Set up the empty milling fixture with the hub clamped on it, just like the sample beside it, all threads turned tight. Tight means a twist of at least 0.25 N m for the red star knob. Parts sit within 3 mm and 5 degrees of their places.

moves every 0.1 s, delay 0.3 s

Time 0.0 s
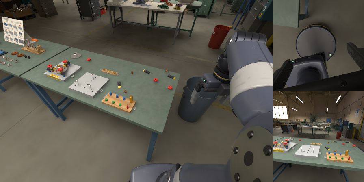C547 R569601324500600499600500500110e531531249

hold
R500497500
R500490500e500491500
R500482500e500482500
R501478500e500478500
R501478500e500479500
R500481500e500480500
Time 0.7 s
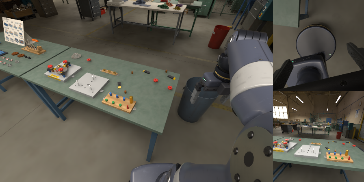C547 R569600324500600499600500500110e531532249

R500487500e500483500
hold
hold
hold
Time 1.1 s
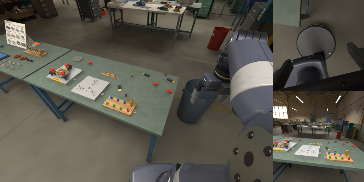C547 R569600324500600500600500500110e531532249

hold
hold
B500501500
B501504498
B502508496
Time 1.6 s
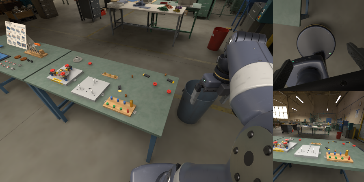C547 R569601324500600499600500500110e531531249

B502512495
B503516493
B504521491
B505526489
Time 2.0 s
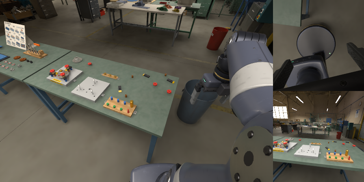C547 R569601324499600499600501500110e532531249

B506530487
B506534486
B507538484
B508542482
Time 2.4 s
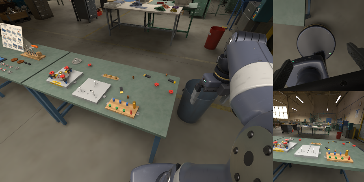C547 R569600324499600500600501500110e533531249

B509544480
B510549479
B511552478
B512555476
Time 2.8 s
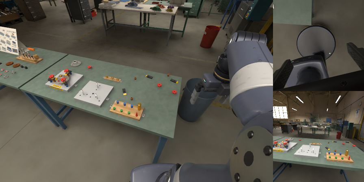C546 R569601324499600500600501500110e533531249

B512557475
B512560474
B513564473
B514566472
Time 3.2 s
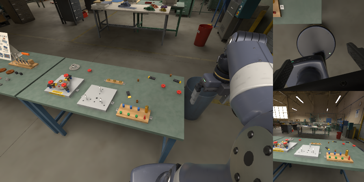C547 R569600324500600500600500500110e534531248

B514568470
B514568470
B515572469
B515572469
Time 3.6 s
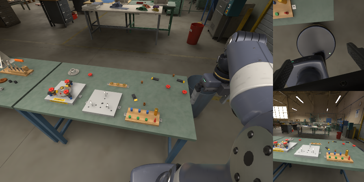C547 R569600324500600500600500500110e535531248

B516573469
B516574468
B516575467
B515573468
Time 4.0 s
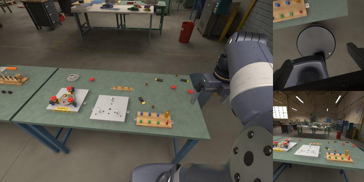C547 R569600324500600500600500500110e535531248

B516575468
B516575468
B516572469
B515572469
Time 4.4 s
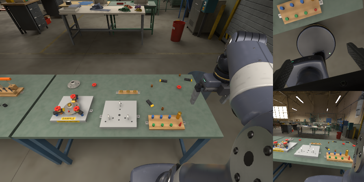C546 R569601324499600500600501500110e535531248

B515572469
B514569470
B514568470
B514566471
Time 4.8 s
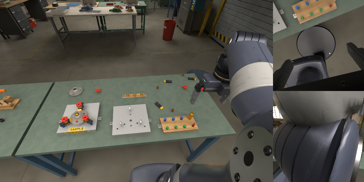C547 R569600324500600499600500500110e535531248

B514564473
B513562474
B512560474
B512557475
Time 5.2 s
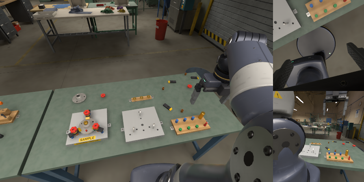C546 R569600324500600500600500500110e535531248

B511553477
B510551478
B509546480
B509544481
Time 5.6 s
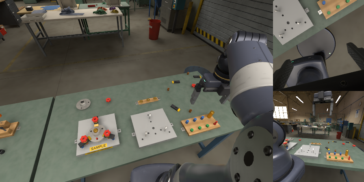C546 R569600324500600500600500500110e534531248

B508540483
B508537484
B507532486
B505528487
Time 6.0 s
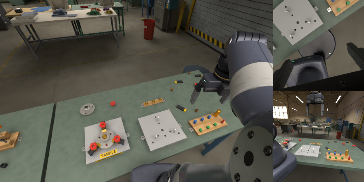C547 R569600324500600499600500500110e533531249

B504524490
B504520492
B503515493
B502511495
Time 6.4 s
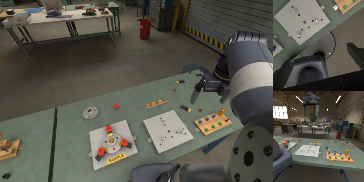C547 R569600324500600499600500500110e533531249

B501506497
hold
hold
hold
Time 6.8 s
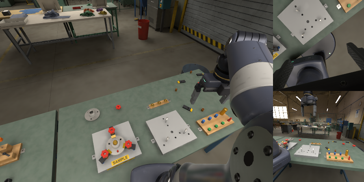C547 R569600324500600499600500500110e532531249

hold
R510510504500501500460
R521521509501503500460
R532532513500504500460
R538538516500505499460
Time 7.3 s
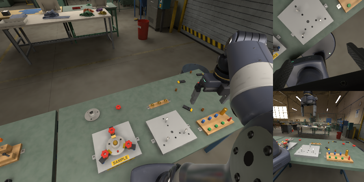C547 R569600324500600499600500500110e531531249

R542543517500506499460
R543544518500506500460
R544544518501505500463
R544544518501505499500
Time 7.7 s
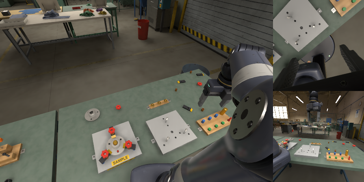C547 R582613329500600500600500495080e537531260

R543544517500506499500
R543543517500506499500
R543543517501506499500
R543544518501506499500
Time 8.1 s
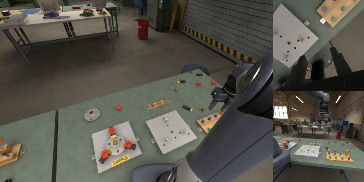C547 R600632336499600500599501486044e552535278

R543544518500506499500
R544544518500505499500
R544543517501505499500
R541541516501505499500
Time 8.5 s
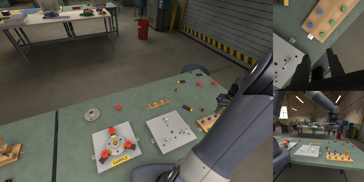C547 R618651343499600500597501478034e569545292

R535535514501504499500
R526526511501503499500
R516516507
R509509504
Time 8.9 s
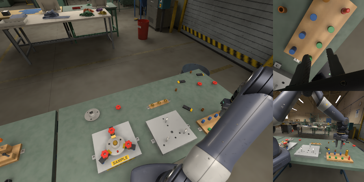C547 R637670350499600500595500470034e586562303

R504503502500500500500
hold
hold
hold
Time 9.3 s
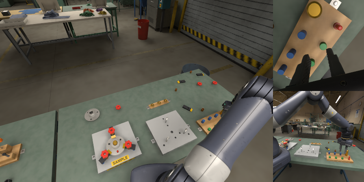C547 R645679353500600500595500468034e592571307

hold
hold
R499498499
hold
R499499499
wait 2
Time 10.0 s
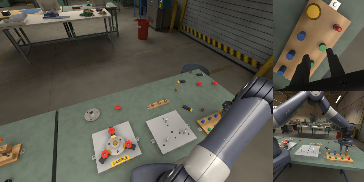C547 R645679353500600500595500468034e592572307

R500505498
R502512496
R503518494
R503521494
R502519496
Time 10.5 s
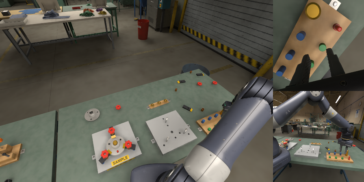C547 R645681353500600500595500468034e593572307

R501515498
R500513499
R500513499
R500509499
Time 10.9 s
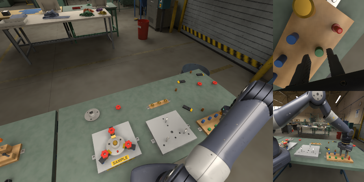C547 R646689351499600500595500468034e595577308

R500505499
hold
hold
R499499500500500499466
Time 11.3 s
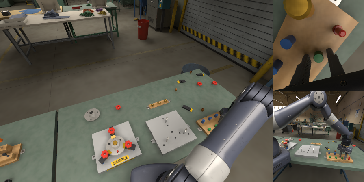C547 R647694351500600500595500468034e597580309

hold
hold
hold
hold
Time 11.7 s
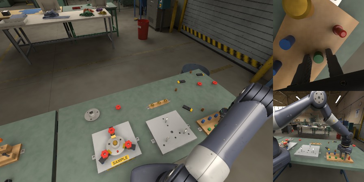C547 R647694351500600500595500468026e597580309

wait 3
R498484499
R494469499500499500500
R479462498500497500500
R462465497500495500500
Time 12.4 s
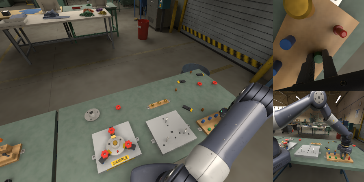C547 R646694351500600500595500468018e597580309

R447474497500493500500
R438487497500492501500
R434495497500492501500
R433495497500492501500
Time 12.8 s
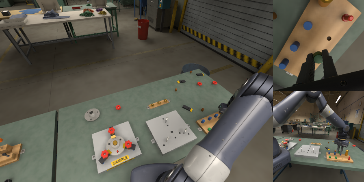C547 R635679350501600500596499473018e589567306

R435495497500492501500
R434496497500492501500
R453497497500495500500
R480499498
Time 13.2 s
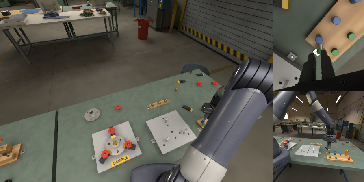C547 R608676350500600500599500485008e574555305

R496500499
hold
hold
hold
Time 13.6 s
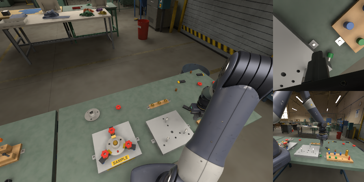C547 R592675349501600500600499491000e564549304

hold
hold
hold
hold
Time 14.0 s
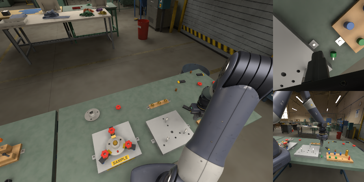C547 R592675349500600500600500491000e564549304

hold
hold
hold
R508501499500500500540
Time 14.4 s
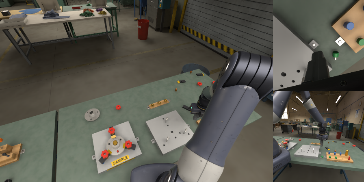C547 R592675349500600500600500491000e564549304

R517503500500500500540
R524505500500500500540
R528505501500500500540
R532506501500500500540
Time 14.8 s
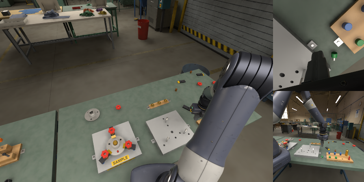C547 R594676349500600500600500490003e565550305

R535507501500500500540
R530506501500500500535
R523505501
R517503500
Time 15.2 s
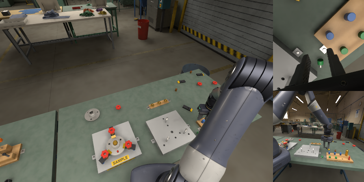C547 R607679349500600500600500491039e572554306

R514502500
R510501500
R506501499
R503500499
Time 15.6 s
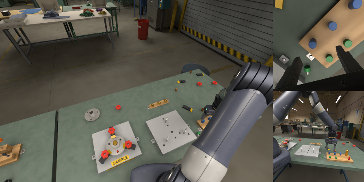C547 R616681350500600500600500491070e578559307

hold
hold
hold
R491502493
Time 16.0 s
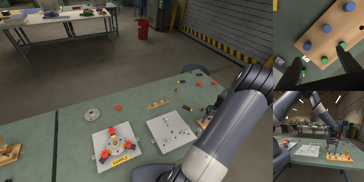C547 R619681350500600500600500491070e580560307

R481505485
R471507478
R466508474
R469507476
R477505482
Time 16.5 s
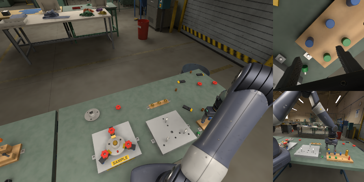C547 R615682347500600500600500491070e578558306

R486503489
R492501493
R496501496
hold
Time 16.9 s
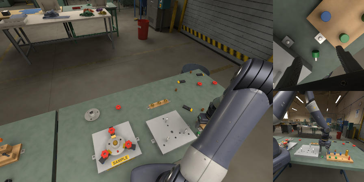C547 R603685338500600500600500491070e574554304

hold
hold
hold
hold
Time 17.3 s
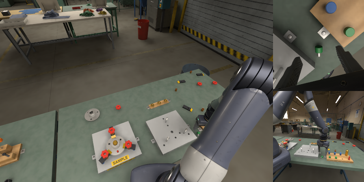C547 R600686336500600500600500491070e573553303

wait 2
R500501499500501500500
R500503498500502500500
R500504497500502500500
R499503497500502500500
R499503497500503500500
R499503497500503500500
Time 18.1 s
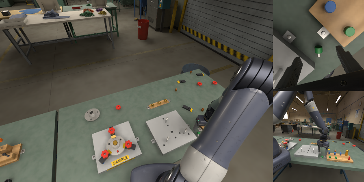C547 R601687335500600500599500489070e574554304

R499503497500502500500
R499503498500501500460
R500502498500501500460
R500501498500501500460
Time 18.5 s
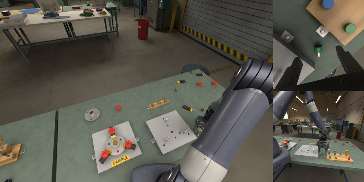C547 R600689334500600500599500485070e575554304

R499501498500501500460
R499501499500501500460
R500501499500501500460
R500501499
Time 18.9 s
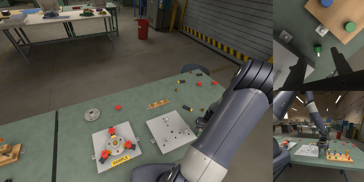C547 R600689334500600500599500483046e575555304

hold
hold
hold
hold
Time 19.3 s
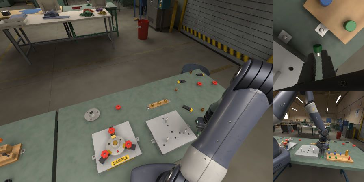C547 R600690333500600500598500482010e575555305

hold
R499501499
R499507499
R500512500
R500511500
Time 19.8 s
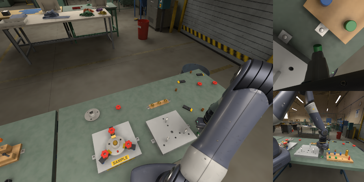C547 R600690333500600500598500482000e575555305

R500506499
R500502499
hold
hold
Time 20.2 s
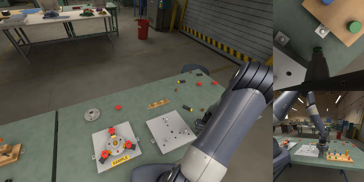C547 R600694333500600500598500482000e577558307

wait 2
R500501500
hold
R501502499
R502502497
R504501496
R504501495
R503501495
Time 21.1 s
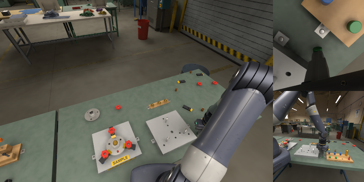C547 R600695333500600500598500482000e577558307

hold
R500501499
hold
hold
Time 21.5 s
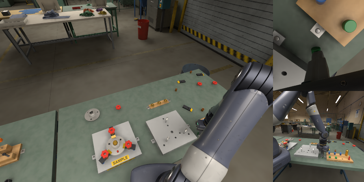C547 R602695332500600500598500482000e578558306

hold
R500490499
R500481499500500499540
R500477499500500499540
R499479500500500500540
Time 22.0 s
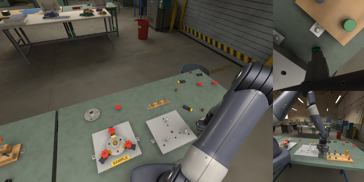C547 R602695332500600500598500482000e579558306

R500484500500500500533
R500491499
R500496499
hold
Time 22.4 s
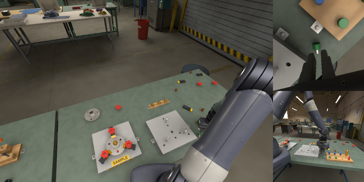C547 R602686332500600500598500482018e574552301

hold
R499510502500509500494
R499519504500517501500
R499519504500515501500
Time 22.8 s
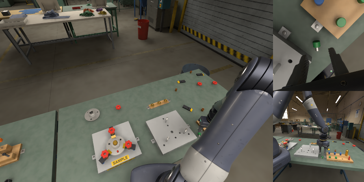C547 R602684332501600500598499482042e573551300

R500512503501509500500
R500505501501504500500
hold
hold
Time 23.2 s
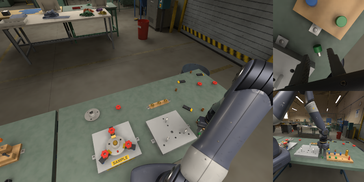C547 R601690333500600500594500466036e576555304

hold
R499503499500499499500
R499507499500498499500
R499510500
R499512500
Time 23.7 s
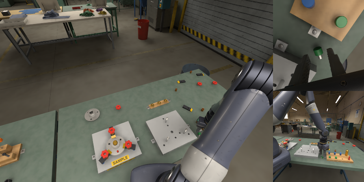C547 R602691333500600500593500462036e577556305

R499513500
R500512499
R500508499
R500504500500500500500
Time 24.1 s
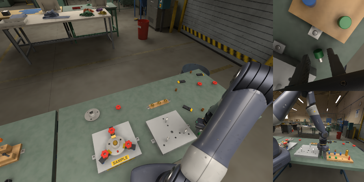C547 R601695333500600500593500464036e578559307

hold
hold
R500500499500500500465
hold
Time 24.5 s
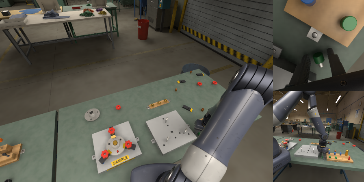C547 R601699333500600500593500464036e580561309

hold
hold
hold
hold
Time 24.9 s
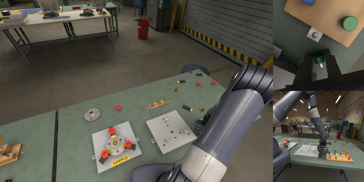C547 R601699333500600500593500464022e580562309

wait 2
R499487504
R497475512
R492471530
R488476546
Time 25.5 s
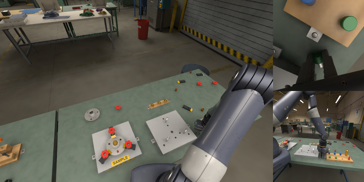C547 R601699333500600500593500464018e580562309

R487487553
R487500549
R491514535
R496524517
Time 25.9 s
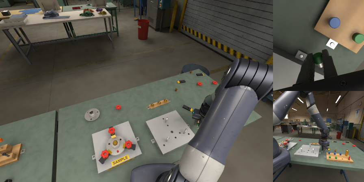C547 R598688348501600500593499464018e572557310

R499522506
R500512501
R500505499
hold
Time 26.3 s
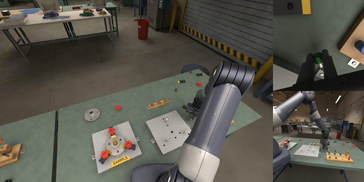C547 R595695361500600499593499464018e570565319

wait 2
R500500499
R500503499
R500505499
R500505499
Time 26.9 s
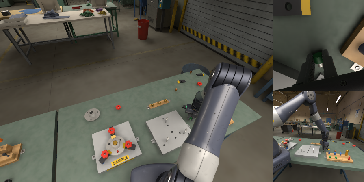C547 R595697361500600500593500464018e571567321

R500505499
R500504500
R500499499
hold
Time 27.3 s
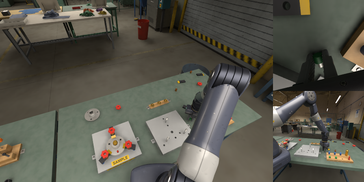C547 R595699361500600500593500464018e572569321

hold
hold
hold
hold
R499499500500500501516
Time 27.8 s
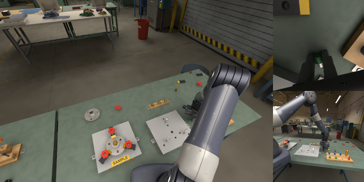C547 R595699361500600500593500464018e572569321

hold
hold
hold
hold
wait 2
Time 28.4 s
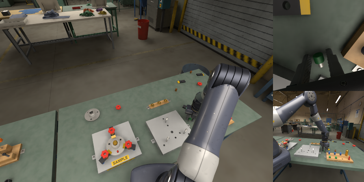C547 R595699361500600500593500464034e572569321

R500487499
R500474499500499500503
R500468498497499501500
R499469497492500503500
R498474496484500506500
R498480496476500509500
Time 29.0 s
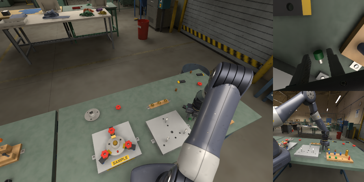C547 R595694361500600500593500464036e571565319

R500487499473500510500
R501494501473500510500
R501503500473500509500
R500510498473500509500
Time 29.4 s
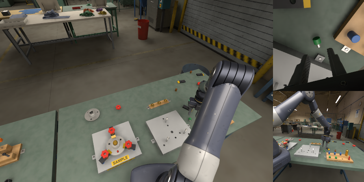C547 R595683360491597478594501465037e570566320

R498516497479500507500
R498519496487500505500
R499516497
R500511498498500501500
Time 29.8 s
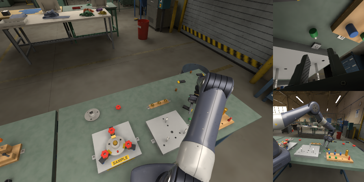C547 R595683361478579443593500464037e575588332

R500505499
hold
hold
R499503499500501499500
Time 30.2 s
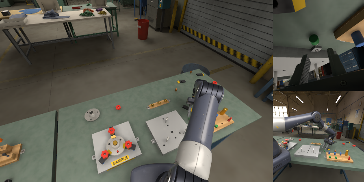C547 R595689360474571434593501464037e576601336

R499507499
R499510499500501500500
R499511499
R500512499
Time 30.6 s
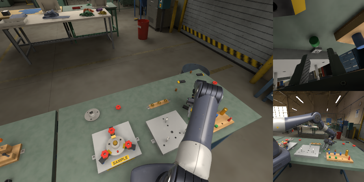C547 R595690360474571434593500464037e576602336

R500511499
R500507499
R500503499
R500501499
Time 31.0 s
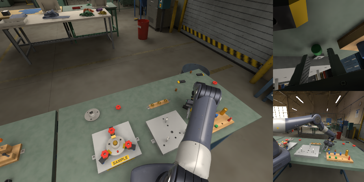C547 R594695360474570434593500463037e577606336

hold
hold
R499499499500500500464
hold
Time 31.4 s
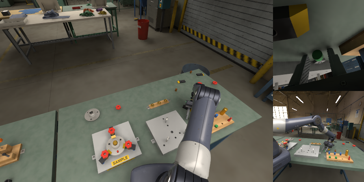C547 R595698360474571434593500463037e577608337

hold
hold
hold
hold
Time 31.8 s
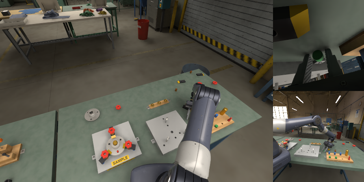C547 R594698360474570434593500463024e577608337

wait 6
R500485499
R500470498
R500460499
R499460499502499499500
R501471501510495496500
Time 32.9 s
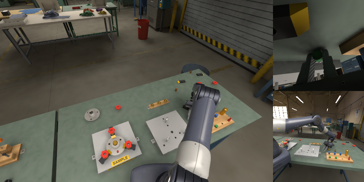C547 R594696360474570434593500463018e577606336

R503483502520491494500
R503491503526488493500
R503493505528488493500
R503493505528487495500
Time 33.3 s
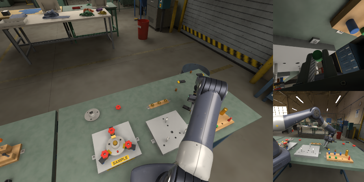C547 R595681360478575438594500466018e574590333

R504493504529487496500
R504494503529488497500
R504495503529487499500
R503499503528487501500
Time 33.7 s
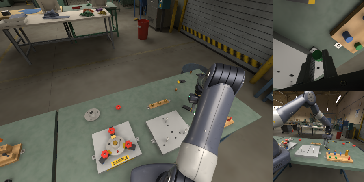C547 R596678362495595470599501484018e569567321

R502502503529488502500
R501504503526490502500
R501504503522491502500
R500503503520491503500
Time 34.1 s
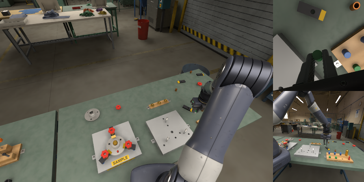C547 R598676364498599512600501504018e568554309

R499503503520490504500
R498503504522490505500
R499506504520491505500
R500514503515493503500
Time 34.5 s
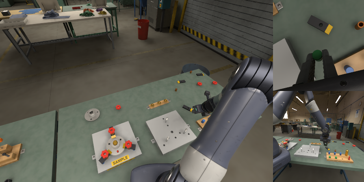C547 R598678365491589544598501518018e574554304

R500524502510496502500
R499531501505498501500
R499530500
R500520499
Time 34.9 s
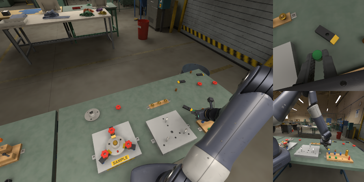C547 R597682366480574564595500530018e584561304

R500510499
hold
R499500500
hold
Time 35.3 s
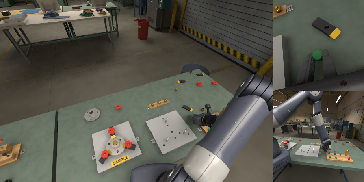C547 R597694366478571567595500532018e591571309

hold
hold
R500501499
R500504499
R500505500
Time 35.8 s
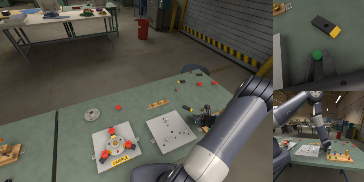C547 R597695366478571567595500532018e591572309

R500505500
R500505500
R500499499
hold
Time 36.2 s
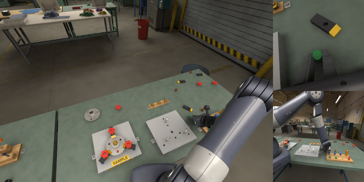C547 R597696366478571567595500532018e591573310

hold
R499500500
hold
hold
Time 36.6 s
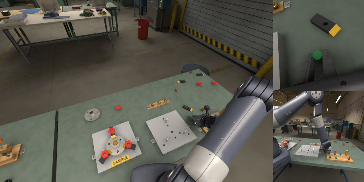C547 R597696366478571567595500532018e592573310

R499499499500500501516
hold
R500499500500500500500
hold
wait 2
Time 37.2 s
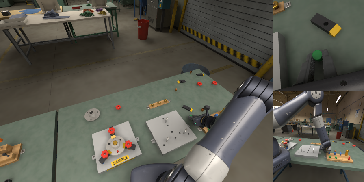C547 R597696366477571567595501532018e592574310

R500500499
hold
hold
hold
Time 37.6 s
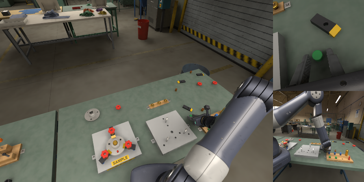C547 R597696366477571567595500532034e592573310

R499485499
R499471499499500500500
R499468498493500498500
R499474498487501496500
R499480499482501494500
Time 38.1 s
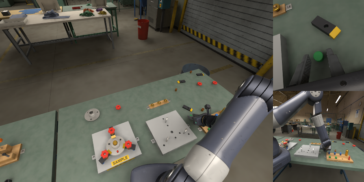C547 R597692366477571567595501531034e591572309

R500487499479501493500
R500493501477502492500
R500501503476503492500
R500508503475502492500
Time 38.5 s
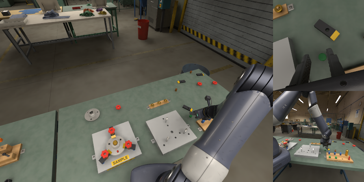C547 R597682366483584551595501531034e581559306

R501514500475502492500
R502518497476503492500
R502516496484502494500
R501511498
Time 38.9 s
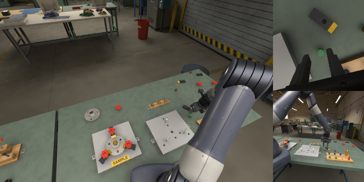C547 R597683367494598518596501528034e572558311

R501505498
hold
hold
hold
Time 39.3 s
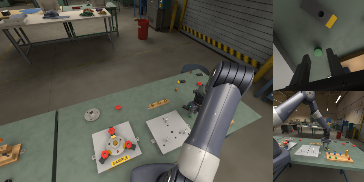C547 R598689366500600500597500526034e570565319

R499505499
R498511499
R498513499
R499511500
R500508500
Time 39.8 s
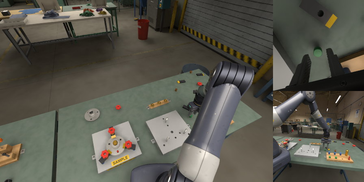C547 R598690366500600500596500526034e571566320

R500505499
hold
hold
R500499500500500500467
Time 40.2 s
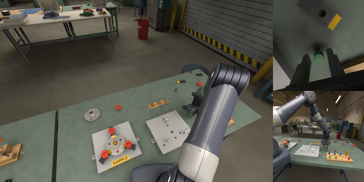C547 R597696366500600500596500526034e572569322

hold
hold
hold
hold
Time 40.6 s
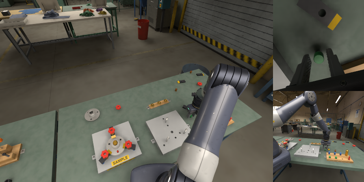C547 R597696366500600500596500526028e572569322

hold
R499486498
R496472497
R484461493
R471460487
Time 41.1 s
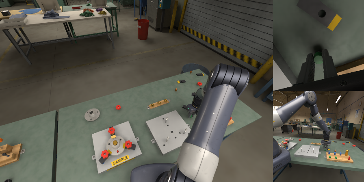C547 R597696366500600500596500526018e572569322

R457468481
R448479478
R444486477500500501500
R444488476
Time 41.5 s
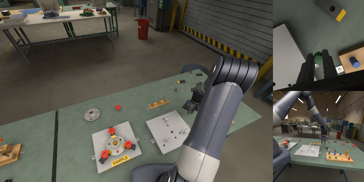C547 R589680363500600500596500526018e565558315

R446489477
R450491479
R463502484
R478514490
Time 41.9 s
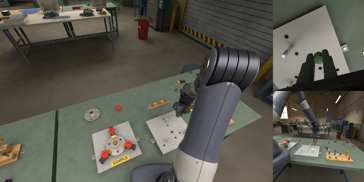C547 R565674353500600500597500526018e552547307

R491525496
R497528499
R500523500
R500513500
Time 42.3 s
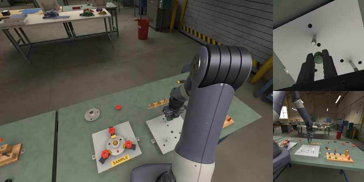C547 R551676348500600500597500526018e544544304

R501505499
R500501499
hold
hold
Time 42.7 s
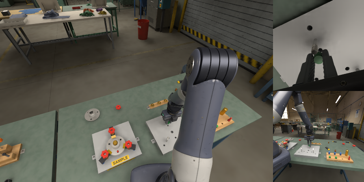C547 R551685348500600500597500526018e545549311

hold
hold
hold
R501500500
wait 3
R502504498
R503509497500501500500
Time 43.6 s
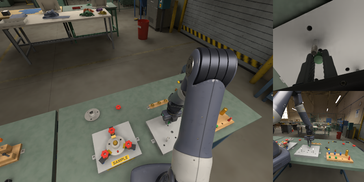C547 R551685348500600500597500526018e545550312

R503510497
R502509499
R501509500
R500509500
R500508499
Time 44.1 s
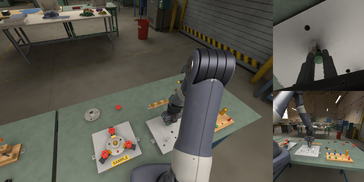C547 R552688347500600500597500525018e546551314

R500505499
hold
hold
R501500499500500500512
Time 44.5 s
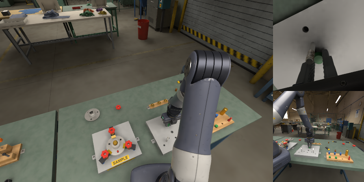C547 R552692347500600500597500525018e546554317

R501498499
hold
hold
hold
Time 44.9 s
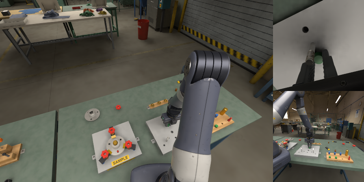C547 R552692347500600500597500525022e546554317

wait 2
R500486500
R503473499500501500505
R514469497500504500500
R528474496500508500500
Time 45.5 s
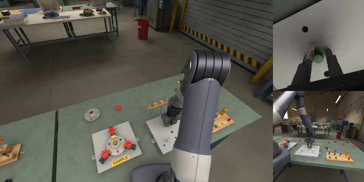C547 R552691347500600500597500525030e546554317

R544487496500513500500
R555501494500515500500
R561507493500516500500
R560508493500516499500
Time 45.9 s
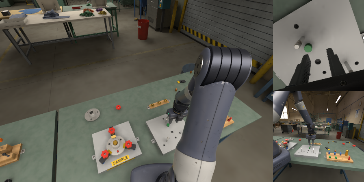C547 R560680347500600500599500517035e548547308

R561509494500517499500
R562509493500517499500
R561508493500516499500
R557507494500515499500
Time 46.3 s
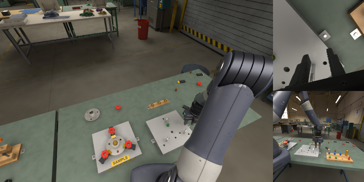C547 R585683343500600500600500493035e562550306

R548507495500512500500
R536505496500508500500
R522503497500504499500
R512501498
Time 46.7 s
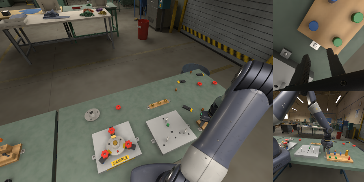C547 R611686341499600500595501470035e577556305

R505500499
hold
hold
hold
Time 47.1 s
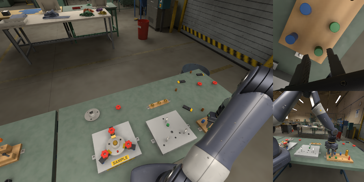C547 R619688339500600500594500465035e583560304

hold
hold
R499499500
hold
hold
R499500500
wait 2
R499505499
R499511499500501500500
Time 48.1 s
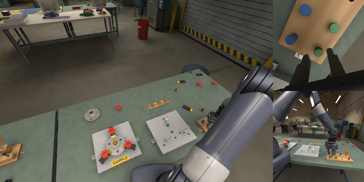C547 R619688340500600500594500465035e583560304

R499513500
R500512500
R500508500
R499505499
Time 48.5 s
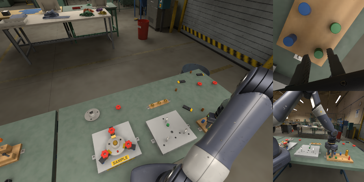C547 R619691340500600500593500464035e584562305

hold
hold
R500499500500500500466
hold
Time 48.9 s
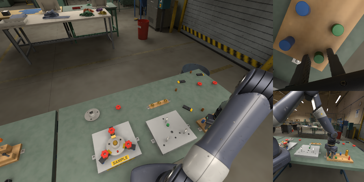C547 R619694340500600500593500464035e585564307

hold
hold
hold
hold
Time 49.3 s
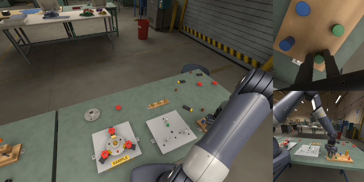C547 R619694340500600500593500464019e585564307

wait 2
R499486499
R496472498
R486460496
R474456494
R460463491
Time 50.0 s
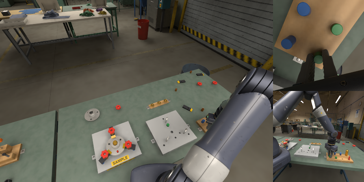C547 R619690340500600500593500464018e584563306

R449474489
R443485488
R441492487
R441495487
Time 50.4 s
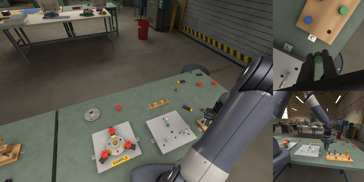C547 R606674337500600500593500464018e573550299

R439497487
R439500487
R442504488
R445513489
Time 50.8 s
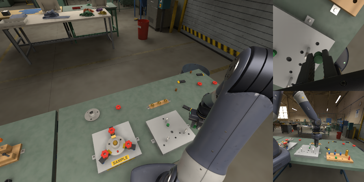C547 R580670332501600500593499464018e558541293

R450522490
R465528493
R481528496
R493521499
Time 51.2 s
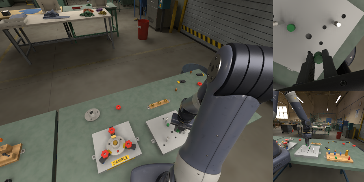C547 R556674328501600500593499464018e546538292

R498512500
R500505500
hold
R500500499
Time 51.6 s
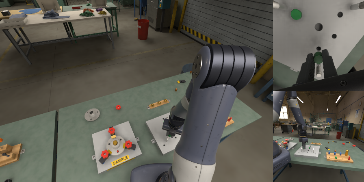C547 R549684326500600500593500464018e544543302

hold
hold
hold
hold
hold
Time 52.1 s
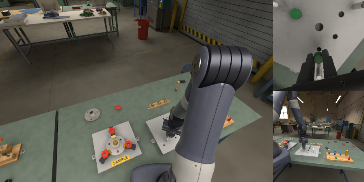C547 R548685326500600500593500464018e544544304

R501500500
R502500500
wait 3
R499504499
R499509499
R500510499
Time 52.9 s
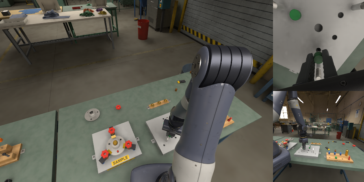C547 R549685326500600500593500464018e544544304

R501508500
R500509499
R500509499
R500508499
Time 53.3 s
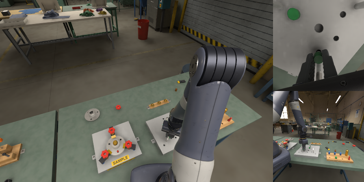C547 R549688326500600500593500464018e545546308

R500504499
R500502499
hold
hold
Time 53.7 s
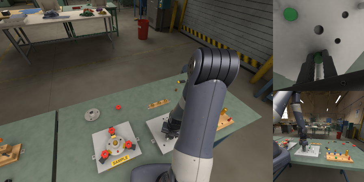C547 R549692326500600500593500464018e546549311

R500500499500500500512
R500499499
hold
hold
R500499500
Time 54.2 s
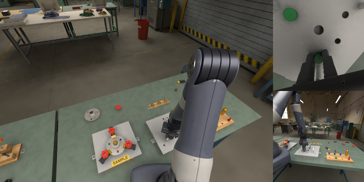C547 R549692326500600500593500464019e546550312

hold
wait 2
R502485499
R506469500500501500500
R518458503501504500500
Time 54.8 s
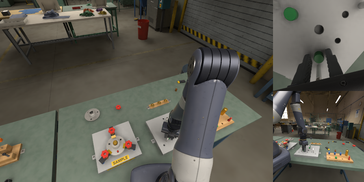C547 R549692326500600500593500464030e546549311

R532457507500507500500
R547469511500509500500
R558485514500510500505
R562500514499510500500
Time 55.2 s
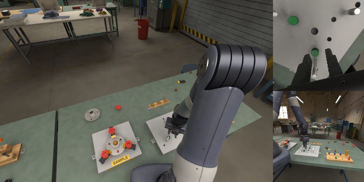C547 R554678327500600501592500460030e546542300

R564508515499510500500
R564511515500510499500
R564512515500510499500
R563512514500510499500
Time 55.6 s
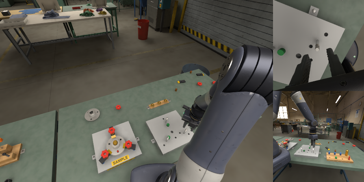C547 R578673333499600500585501448035e555541294

R562513514500510499500
R562514515500510499500
R561515515500510500500
R549515511500508500500
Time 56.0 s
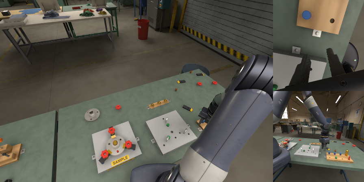C547 R605678339500600500577500436035e570549300

R537514508500505499500
R522512505501503499500
R511509503
R503504500500500499500
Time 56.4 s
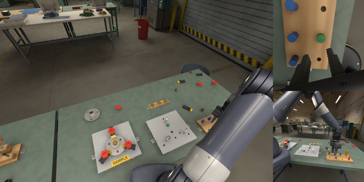C547 R628685344499600500568500426035e585562304

hold
R499500500
hold
hold
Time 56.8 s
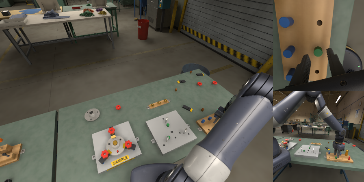C547 R633688345500600500566500425035e589567306

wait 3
R499499499
hold
R499499499
hold
hold
R500505500
R500511500
R500513500
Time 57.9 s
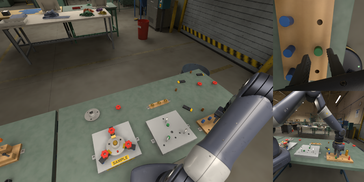C547 R633688345500600500566500425035e589567306

R500511500
R499508500
R499505499
hold
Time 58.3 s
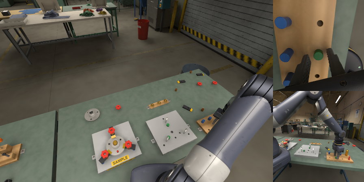C547 R633692345500600500566500425035e590569307

hold
R499499500500500500466
hold
hold
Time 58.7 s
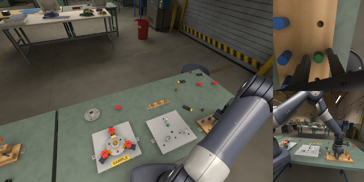C547 R633694345500600500566500425035e591571308

hold
hold
hold
R500487499
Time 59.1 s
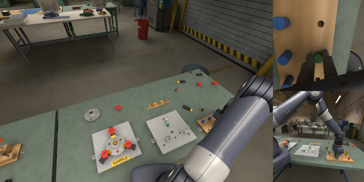C547 R633694345500600500566500425018e591571308

R497474498500501500500
R485470496500504500500
R471474494500507500500
R457478492500510500500
R448481490500512500500
R443482489500513501500
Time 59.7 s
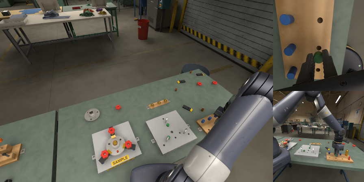C547 R630686345500600500564500424018e587565305

R442482488500514501500
R441482488500514501500
R442482489500513501500
R443482489500513500500
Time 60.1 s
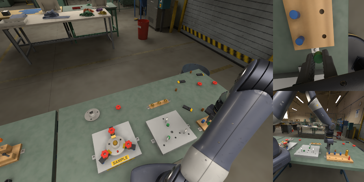C547 R610677341500600500551500414018e574552301

R445483489500512501500
R453489491500510501500
R464498493500508501500
R480516496500505501500
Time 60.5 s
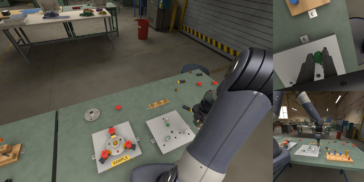C547 R585669337501600500532500405018e558542294

R493532499
R499538501
R500533501
R500521500
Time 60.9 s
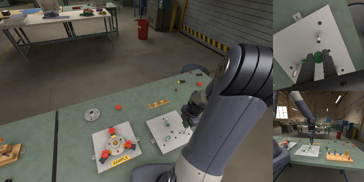C546 R569669334500600500520500402018e551539292

R500512499
hold
hold
hold
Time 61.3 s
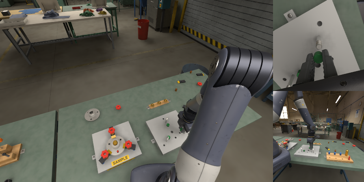C547 R569683334500600500520500402018e555546304

hold
R500505500500501500500
R500511500
R500511500
R500509500
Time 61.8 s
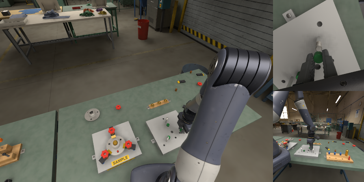C547 R569684334500600500520500402018e556547305

R500509500
R500510500
R500507500501500500500
R500504500
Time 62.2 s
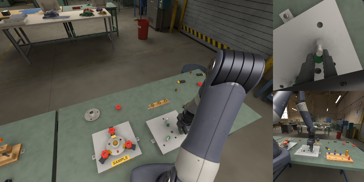C547 R568689334500600500519500402018e557550308

hold
hold
R500500500500500500512
R500499500
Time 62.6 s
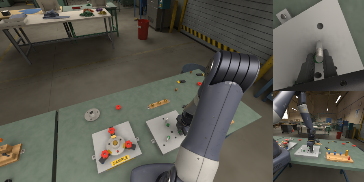C547 R569692334500600500519500402018e558552311

hold
hold
hold
hold
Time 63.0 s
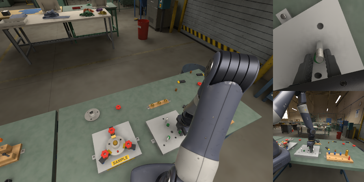C547 R569692334500600500519500402029e558552311

hold
R500486499
R500471499
R500456499
R503450499
R515457502
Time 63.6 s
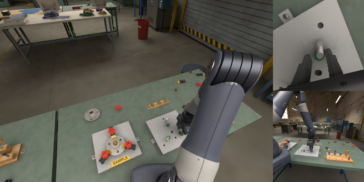C547 R569688334500600500519500402030e558550309

R529472507500499500496
R544491511
R555503514
R560509515
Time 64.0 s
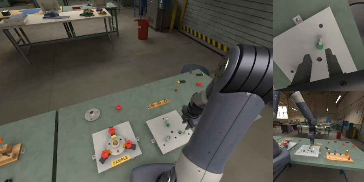C547 R573669335500600501519501402030e552540294

R560510515
R560510514499499499500
R559510514
R558510514
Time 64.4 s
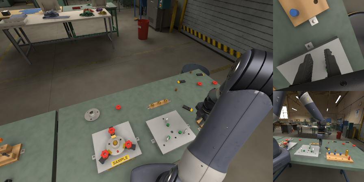C547 R596671341499600501520501402026e563544297

R558510514
R559510515501499499500
R558510515
R558510515
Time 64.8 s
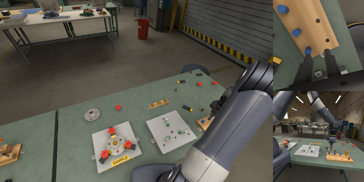C547 R621675347500600500521500402026e577555303

R555510514
R547508511500499500500
R534505508
R521503506500500499500
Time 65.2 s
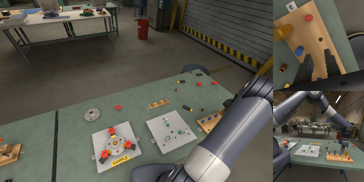C547 R647680353500600500522500402026e591570307

R511502503
R505500501
hold
hold
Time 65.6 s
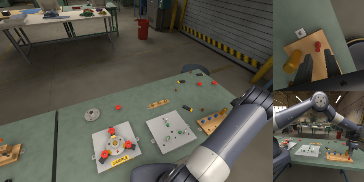C547 R660682356500600500523500403026e600585309

hold
R498504499
R498509499
R499513499
R499513499
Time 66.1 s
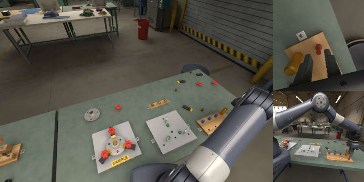C547 R661683356500600500522500403026e601586309

R499514499
R499513500
R500508500
R499504499
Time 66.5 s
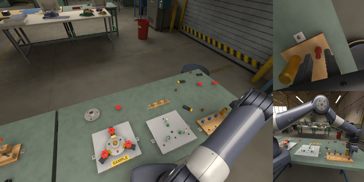C547 R660688356500600500522500403026e601588310

R499502499
hold
hold
R499498499500500500475
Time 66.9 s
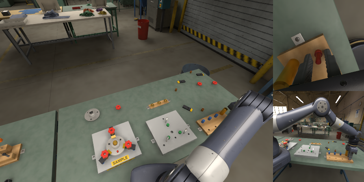C547 R660692356500600500522500403026e602591310

hold
hold
hold
hold
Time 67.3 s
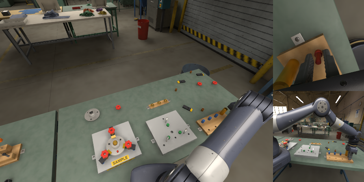C547 R660692356500600500522500403018e602591310

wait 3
R499485499
R495471498
R481461494
R466462489500499500500
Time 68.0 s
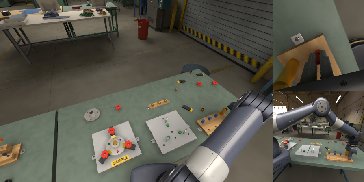C547 R660692356500600500522500403009e602591310

R452470485
R442482482
R438488480
R438490480500499501500
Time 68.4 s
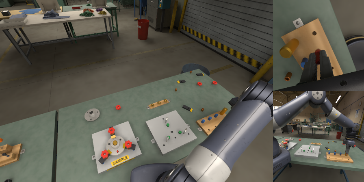C547 R651676353501600500523500403009e596576307

R438491480
R439491481
R439491481500499500500
R439491481
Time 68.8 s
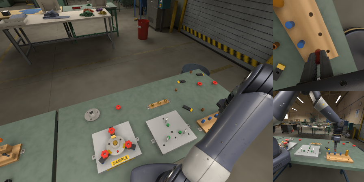C547 R624671345500600500524500403009e581557302

R438491481
R439492481
R439495481500499501500
R439500481
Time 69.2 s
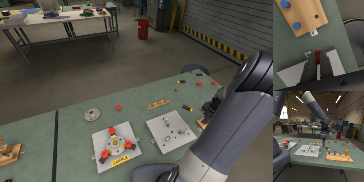C547 R598667338501600501525500403009e566545295

R443512482
R451525485
R467532490
R483532496500499501500
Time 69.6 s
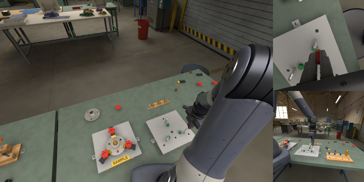C547 R572666330501600501526500403009e551537288

R494524499
R498515500
R500506500
R500502500
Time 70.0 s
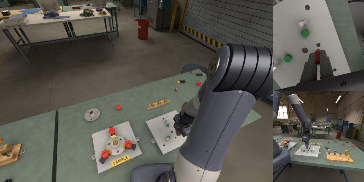C547 R560679326500600500527500404009e549540296

hold
hold
hold
hold
hold
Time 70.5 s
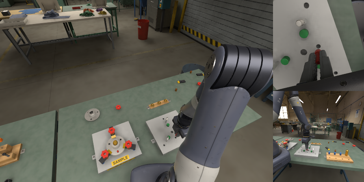C547 R559682326500600500527500404009e550543300

R501500500
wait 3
R501505499
R501511499
R501512499
R501509500
R500508500
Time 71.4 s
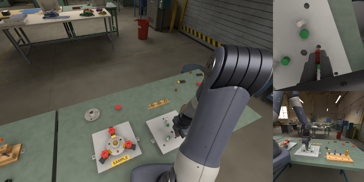C547 R560683326500600500527500404009e551543301

R500509500
R500508499
R500504500
R500502499
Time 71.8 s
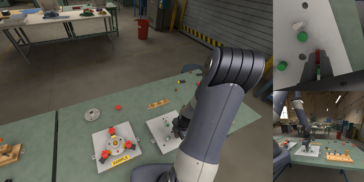C547 R560687326500600500527500404009e552546305

hold
hold
R500500500500500500512
R500499500
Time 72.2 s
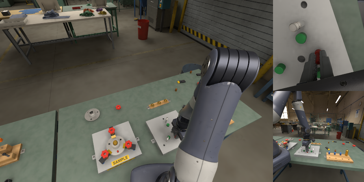C547 R560689326500600500527500404009e553548308

R500498499
hold
hold
hold
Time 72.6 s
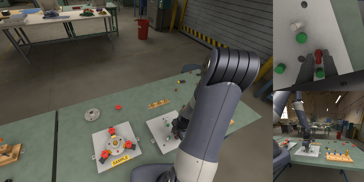C547 R560689326500600500527500404021e553548307

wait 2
R503485501
R507470503500499500500
R520461509500497500500
R535462515499494500521
R548471522499492500500
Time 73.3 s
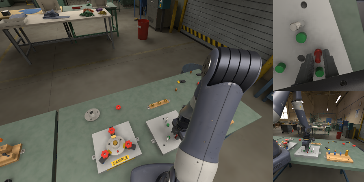C547 R560687326500600500527500404021e552546305

R554485525500491500500
R558496527500491500500
R560501528500491500500
R560503528500491499500
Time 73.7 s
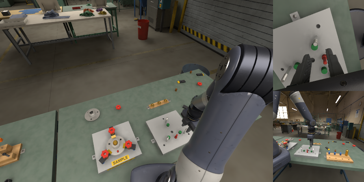C547 R574672333500600500534500406036e554540294

R559504528500492499500
R559504528500492499500
R559504528500491499500
R559503528500491499500
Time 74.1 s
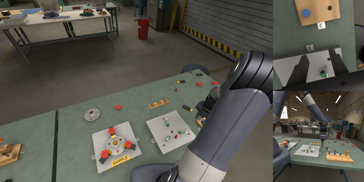C547 R599671344499600500547500412042e566548300

R557503527500491499500
R558503527500491499500
R555503526501492500500
R547502522501494500500
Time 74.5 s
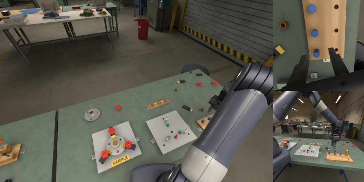C547 R625673356500600500558500418042e580561307

R537502517500496499500
R524501511
R512500506
hold
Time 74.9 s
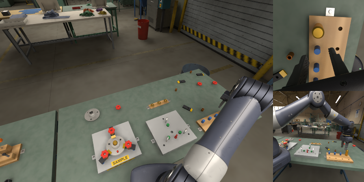C547 R648675367499600500567501426042e593580313

hold
hold
R500499500
hold
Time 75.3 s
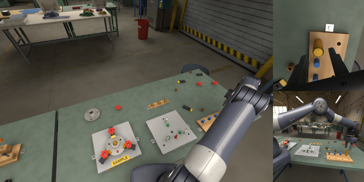C547 R655675370500600499568500427042e597589315

hold
hold
hold
R499499499
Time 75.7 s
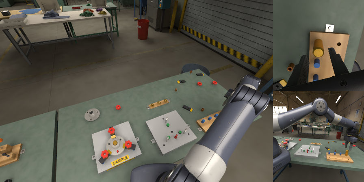C547 R655675370500600500568500427042e597589315

R498498498
hold
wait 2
R500506500
R500512501
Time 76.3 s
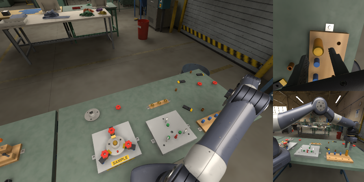C547 R655675370500600500568500427042e596588315

R500516500
R500515500
R499516499501500500500
R499514499
R500510499
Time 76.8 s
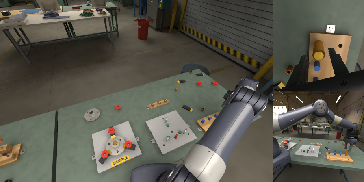C547 R655679370500600500568500427042e597591316

R500506500
hold
R499499499
R499498499500500500460
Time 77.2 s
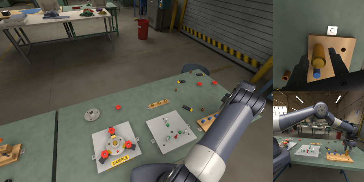C547 R655686370500600500568500427042e598594317

R499499499500500500460
R499499499500500500464
hold
hold
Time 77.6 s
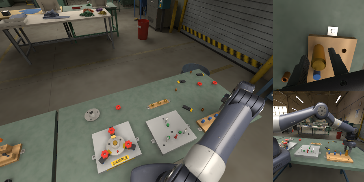C547 R655686370500600500568500427037e598594317

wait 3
R498484499
R495468497500499500500
R480458492500497500500
R463460486500495500500
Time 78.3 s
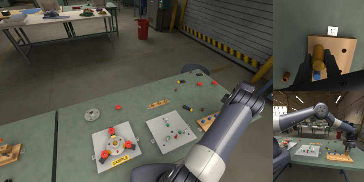C547 R655686370500600500568500427025e598594317

R450471481500494500500
R441485478500494500500
R437496477500493500500
R436500477500493500500
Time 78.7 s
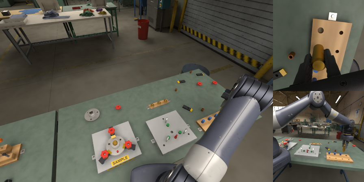C547 R645670367500600501572500431025e592578313

R438502476499493501500
R439503476499493501500
R438503477500493501500
R438503477500493500500
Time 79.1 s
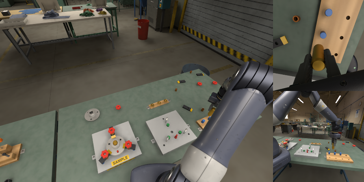C547 R618669357501600501579500438025e577558307

R437503477500493500500
R439503478500493501500
R439504478500493501500
R439506477499493501500
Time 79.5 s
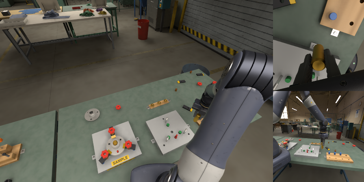C547 R591671348501600501585500447025e564547302

R449507481499495501500
R462508486500497501500
R477508491
R489507496
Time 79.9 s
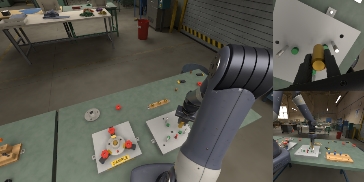C547 R565673339500600500590500456025e551542298

R497504499500500500500
hold
hold
hold
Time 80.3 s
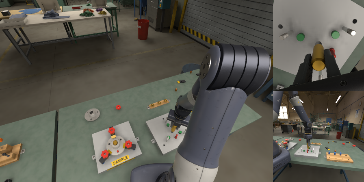C547 R556677336500600500590500457025e546541299

hold
hold
R501499500
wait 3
R501505500
R501510500
R501510499
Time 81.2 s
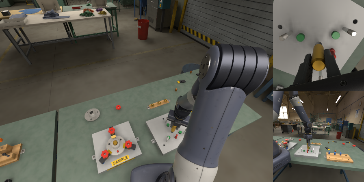C547 R556677336500600500591500458025e547542299

R500507499
R500508499
R500509500
R500507500
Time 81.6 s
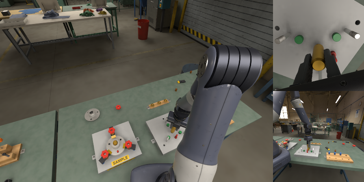C547 R557681336500600500591500458025e548544303

R500503500
hold
hold
R500501499500500500512
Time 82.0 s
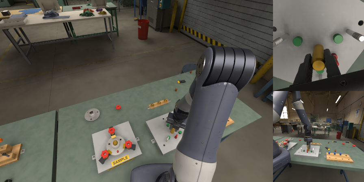C547 R556684336500600500591500457025e548546306

R500500499
R500499499
hold
hold
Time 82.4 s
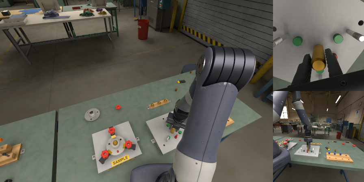C547 R556684336500600500591500457034e548546306

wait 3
R501485500
R501469500
R503458500
R508459501
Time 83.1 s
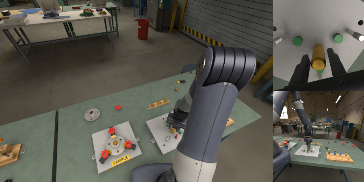C547 R556684336500600500591500457037e548546306

R523475507
R538494513
R551507518
R558512520
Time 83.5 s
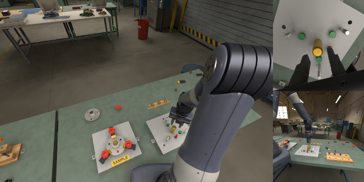C547 R558668336500600500591500457037e545538292

R560514521
R560515521500500499496
R559515520
R560514520
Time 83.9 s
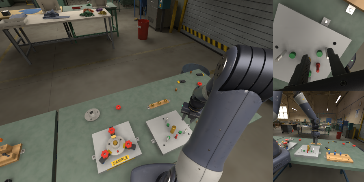C547 R578669343499600500590501457037e555542297

R560514521
R560514521
R559514521
R557514520
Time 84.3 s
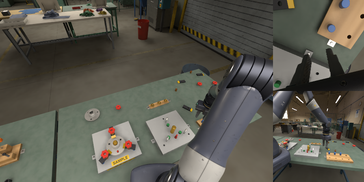C547 R604676352499600500590501457033e571553306

R547512516
R537509513
R523505509
R513503505
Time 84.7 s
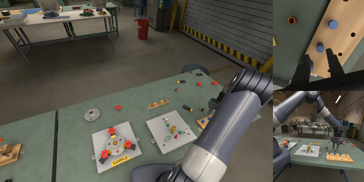C547 R629682360499600500591501458033e585569312

hold
hold
hold
R500499499
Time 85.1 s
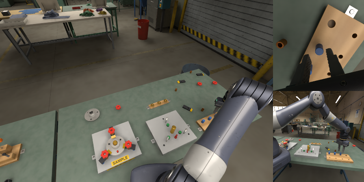C547 R641685364499600500591500458033e591579314

hold
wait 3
R499504499
R498509500
R498511500
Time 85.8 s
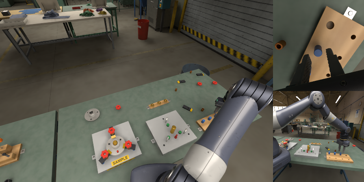C547 R642685364500600500591500458033e592579314

R499510499
R500510499
R500509499
R499506499
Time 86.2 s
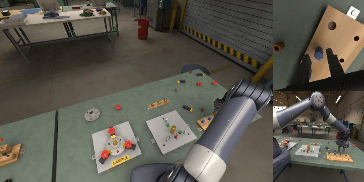C547 R641689365500600500591500458033e592581315

R499504499
hold
hold
R500499499500499500467
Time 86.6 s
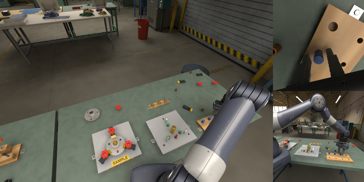C547 R641693364500600500591500457033e593583316

hold
R499499499500500500500
hold
R499499500
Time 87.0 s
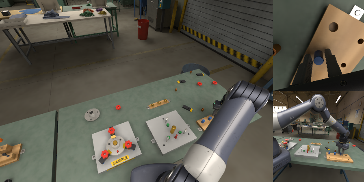C547 R641693364500600500591500458023e593583316

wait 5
R499499499
hold
hold
hold
R498485499
R494469499
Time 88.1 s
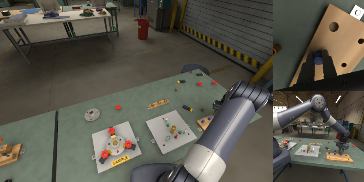C547 R641693365500600500591500458017e593583316

R480459498500497500500
R465457497500495500500
R450466496500494500500
R441477496500493500500
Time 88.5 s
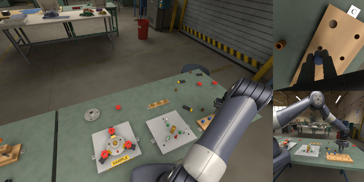C547 R639685364500600500591500458017e591579315

R437488495499492500500
R436493495499492501500
R435495496500492501500
R434495496500492501500
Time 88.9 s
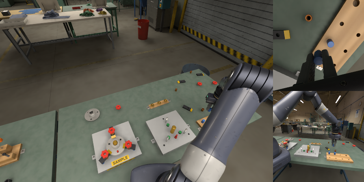C547 R617672364501600500595499468017e578562311

R435495495500493501500
R436496495500493500500
R436497495500492500500
R435500496500492501500
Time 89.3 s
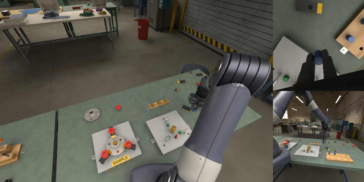C547 R589670362500600500598500479017e563552309

R438509496500492501500
R443518497500493501500
R458526498500495501500
R476529499500496501500
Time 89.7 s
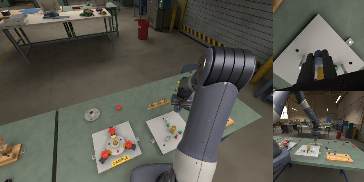C547 R562670361501600500600499490017e549547307

R490524499
R497514499
R500505499
hold
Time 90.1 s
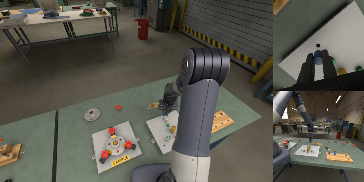C547 R546681360500600499600500498017e541550313

hold
hold
hold
R501500500
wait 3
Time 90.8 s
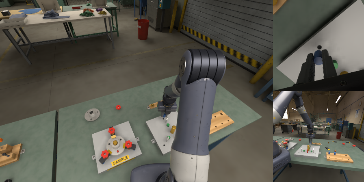C547 R546683360500600500600500498017e541552315

R502505499
R502510499501500500500
R502511499
R501509499
R500509500
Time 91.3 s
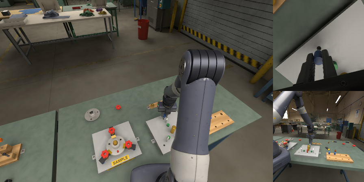C547 R547685360500600500600500498017e542553316

R500509500
R501508499
R501504499
hold
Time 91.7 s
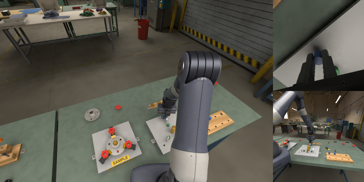C547 R547689360500600500600500498017e542555319

hold
R500499499500500500512
R500498499
hold
hold
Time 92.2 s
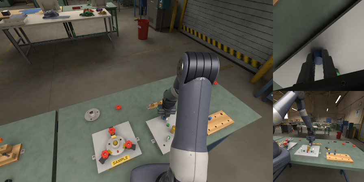C547 R547691360500600500600500498017e542557320

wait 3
R501485499
R502469499
R508459498500501500500
R518458497500503500500
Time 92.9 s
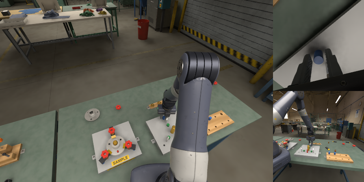C547 R547690360500600500600500498029e542556320

R536472496500504500500
R552491495499505500504
R561506495499506500500
R563512494500506499500
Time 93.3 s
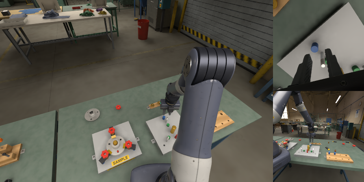C547 R551675360500600501600500496029e543548309

R562515494500506499500
R562515494500506499500
R563515494500507499500
R561514494500506499500
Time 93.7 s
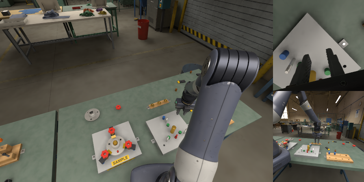C547 R575675357499600500599501488033e555549308

R551512495500504499500
R539509496500503499500
R525506498
R514504499500501500500
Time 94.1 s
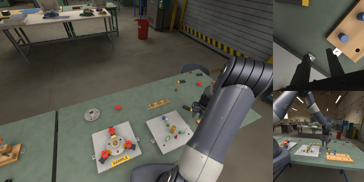C547 R601682355500600500598500479033e571557310

R505501499
hold
hold
hold
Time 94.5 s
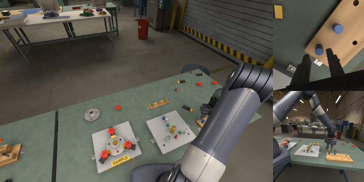C547 R613685353500600500597500476033e578561310

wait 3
R499500500
hold
R499499499
hold
R500500499
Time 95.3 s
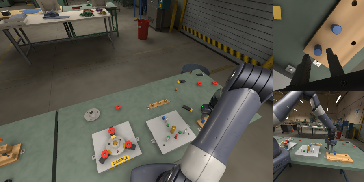C547 R614685353500600500597500476033e578562310

R500505500
R499510500
R499512500
R500511500
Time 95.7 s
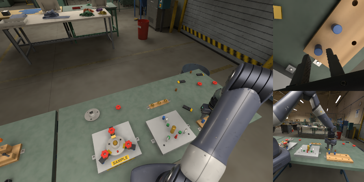C547 R613685353500600500597500476033e578562310

R500510499
R500509499
R500507499
hold
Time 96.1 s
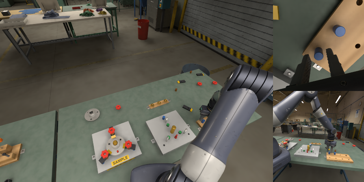C547 R613690353500600500597500476033e580565312

R499501500
R499500500501500499467
hold
R500499499500500500500
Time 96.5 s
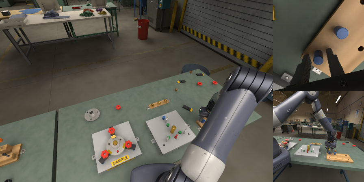C547 R613693353500600500597500476033e581566313

R500499499
hold
hold
hold
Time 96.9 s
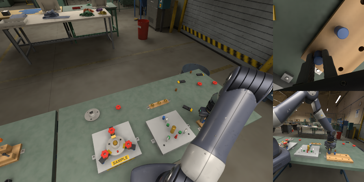C547 R613693353500600500597500476017e580566313

hold
R499486499
R496471497
R485459491
R473456485
R460464478
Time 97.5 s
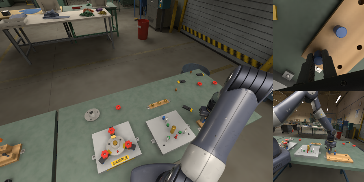C547 R613689353500600500597500476017e580565312

R452475473
R448484471
R445489470
R446492471
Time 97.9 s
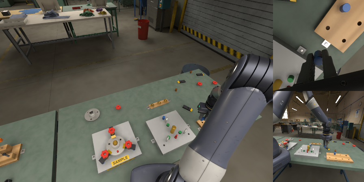C547 R600673346501600501597499476017e569551303

R445493470500501501500
R445493470
R445493470
R445492470
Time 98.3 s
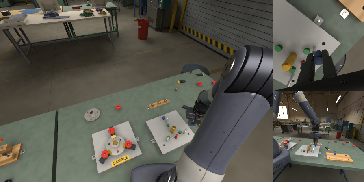C547 R577668334501600500597499475017e555540293

R446493470
R454497474
R462503479
R478519489
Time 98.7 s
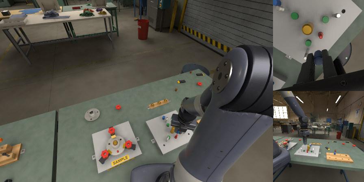C547 R554665322501600501597499475017e543534281

R491534496
R498539500
R500534501
R500523500
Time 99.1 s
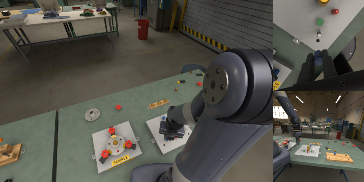C546 R540670315501600500597499475017e537533278

R500513500
hold
hold
hold
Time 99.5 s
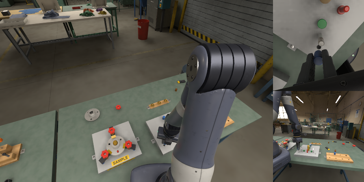C547 R540683315500600500597500475017e538540298

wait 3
R501500500
R502500500
hold
hold
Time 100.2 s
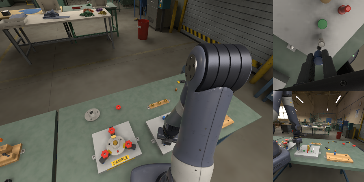C547 R540683315500600500597500475017e538541299

hold
R500505500
R500510500
R501511500
R501509500
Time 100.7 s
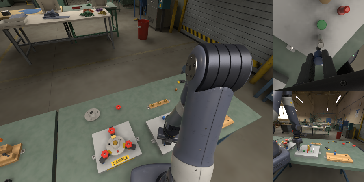C547 R540684315500600500597500475017e539541300

R500509499
R500509499
R500507499
R500504500
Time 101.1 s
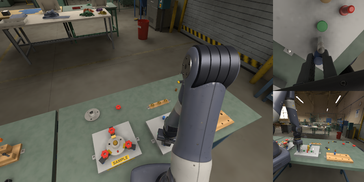C547 R540688315500600500597500475017e539545306

R500502500
hold
hold
R500501500500500501512
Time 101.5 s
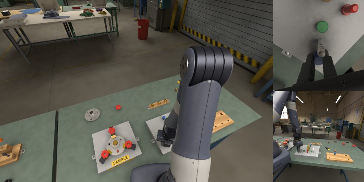C547 R540691315501600500597500475017e539547309

R500499500
hold
hold
hold
hold
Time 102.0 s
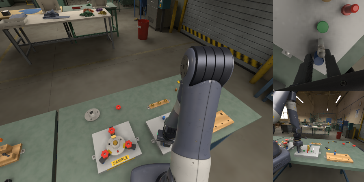C547 R540690315500600500597500475029e540547309

hold
R501485499
R502469500
R509456503500502500500
R518455508500504500500
R535468517500506500500
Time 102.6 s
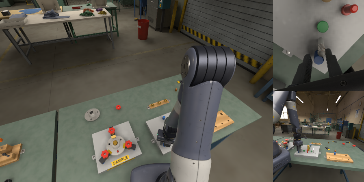C547 R540688315500600500597500475029e539545306

R550487525499508499500
R557501530499509499500
R559506531500510500504
R559508530500510500500
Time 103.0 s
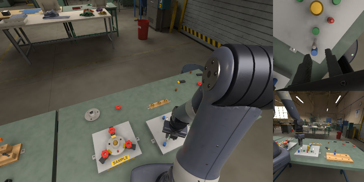C546 R548671319499600501595501470029e541535285

R561509530500509499500
R558509530500509499500
R558509530500509499500
R559509530500510499500
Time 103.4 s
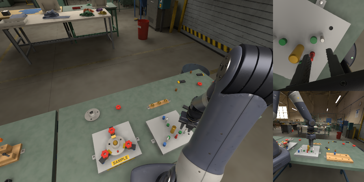C547 R573673332499600500590501456033e554540294

R560509530500510499500
R558510530500509499500
R556511529500509499500
R546512524501507499500
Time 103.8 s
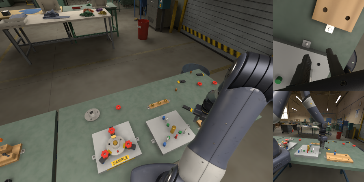C547 R598677344499600500583500444033e568550303

R535512518501504500500
R521510511501502500500
R509508505500501499500
R503504501
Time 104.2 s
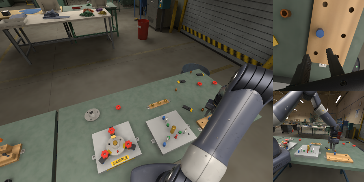C547 R621681356500600500575500434033e581563310

hold
hold
hold
hold
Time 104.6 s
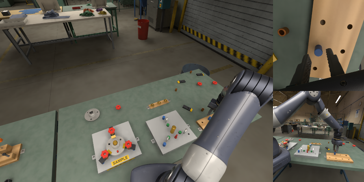C547 R627685359500600500574500433033e585569312

hold
hold
R499499499
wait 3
R499505500
R499511500
R500513500501500500500
R500511499
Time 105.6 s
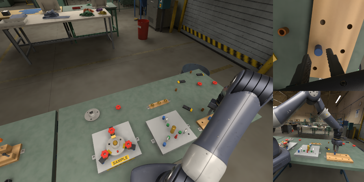C547 R627685359500600500574500433033e585569312

R499510499
R499509500
R500506500
R500503499
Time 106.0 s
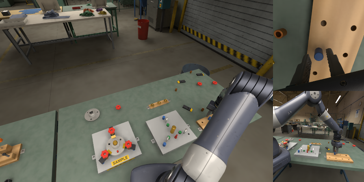C547 R627690359500600500574500433033e586572314

R500501499
hold
R500499499500500500467
hold
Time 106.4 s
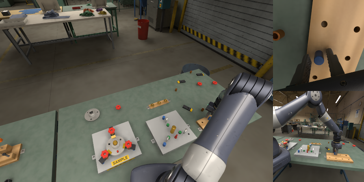C547 R627693359500600501574500433033e587574314

hold
hold
hold
hold
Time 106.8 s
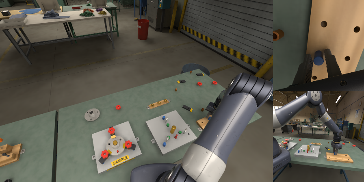C547 R627693359500600500574500433022e587574315

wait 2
R498487499
R496475497500501500500
R486468491500505500500
R474469484500509500500
R462479476500513500500
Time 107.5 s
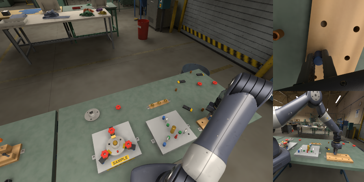C547 R627691359500600500574500433017e586572314

R455491471500516501500
R451500469500518501500
R451505469500518500500
R452508469500517500500
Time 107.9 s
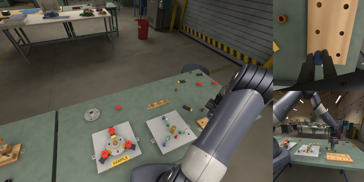C547 R617680353501600501565500424017e578559308

R454508471500516501500
R463506476500512501500
R474504483500508501500
R483502489
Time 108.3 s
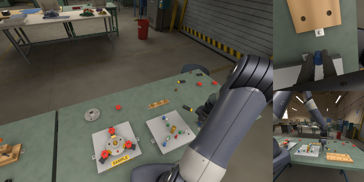C547 R596681340501600501543500410017e569550303

R490501494500502500500
R496501497
hold
hold
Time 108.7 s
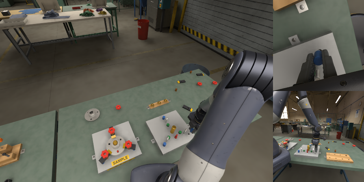C547 R584683332500600501530501405017e564547302

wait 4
R500500500
hold
hold
R500499500
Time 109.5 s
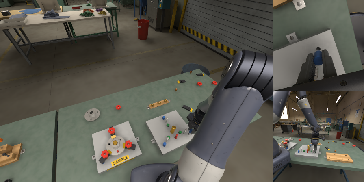C547 R583684332500600501530500404017e563547302

R500500500
R499504500
R498508500
R499509500
R500508500
R500508500
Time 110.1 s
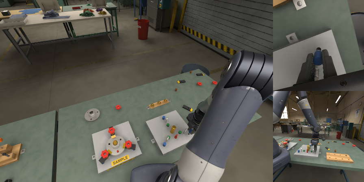C547 R582685332500600501530500405017e564548303

R500509499
R499508500
R500505500
hold
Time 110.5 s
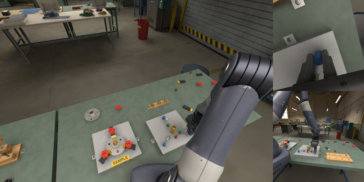C547 R582689332500600500530500404017e565551305

hold
hold
R499499500500500500512
R499498500
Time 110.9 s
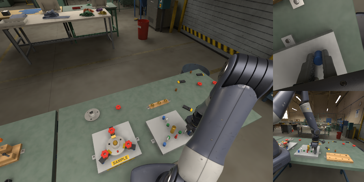C547 R582691332500600500530500405017e566552307

hold
hold
hold
R500499500500499501500
hold
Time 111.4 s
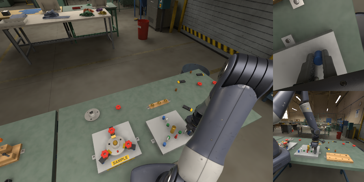C547 R582691332501600500530500404017e566552307

hold
hold
R499486499
R499470499
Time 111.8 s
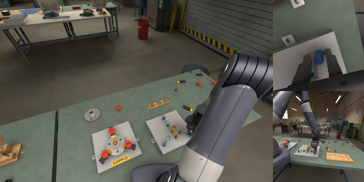C547 R582690332500600500530500405029e566552307

R496455500
R490449501500499500539
R475458504500497500500
R459473509500496500500
R446491513499496500500
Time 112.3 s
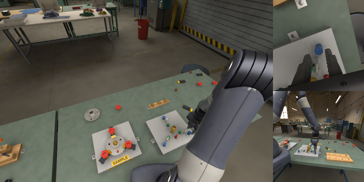C547 R582679332500600500530500405029e561545299

R440502514499495501500
R439508514500494501500
R439509514500495501500
R438509514500495501500
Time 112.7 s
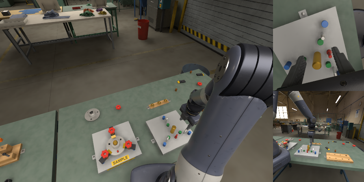C547 R566667336501600500535500406058e548538291

R438508514500494501500
R437508514501494501500
R438509514501495501500
R438509515500495501500
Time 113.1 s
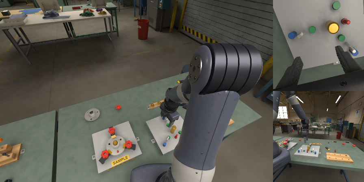C547 R540670343501600499542499409068e537540297

R438509515500494501500
R438508514500494501500
R438508513500495501500
R438509514500495501500
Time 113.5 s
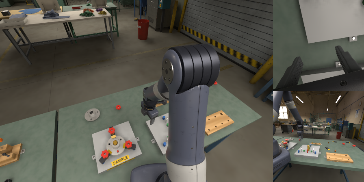C547 R514673349501600500550499413068e525544303

R439509514500495501500
R440508514500495501500
R439508514501494501500
R440508513501494501500
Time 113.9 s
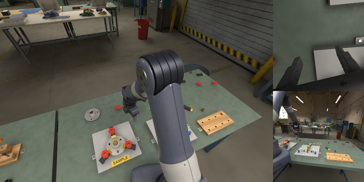C547 R488677356501600500556499417068e510551309

R439508513500495501500
R441507514500495501500
R440507514500495501500
R441507513500495501500
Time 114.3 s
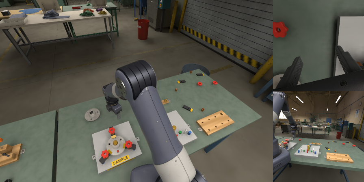C547 R461680363501600500563500423068e496561313

R443507513501495501500
R453506510
R464504508500498500500
R477502505
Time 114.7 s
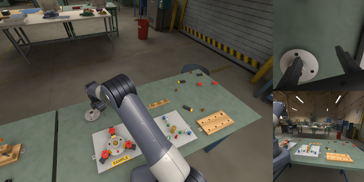C547 R435684369500600499569499427068e482578316

R488501502
R496500501
hold
hold
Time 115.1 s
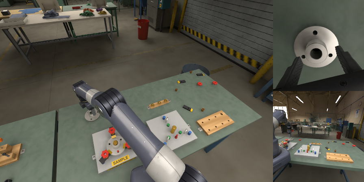C547 R419686373501600499571499430068e474594318

R501499499
hold
hold
hold
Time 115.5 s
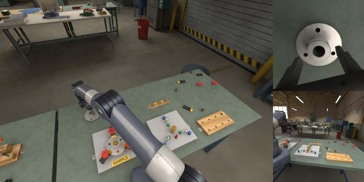C547 R418686374500600500571499430068e474596318

hold
R501498499
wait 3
R503505499
R504511499501500501500
R503514500
R501513500
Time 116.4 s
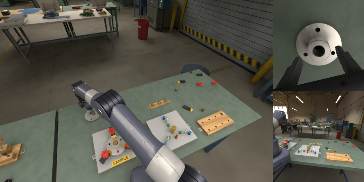C547 R418686374500600500571500430068e474595318

R501513499
R501511499
R501507499
R501504499
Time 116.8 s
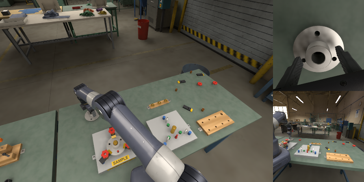C547 R418693374500600500571500430068e473597319

hold
hold
R501498499500500500460
R501499499500500500460
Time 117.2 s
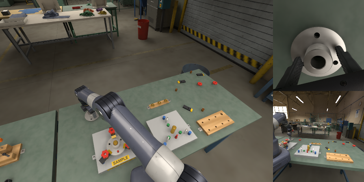C547 R419696374500600500571500430068e473599319

R500499500500500500460
R501499500500500500460
R501499499500500500460
R501499499500500500490
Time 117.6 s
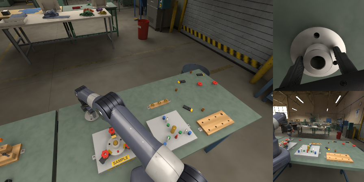C547 R418696374500600500571500430054e473600319

R501499499501500501490
R501499499501500501490
hold
hold
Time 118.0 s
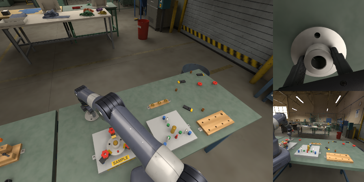C547 R418696374500600500571500430050e473601319

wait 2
R502484499
R505467498
R513448497500499500500
R525439493500497500500
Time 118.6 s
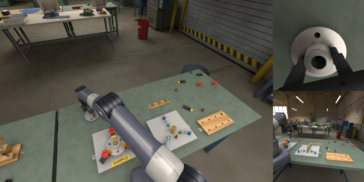C547 R419696374500600500571500430050e473600319

R539446490500496500500
R552459486500496500500
R560477484500496500500
R562486483500495500500
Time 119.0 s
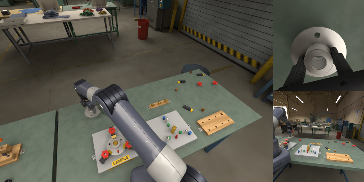C547 R424679372500600500573500431050e478584316

R566492482500495499500
R566493483500496500500
R564494483500496500500
R564494483500495499500
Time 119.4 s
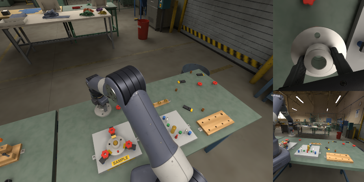C547 R448668365499600500577501437050e493562310

R564495483499495499500
R565495483499496500500
R565495483500496500500
R565494483500495499500
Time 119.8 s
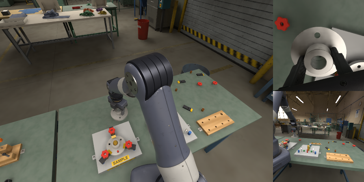C547 R475667358500600501582501442050e507549304

R565495483500495499500
R566495483500495500500
R566495483500495500500
R564495484500496499500
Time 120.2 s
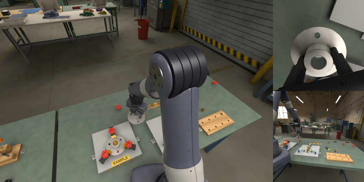C547 R502667350499600500585501448050e521542299

R565496483500496499500
R563496484500496499500
R554497486499497499500
R542499489
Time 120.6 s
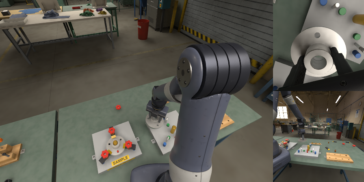C547 R530666343499600500589501454050e533538293

R527500493500499500500
R514500497
R506499499
hold
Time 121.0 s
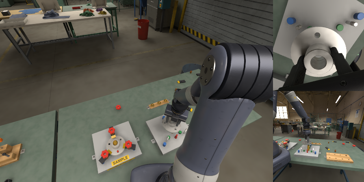C547 R553666336500600500591500458050e542537290

hold
hold
hold
R500497500
hold
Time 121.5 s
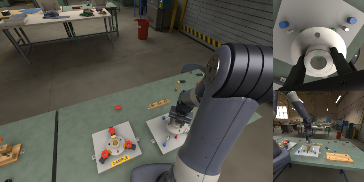C547 R556667335499600500591501458050e544537290

hold
R500496500
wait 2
R500503499
R501509499500500499500
R501509499
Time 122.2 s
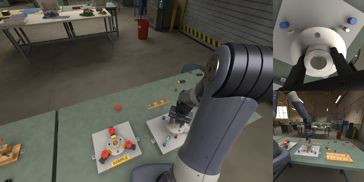C547 R556667336499600500591501458050e544537291

R500507499
R500510499
R500514499
R500514499
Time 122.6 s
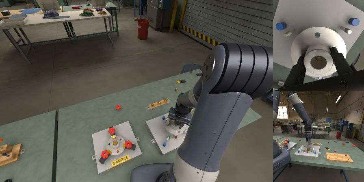C547 R556672336500600500591500458050e545539294

R500510499
R500505499
R500501499
R500498499
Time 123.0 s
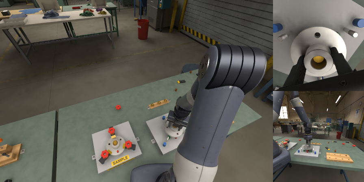C547 R556679336500600500591500458050e547542300

hold
hold
hold
hold
hold
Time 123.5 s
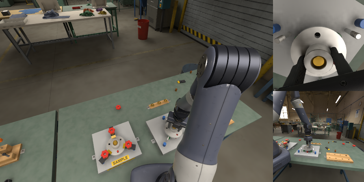C547 R556681336500600500591500458050e547544303

hold
R500501499
R500505499
R500508499
R500506499
R500504499
R500501499
hold
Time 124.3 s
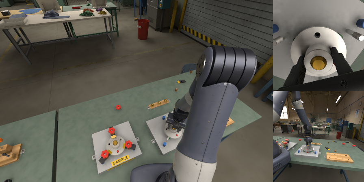C547 R556684335500600500591500458050e548546306

hold
R500501499500500500512
R500499498
R500498498
R500498499
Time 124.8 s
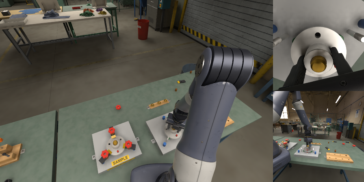C547 R556685336500600500591500459050e548547307

hold
hold
hold
hold
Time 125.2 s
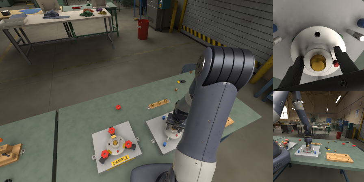C547 R556685335500600500591500459062e548546306

R500485499
R502470500
R509461505500502500500
R520463512500504500500
R534480522500506500500
R545500530500508500500
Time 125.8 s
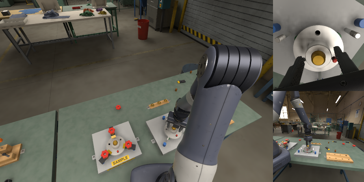C547 R557679336500600500591500459062e547543301

R552513535499508500500
R553518535500508500475
R552519535500509500500
R552519534500509500500
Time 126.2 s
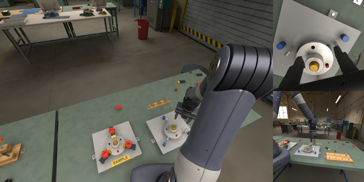C547 R570670344500600500587500451062e552542298

R553519535500508499500
R553519535501508499500
R551518534501508499500
R550518533501508499500
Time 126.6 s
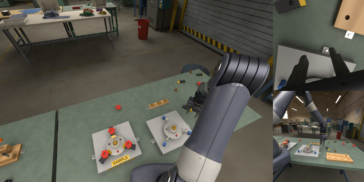C547 R592678359499600499580500440039e565555311

R542516528501507500500
R533512522500505500500
R521507514
R511504508
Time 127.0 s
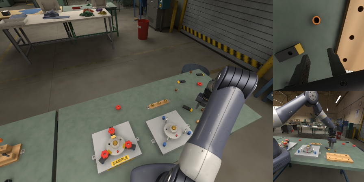C547 R615686374500600500572500431037e578572320

R505501503501500499500
hold
hold
hold
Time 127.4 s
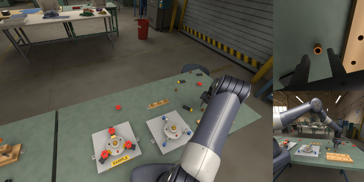C547 R625690381499600499569500428037e584584324

hold
hold
R499499500
hold
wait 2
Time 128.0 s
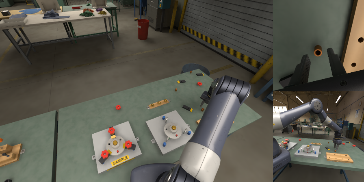C547 R626690381500600500569500428037e584584324

R499505499
R499511499
R499515499
R500514499
R500511499
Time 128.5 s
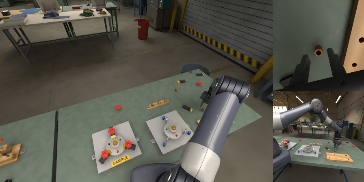C547 R626691381500600500569500428037e584584324

R500506499
hold
hold
R499499499500500500464
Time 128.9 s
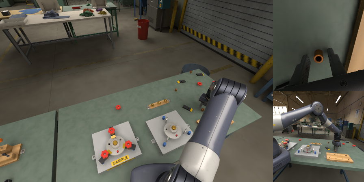C547 R626697381500600500569500428037e585588326

hold
hold
hold
hold
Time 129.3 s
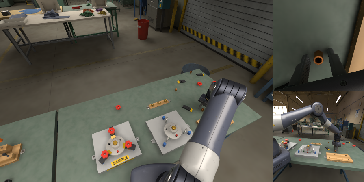C547 R625698381500600500569500428035e585589326

hold
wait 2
R496488496501502500500
R491477490501505500500
R480471480500510500500
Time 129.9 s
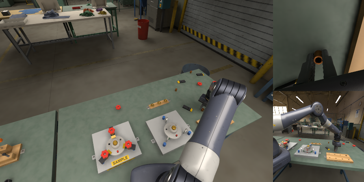C547 R625698381500600500569500428017e585589326

R469472470500516500500
R462474463500519500500
R460478460500519501500
R459482459499520501500
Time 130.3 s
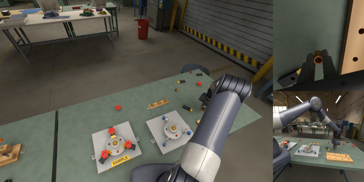C547 R621691377500600500563500423017e582579322

R459483459499520501500
R459484459500520500500
R459484459500519500500
R459485459500519501500
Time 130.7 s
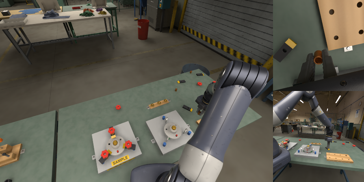C547 R604681361500600501539500408017e572560313

R462487462500518501500
R468490469499514501500
R477494477499509501500
R485498486
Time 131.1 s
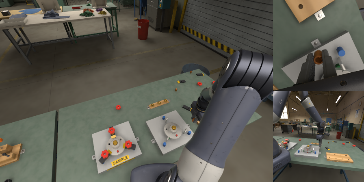C547 R587674344501600501510501401017e561546301

R492500493500501500500
R497500497
R500500499
hold
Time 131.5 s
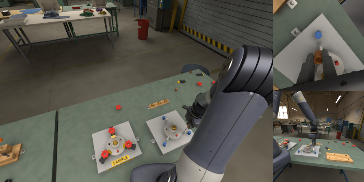C547 R576671334500600500495500400017e555540294

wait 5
R500500500
hold
hold
hold
R500505499
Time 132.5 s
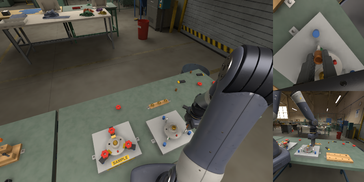C547 R575671333500600500495500400017e554540293

R499510500500501500500
R499511500
R499510500
R500508499
R500505499
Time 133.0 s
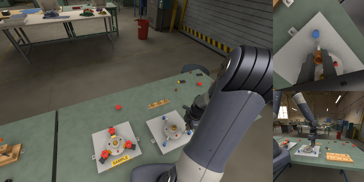C547 R575674333500600500495500400017e555541295

hold
hold
hold
R500506500
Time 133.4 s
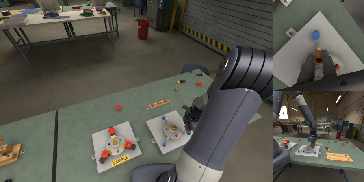C547 R575677333500600500494500400017e556543298

R500514500
R500520500
R500523500
R500521500
R500516500
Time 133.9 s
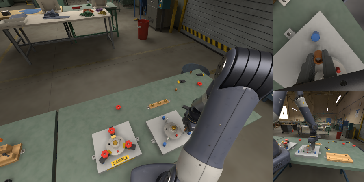C547 R575681333500600500494500400017e558545301

R500510499
R500505499
hold
R500500500
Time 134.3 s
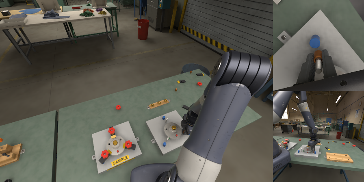C547 R575690333500600500494500400017e561550308

hold
hold
R500499499500500500512
hold
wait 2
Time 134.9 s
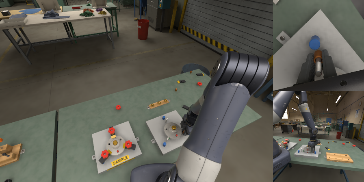C547 R575691333500600500494500400017e562551309

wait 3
R499486500
R500471500500499500500
R500457500500497500500
R502454503500492500500
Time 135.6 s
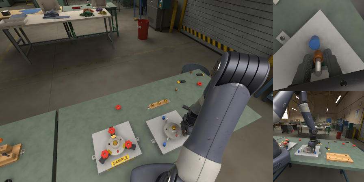C547 R575691333500600500494500400029e562551309

R506465513500480500500
R510484523500467500500
R513499529499459500500
R514509530499457500517
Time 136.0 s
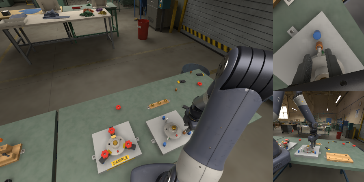C547 R575674334500600500500500400029e555542296

R514513531500456500500
R513513531500456500500
R513514531500455500500
R514514530500456500500
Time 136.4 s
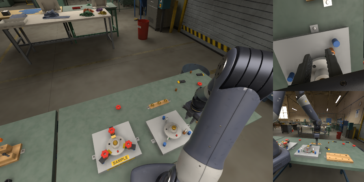C547 R580672345500600500554500416031e557545301

R514514530501456499500
R513513529501456499500
R513513530500456500500
R514513530500456500500
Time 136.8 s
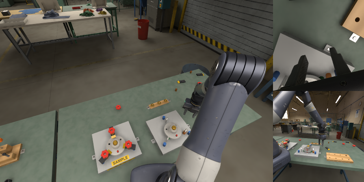C547 R586678359499600499594500467046e562554311

R514514530501456500500
R513514529501457499500
R512515527500462499500
R510513524500471500500
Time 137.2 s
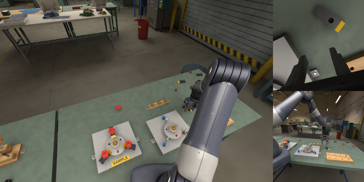C547 R592685372499600499595501532046e566564320

R507510516501483500500
R504507508
R502503503501499499500
hold
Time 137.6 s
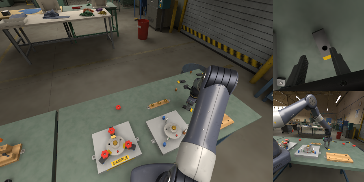C547 R598691384500600499564501577046e570575327

R500499499500500500500
hold
hold
hold
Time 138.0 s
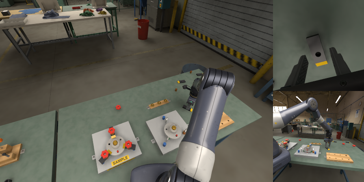C547 R599693386500600500559500581046e570578329

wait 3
R499498499
hold
R500499499
hold
R500501499
R499505498
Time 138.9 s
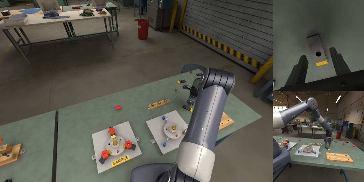C547 R599693386500600500559500581046e570578329

R499510498
R500512499
R500511499
R500508499
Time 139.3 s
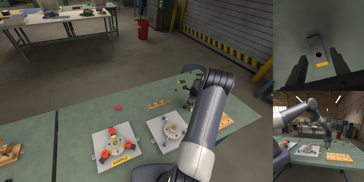C547 R599695386500600500559500581046e570579329

R500503499
hold
R500500499500500500460
R500500499500500500460
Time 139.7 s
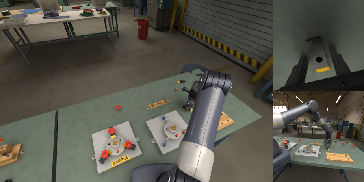C547 R599699386500600500559500581046e571582330

R500499499500500500460
R500499499500500500465
hold
hold
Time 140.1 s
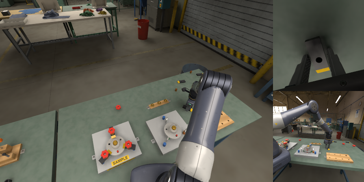C547 R599699386500600500559500581030e571582331

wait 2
R498488495501507500500
R495477489501516500500
R492473482500528500500
R490476476500537500500
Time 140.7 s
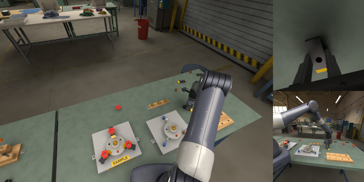C547 R599699385500600499560501580026e571582330

R489479473500542500500
R488482471500544501500
R488484470500544501500
R487485470500544501500
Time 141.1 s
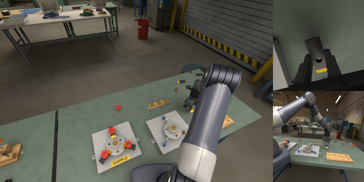C547 R595689378501600501589499546026e569571325

R487486470500543500500
R487487470500543500500
R487487470500543501500
R488488470500544501500
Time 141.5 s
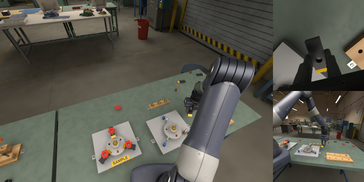C547 R590682365500600500598500481026e565560317

R488488469500544501500
R487488469500543500500
R486489469500544500500
R487490469500543501500
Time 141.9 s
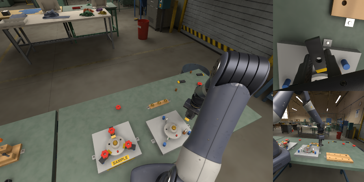C547 R584677352500600500567500425026e561551308

R488492470500538501500
R489495473500530500500
R492500482500518500500
R496503490499508500500
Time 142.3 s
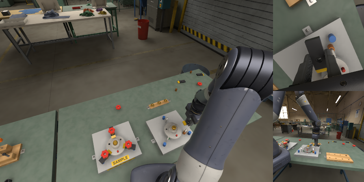C547 R578673339500600500509500400026e557544299

R499502496
R500500499500500500500
hold
hold
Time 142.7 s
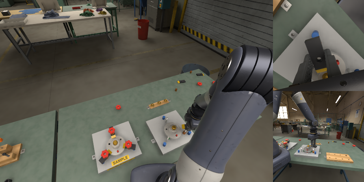C547 R575673333500600500486500401026e555541295

hold
hold
hold
R500500500
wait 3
R500504499
R500510499
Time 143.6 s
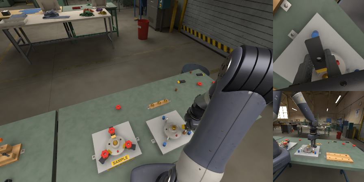C547 R575673333500600500486500401026e555541295

R500512499
R500510499
R500507499
R500504499
hold
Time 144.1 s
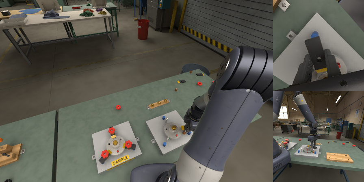C547 R575677333500600500486500401026e556543298

R500500499
hold
hold
R500505499
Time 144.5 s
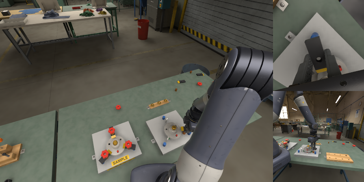C547 R575679333500600500486500401026e557544299

R500511499
R500514499
R500513499
R500509500
R500504500
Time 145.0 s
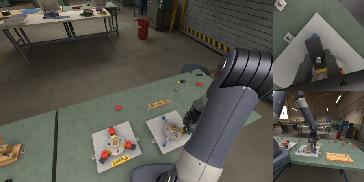C547 R576682333500600500486500401026e559546301

R500501500
hold
hold
R500499499500501500512
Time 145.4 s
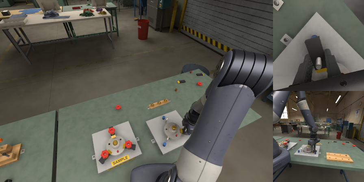C547 R575686333500600500486500401026e560548305

hold
hold
R500499500
hold
hold
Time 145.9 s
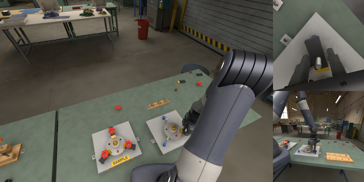C547 R575686333500600500485500401038e560548305

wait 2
R500486499
R499471500501500500506
R498462502
R495463508
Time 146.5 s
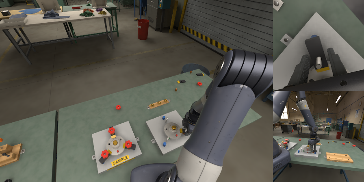C547 R575685333500600499485499401038e560548304

R488478523
R481496539
R477509549
R474513554
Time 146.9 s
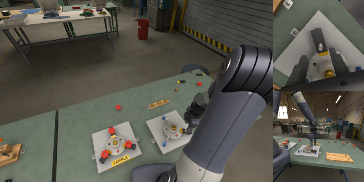C546 R574670336500600501485501401044e554541295

R473515554
R473515556
R474515555
R474515554
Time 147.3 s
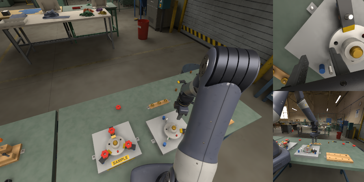C547 R564674357500600500485500401044e550546306

R473517554
R475519552
R480519540
R486518528
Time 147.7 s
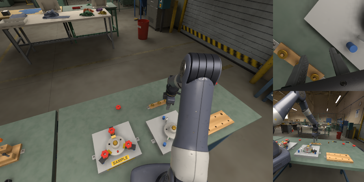C547 R553681381500600500485500401044e545558322

R493514516
R498510506
R500505501
hold
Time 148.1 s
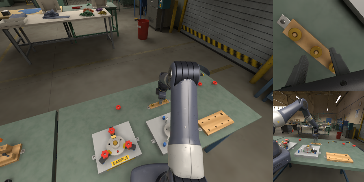C547 R545689397500600500485500401044e541572333

hold
hold
hold
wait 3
R501491499
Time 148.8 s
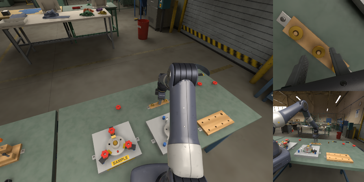C547 R545691398500600500485500401044e540575335

R501483499
R500482499
R500485499
R500492499
hold
R500499499
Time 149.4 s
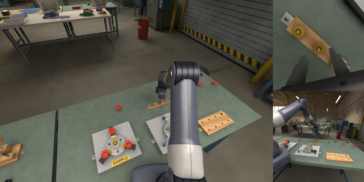C547 R545686398500600500485500401044e540572333

hold
B500499500
B503491498
B508478496
B513464494
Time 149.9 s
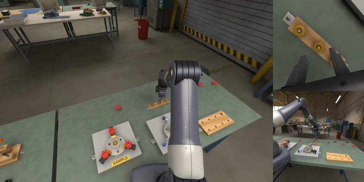C547 R545684398500600500485500401044e540571332

R504500500499500501500 B516455492
B518451492
B516456492
B512466494
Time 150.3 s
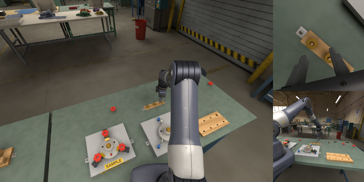C547 R546684398500600500485500401044e538571332

B507479496
hold
hold
R498499499
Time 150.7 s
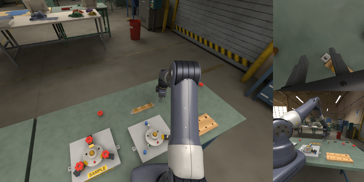C547 R545684398499600499485499401044e538571332

hold
hold
hold
hold
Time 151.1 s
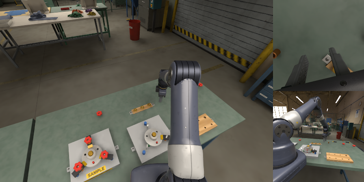C547 R545684398500600500485499401044e541571333

R503504510500482500500
R506508521501464500500
R508511526500456500500
R508511528500453499500
R508511528500452499500
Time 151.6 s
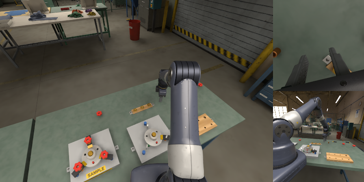C547 R546685400500600500496500400044e541573334

R508511527501452500500
R508511527501453500500
R507510526500457500500
R505507520500470500500
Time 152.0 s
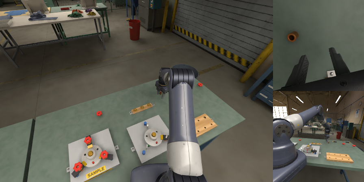C547 R549690412500600499560499420044e542586340

R504505512501485500500
R502501505501495500500
hold
hold
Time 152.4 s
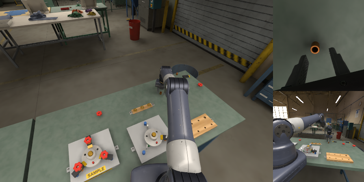C547 R552694423500600499595500468044e544602345

hold
hold
R500500502
R500500504
R500504503
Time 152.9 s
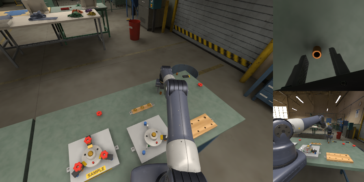C547 R553695424500600500596500473044e544604346

R500507500
R500508499
hold
R500500499
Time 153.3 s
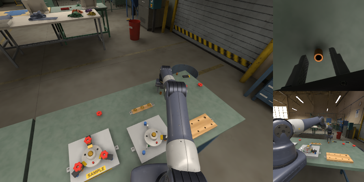C547 R553696426500600500596500473044e544608346

R500500499500500500460
R500500499500500500460
R500499499500500500462
hold
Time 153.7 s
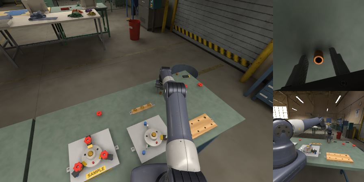C547 R552698426500600500596500473043e544609347

hold
hold
hold
hold
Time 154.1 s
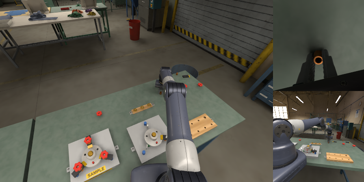C547 R552698426500600500596500473017e544609347

R499487494500499500500
R496474487500497500500
R489469474501494500500
R484474461500492500500
R480478452500490500500
R479483446499489500500
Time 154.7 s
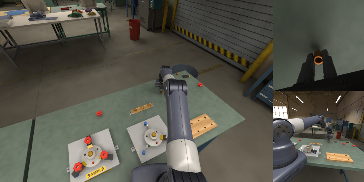C547 R552693424500600500597500474017e544601345

R477486442499488500500
R476488441499488500500
R476489440499488500500
R477490441499488500500
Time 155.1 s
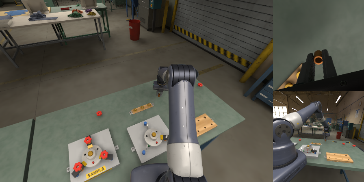C547 R543683405500600501599500488017e539575335

R476490441499488500500
R476489441499488500500
R477489442499488500500
R477489442500489500500
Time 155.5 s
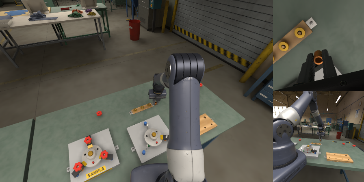C547 R532679380500600501600500507017e534557321

R480491449500491500500
R484493461499494500500
R489495474499496501500
R494497484
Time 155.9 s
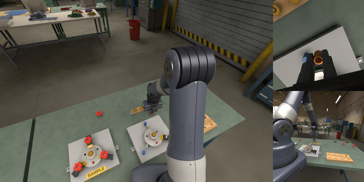C547 R522674355501600501597499524017e528545306

R498498492
hold
hold
hold
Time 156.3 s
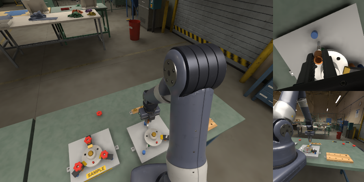C547 R516672343500600500595500530017e526541298

hold
R502506501
R504512503
R503512503
R501510500
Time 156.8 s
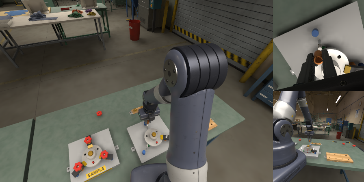C547 R516672342500600500595500530017e526541298

R500507499
R501505499
hold
hold
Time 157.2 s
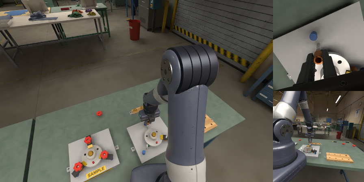C547 R517677343500600500595500530017e526543302

hold
R500506500
R500514500
R501521500
R501523500
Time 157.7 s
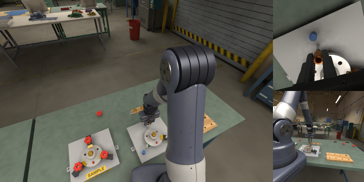C547 R517678343500600500595500530017e525544304

R500520500
R500516500
R501510500
R501505500
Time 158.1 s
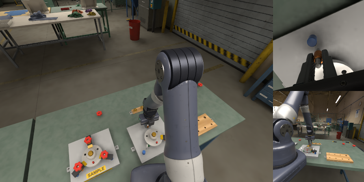C547 R517687343500600500595500530017e524549310

hold
hold
R501500499500500500512
R501499499
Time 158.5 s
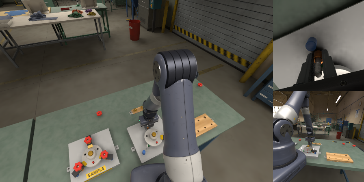C547 R517691343500600500595500530017e523552315

hold
hold
R500499500
hold
hold
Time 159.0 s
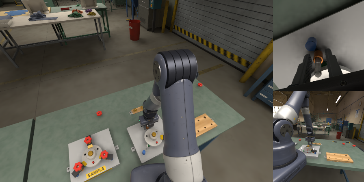C547 R517691343500600500595500530029e523552314

hold
R501485500
R500471503500498500500
R498470516500492500500
R496479532500485499515
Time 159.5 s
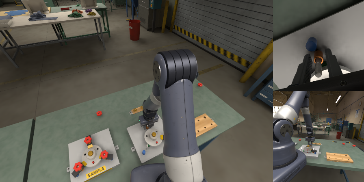C547 R517691343500600500595500530029e523552314

R494494548500479499500
R492508558500475500500
R491515562500474500500
R492516560500474500500
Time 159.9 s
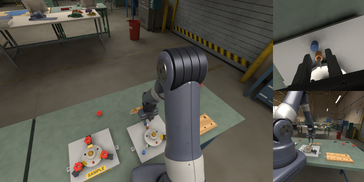C547 R516680351500600500591500541030e524547309

R493517551501478500500
R495516538501484500500
R497512522501491500500
R499509510
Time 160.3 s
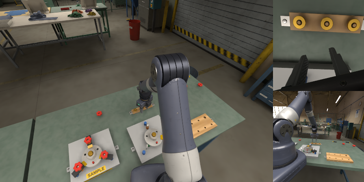C547 R513685376500600499569500573044e523560323

hold
hold
hold
R500505498
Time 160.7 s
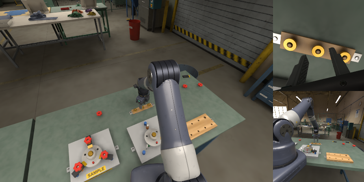C547 R511691388500600500557500582044e521570330

R499511498
R500511498
R500507499
R501504499
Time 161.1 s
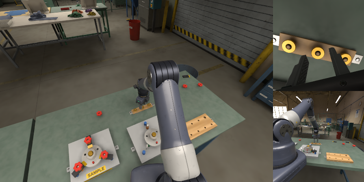C547 R511693388500600500557500582044e521570331

R501503499
hold
hold
R500499499500500500460
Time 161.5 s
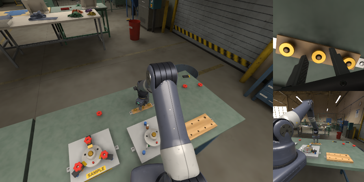C547 R511696387500600500557500582044e521573332

R500499500500500500460
R500499500500500500461
R501499499
hold
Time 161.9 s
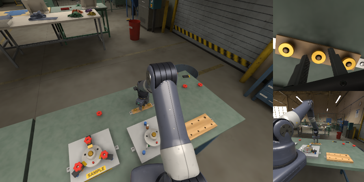C547 R511696387500600500557500582035e521573333

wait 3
R501485498
R503470494500499501500
R509459483500495501500
R516459470500492500500
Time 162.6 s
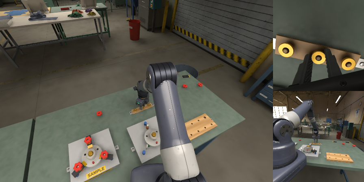C547 R511696387500600500557500582027e521573333

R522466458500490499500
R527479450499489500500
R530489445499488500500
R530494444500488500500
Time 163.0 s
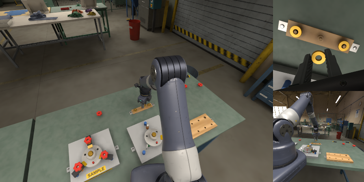C547 R514681381500600501551500586027e524560323

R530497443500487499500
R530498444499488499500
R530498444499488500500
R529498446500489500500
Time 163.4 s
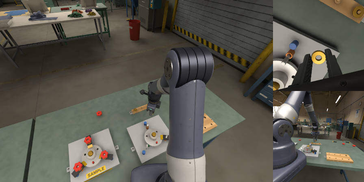C547 R526675358499600501536500593028e530547309

R525499454500491499500
R519499465499494499500
R512499478499497500500
R507499487
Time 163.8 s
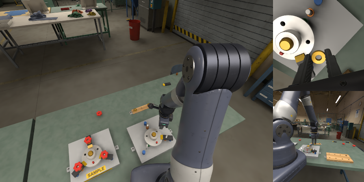C547 R538674335499600501519499598027e537539296

R503500495
R501500499
hold
hold
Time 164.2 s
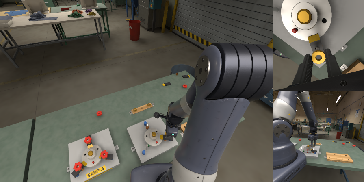C547 R543674324499600500513500599027e539537290

hold
hold
R500500500
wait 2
R500505500
R499510500500499499500
R499512500
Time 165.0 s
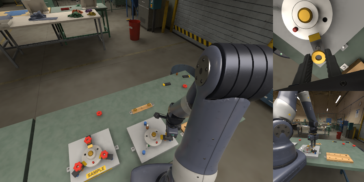C547 R543674323500600500513500599027e539537290

R499510499
R500507500
R501505500
hold
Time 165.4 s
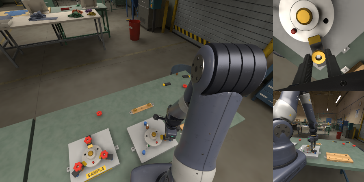C547 R543678323500600500512500599027e539539295

hold
R500500499
hold
R500501500
R500506500
R500510500
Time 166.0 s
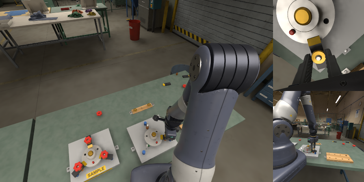C547 R543680323500600500512500599027e540540298

R501509500
R501505500
hold
R500503500
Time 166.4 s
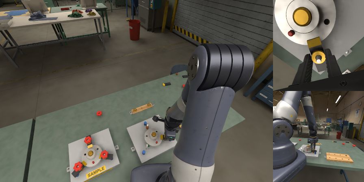C547 R543682324500600500512500599027e540542301

hold
hold
hold
R501501500501500500512
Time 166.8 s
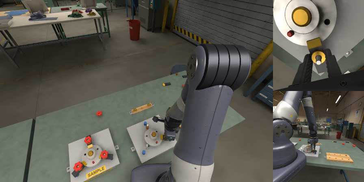C547 R543683324500600499512501599027e540542302

R501499500
hold
hold
hold
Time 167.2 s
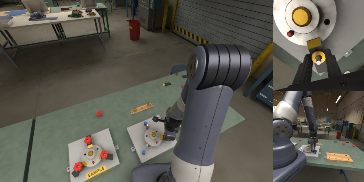C547 R543683324500600500512500599031e540542301

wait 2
R495486501
R487473505
R471473512
R454480520
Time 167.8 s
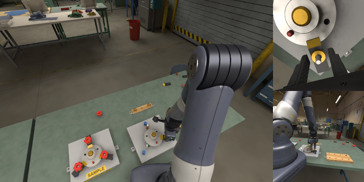C547 R543682323500600500512500599039e540542301

R444491524
R440500525
R440506525
R440508526500500501519
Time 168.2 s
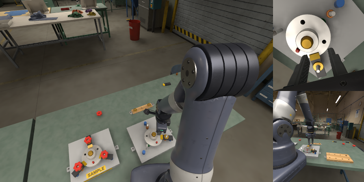C547 R528672331501600500512499599039e533537292

R439510526
R439510526
R440509526
R440509526
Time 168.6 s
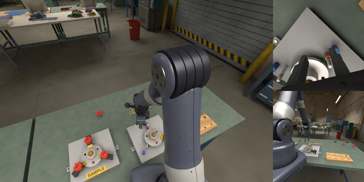C547 R503674342501600500512500599048e520542299

R440509526
R440509526
R441509525
R440509526
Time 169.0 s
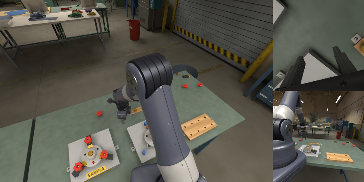C547 R477679354501600500512500599058e506552307

R441510526
R443511525
R454512520
R465512515
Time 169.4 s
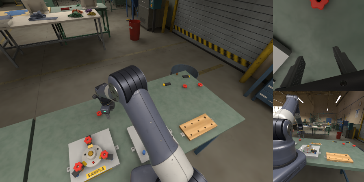C547 R451682366501600500512500599058e492565314

R480511509
R490508504
R497504501500501501500
hold
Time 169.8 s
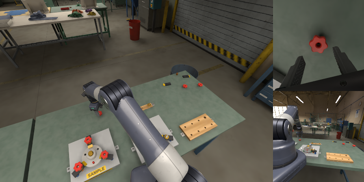C547 R433688374501600500512500599058e481583319

hold
hold
hold
hold
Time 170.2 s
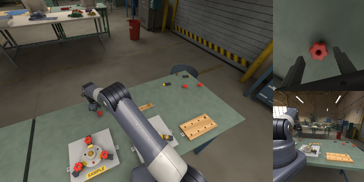C547 R431690374501600500513500599058e479587320

hold
R502498499
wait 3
R500505499
R500511500
R500514500
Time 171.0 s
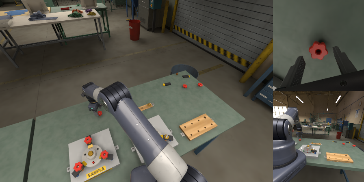C547 R431690374501600500513500599058e480587320

R501514499
R501510499
R501506499
hold
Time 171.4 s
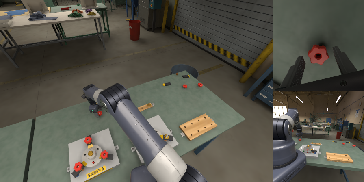C547 R431695375501600500513500599058e479590320

hold
R501499499500500501460
R501499499500499501460
R501499499500500500460
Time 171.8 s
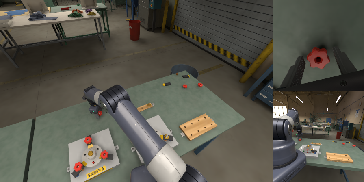C547 R431697374501600500513500599058e478592321

R500499499501500500460
R500499499501500500490
R501499499500500500490
R501499500500500500490
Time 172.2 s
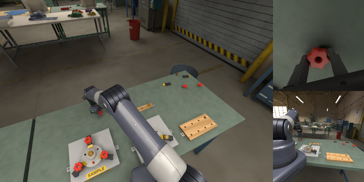C547 R431697374500600500513500599039e478591321

hold
hold
hold
hold
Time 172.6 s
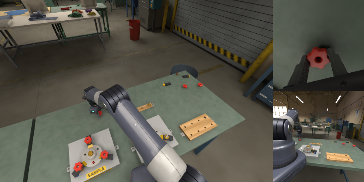C547 R431697375500600500512500599039e478591321

hold
R506486497500498500500
R515473493500494500500
R532469486500488500500
R548475478500483500500
R556481475500481500500
R560485474500480499500
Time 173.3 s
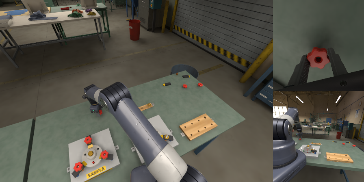C547 R434692373500600501508499600039e481585320

R560487473499480499500
R561487473499480499500
R561487473500480499500
R560487473500479500500
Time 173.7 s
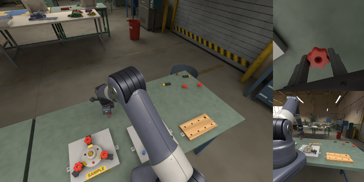C547 R456683363500600501481499598039e493565314

R560487473500479500500
R560488474500480499500
R561488474500480499500
R561488474500480499500
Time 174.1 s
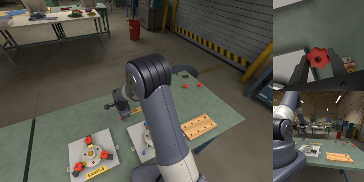C547 R482678351499600500452499588039e507551307

R560487474500480499500
R560488475500480499500
R562489474500480499500
R559492475499481499500
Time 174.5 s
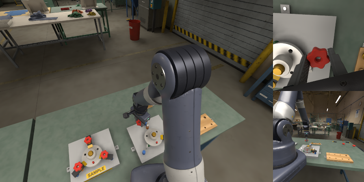C547 R507672340499600500428499570039e522541297

R550498479499486498500
R539504484500491498500
R524507491500495499500
R511507497
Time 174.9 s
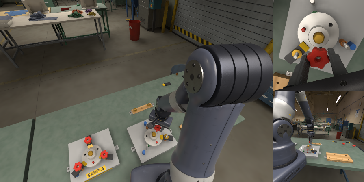C547 R532668328498600500411499546039e534535286

R504505499
hold
hold
hold
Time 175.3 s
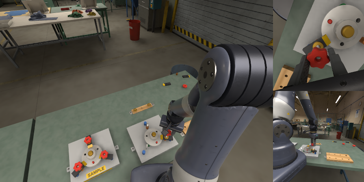C547 R543670323499600500407500537039e539535286

hold
hold
R500500501
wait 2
R500500500
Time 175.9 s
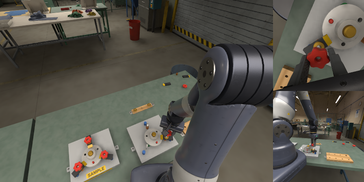C547 R543671323500600500407500538039e539535287

hold
R500501500
R500505499
R500509498
R500510499
R500509500
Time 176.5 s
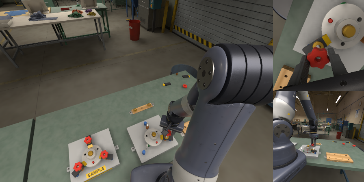C547 R543671324500600500407500538039e539536287

R500509500
R501509500
R500508500
R500504500
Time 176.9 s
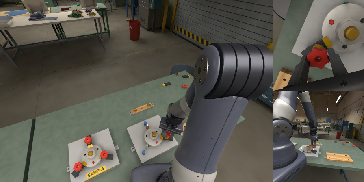C547 R543675323500600500407500538039e539538292

hold
hold
R500503499500524500500
R500503499500549501500
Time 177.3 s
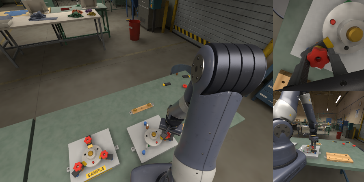C547 R543678324500600500407500538039e540539295

R500503499500559501500
R500503499500560500500
R500503499500561501500
R500503499501560501500
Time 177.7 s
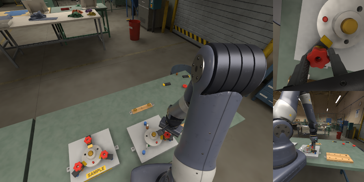C547 R543678324500600500426500567039e540539295

R500503499501560501500
R500503499500561501500
R500503499500560501500
R500503499500560500500
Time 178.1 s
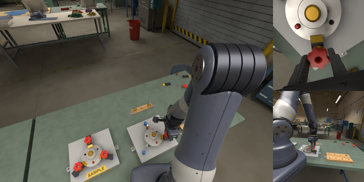C547 R543678323500600500504500600039e540539295

R500503499500560501500
R500503499501560501500
R499503499500561500500
R499503499500560501500
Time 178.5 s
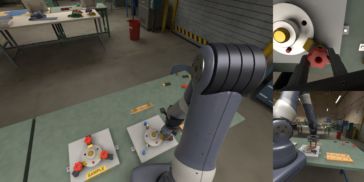C547 R543678323500600500581500559039e540539295

R499503499500559501500
R499503499500561501500
R499503499500561501500
R499503499500559501500
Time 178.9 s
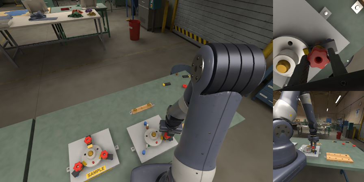C547 R543678323500600500597500476039e539539295

R499503499501560501500
R499503499501561501500
R499503500501560501500
R499503500501560501500
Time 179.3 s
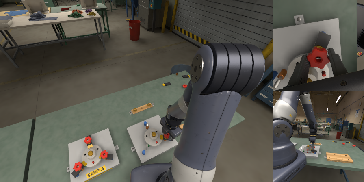C547 R543678323501600500542499409039e539539296

R499503500501561501500
R499502500501560501500
R499502500501560501500
R499503500501551501512
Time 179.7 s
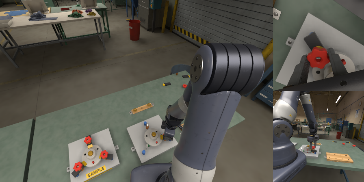C547 R543678324501600499456500410039e539539296

R499502499500511501500
R500502499500466500500
R501500500500445500500
R500499500500442500500
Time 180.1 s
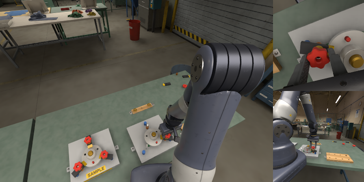C547 R543678324500600500404500473039e539539296

R500499500500440500500
R500500499500441500500
R501500499500440500500
R501500500500441500500
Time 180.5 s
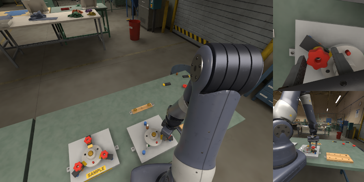C547 R543679323500600499441499419051e540540296

R500499500500439500500
R500499500500440500500
R500499500500441500500
R501500500500442500500
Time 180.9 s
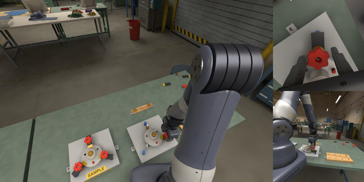C547 R543679323500600500525499403051e540539296

R501500499500440499500
R500500499500441499500
R500499500500440500500
R500499500500440500500
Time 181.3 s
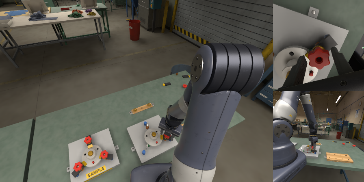C547 R543678324500600500591500459051e540539296

R501500500500441500500
R500500499500440499500
R500500499500440499500
R500499500500441500500
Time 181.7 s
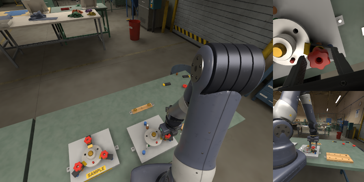C547 R543678323500600500589500545051e540539296

R501500500500441500500
R501500500500440500500
R500500499500439499500
R500499499500440499500
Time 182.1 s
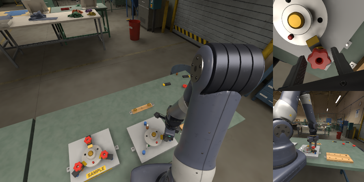C547 R543678323500600500522500598051e540539296

R500499499500440500500
R501499500500445500500
R501500500500465500500
R500500500500486500500
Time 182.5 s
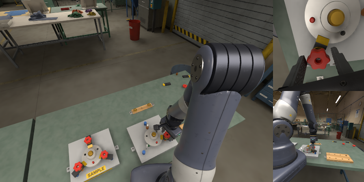C547 R543678323500600500437500578051e540539296

hold
hold
R501500499500526500460
R501500499500550500460
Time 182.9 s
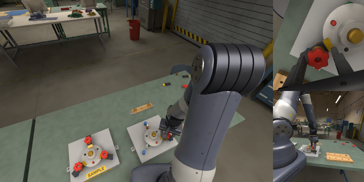C547 R543678323500600500406500534051e540539296

R500500500500559500460
R500500500500559500460
R500500500501559501500
R500500500501560501500
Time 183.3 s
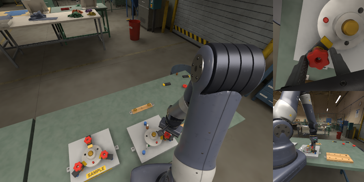C547 R543678323500600500424500566040e540539296

R500500500500561500500
R500500499500559500500
R500500499501560501500
R500500499501560501500
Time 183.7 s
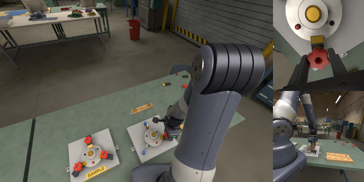C547 R543678323500600500503500600039e540539296

R500500499500560501500
R500500499500560501500
R500500499500559500500
R500500499500560501500
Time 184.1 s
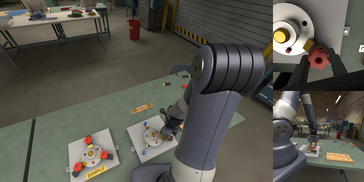C547 R543678323500600500580500560039e540539296

R499500499501561501500
R499500499500560501500
R499500499500560501500
R499500499501559501500
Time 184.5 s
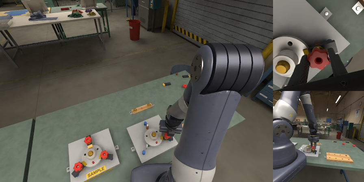C547 R543678324500600500597500476039e540539296

R499500499501559501500
R499499499501560501500
R499499499501561501500
R499499500501561501500
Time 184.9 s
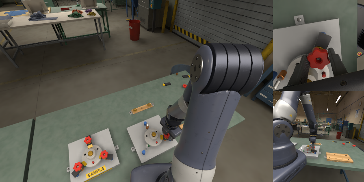C547 R543678323501600499543499410039e539539296

R499499500501561501500
R499499500501561501500
R499499500501560500500
R499499500501551500512
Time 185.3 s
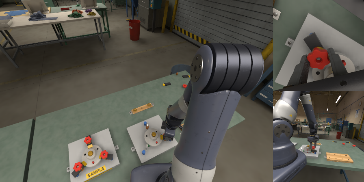C547 R543678323500600499457499410039e540539296

R499499500501511500500
R499499500501467500500
R500500500501445500500
R501500500500440500500
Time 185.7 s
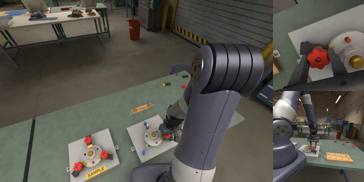C547 R543678323500600499404499473040e540539296

R501500500500440499500
R500500500500440499500
R500500499500441500500
R501499500500440500500
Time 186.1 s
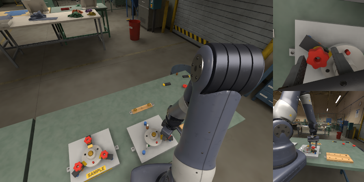C547 R543678323500600500440499420051e540539296

R501499500500441500500
R500500500500441500500
R500500499500440500500
R500500499500441499500
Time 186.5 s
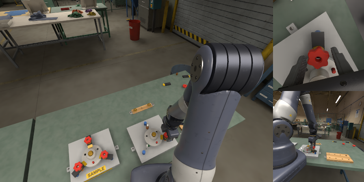C547 R543678323500600500526500403051e540539296

R501500500500441499500
R500500500500440500500
R500499500500440500500
R500499499500440499500
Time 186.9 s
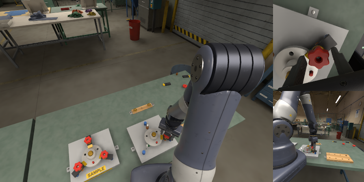C547 R543678323500600500591500458051e540539296

R501500499500440499500
R501500500500441500500
R501500500500440500500
R500500500500440499500
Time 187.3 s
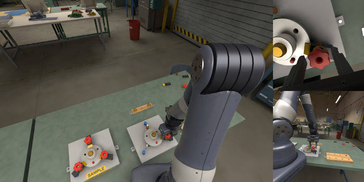C547 R543678323500600500589500546051e540539296

R500500499500441499500
R500499499500440499500
R500499500500440500500
R500500500500440500500
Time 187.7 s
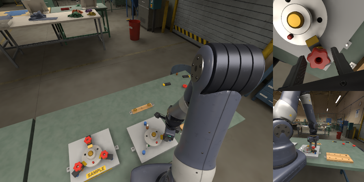C547 R543678323500600500521500598051e540539296

R501500500500440499500
R501500499500446499500
R500500499500466500500
hold
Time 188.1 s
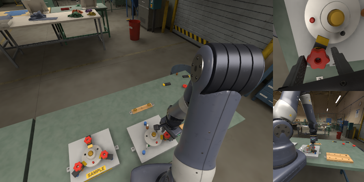C547 R543678323500600500436500577051e540539296

R500499500500498500500
hold
R501500500500504500460
R501500500500525500460
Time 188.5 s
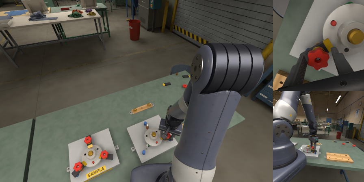C547 R543679323500600500406500535051e540539296

R500500500500548501460
R500500500501557501460
R500500500500560500500
R500500500500560501500
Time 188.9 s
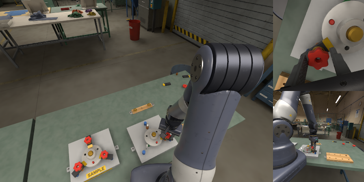C547 R543678323500600500413500549041e540539296

R500500500501561501500
R500500500501559500500
R500500500501560500500
R500500499501560501500
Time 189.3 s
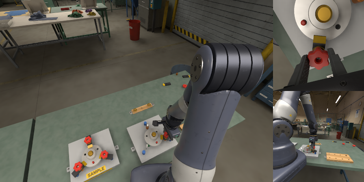C547 R543679323500600500482500598038e540539296

R500500499501559501500
R500500499501559500500
R500500499501559500500
R500500499501560500500
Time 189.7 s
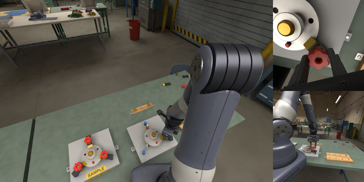C547 R543679323500600500565500576038e540539296

R500500499501559500500
R499500499501560500500
R499500499501561500500
R499500499501560501500
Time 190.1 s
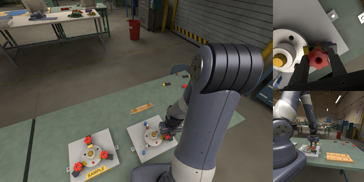C547 R543679323500600499600500498038e540540296

R499500499501560501500
R499500499501560500500
R499500499501560500500
R499500499501560500500
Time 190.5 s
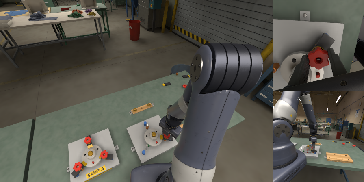C547 R543679323500600499561499421038e540540296

R499500500501560500500
R499500500501559500500
R499500500501559500500
R499500500501559500500
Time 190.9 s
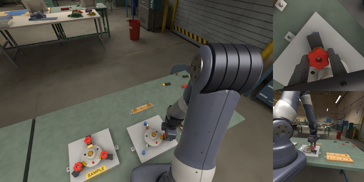C547 R543679323500600499476499403038e540540297

R499500500501552500513
R499500500501511500500
R500499499501466500500
R501499500501445500500
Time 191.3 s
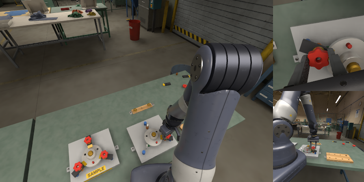C547 R543679323500600499410499457038e540540297

R501500500500440499500
R500500500500441499500
R500500500500441500500
R500499499500440500500
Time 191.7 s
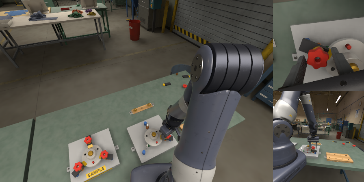C547 R543679323500600500424500435051e540540296

R501499499500439500500
R500500500500440500500
R500500500500440500500
R500500500500441499500
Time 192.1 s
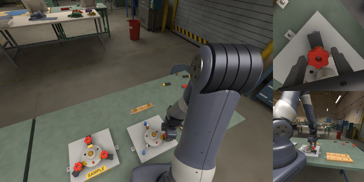C547 R543679323500600500503500400051e540540296

R501500499500440499500
R501500499500441500500
R501499499500441500500
R500499500500442499500
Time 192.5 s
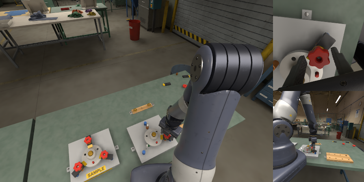C547 R543679323500600500580500440051e540540296

R500500500500441499500
R500500500500440499500
R501500500500440499500
R500500499499440500500
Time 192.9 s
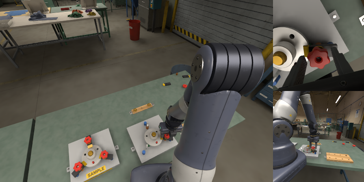C547 R543679323500600500597500524051e540539296

R500500499499439500500
R500499500500441500500
R501499500501440499500
R501500500501441499500
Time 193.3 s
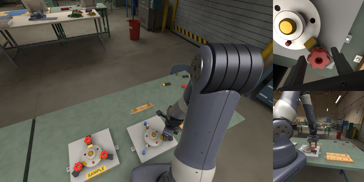C547 R543679323500600500542500591051e540540296

R500500499500441500500
R500500499499441500500
R501500500500445500500
R500500500500464500500
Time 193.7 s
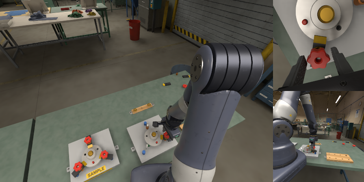C547 R543679323500600500456500590051e540539296

hold
R500499500500498500500
hold
hold
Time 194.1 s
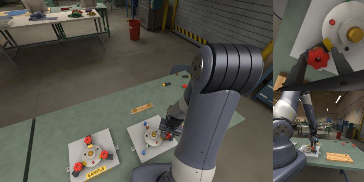C547 R543679323500600500407500537051e540540297

R501500499501525500460
R501500499501550500460
R500500500500559500460
R500500500500558501460
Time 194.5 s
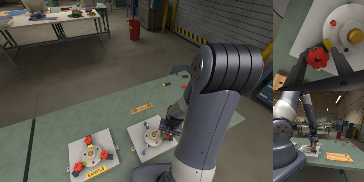C547 R543679323500600500408500539051e540540296

R500500500500560501500
R500500500500561501500
R500500500500560501500
R500500499500559501500
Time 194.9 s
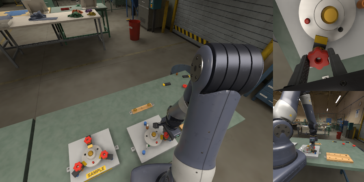C547 R543679323500600500470500595038e540540296

R500500499500560500500
R500500499500560500500
R500500499500560501500
R500500499500559501500
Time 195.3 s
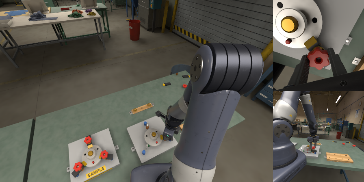C547 R543679323500600500556500583038e540540296

R500500499500560501500
R500500499500560501500
R499500499500560501500
R499500499501561501500
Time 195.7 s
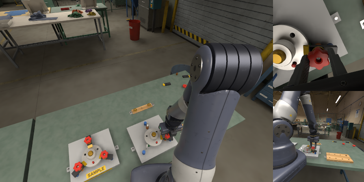C547 R543679324501600500600499509038e540540296

R499500499501560501500
R499500499501559501500
R499500499501560501500
R499500499501559501500
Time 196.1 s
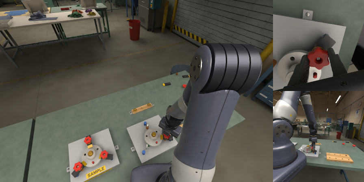C547 R543679323501600499569499428038e539540297

R499500499501559501500
R499500500502561501500
R499500500502560501500
R499500500501561500500
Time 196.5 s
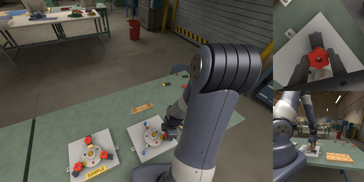C547 R543679323501600499488499401038e540540297

R499500500501561500500
R499500500501553500513
R499500500501511500500
R499500500501466500500
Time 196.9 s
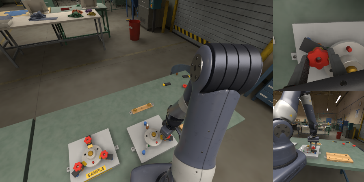C547 R543679323500600499415499447038e540540297

R500500500500444499500
R501499500500440499500
R501499500500440500500
R501500499500441500500
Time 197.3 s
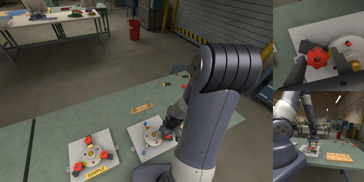C547 R543679323500600500417500444051e540540297

R500500500500440500500
R500500500500440500500
R500500500500440500500
R501500499500440500500
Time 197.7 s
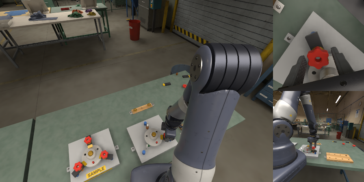C547 R543679323500600500492500400051e540540297

R501499499500440499500
R500499500500440499500
R500500500500440500500
R501500500500440500500
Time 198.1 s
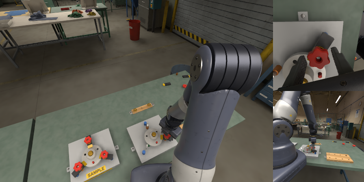C547 R543679323500600500572500431051e540540297

R501500499500440499500
R500499499500440499500
R500499500500441500500
R500500500500441500500
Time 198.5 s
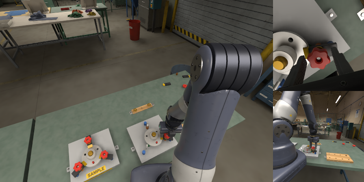C547 R543679323500600500599500514051e540540297

R500500499500441499500
R500500499500441499500
R501500500500440499500
R501500500500440499500
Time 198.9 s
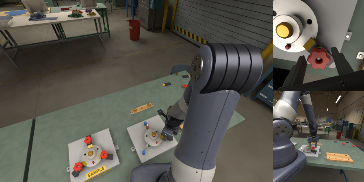C547 R543679323500600500552500585051e540540297

R500499500500440500500
R500499499500441500500
R501500500500440499500
R501500500500444499500
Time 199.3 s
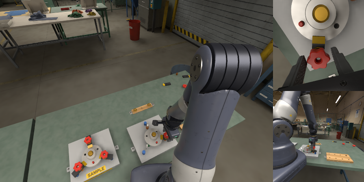C547 R543679323500600500466500594051e540540297

R500500500500465500500
R500500499500488500500
hold
hold
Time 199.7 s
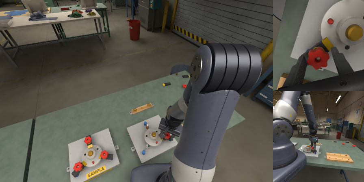C547 R543679323500600500408500539051e540540297

R500499500500525501460
R500499500500550501460
R501500500500559500460
R500500500500559500461
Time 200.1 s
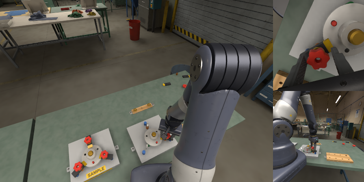C547 R543679323500600500408500539050e540540297

R500500500500559500500
R500500500500559500500
R500500500500559501500
R500500500501559501500
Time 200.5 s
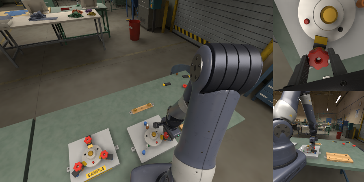C547 R543679323500600500471500596039e540540297

R500500499501560500500
R500500499501560500500
R500500499501560501500
R500500499501559501500
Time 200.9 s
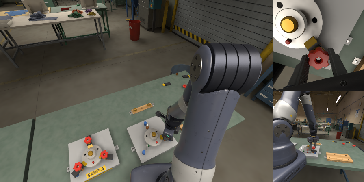C547 R543679323500600500556500583039e540540297

R500500499500560500500
R500500499500560500500
R499500499500559501500
R499500499500559501500
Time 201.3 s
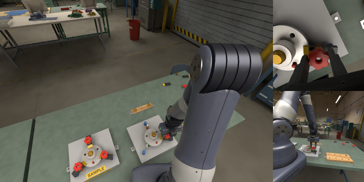C547 R543679324500600500600500508039e540540297

R499500499500559501500
R499500499501561501500
R499500499501559501500
R499500499501557501500
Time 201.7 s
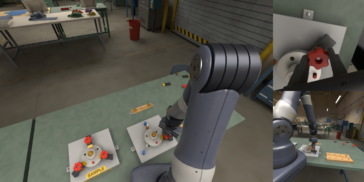C547 R543679324501600499569499428039e540540297

R499500499501547501500
R500500500500535501500
R500500499500518501500
hold
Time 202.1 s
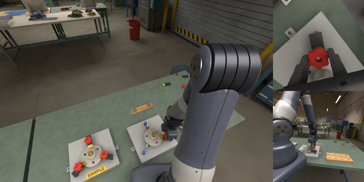C547 R543679323500600500492500400038e540540297

hold
R500500499500502500513
hold
R500499500
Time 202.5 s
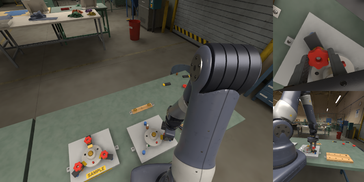C547 R543679323500600500470500404038e540540297

hold
hold
hold
R500490500
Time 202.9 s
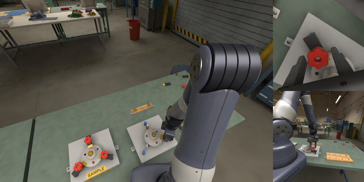C547 R543679323500600499469500405051e540540297

R500481500
R500480499
R500484499
R501491499
R501497500
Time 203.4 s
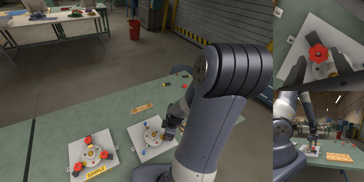C547 R543674324500600500469500405051e539538292

hold
hold
R500500499
B501494500
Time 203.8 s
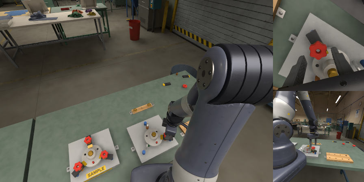C547 R543671323500600500469500405051e539536287

B503484500
B505473500
B506463500
B508454500
B509446499
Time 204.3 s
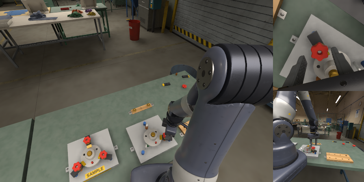C547 R543671323500600500469500405051e540536287

B510441499
B511437500
B511434500
B511434500
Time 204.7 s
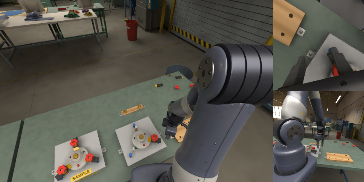C547 R543671323500600500469500405051e539536287

B511436500
B510442500
B509447499
B508454499
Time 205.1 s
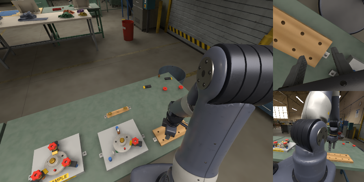C547 R543671323500600500469500405051e539536287

B507463500
B504474500
B502485500
B503495500
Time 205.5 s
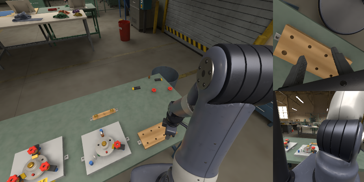C547 R543671323500600500469500405051e538536287

B511500500
B524502500
B537502500
B548502500
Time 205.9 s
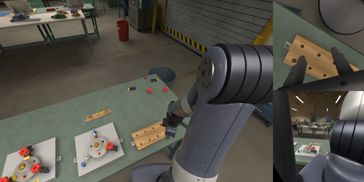C546 R543671323500600500469500405051e538536287

B555503500
B560503500
B561503500
B559503500
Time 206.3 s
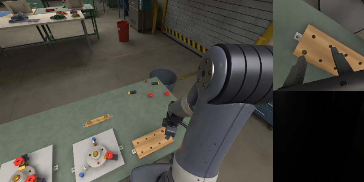C546 R543671324500600500469500405051e539536288

B552503499
B543502499
B531501500
B518501500
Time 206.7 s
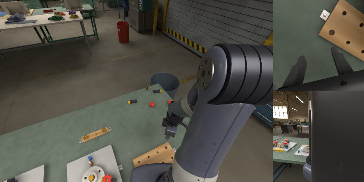C547 R543671323500600499469499405051e539536287

hold
hold
hold
hold
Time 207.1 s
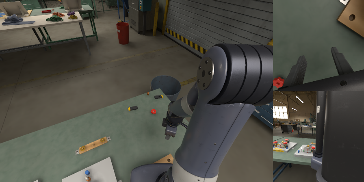C547 R543671323500600499469499405051e539536286

hold
hold
R498502514500495500485
R495505531500490500500
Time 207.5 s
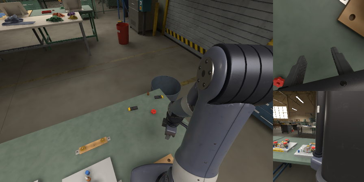C547 R543671323500600500469500405051e539536287

R491509547500485500500
R489510556500482500500
R489511562501480500500
R489511563501480500500
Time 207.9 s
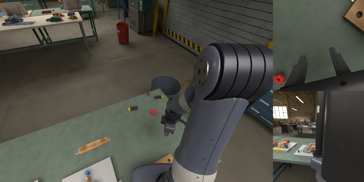C547 R542672330500600500476500403041e538538292

R488511563500479500500
R489511562500480500500
R489512564501480501500
R489511562501480501500
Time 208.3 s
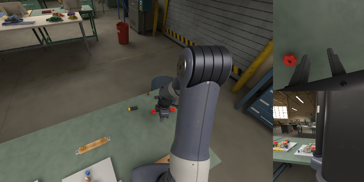C547 R537677356500600500504500400036e536547309

R489511563501479500500
R488511564501479500500
R489510562501480500500
R489510560501481500500
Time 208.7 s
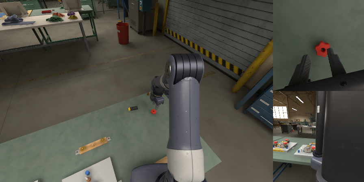C547 R533683383500600499534499406036e534561325

R491509551501485500500
R493507541501490500500
R496503526501495500500
R498501514
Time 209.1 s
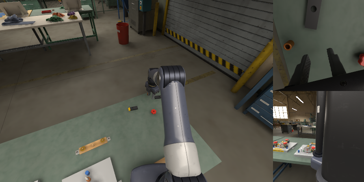C547 R528688410500600499561499421036e531583339

R500500505
R500499501
hold
hold
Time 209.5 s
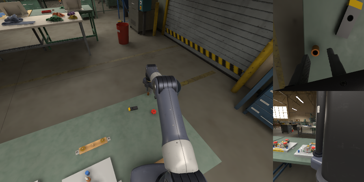C547 R526690423500600499568499427036e530598345

hold
hold
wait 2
R501499498
hold
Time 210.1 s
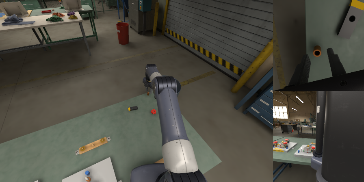C547 R526690423500600500568500427036e530599345

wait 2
R499505501
R498511502
R498515501
R500514500
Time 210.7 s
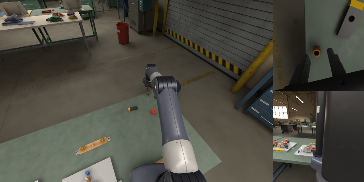C547 R526690423500600500568500427036e530598345

R500511499
R501506499
hold
R501500499
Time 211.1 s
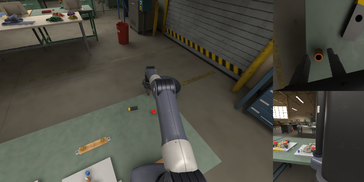C547 R525696424500600500568499427036e530604346

R500499499500499500464
hold
hold
hold
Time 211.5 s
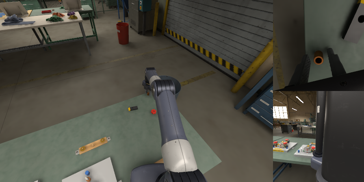C547 R526698424500600500568500427036e530605346

hold
hold
hold
hold
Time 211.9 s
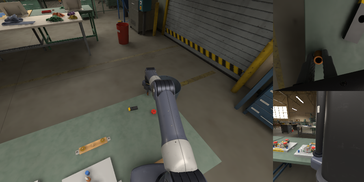C547 R525698424500600500569499428017e530605346

R498487494
R493475486
R484470471501499501500
R476475456500498501500
R471481447500498500500
R468487444499497500500
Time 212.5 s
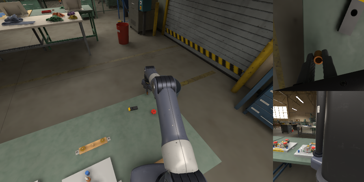C547 R523691420500600500569500428017e529598344

R468492444499497500500
R470494445499498500500
R469494442499498500500
R470493443500497500500
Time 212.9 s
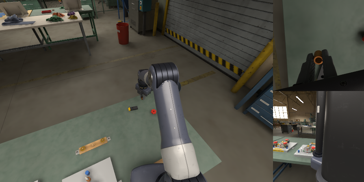C547 R510684398500600501572501430017e523574334

R469493442500497500500
R470493442499497501500
R471494442499497501500
R472494444
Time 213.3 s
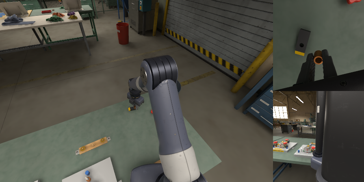C547 R496682374500600501574500433017e515561321

R471493442500498500500
R472493443499497500500
R472493441499497501500
R472494441499497501500
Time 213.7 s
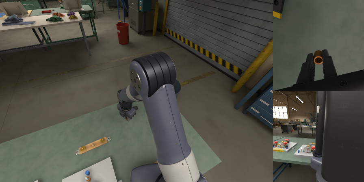C547 R483679350500600501577500436017e508551308

R473494441
R473493441499498500500
R475493442499497500500
R475493442499497501500
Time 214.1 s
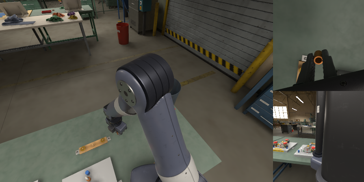C547 R471676325500600500579500439017e502545294

R474494440500497501500
R474493440499497501500
R476493440499497500500
R476493440499498500500
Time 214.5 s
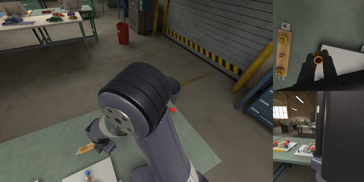C547 R459674300500600501582500442017e498542280

R475493440499498500500
R476494441499497500500
R476495440499497501500
R477496443499498501500
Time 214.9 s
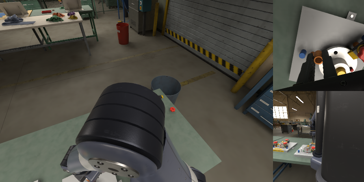C546 R448671275500600501584500445017e495541267

R480499451
R485502463
R490505477
R495505489
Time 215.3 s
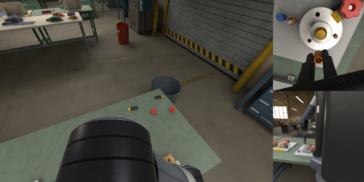C546 R438669250500600501586501448017e491542255

R499503497
hold
hold
hold
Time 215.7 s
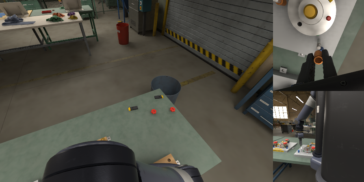C546 R435671241500600500586500448017e487545250

hold
R500500501
R500500502
hold
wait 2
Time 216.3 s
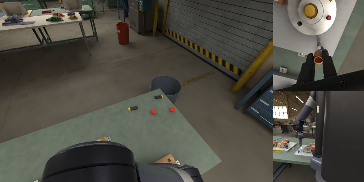C546 R434672242500600500586500448017e486545249

R504504501500499500500
R507510502
R506512502
R503510501
R501507500
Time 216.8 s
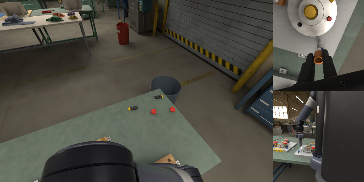C546 R435673242500600500586500449017e486546250

R501505500
hold
hold
hold
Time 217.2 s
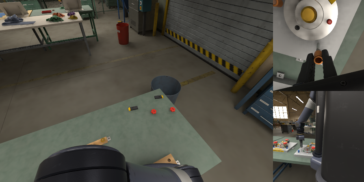C546 R436677242500600500586500449017e484547249

R501506500
R501514500
R501520500
R501523500
R501521500
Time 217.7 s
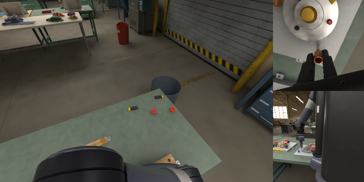C546 R436679242500600500586500449017e482548249

R501516500
R501510500
R501505500
R501502500
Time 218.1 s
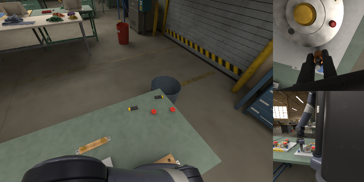C546 R436688242500600500586500449017e476554248

hold
hold
R501499500499500500512
R501498500
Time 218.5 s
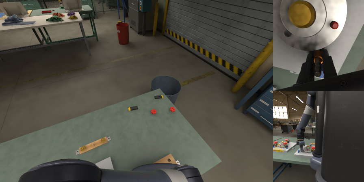C546 R436691242500600500586500449017e474556248

R501498500500500500500
hold
hold
hold
hold
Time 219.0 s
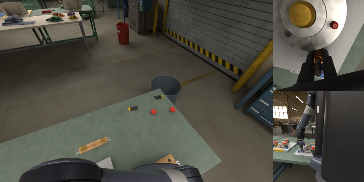C546 R436690242500600500586500449017e474555248

hold
hold
R501486502
R502471504500501500500
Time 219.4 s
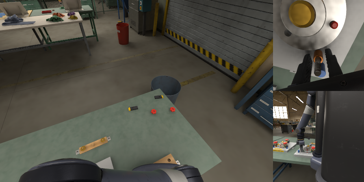C546 R436690242500600500586500449029e474555248

R505457511500503500500
R509452521500505500500
R514458535500507500500
R519472547500508500500
R522489554500509499500
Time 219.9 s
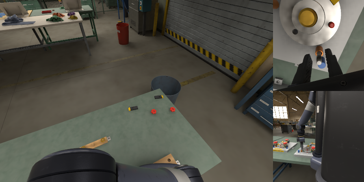C546 R437680244500600500585500447029e482549250

R522501557500509499500
R522509559501509500500
R523511559501509500500
R523512559501509500500
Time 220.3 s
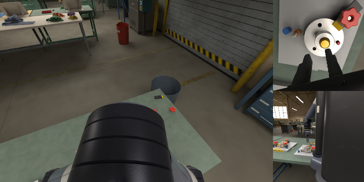C546 R444667262500600499578500438029e495540260

R523512558501509500517
R523512558501509500500
R523511558501508500500
R523511558501508499500
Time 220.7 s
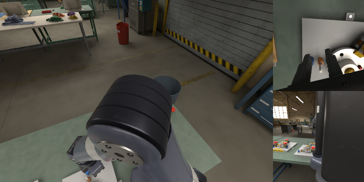C547 R453671287500600499569500428029e497540271

R523512559501509499500
R523512558501509500500
R523511557501509500500
R522511557501509499500
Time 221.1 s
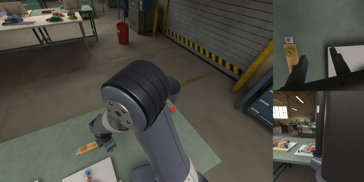C547 R463675311500600499559500420046e498543285

R522512557501509499500
R523512558501509500500
R523511558501508500500
R523511557501508500500
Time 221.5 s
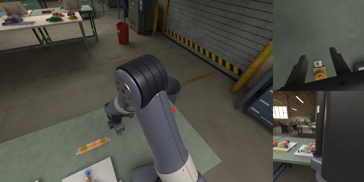C547 R473680335500600499548499412046e501549300

R523511557501509500500
R523512556501509500500
R522512553501508500500
R518511545500505500500
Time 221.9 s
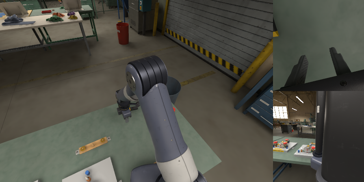C547 R482685360500600499536500407046e506558315

R513509532500503500500
R508507520
R505505510
R502502503
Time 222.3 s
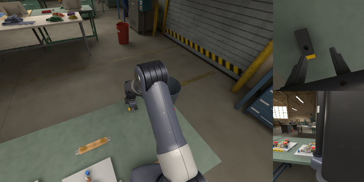C547 R491690382500600499526499403046e511569327

hold
R500499500501500500500
hold
hold
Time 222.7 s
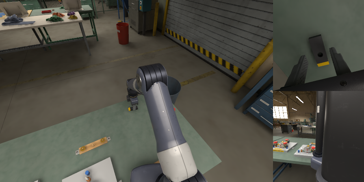C547 R494693388500600499524499403046e512574331

hold
hold
R501499498
R501499497
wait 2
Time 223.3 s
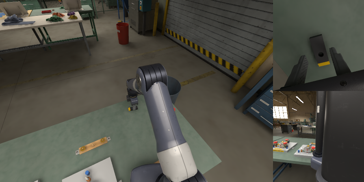C547 R494693388500600500524500403046e512574331

hold
R500504498500501500500
R499510497
R499512497
R500511499
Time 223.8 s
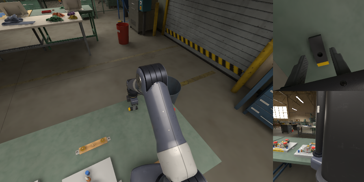C547 R494693387500600500524500403046e512573330

R501507499
R501503499
R501501499
hold
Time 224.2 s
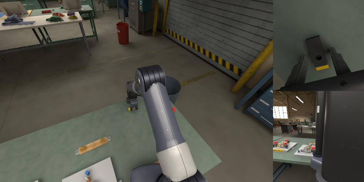C547 R493698387500600500524500403046e511576332

hold
R501499499500500500460
R501499499500500500460
R501499499500500500460
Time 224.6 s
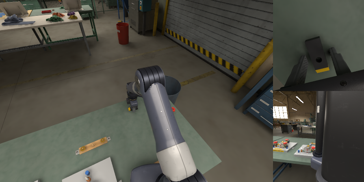C547 R493699387500600500524500403046e511577332

R500499499500500500467
hold
hold
R501499499
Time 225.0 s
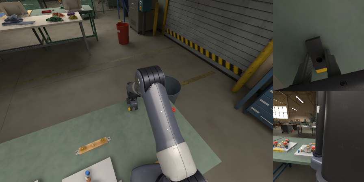C547 R493699387500600500524500403026e511577332

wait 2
R499485495500498500500
R496472488500494500500
R488466471501486500500
R480470455500479500500
R475476445500475500500
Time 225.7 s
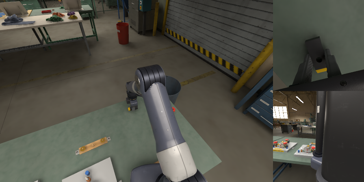C547 R492695385500600500526500403026e511575331

R474485442499473500500
R473490440499472500500
R472492439500472500500
R473492440500473500500
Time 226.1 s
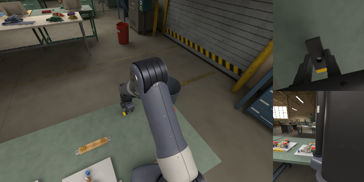C547 R483684367500600501555501416026e507561319

R473492439499472500500
R473492440499473500500
R473493440500473500500
R472493440500473500500
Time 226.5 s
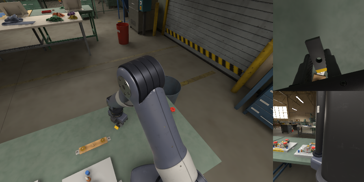C547 R471681341500600501584500446026e501552305

R472492439499472500500
R473492440499472501500
R473492440499473501500
R473492441499474500500
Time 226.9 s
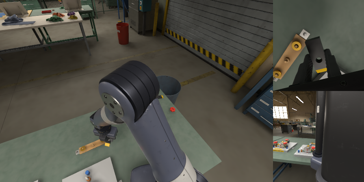C547 R459678316501600501599499484026e495547290

R473492442499474500500
R477494451499481500500
R482495462500488500500
R488496476500494500500
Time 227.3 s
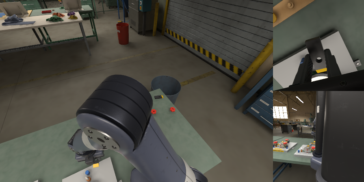C547 R446675290500600500597499524026e491545275

R494498487
R497499494499499501500
hold
hold
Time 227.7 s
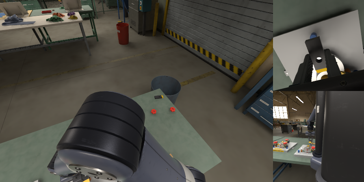C546 R439673276501600501592499540026e488545267

R501499501
hold
hold
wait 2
R501499501
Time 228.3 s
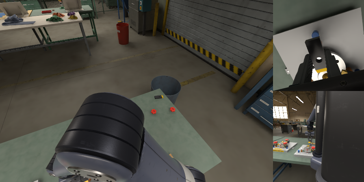C547 R439673275500600500591500541026e488545266

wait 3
R501505500
R502510500
R502511500
R501509500
R501507500
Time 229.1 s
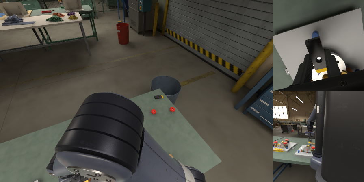C546 R439674276500600500591500541026e487545266

R501504500
hold
R501500500
hold
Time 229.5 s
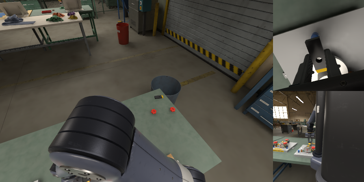C547 R439678276500600500591500541026e484547267

hold
R501505500
R501511500
R501514500
R501512500
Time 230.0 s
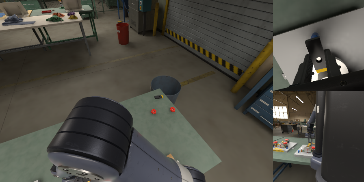C547 R439679276500600500591500541026e483548267

R501508500
R501504500
hold
R501500500
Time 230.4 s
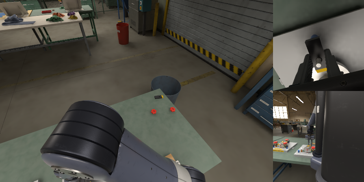C547 R439685275500600500591500541026e479551268

hold
hold
R501500500500500500512
R501499500
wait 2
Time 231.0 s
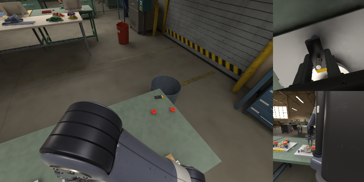C547 R439686276500600500591500541026e478552268

hold
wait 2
R501484501
R502468501
R505456504500498500500
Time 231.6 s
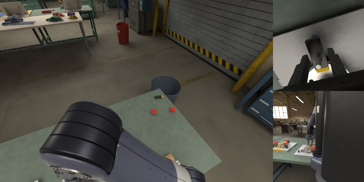C547 R439686275500600500591500541038e478552268

R508454509500496500500
R519469523500493500500
R529488538500490499500
R536502548501488499500
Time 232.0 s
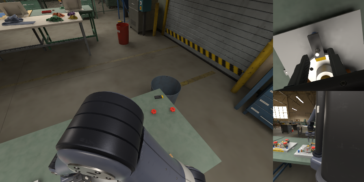C546 R440671277500600500591500542038e487545267

R539508552501486500500
R539510552500486500500
R540510552501486499500
R541510553501486499500
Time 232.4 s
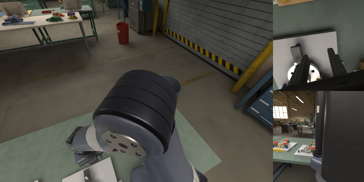C547 R453667293500600500583500556038e499540272

R540510553501486500500
R540511553501486500500
R540510552501486499508
R541510553501486499500
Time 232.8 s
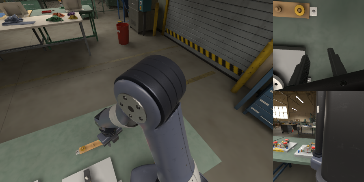C547 R470671315500600499569501572038e504540283

R541510553501486499500
R540510552501486499500
R540510552501486499500
R541511554501485500500
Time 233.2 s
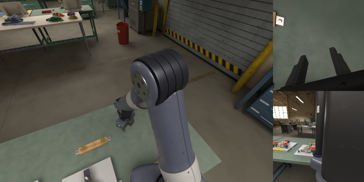C547 R487675337499600499553501585046e509544297

R541510553501485500500
R541510553501486499500
R539510551501486499500
R540510553501486499500
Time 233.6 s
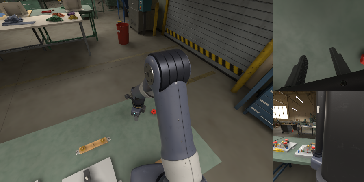C547 R504680360499600499534501594046e517550311

R539509551501486499500
R540510551501486500500
R540510551501487500500
R539510551501487499500
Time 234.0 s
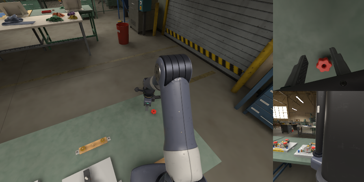C547 R521684382500600500513500599046e526560324

R537510550501488499500
R531510541500492500500
R525509532500495500500
R515507520
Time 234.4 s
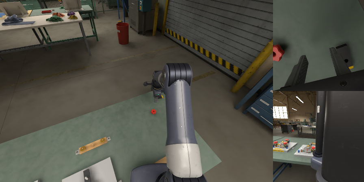C547 R538689404500600500493500600046e536575335

R508505510
R503502503
R501500500501500500500
hold
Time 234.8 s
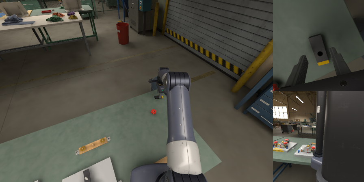C547 R547693416500600499486501599046e541591342

hold
R500500500
hold
R500505499
R499510498
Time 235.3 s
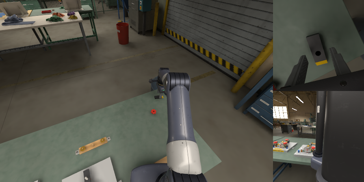C547 R548693416500600500486500599046e542592343

R499513498
R500511498
R501507499
R500503499
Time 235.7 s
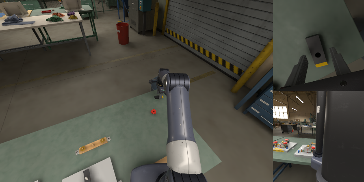C547 R547696416500600500486500599046e542593343

hold
R500500499
R501499500500500500460
R501499500500500500460
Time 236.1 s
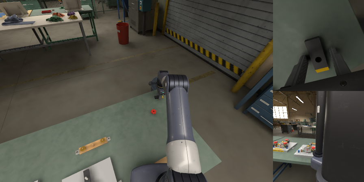C547 R547699416500600500486500599046e542595344

R500499499500500500460
R500500499500500500465
hold
hold
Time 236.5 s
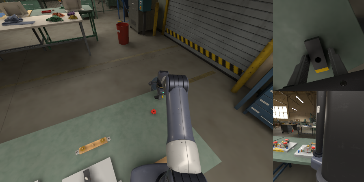C547 R547699416500600500486500599035e542596344

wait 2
R497487495
R491476489501498500500
R478470477501496500500
R467474465500495500500
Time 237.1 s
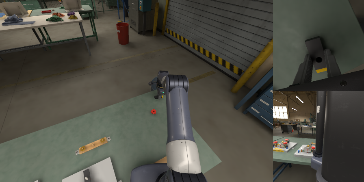C547 R547699416500600500486500599026e542596344

R460480458499494500500
R458487456499493500500
R458492455500493500500
R458493454500493500500
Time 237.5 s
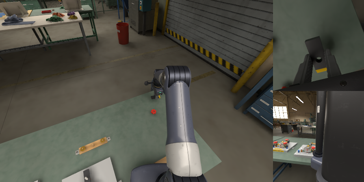C547 R536688405500600501480499598026e537580338

R459493453499493500500
R459493452499493501500
R461493453500493501500
R461494452500493500500
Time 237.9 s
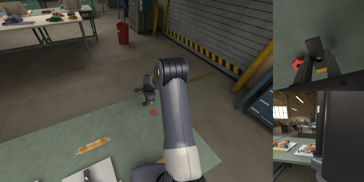C547 R518685386501600501470500595026e527566328

R461493450499493500500
R463493451499493501500
R464494451500493501500
R465494449500493500500
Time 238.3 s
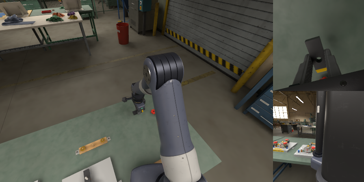C547 R500682366501600501460500592026e517556318

R465493447499492500500
R467493448499492501500
R468493447499493501500
R470493447500493500500
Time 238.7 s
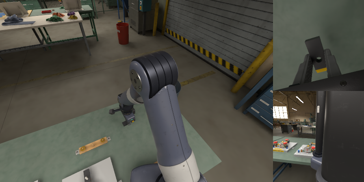C547 R484680345501600501451499587026e508550306

R470493445500493500500
R471494444499493501500
R473494444499493501500
R474493443499493501500
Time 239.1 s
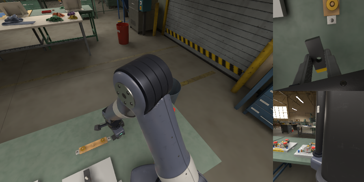C547 R470677322501600501441500581026e501545293

R475493443499493500500
R476493442499493500500
R476493443499493501500
R477493442499493501500
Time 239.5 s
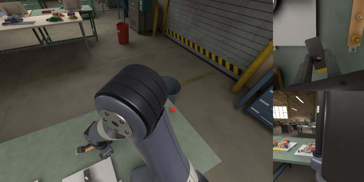C547 R458675298500600501433500574026e497542279

R478494441499493500500
R478494442499493500500
R479495442499493500500
R479496443499494500500
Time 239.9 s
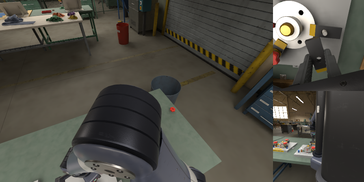C547 R448672274500600501426499567026e493541266

R483499452499496500500
R488502465
R492504480499499501500
R496505490
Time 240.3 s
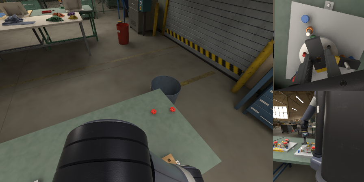C546 R439671250500600501420500560026e490543255

hold
R500500499
hold
hold
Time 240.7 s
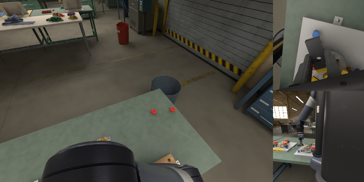C546 R436673242500600500419500559026e486545250

R500505502
R500510503
R500511503
R501509501
R501506500
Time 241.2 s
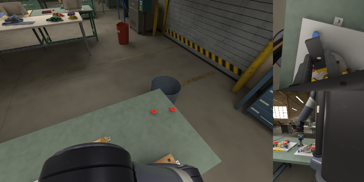C546 R435675242500600500419500559026e485546249

R501504500
R501502501501500500500
hold
hold
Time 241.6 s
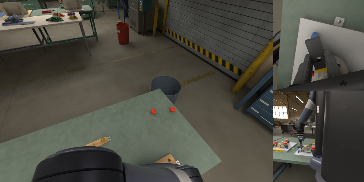C546 R435678242500600500419500559026e482548249

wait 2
R501505501
R501511501
R501514501
R501513500
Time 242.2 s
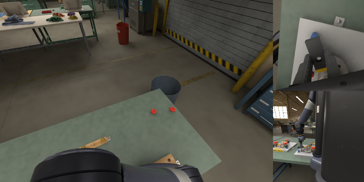C546 R435679242500600500419500559026e482549249

R501509500
R501505501
hold
hold
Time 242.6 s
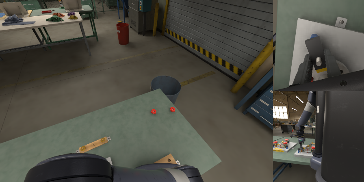C546 R436684242500600501419500559026e478552248

R501499501500500500512
hold
hold
R501499500
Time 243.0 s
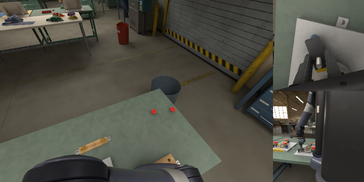C546 R435686242500600501419500559026e477553248

hold
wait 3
R501486500
R501471502500501500500
R502459507500505500500
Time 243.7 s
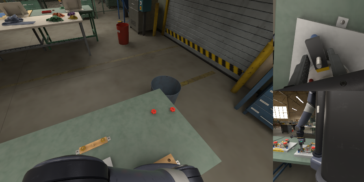C546 R436686242500600501419500559038e477553248

R503457516500509500500
R505470532500516500500
R507489547500521500500
R507503557500525500500
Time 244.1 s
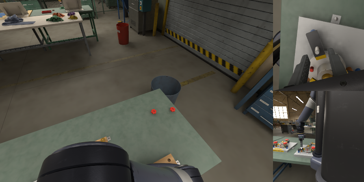C546 R436672244500600501422500563038e485547250

R508510560500527500506
R508513560500527500500
R508514560500527500500
R508514561500527500500
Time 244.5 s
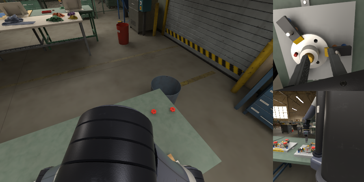C546 R438669264500600500446500584038e491542259

R508514560501527500500
R508515560501527500500
R508516560501527500500
R508518558501527500500
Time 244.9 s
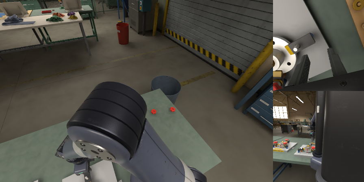C547 R442674290500600499484501599038e488545272

R507521555501525500500
R505522542501519500500
R504522528501512500500
R503517514501506500500
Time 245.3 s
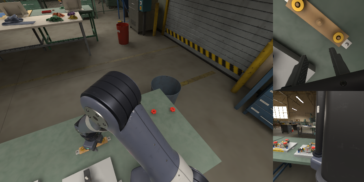C547 R446682315500600500524500597044e486551287

R501511506
R500504501
R501501500
hold
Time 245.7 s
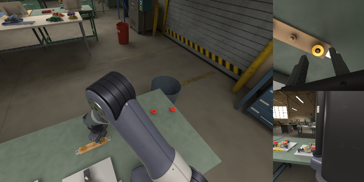C547 R447690325501600500539500592044e483559297

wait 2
R500505499499500501500
R499511498
R499512498
R500508499
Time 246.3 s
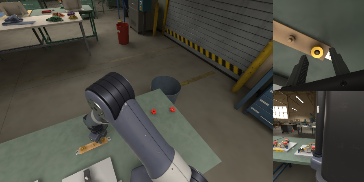C547 R447691326501600500539499592044e482560298

R501504500
R501502500
hold
hold
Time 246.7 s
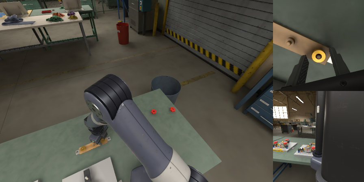C547 R446695325500600500539500592044e480563299

R501499499500500500460
R501499499500500500460
R501499500500500500461
hold
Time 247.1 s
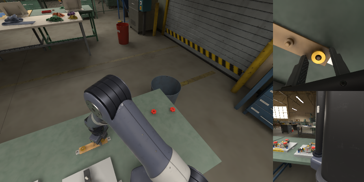C547 R446696325500600500539500592044e480563300

hold
hold
hold
hold
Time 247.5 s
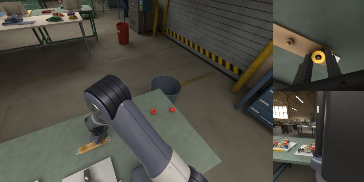C547 R447696325500600499539501592026e480563300

hold
hold
R501499499
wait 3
R501487499
R501473497501501500500
R500462488500507500500
R498459477500514500500
R496467462500519500500
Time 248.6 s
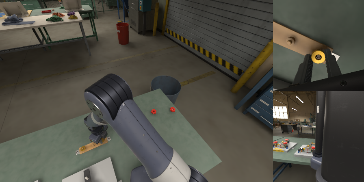C547 R447692325500600500539500592026e481562299

R494480449500522500500
R494489443499524500500
R494493442499524501500
R494495442499524501500
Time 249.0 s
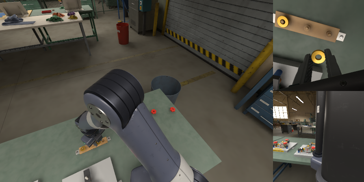C547 R445678313500600501559500581026e487551288

R494496445499523500500
R495496456499518500500
R496497467499512500500
R498498479499506501500
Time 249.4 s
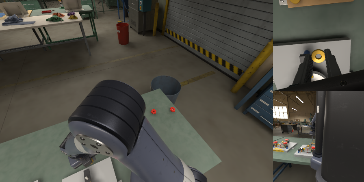C546 R441675288500600501583500555026e488546274

R499499488
R500499495
hold
hold
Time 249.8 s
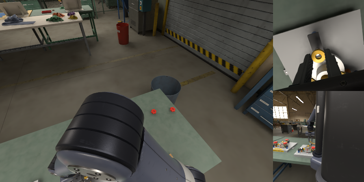C546 R440674276500600500591500542026e488545267

hold
hold
hold
R501500501
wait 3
R501504500
R501509500500500499500
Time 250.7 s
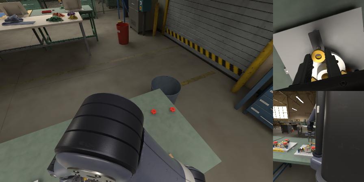C547 R439674275500600500591500542026e487545266

R501511500
R501510500
R501508500
R501505500
hold
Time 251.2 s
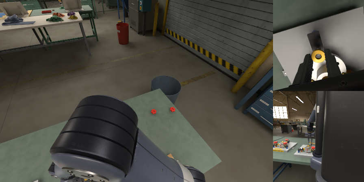C547 R439677275501600500591499542026e485547266

R501500500
hold
hold
R501506500
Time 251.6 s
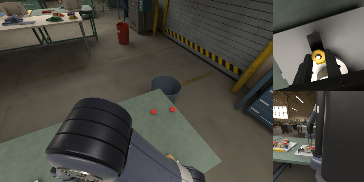C547 R439680275500600500591500542026e483548267

R501511500
R501510500
R501505501
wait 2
R501500500500500500512
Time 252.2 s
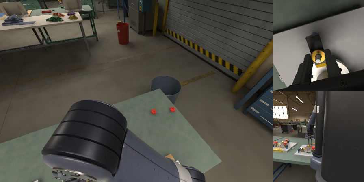C547 R439683275501600500591500542026e480550267

R501498500
hold
hold
hold
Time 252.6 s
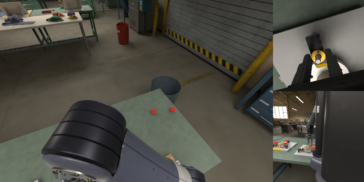C547 R439683275501600500591500542033e480550267

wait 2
R496493511500494500500
R489489524500487500506
R480494540500476500500
R474505551500467500500
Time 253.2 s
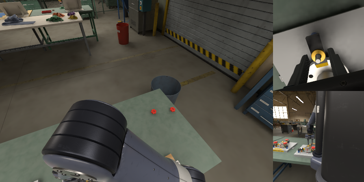C546 R439682275501600500591499542038e481550267

R471512557501463500500
R471515557501462500500
R476516546501468500500
R482516535501476501500
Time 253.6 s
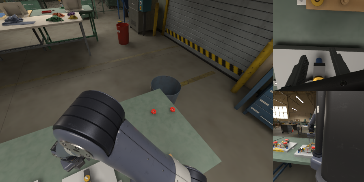C546 R430682294500600499567500574044e479553275

R490513521500486501500
R496510510500494500500
R499505502501498500500
hold
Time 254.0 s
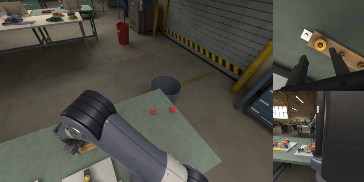C547 R421689312500600500531500595044e471565287

hold
hold
hold
hold
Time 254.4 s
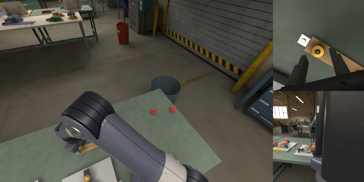C547 R420691313500600500528500596044e470567289

hold
R501499499
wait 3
R499505500
R498510501
R499511500
R500508500
R501505500
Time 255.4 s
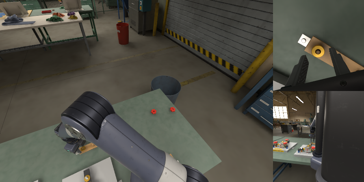C547 R420692313500600500528500596044e469568289

hold
R501500500
R501500499500500501460
R501500499500500500460
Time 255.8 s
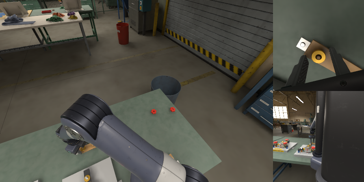C547 R419696313500600500528500596044e468571290

R501499500500500500460
hold
hold
hold
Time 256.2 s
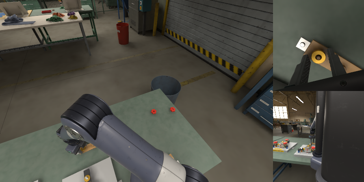C547 R419696313500600500528500596032e467571290

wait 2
R501484499500499500500
R502468496500497500500
R505456485500489500500
R508455472500480500500
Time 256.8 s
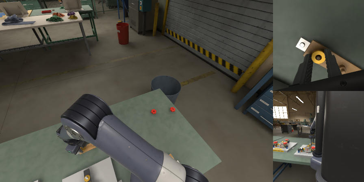C547 R419696313500600500528500596027e468571290

R512466457500474500500
R515481444500471499500
R516493438500470499500
R517497436499469500500
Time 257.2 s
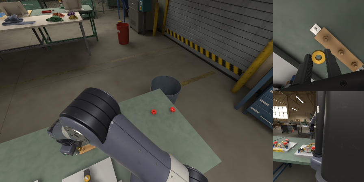C547 R421678305499600500507500600027e475559283

R518498436499469500500
R518498436500469500500
R517498436500470500500
R516498438499471500500
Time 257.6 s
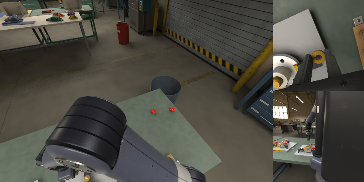C547 R427675279500600500462500593027e480551270

R513498449499477500500
R511498460499484500500
R508499474499491499500
R504499486
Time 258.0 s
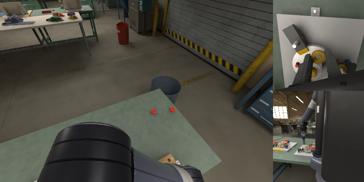C546 R434674252500600500427499568027e484547256

R502499494
hold
hold
hold
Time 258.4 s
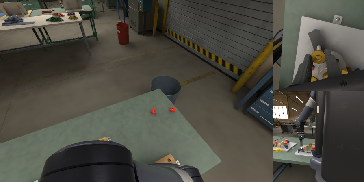C546 R436673242500600500419500559027e486546250

hold
hold
R500500501
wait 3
R501505502
R501510502
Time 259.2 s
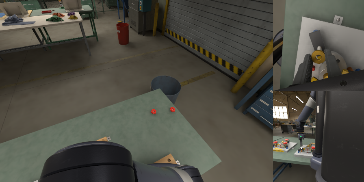C546 R436674242500600500419501559027e486546250

R501512502
R500510501500500501500
R501507501
R501505500
hold
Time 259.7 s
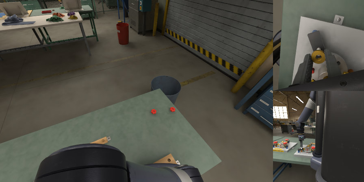C546 R436677243500600500419501559027e483548250

R502500501
hold
hold
R502505501
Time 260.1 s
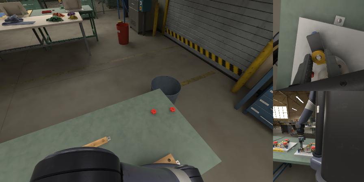C546 R436680243500600500419500559027e481549249

R502511501
R502510501
R502505501
hold
R502501501
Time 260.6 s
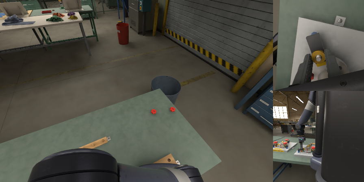C546 R436682243499600500419500559027e480550249

hold
hold
R502500501500500500512
R502499501
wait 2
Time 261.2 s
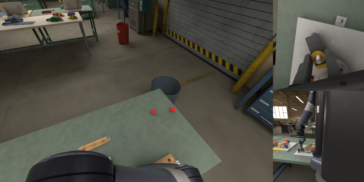C546 R436683243499600500419500559026e479551249

hold
R500499500
hold
hold
hold
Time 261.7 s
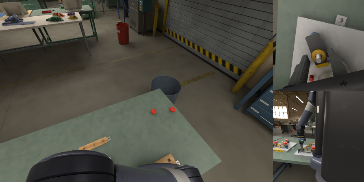C546 R436683243500600500419500559038e479551249

R502485502
R503470506
R507459518
R512457532
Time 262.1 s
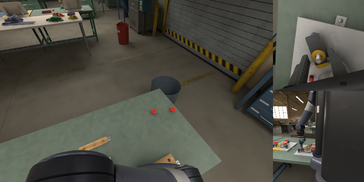C546 R436682243500600500419500559038e479551249

R517468546
R520485555501500499500
R522499559
R523507560
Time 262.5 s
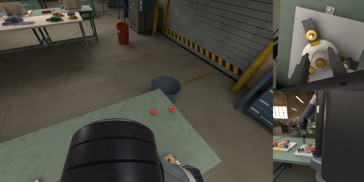C546 R439665252499600499419500559038e492542254

R525510561
R526511560
R528512558
R530513559501500500520
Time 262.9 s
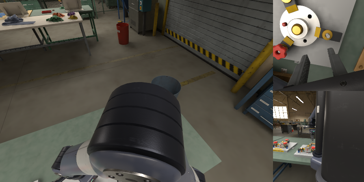C546 R449665277500600499419500559038e499539264

R532513558
R533512556
R535512555
R537512554
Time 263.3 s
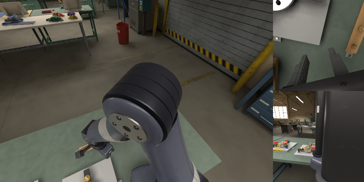C547 R461670301499600499420500559046e501540276

R539512552
R541512551
R542512549
R544512548501499499500
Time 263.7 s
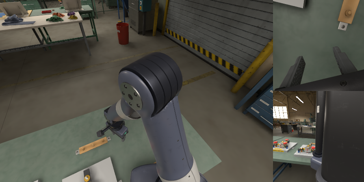C547 R476675324499600499420500559058e504543290

R546512547
R547512546501500499500
R547511543
R548511542
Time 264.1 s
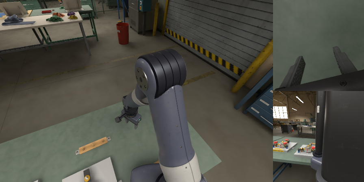C547 R494680345499600499419500559058e512547304

R550512542
R548511540
R541509533
R532507525
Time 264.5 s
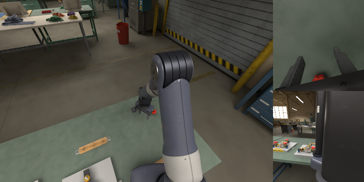C547 R514685363499600499419500559058e522554316

R520505516
R511502509
R505500503
hold
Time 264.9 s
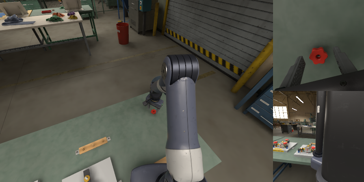C547 R530689376499600500419500559058e532561325

hold
R500500499
hold
hold
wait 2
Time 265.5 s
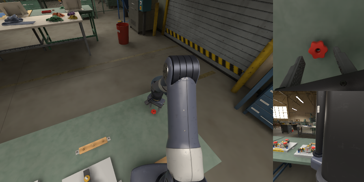C547 R532689377500600500419500559058e533562326

R500499498
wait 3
R499505499
R499511498
R500515498
R500514498
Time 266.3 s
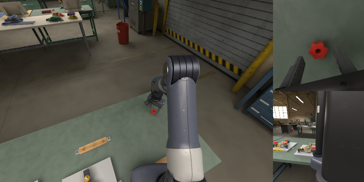C547 R532689377500600500419500559058e533562326

R500510500
R500506499
R501502499
hold
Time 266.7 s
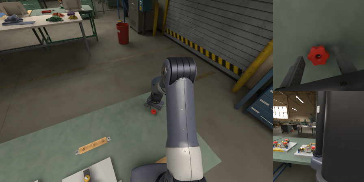C547 R531695377500600500419500559058e533566329

R501499499500500500460
R500499499500500500460
R500499499500500500460
R500499499500500500460
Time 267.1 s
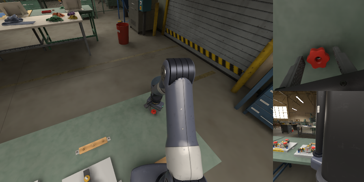C547 R531697377500600500419500559058e533567330

R501499499501500500490
R501499499501500500490
R501499499500500500490
R500499500
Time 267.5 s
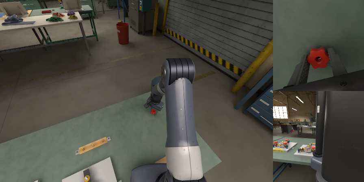C547 R531697377500600500419500559038e533567330

hold
hold
hold
hold
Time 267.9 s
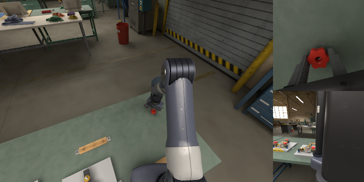C547 R531697377500600500419500559038e533567330

hold
R497486495500498500500
R491472490500495500500
R477467478500488500500
R465472467500481500500
R457479459500477500500
R454486456500476500500
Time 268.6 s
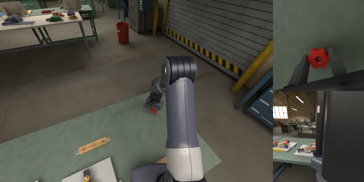C547 R529691375500600500417500556038e532562326

R452491454499475500500
R453493453499475500500
R454493453500475501500
R454493452500475501500
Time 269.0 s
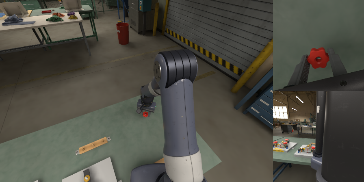C547 R512682359500600501404500527038e522551313

R456494452499475501500
R456494451499475500500
R457493450500475500500
R458493449499475501500
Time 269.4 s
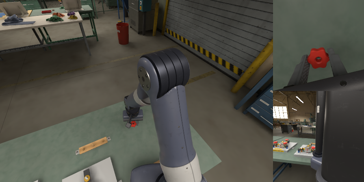C547 R492678340500600501400500490038e512546302

R459493449499475501500
R459494447499475501500
R460494447499475501500
R461493447499475500500
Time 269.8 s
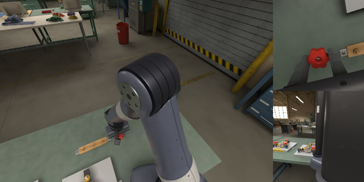C547 R473676319500600501411501455038e503543289

R461493446499475500500
R463493448499477501500
R468494455499483501500
R476495465500490501500
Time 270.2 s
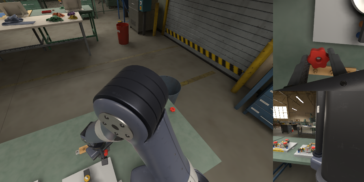C547 R455673297501600500434501425038e496542277

R485497478500495500500
R492498488499498500500
R497499495
R499499499
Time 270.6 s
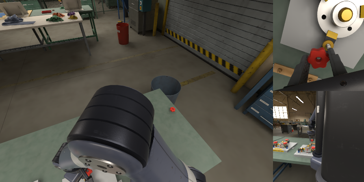C546 R442671278500600501455501410038e491543267

hold
hold
hold
hold
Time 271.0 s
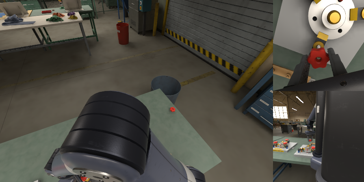C547 R439670275500600500457500410038e490543266

hold
R501500501
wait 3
R502505500
R502510499
R501510499
R501509499
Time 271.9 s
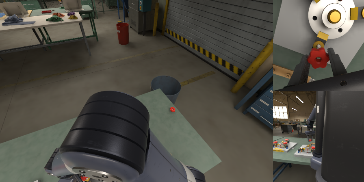C547 R439671275500600500457500410038e489544266

R501509500
R501509500
R501507500
R501504500
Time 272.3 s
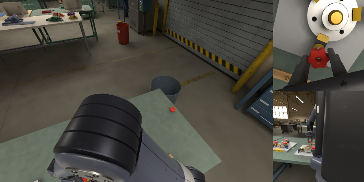C547 R439675275500600500457500410038e486545266

hold
hold
R501501500500524500500
R501502500500549500500
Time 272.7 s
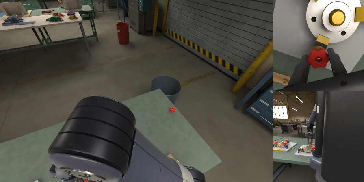C547 R439678275500600500457500410038e484547267

R501502500500559500500
R501502500500560500500
R501502500500561500500
R502502500500560501500
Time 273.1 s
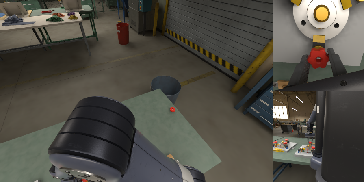C546 R439678275500600500422500438038e484547267

R502502500499561501500
R502502500499561501500
R502501500500560500500
R502501500500561500500
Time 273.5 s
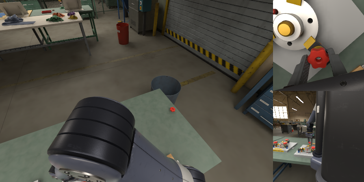C546 R439678275500600500402500522038e484547266

R502501500499560500500
R502501500499560500500
R502501500500561500500
R502501500499561500500
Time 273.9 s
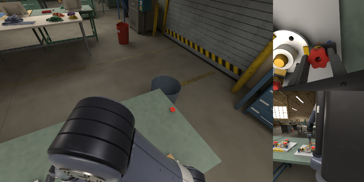C547 R439678275500600500455500589038e484547266

R502501500499561501500
R502501500499560501500
R502501500499560501500
R502501500499561501500
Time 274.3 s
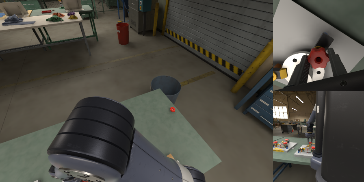C546 R439678275501600500541500591038e484547267

R502501500499560501500
R502501500499560501500
R502501499499561501500
R502501499500560501500
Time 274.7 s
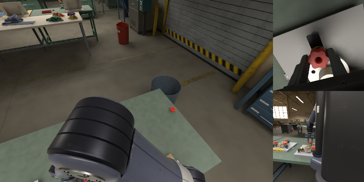C546 R439678275501600500597499526038e484547267

R502501500500560501500
R502501500500561501500
R501501500500561501500
R501502500500553501512
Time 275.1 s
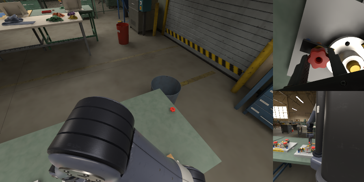C547 R439678275501600500581499442038e484547266

R501501500500511501500
R501501500500467501500
R501500500501445501500
R501499500501441500500
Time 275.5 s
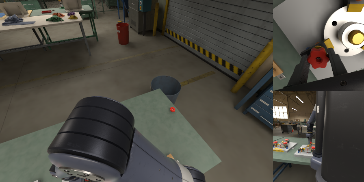C546 R439678275500600500518500402043e484547267

R501499500500441500500
R501499500500440500500
R501499500500441500500
R501499500501440500500
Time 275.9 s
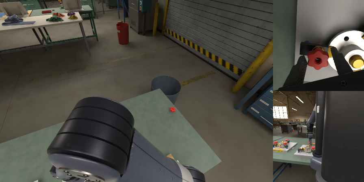C546 R439678275500600500583500444050e484547267

R501499501501441500500
R501499500500440500500
R501499500500441500500
R501500500500441500500
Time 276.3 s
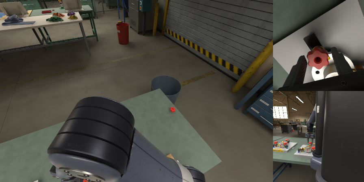C547 R439678275500600500595500530050e484547267

R501500500501440500500
R501499500501440500500
R501499500500441500500
R501499500500441500500
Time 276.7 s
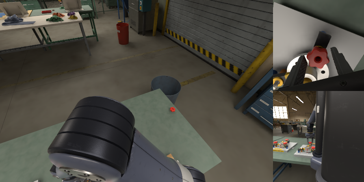C547 R439678275500600500537500593050e484547267

R501499501501441500500
R501499500501439500500
R501500500501441500500
R500500500501441500500
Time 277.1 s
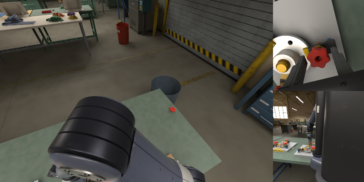C547 R439678275500600500451500587050e484547267

R501499500500440500500
R501499500500441500500
R501499500501441500500
R501499500501440500500
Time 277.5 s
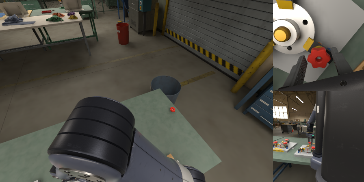C546 R439678275500600500401500516050e484547266

R501499500500440500500
R501500501500445500500
R501500500500465500500
R501499500500487500500
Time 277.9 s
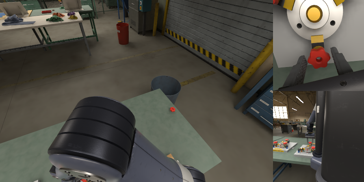C546 R439678275500600500425500434050e484547266

hold
hold
R501500500500525500460
R501500500500550500460
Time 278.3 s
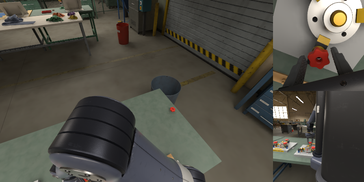C546 R439678275500600500460500409050e484547267

R501500500500559500460
R501499500500560500460
R501499501500561500500
R501499501500560500500
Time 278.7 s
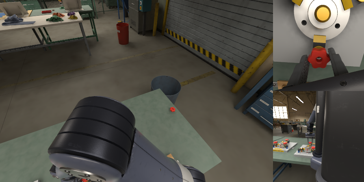C546 R439678275500600500423500437039e484547267

R502499501500560500500
R502499501500560501500
R502499501500560501500
R502499501499561501500
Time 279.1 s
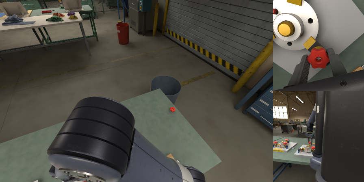C546 R439678275500600500402500520038e484547266

R502499501499560501500
R503499501500559501500
R503499500500560500500
R503499500499559500500
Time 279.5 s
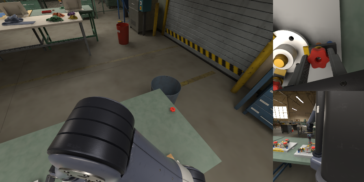C546 R439678275500600500455500589038e484547267

R503499500499559500500
R503499500499559500500
R503499500499560501500
R502499499499559501500
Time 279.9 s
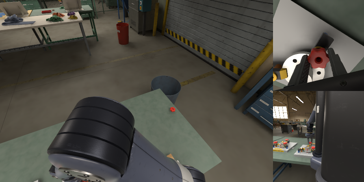C547 R439678275500600500541500591038e484547266

R502499499499560501500
R502499499499560501500
R502499499499559501500
R502499499499560501500
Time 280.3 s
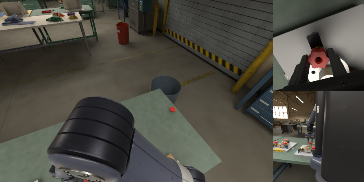C547 R439678275501600500597499525038e484547266

R501499499499559501500
R501499499500559501500
R501499499500560501500
R501499500500553501512
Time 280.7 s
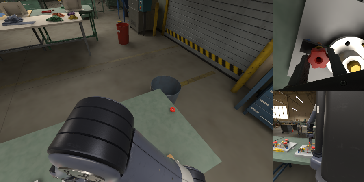C547 R439678275501600500581499441038e484547267

R501499500500512501500
R501499500500466501500
R501500500500444501500
R501500500500441500500
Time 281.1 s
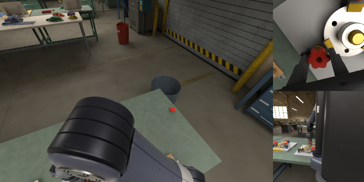C547 R439678275501600500518500402046e484547267

R501500500501441500500
R500499500501441500500
R501499500500439500500
R501499500500440500500
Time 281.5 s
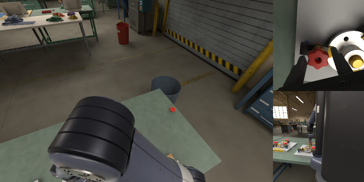C547 R439678275500600500583500444050e484547267

R501500500500440500500
R501500500500440500500
R501500500500441500500
R501499500501440500500
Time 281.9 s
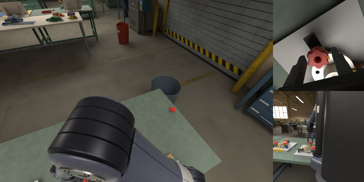C547 R439678275500600500595500530050e484547267

R501499500501441500500
R501499500500440500500
R501500501500440500500
R501500501501440500500
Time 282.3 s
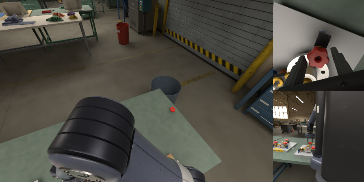C547 R439678275500600500537500593050e484547267

R501499500501441500500
R501499500500440500500
R501499500500441500500
R501500500501441500500
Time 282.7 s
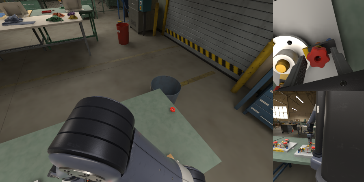C547 R439678275500600500451500587050e484547267

R500500500501439500500
R501500500501440500500
R501499500500441500500
R501499500500441500500
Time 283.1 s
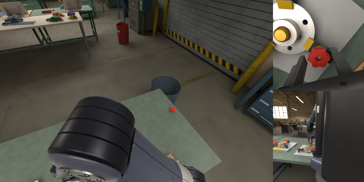C547 R439678275500600500401500516050e484547267

R501499500500440500500
R501500500501444500500
R501500500501466500500
R501499500500488500500
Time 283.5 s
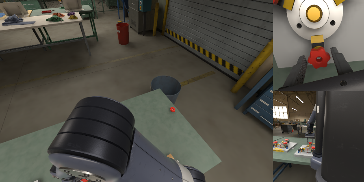C547 R439678275500600500425500433050e484547267

hold
hold
R501500500500526500460
R501500500500550500460
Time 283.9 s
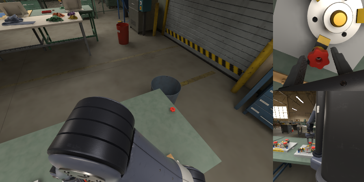C546 R439678275500600500460500408050e484547266

R501500500499558501460
R501499501500560501460
R501499501500560500500
R501499501499560500500
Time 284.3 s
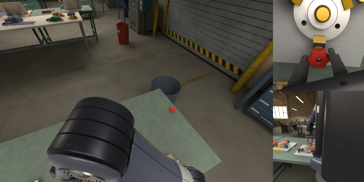C546 R439678275500600500423500437039e484547267

R502499501499559501500
R502499501500560501500
R502499501500560500500
R502499501500560501500
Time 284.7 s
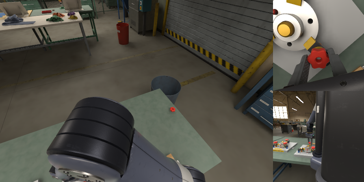C546 R439678275500600500402500521038e484547267

R503499501500560501500
R503499501500560501500
R503499501500560501500
R503499500499560500500
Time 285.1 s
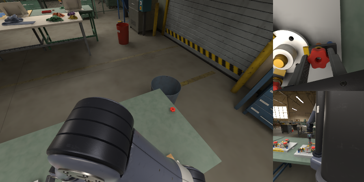C546 R439678275500600500454500589038e484547266

R503499500499560500500
R503499500499560500500
R503499499499560500500
R503499499499560501500
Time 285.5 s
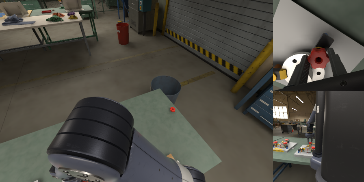C547 R439678275500600500541500591038e484547267

R502499499499560501500
R502499499499559501500
R502499499499559501500
R502499499499560501500
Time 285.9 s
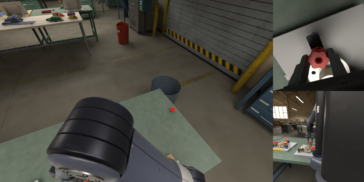C547 R439678275501600500597499524038e484547266

R501499499499559501500
R501499499500559502500
R501499499500559502500
R501499499500552501512
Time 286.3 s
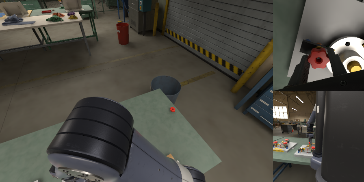C547 R439679275501600500580499440038e484548267

R501499500500511501500
R501499500500466501500
R500500500500444501500
R500500500501441500500
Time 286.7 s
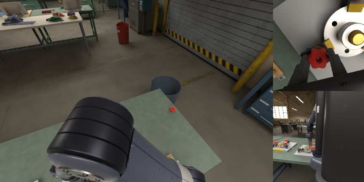C547 R439679275501600500517500402042e484548267

R501500500501440500500
R501499500500440500500
R501499500500441500500
R501499500500441500500
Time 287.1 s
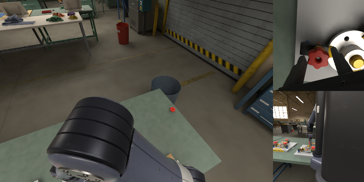C547 R439679275500600500583500445050e484547267

R501500500500441500500
R501500501500440500500
R501499500501441500500
R501499500501441500500
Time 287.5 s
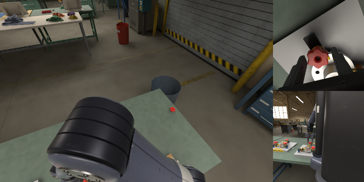C546 R439679275500600500595500530050e484547267

R501500500500441500500
R501500501500441500500
R501499500501441500500
R501499500501440500500
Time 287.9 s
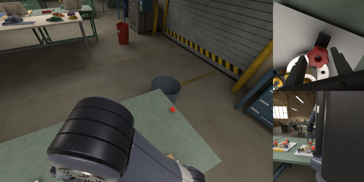C546 R439679275500600500537500593050e484547267

R501499500500440500500
R501500500500441500500
R501500500501440500500
R501500500501440500500
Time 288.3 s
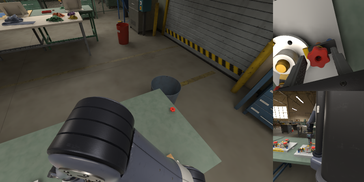C546 R439679275500600500451500587050e484547267

R501499500501440500500
R501499500500440500500
R501499500500441500500
R500500501501439500500
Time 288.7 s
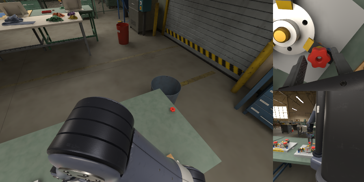C546 R439679275500600500401500516050e484547267

R500500500501439500500
R501499500500445500500
R501499500500466500500
R501499500500488500500
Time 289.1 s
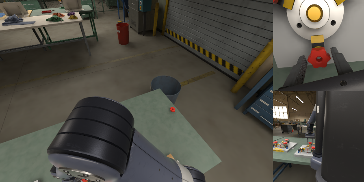C547 R439679275500600500426500433050e484547267

R501500500
hold
R501500500500505500460
R501499500500525500460
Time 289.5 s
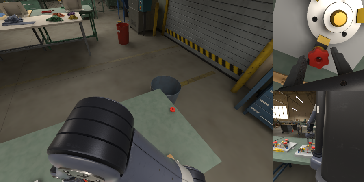C546 R439679275500600500460500408050e484547267

R501499500500547500460
R501499501500558501460
R501499501500560501500
R501499501499560500500
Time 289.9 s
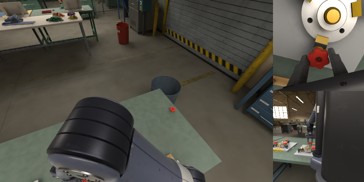C546 R439679275500600500438500421039e484547267

R501499501499560501500
R502499501500560501500
R502499501500559500500
R502499501500560501500
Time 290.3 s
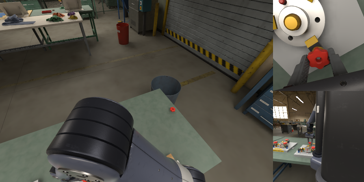C546 R439679275500600500400500499039e484548267

R502499501500560501500
R502499501500560500500
R503499501500560500500
R503499500500560500500
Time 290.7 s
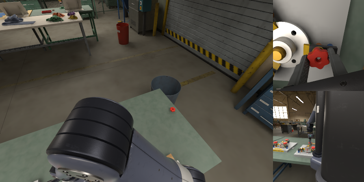C546 R439679275500600500436500577039e484548267

R503499500499560500500
R503499500499559500500
R503499500499559500500
R503499500499560500500
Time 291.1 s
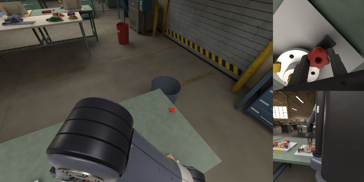C547 R439679275500600500520500598039e484548266

R502499499499560501500
R502499499499560501500
R502499499499560501500
R502499499499560501500
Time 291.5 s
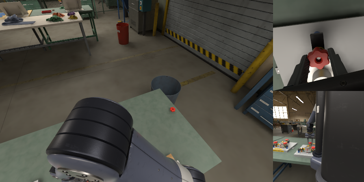C547 R439679275501600500589499546039e483548267

R502499499499560501500
R501499499500560501500
R501499499500559501500
R501499499500560501500
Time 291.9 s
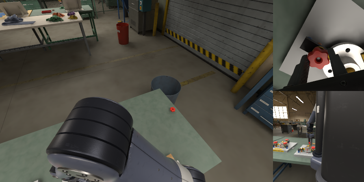C547 R439679275501600500591499460039e483548267

R501499500500552501512
R501499500500510501500
R501499500500466501500
R501500500500445500500
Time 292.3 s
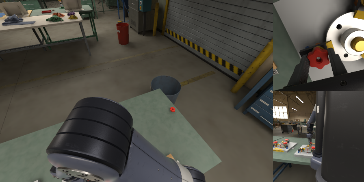C547 R439679275501600500528500404040e483548267

R501500500501440500500
R501500500501440500500
R501499500500441500500
R501499500500439500500
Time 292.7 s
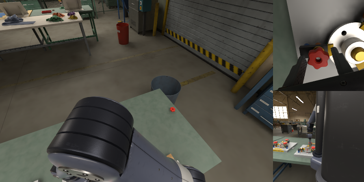C547 R439679275500600500569500427051e483548267

R501499500500440500500
R501500500500440500500
R500500500500441500500
R501499500501441500500
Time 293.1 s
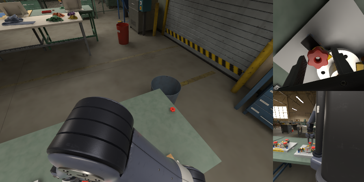C547 R439679275500600500600500508051e484548267

R501499500501441500500
R501499500500440500500
R501500501500442500500
R501500501501440500500
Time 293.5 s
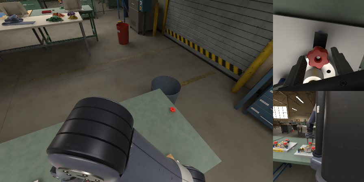C547 R439679275500600500556500583051e483548267

R501500500501440500500
R501499499500439500500
R501499500500440500500
R501499501501441500500
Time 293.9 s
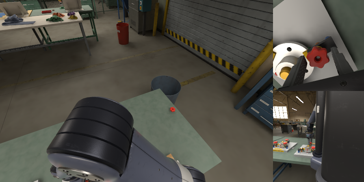C547 R439679275500600500472500596051e483548267

R501500500501441500500
R501500500501441500500
R501499500500440500500
R501499500500439500500
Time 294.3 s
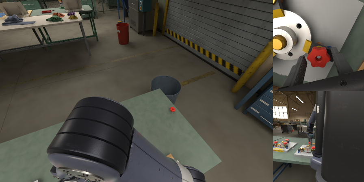C547 R439679275500600500407500538051e484547267

R500499500501440500500
R501500500501441500500
R501500500500446500500
R501500501500466500500
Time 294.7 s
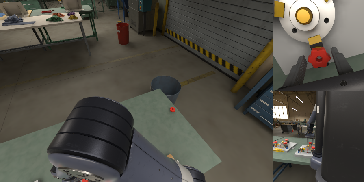C547 R439679275500600500413500451051e484547267

hold
R501499500
hold
hold
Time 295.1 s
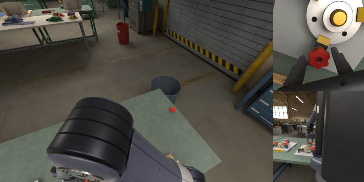C547 R439679275500600500459500409051e483548267

hold
R501500500500524500460
R501500500500548500460
R501499500499557500460
R501499501499558500461
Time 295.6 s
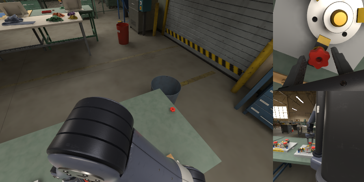C547 R439679275500600500455500411051e484548267

R501499501500557500500
R501499501500558501500
R502499501500559501500
R502499501500558500500
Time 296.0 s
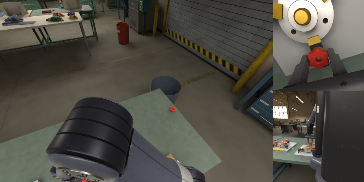C546 R439679275500600500404500473038e483548267

R502499501500558500500
R502499501500557500500
R502499501500559500500
R502499501500558501500
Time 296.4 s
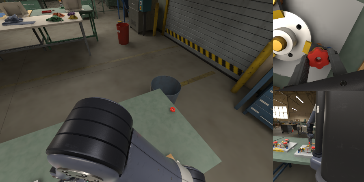C546 R439679275500600500417500556038e483548267

R502499500500558501500
R503499500499558500500
R503499500499558500500
R503499500499559500500
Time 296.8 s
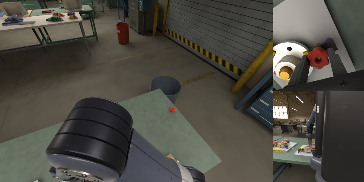C546 R439679275500600500489500599038e483548267

R503499500499557500500
R502499500499557500500
R502499499499558500500
R502499499499556501500
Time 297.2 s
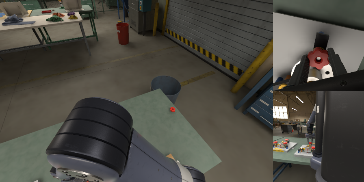C547 R439679275500600501569500572038e483548267

R502499499499546501500
R502499499499534501500
R502499499499519501500
hold
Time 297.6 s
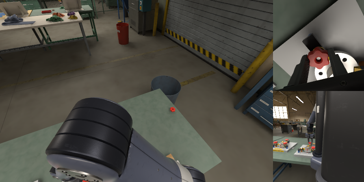C547 R439679275501600500600499499038e483548266

hold
R502499499500502500512
R502498499
hold
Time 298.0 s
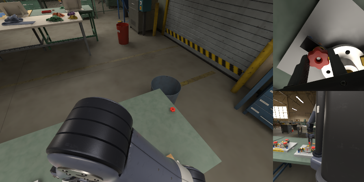C547 R439679275500600500597500478038e483548267

R500499500500500501500
hold
hold
hold
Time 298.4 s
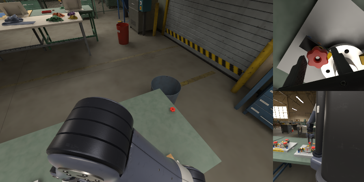C546 R439679275500600500597500476050e483548267

hold
R501485501500499500500
R503470502500498500508
R509464511500496500500
R517471522500494500500
R527485536500491500500
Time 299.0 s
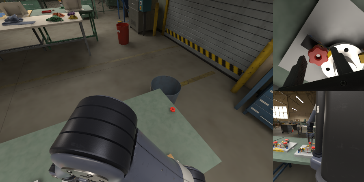C547 R439675275500600500597500477050e485546266

R535500546500488500500
R539508550500486499500
R541510551501485499500
R542510552501485500500
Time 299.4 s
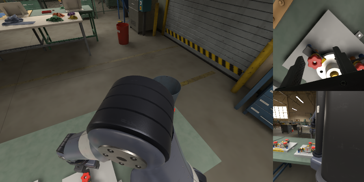C546 R448665287500600500599500488058e497540269

R543510551501485500500
R544510549501485499500
R545510549501485499500
R546510547501485499500
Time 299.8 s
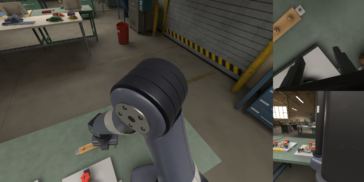C547 R465669308499600499600501510058e503539279

R547510546501485499500
R549510545501485499500
R550511543501485499500
R550510541501486500500
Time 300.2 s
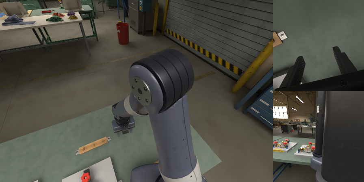C547 R485674328500600499595501532058e509541291

R552510539501486500500
R554510538501485499500
R554510537501485499500
R556510536501485499500
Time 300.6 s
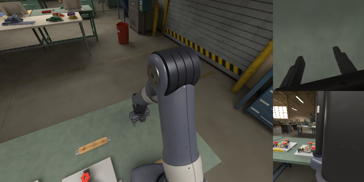C547 R506678346499600499586501551058e518545304

R557510535501485499500
R556510533500486499500
R556510532500486499500
R558510531501486499500
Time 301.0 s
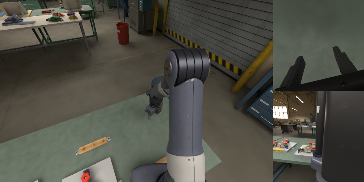C547 R529682361499600500572501569058e531551314

R556509529501487499500
R547507524501491499500
R537506519500494499500
R524504512
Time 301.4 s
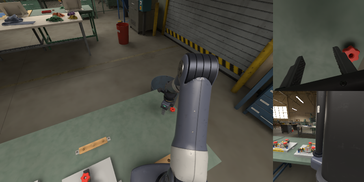C547 R553687374499600500556501583058e544559322

R513502506
R506500502
R501499500501500500500
hold
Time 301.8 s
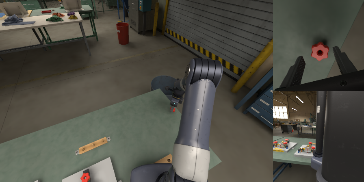C547 R568689381500600499550501587058e553566327

hold
hold
hold
hold
R499499498
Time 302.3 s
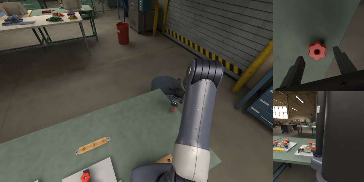C547 R568689381500600500550500587058e554567327

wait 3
R499505499
R499512499
R499515499
R500514500
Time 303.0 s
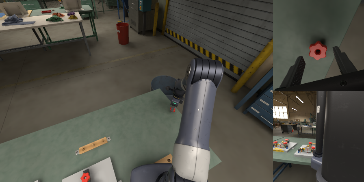C547 R568689381500600500550500587058e554566327

R500510499
R500506499
hold
hold
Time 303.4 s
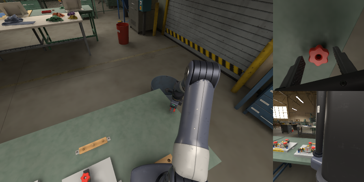C547 R568695381500600500550500587058e554570330

R500499499500500500460
R500499499500500500460
R500499500500500500460
R500499500500500500460
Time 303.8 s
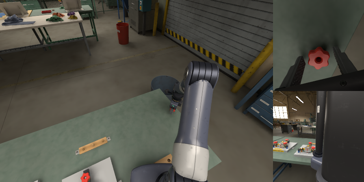C547 R568697381500600500550500587058e554571330

R500500499500500500490
R500500499500500500490
R500500499500500500490
hold
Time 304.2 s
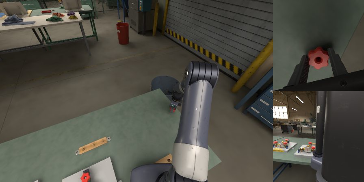C547 R568697381500600499550501587039e554571330

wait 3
R495487496501496500500
R487475493501492500500
R470471486500484500500
R455476479499475500500
R446482476500470500500
R444487474500468500500
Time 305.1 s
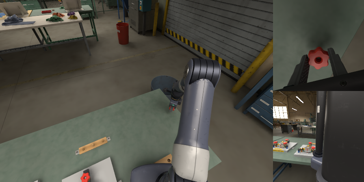C547 R563690379500600501542500591039e552567328

R443490472500467500500
R443492471500467500500
R443493470499466500500
R444493468499466500500
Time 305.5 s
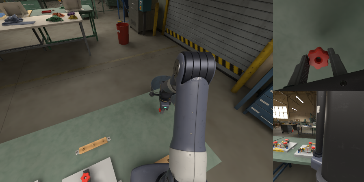C547 R540683370501600500498500600039e539556320

R446493466500467501500
R447493465500467501500
R448493463499466501500
R449493461499466501500
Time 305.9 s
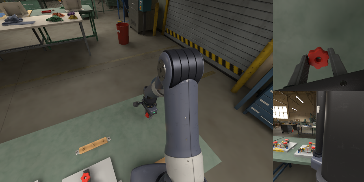C547 R516680357501600500450500587039e526550313

R452493459500467500500
R454493457500467500500
R456492455499467501500
R459492453499468501500
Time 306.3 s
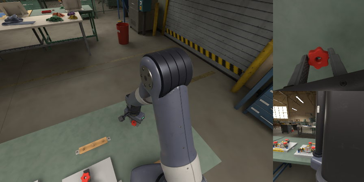C547 R493677341501600500414500551039e514546303

R461492451500467501500
R463493448500466500500
R465493446499467500500
R468493445499467500500
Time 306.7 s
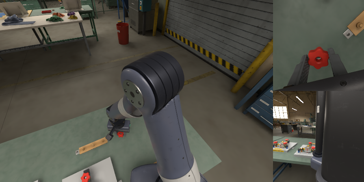C547 R475674322500600501400500504039e505543291

R470493444499467501500
R472492442499466501500
R474492442499467500500
R475493442499467500500
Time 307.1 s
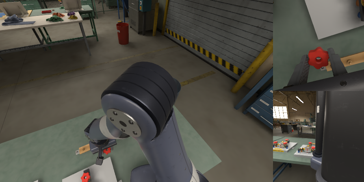C547 R459671299501600501411501455039e500541278

R476494442499467500500
R477494440499467500500
R479495440499470500500
R480498441499473500500
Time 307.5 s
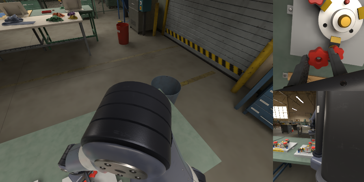C547 R448668275500600501443501418039e496540266

R483503451499481501500
R487507463499489501500
R493508479499495500500
R497507491
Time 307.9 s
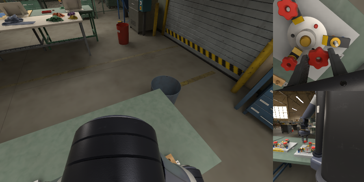C546 R439667250500600501483501402039e492541255

R499504498
hold
hold
hold
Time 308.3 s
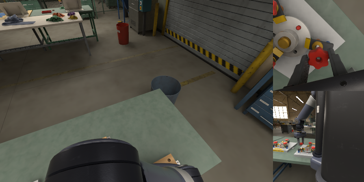C546 R436671242500600500490500401039e488544250

hold
R501499501
R502499502
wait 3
R501505501
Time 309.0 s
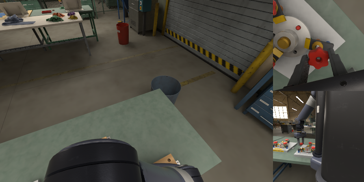C546 R436671242500600500489500401039e488545250

R501510501
R500510501
R500508500
R501509500
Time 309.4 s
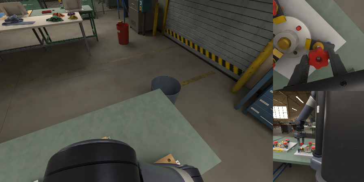C546 R436672242500600500489500401039e487545250

R501510500
R501507501
R501504501
hold
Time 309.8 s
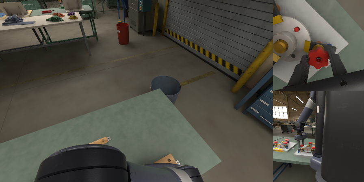C546 R436677242500600500489500401039e484547249

R501502500
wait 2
R501502500500524501500
R501502500500549501500
R501502500499559500500
R501502500499560500500
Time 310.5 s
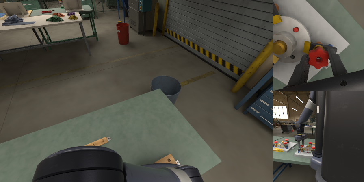C546 R436678242500600500489500401039e482548249

R501502500499560500500
R501502500499560500500
R501502500499560501500
R501502500499560501500
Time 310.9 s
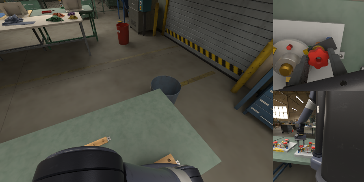C546 R436678242500600500422500438039e482548249

R501502500499561500500
R501502500499560500500
R501502500499561501500
R501502500499560500500
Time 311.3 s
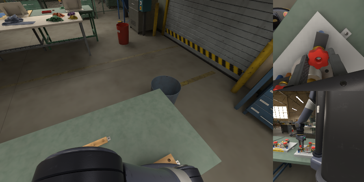C546 R436678242500600501402500522039e482548249

R501502500499560500500
R501502500500561500500
R502502500499560500500
R502502500499561500500
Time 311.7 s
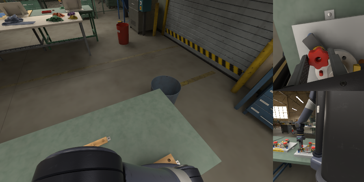C546 R436678242500600500455500589039e482548249

R502502500499560500500
R502502500499560500500
R502502500499561500500
R501502500499560501500
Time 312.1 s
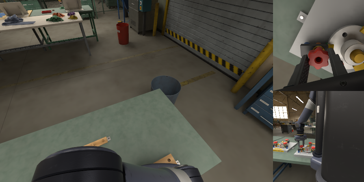C546 R436678243500600500542500591039e482548249

R501502500499560501500
R501502500499561501500
R501502500499560501500
R501502500499559501500
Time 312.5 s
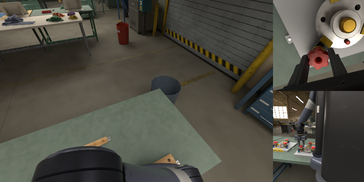C546 R436678243500600500597499526039e482548249

R501502500499561501500
R501502500499553501512
R501502500500512500500
R501501500500466500500
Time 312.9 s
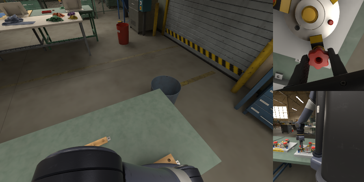C546 R436678243500600500581500441039e482548249

R501499500500445501500
R501499500500441501500
R501499500501441500500
R501499501501441500500
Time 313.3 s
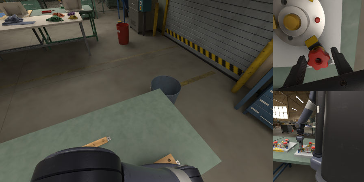C546 R436679242500600500569500428051e482549249

R501499501500440500500
R500499500500441500500
R500499500500441500500
R501499500500440500500
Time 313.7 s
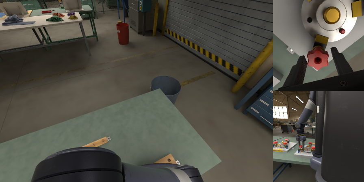C546 R436679242500600500600500508051e482548249

R501499501501440500500
R501500501501441500500
R501500500500441500500
R501499500500440500500
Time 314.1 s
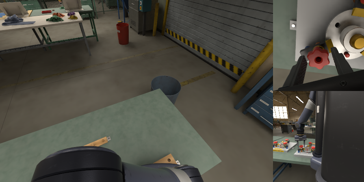C546 R436678242500600500556500583051e482548249

R501499501500440500500
R501499501501441500500
R501499500501440500500
R501499500500440500500
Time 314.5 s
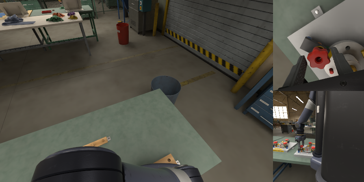C546 R436678242500600500471500596051e482548249

R501500501500440500500
R501500501500439500500
R501499500500441500500
R500499500500441501500
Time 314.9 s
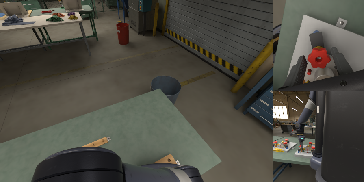C546 R436678242500600500408500539051e482548249

R501499500501440501500
R501499501501440500500
R501499500500441500500
R501500500500445500500
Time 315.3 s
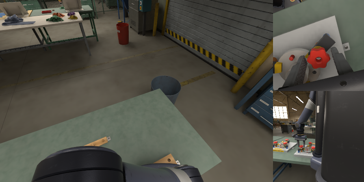C546 R436678242500600500412500452051e482548249

R501500501500465500500
R501499501500488500500
hold
hold
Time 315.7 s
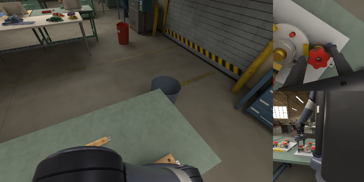C546 R436678242500600500480500402051e482548249

R501500500500525500460
R500500500500550500460
R500500500500558500460
R501500500500560501490
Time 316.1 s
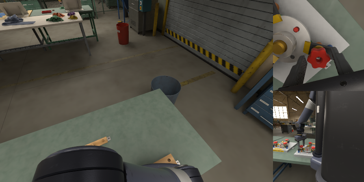C546 R436678243500600500491500400051e483548249

R501500500499561501490
R501500501499559500490
R501500501499560500500
R501500501499559500500
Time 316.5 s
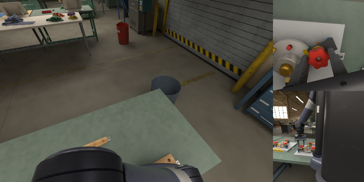C546 R436678242500600501422500438039e482548249

R501500501499560500500
R501500501499560501500
R501500500500561500500
R502500500500559500500
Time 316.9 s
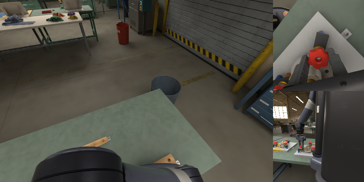C546 R436678242500600500402500521039e482548249

R502500500499560500500
R502500500499561500500
R502500500500561500500
R502500500499559500500
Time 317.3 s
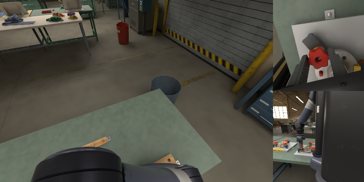C546 R436678242500600500454500589039e482548249

R502500500499559501500
R502500500499559501500
R502500500499560500500
R502499500499559500500
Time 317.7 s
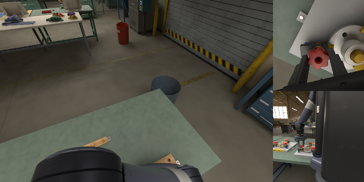C546 R436678242501600500542500591039e482548249

R501499499499561501500
R501499499499561501500
R501499499499559501500
R501499500499559501500
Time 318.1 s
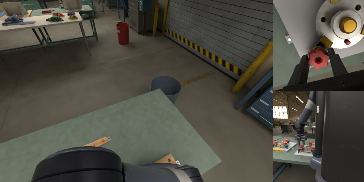C546 R436678243501600500597499526039e482548249

R501499500499560501500
R501499500499552501512
R501499500500511501500
R501499500500466501500
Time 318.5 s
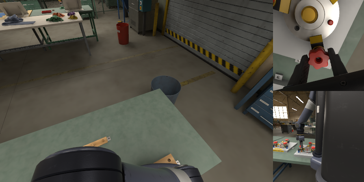C546 R436678243501600500581499441039e482548249

R500500500500445500500
R500500500500441500500
R501500500500441500500
R501499500500441500500
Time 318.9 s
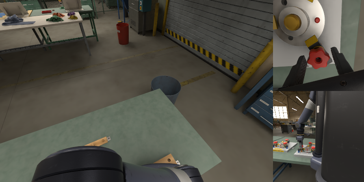C546 R436678242500600500569500427051e482548249

R501499501501441500500
R501499501501440501500
R501500500500441500500
R501500500500440500500
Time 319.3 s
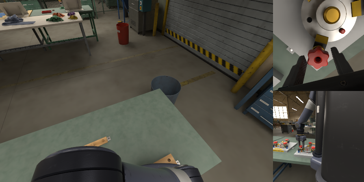C546 R436678242501600500600499507051e482548249

R501500501500440500500
R501499501500439500500
R501499500501441500500
R501499500501441500500
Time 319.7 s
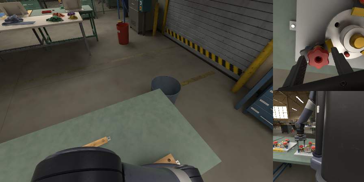C546 R436679242500600500558500582051e482548249

R501499500500441500500
R500499501500440500500
R500500501500440500500
R501500500501439500500
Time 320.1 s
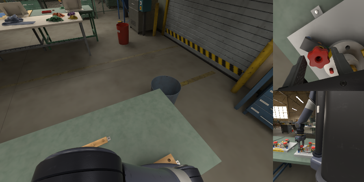C546 R436678242500600500472500596051e482548249

R501500500501441500500
R501499500500441500500
R501499501500440500500
R501499501500440500500
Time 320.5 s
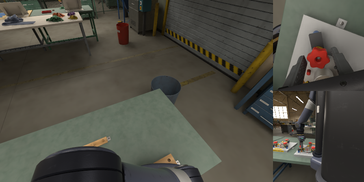C546 R436679242500600500408500538051e482548249

R501500500500441500500
R501500500500441501500
R501499500500440501500
R501499501501445500500
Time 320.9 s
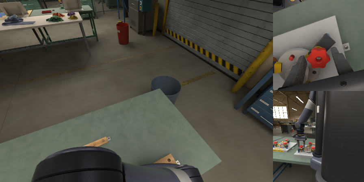C546 R436678242500600500412500452051e482548249

R501500501501466500500
R501500500500487500500
hold
hold
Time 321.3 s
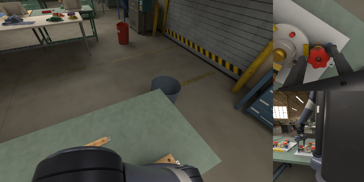C546 R436678242500600500480500402051e482548249

R501499501500525500460
R501499501499550500460
R500499500499559501460
R501500500500559500490
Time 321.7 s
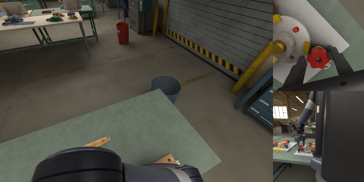C546 R436679242500600500491500400051e482548249

R501500501500560500490
R501500501500559501490
R501500501499560500500
R501500501499560500500
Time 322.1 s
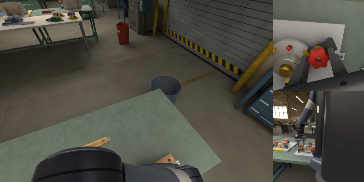C546 R436678242500600500422500438039e482548249

R501500501500560501500
R501500501500560500500
R502500501500560500500
R502500501500560501500
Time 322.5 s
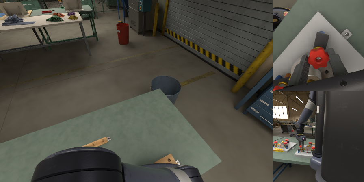C546 R436679242500600500402500521039e482549249

R502500500499559500500
R502500500499559500500
R502500500500560500500
R502500500499559500500
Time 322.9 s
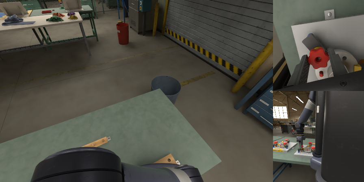C546 R436679242500600500456500590039e482549249

R502500500499559500500
R502500500499559500500
R502500500499561501500
R502500499499559501500
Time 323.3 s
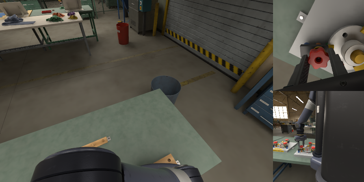C546 R436679243500600500542500591039e482549249

R502500499499559501500
R501500499499559501500
R501500499499559501500
R501500499499560501500
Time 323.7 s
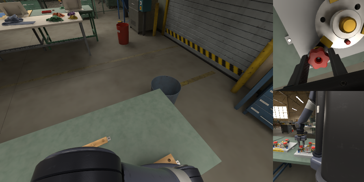C546 R436679243501600500597499524039e482549249

R501500499499559501500
R501500500500551501512
R501500500500511501500
R501499500500465501500
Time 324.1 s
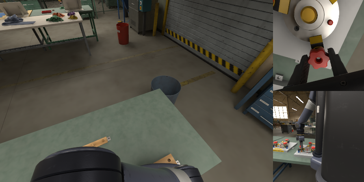C546 R436679243501600500580499440039e482549249

R500499500500445500500
R500499500500440500500
R501500500500439500500
R501499500500440500500
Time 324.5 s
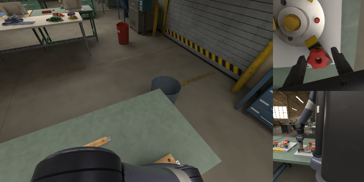C546 R436679243500600500568500427051e482548249

R501499500500440500500
R501499501500440500500
R501500501500441500500
R501500501500440500500
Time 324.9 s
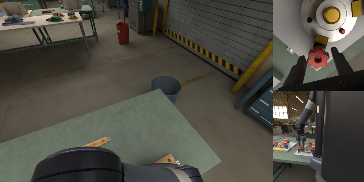C546 R436679242500600500600500507051e482549249

R501500500500440500500
R501499500501441501500
R501499500501441501500
R501499501500440500500
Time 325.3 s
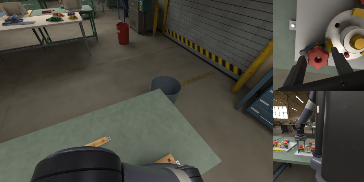C546 R436679242501600500556500583051e482549249

R500500501500439499500
R500500500501441500500
R501499500501441500500
R502499500500441500500
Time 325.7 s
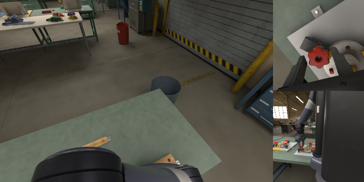C546 R436679242500600500471500596051e482548249

R501499501500440500500
R501500501500440500500
R501500500500440500500
R500500500500440500500
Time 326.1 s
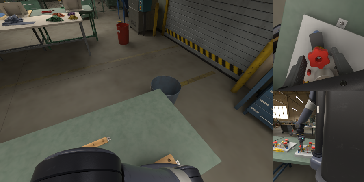C546 R436679242500600500408500538051e482549249

R500499500500441501500
R501499501500440501500
R502499501501441500500
R501499500501444500500
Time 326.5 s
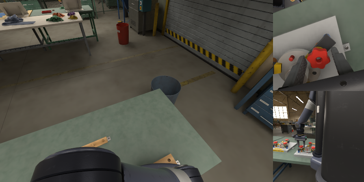C546 R436679242500600500412500452051e482549249

R500500500500465500500
hold
R501500501500498500500
hold
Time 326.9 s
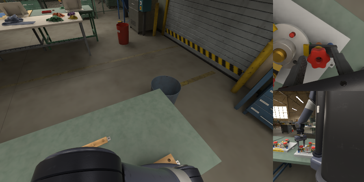C546 R436679242500600500480500402051e482548249

hold
R501499500500525501460
R501499500500550501460
R501499500499560500460
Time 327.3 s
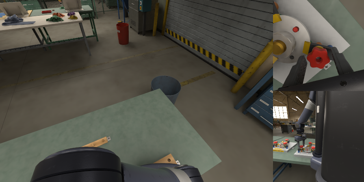C546 R436679242500600500491500400051e482549249

R501499500499560500461
R501499500499560500500
R501499500499560500500
R501499501499560501500
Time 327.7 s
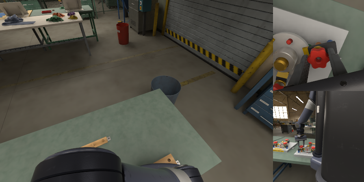C546 R436679242500600500438500421038e482549249

R501499501499559501500
R501499501499559501500
R501499500499560501500
R501499500500559501500
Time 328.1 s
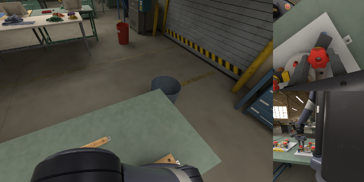C546 R436679242500600501400500500038e482549249

R502499500500560500500
R502499500499559500500
R502499500499560501500
R502499500499560501500
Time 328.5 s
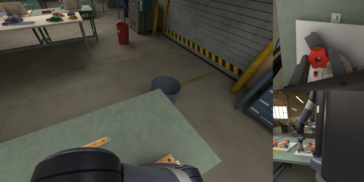C546 R436679242501600500437500577038e482549249

R502499500499560500500
R502499500499560500500
R502499500499559500500
R502499500499561501500
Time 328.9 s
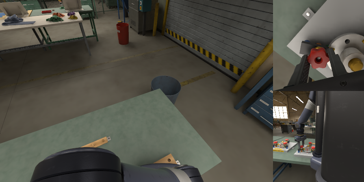C546 R436679242500600501520499598038e482549249

R502499500499561501500
R501499500499559501500
R501499499499559501500
R501499499499559501500
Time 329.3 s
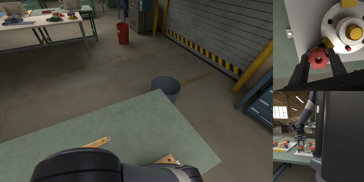C546 R436679243501600501589499546038e482549249

R501499500499559502500
R501499500499559502500
R501499500500553501513
R501499500500510501500
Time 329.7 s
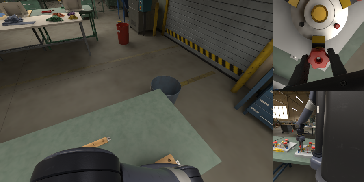C546 R436679242501600500591499459038e482549249

R501499500500466501500
R501500500500444500500
R500500500501441500500
R500499500501440500500
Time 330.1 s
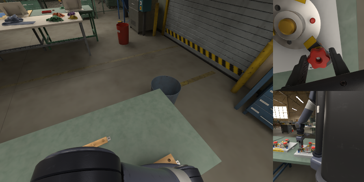C546 R436679242500600500554500416048e482549249

R501499500500440500500
R501500501500441500500
R501500501500442500500
R501499501500441500500
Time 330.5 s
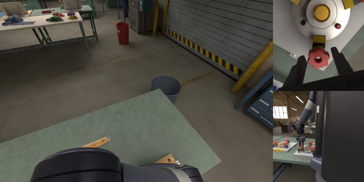C546 R436679242500600500599500486051e482549249

R501499500500440500500
R501499500500440500500
R501500500501440500500
R501500501501441500500
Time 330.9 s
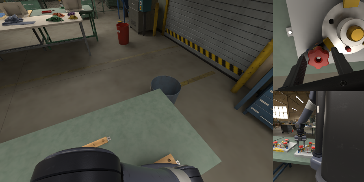C546 R436679242500600500574500567051e482549249

R501500501500440500500
R501499501500441500500
R501499500500440500500
R501499500500440500500
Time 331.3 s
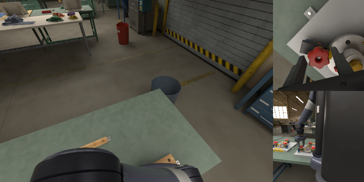C546 R436679242500600500493500600051e482549249

R501500500500440500500
R501500501501441501500
R501499501501441501500
R501499500500441500500
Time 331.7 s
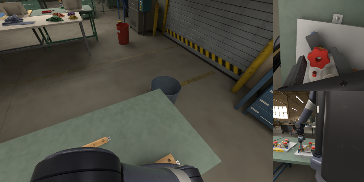C546 R436679242501600500418500557051e482549249

R501499500500440500500
R500499500501441500500
R501499501501441500500
R501500500500441500500
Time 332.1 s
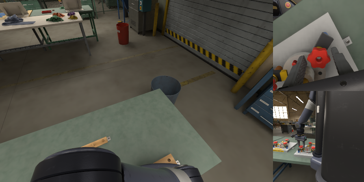C546 R436679242500600500404500472051e482549249

R501500501500443500500
R501500501500464500500
R501499500
hold
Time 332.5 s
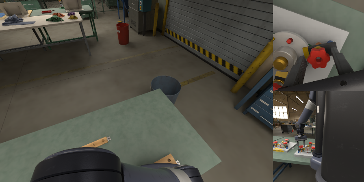C546 R436679242500600500460500408051e482549249

hold
R501500501500524500460
R501500501500548500460
R501500500500556501460
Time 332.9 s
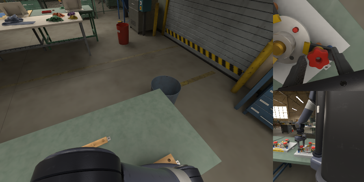C546 R436679242500600500491500400051e482549249

R501499500500558501461
R501499501499558500500
R501499501499557500500
R501499501499558500500
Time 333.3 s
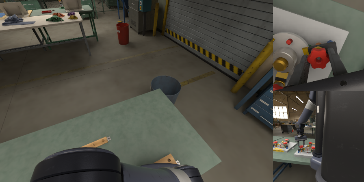C546 R436679242500600500440500420038e482549249

R501499501499558501500
R501499501499558501500
R501499501499558501500
R501499501499558501500
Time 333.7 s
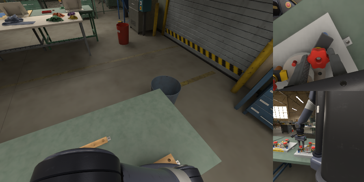C546 R436679242500600501400500494038e482549249

R502499501499557501500
R502499501500559501500
R502499500500558500500
R502499500500558500500
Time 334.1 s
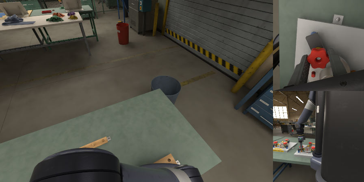C546 R436679242501600500430500571038e482549249

R502499500500558500500
R502499500499557501500
R502499500499558501500
R502499500499558500500
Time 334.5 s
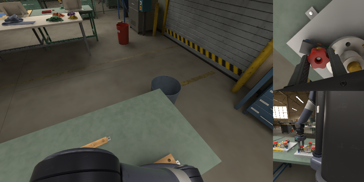C546 R436679242501600500510500600038e481549249

R502499500499555500500
R502499499499546500500
R501499499499533501500
R501499499499519501500
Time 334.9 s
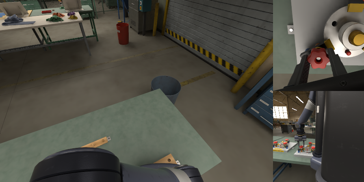C546 R436679243501600500581499558038e482549249

hold
hold
R501499499499501501532
R501496499
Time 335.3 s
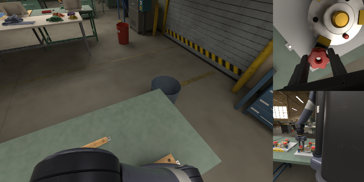C546 R436679243501600500599499512038e481549249

R501485500
R501473501
R502459501500500500500
R501450500
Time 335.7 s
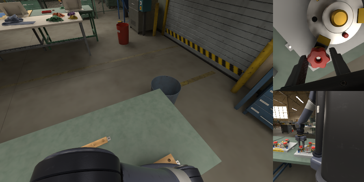C546 R436679242500600500599500511050e482549249

R501454500
R502466500
R501478501
R501488501
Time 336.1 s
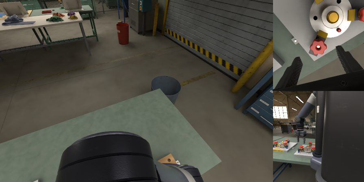C546 R436663242500600500599500510070e493541251

R501494500
hold
hold
hold
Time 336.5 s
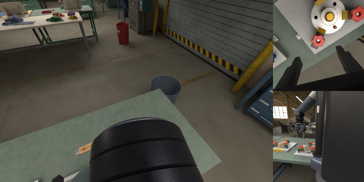C546 R436652242500600500599500510070e500538252

hold
hold
hold
hold
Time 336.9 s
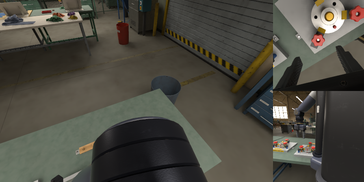C546 R436652242500600500599500510070e500538252

hold
hold
hold
hold
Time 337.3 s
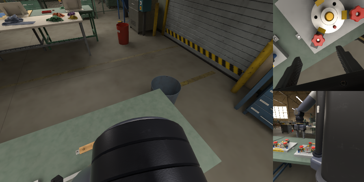C546 R436652242500600500599500511070e500538252

done
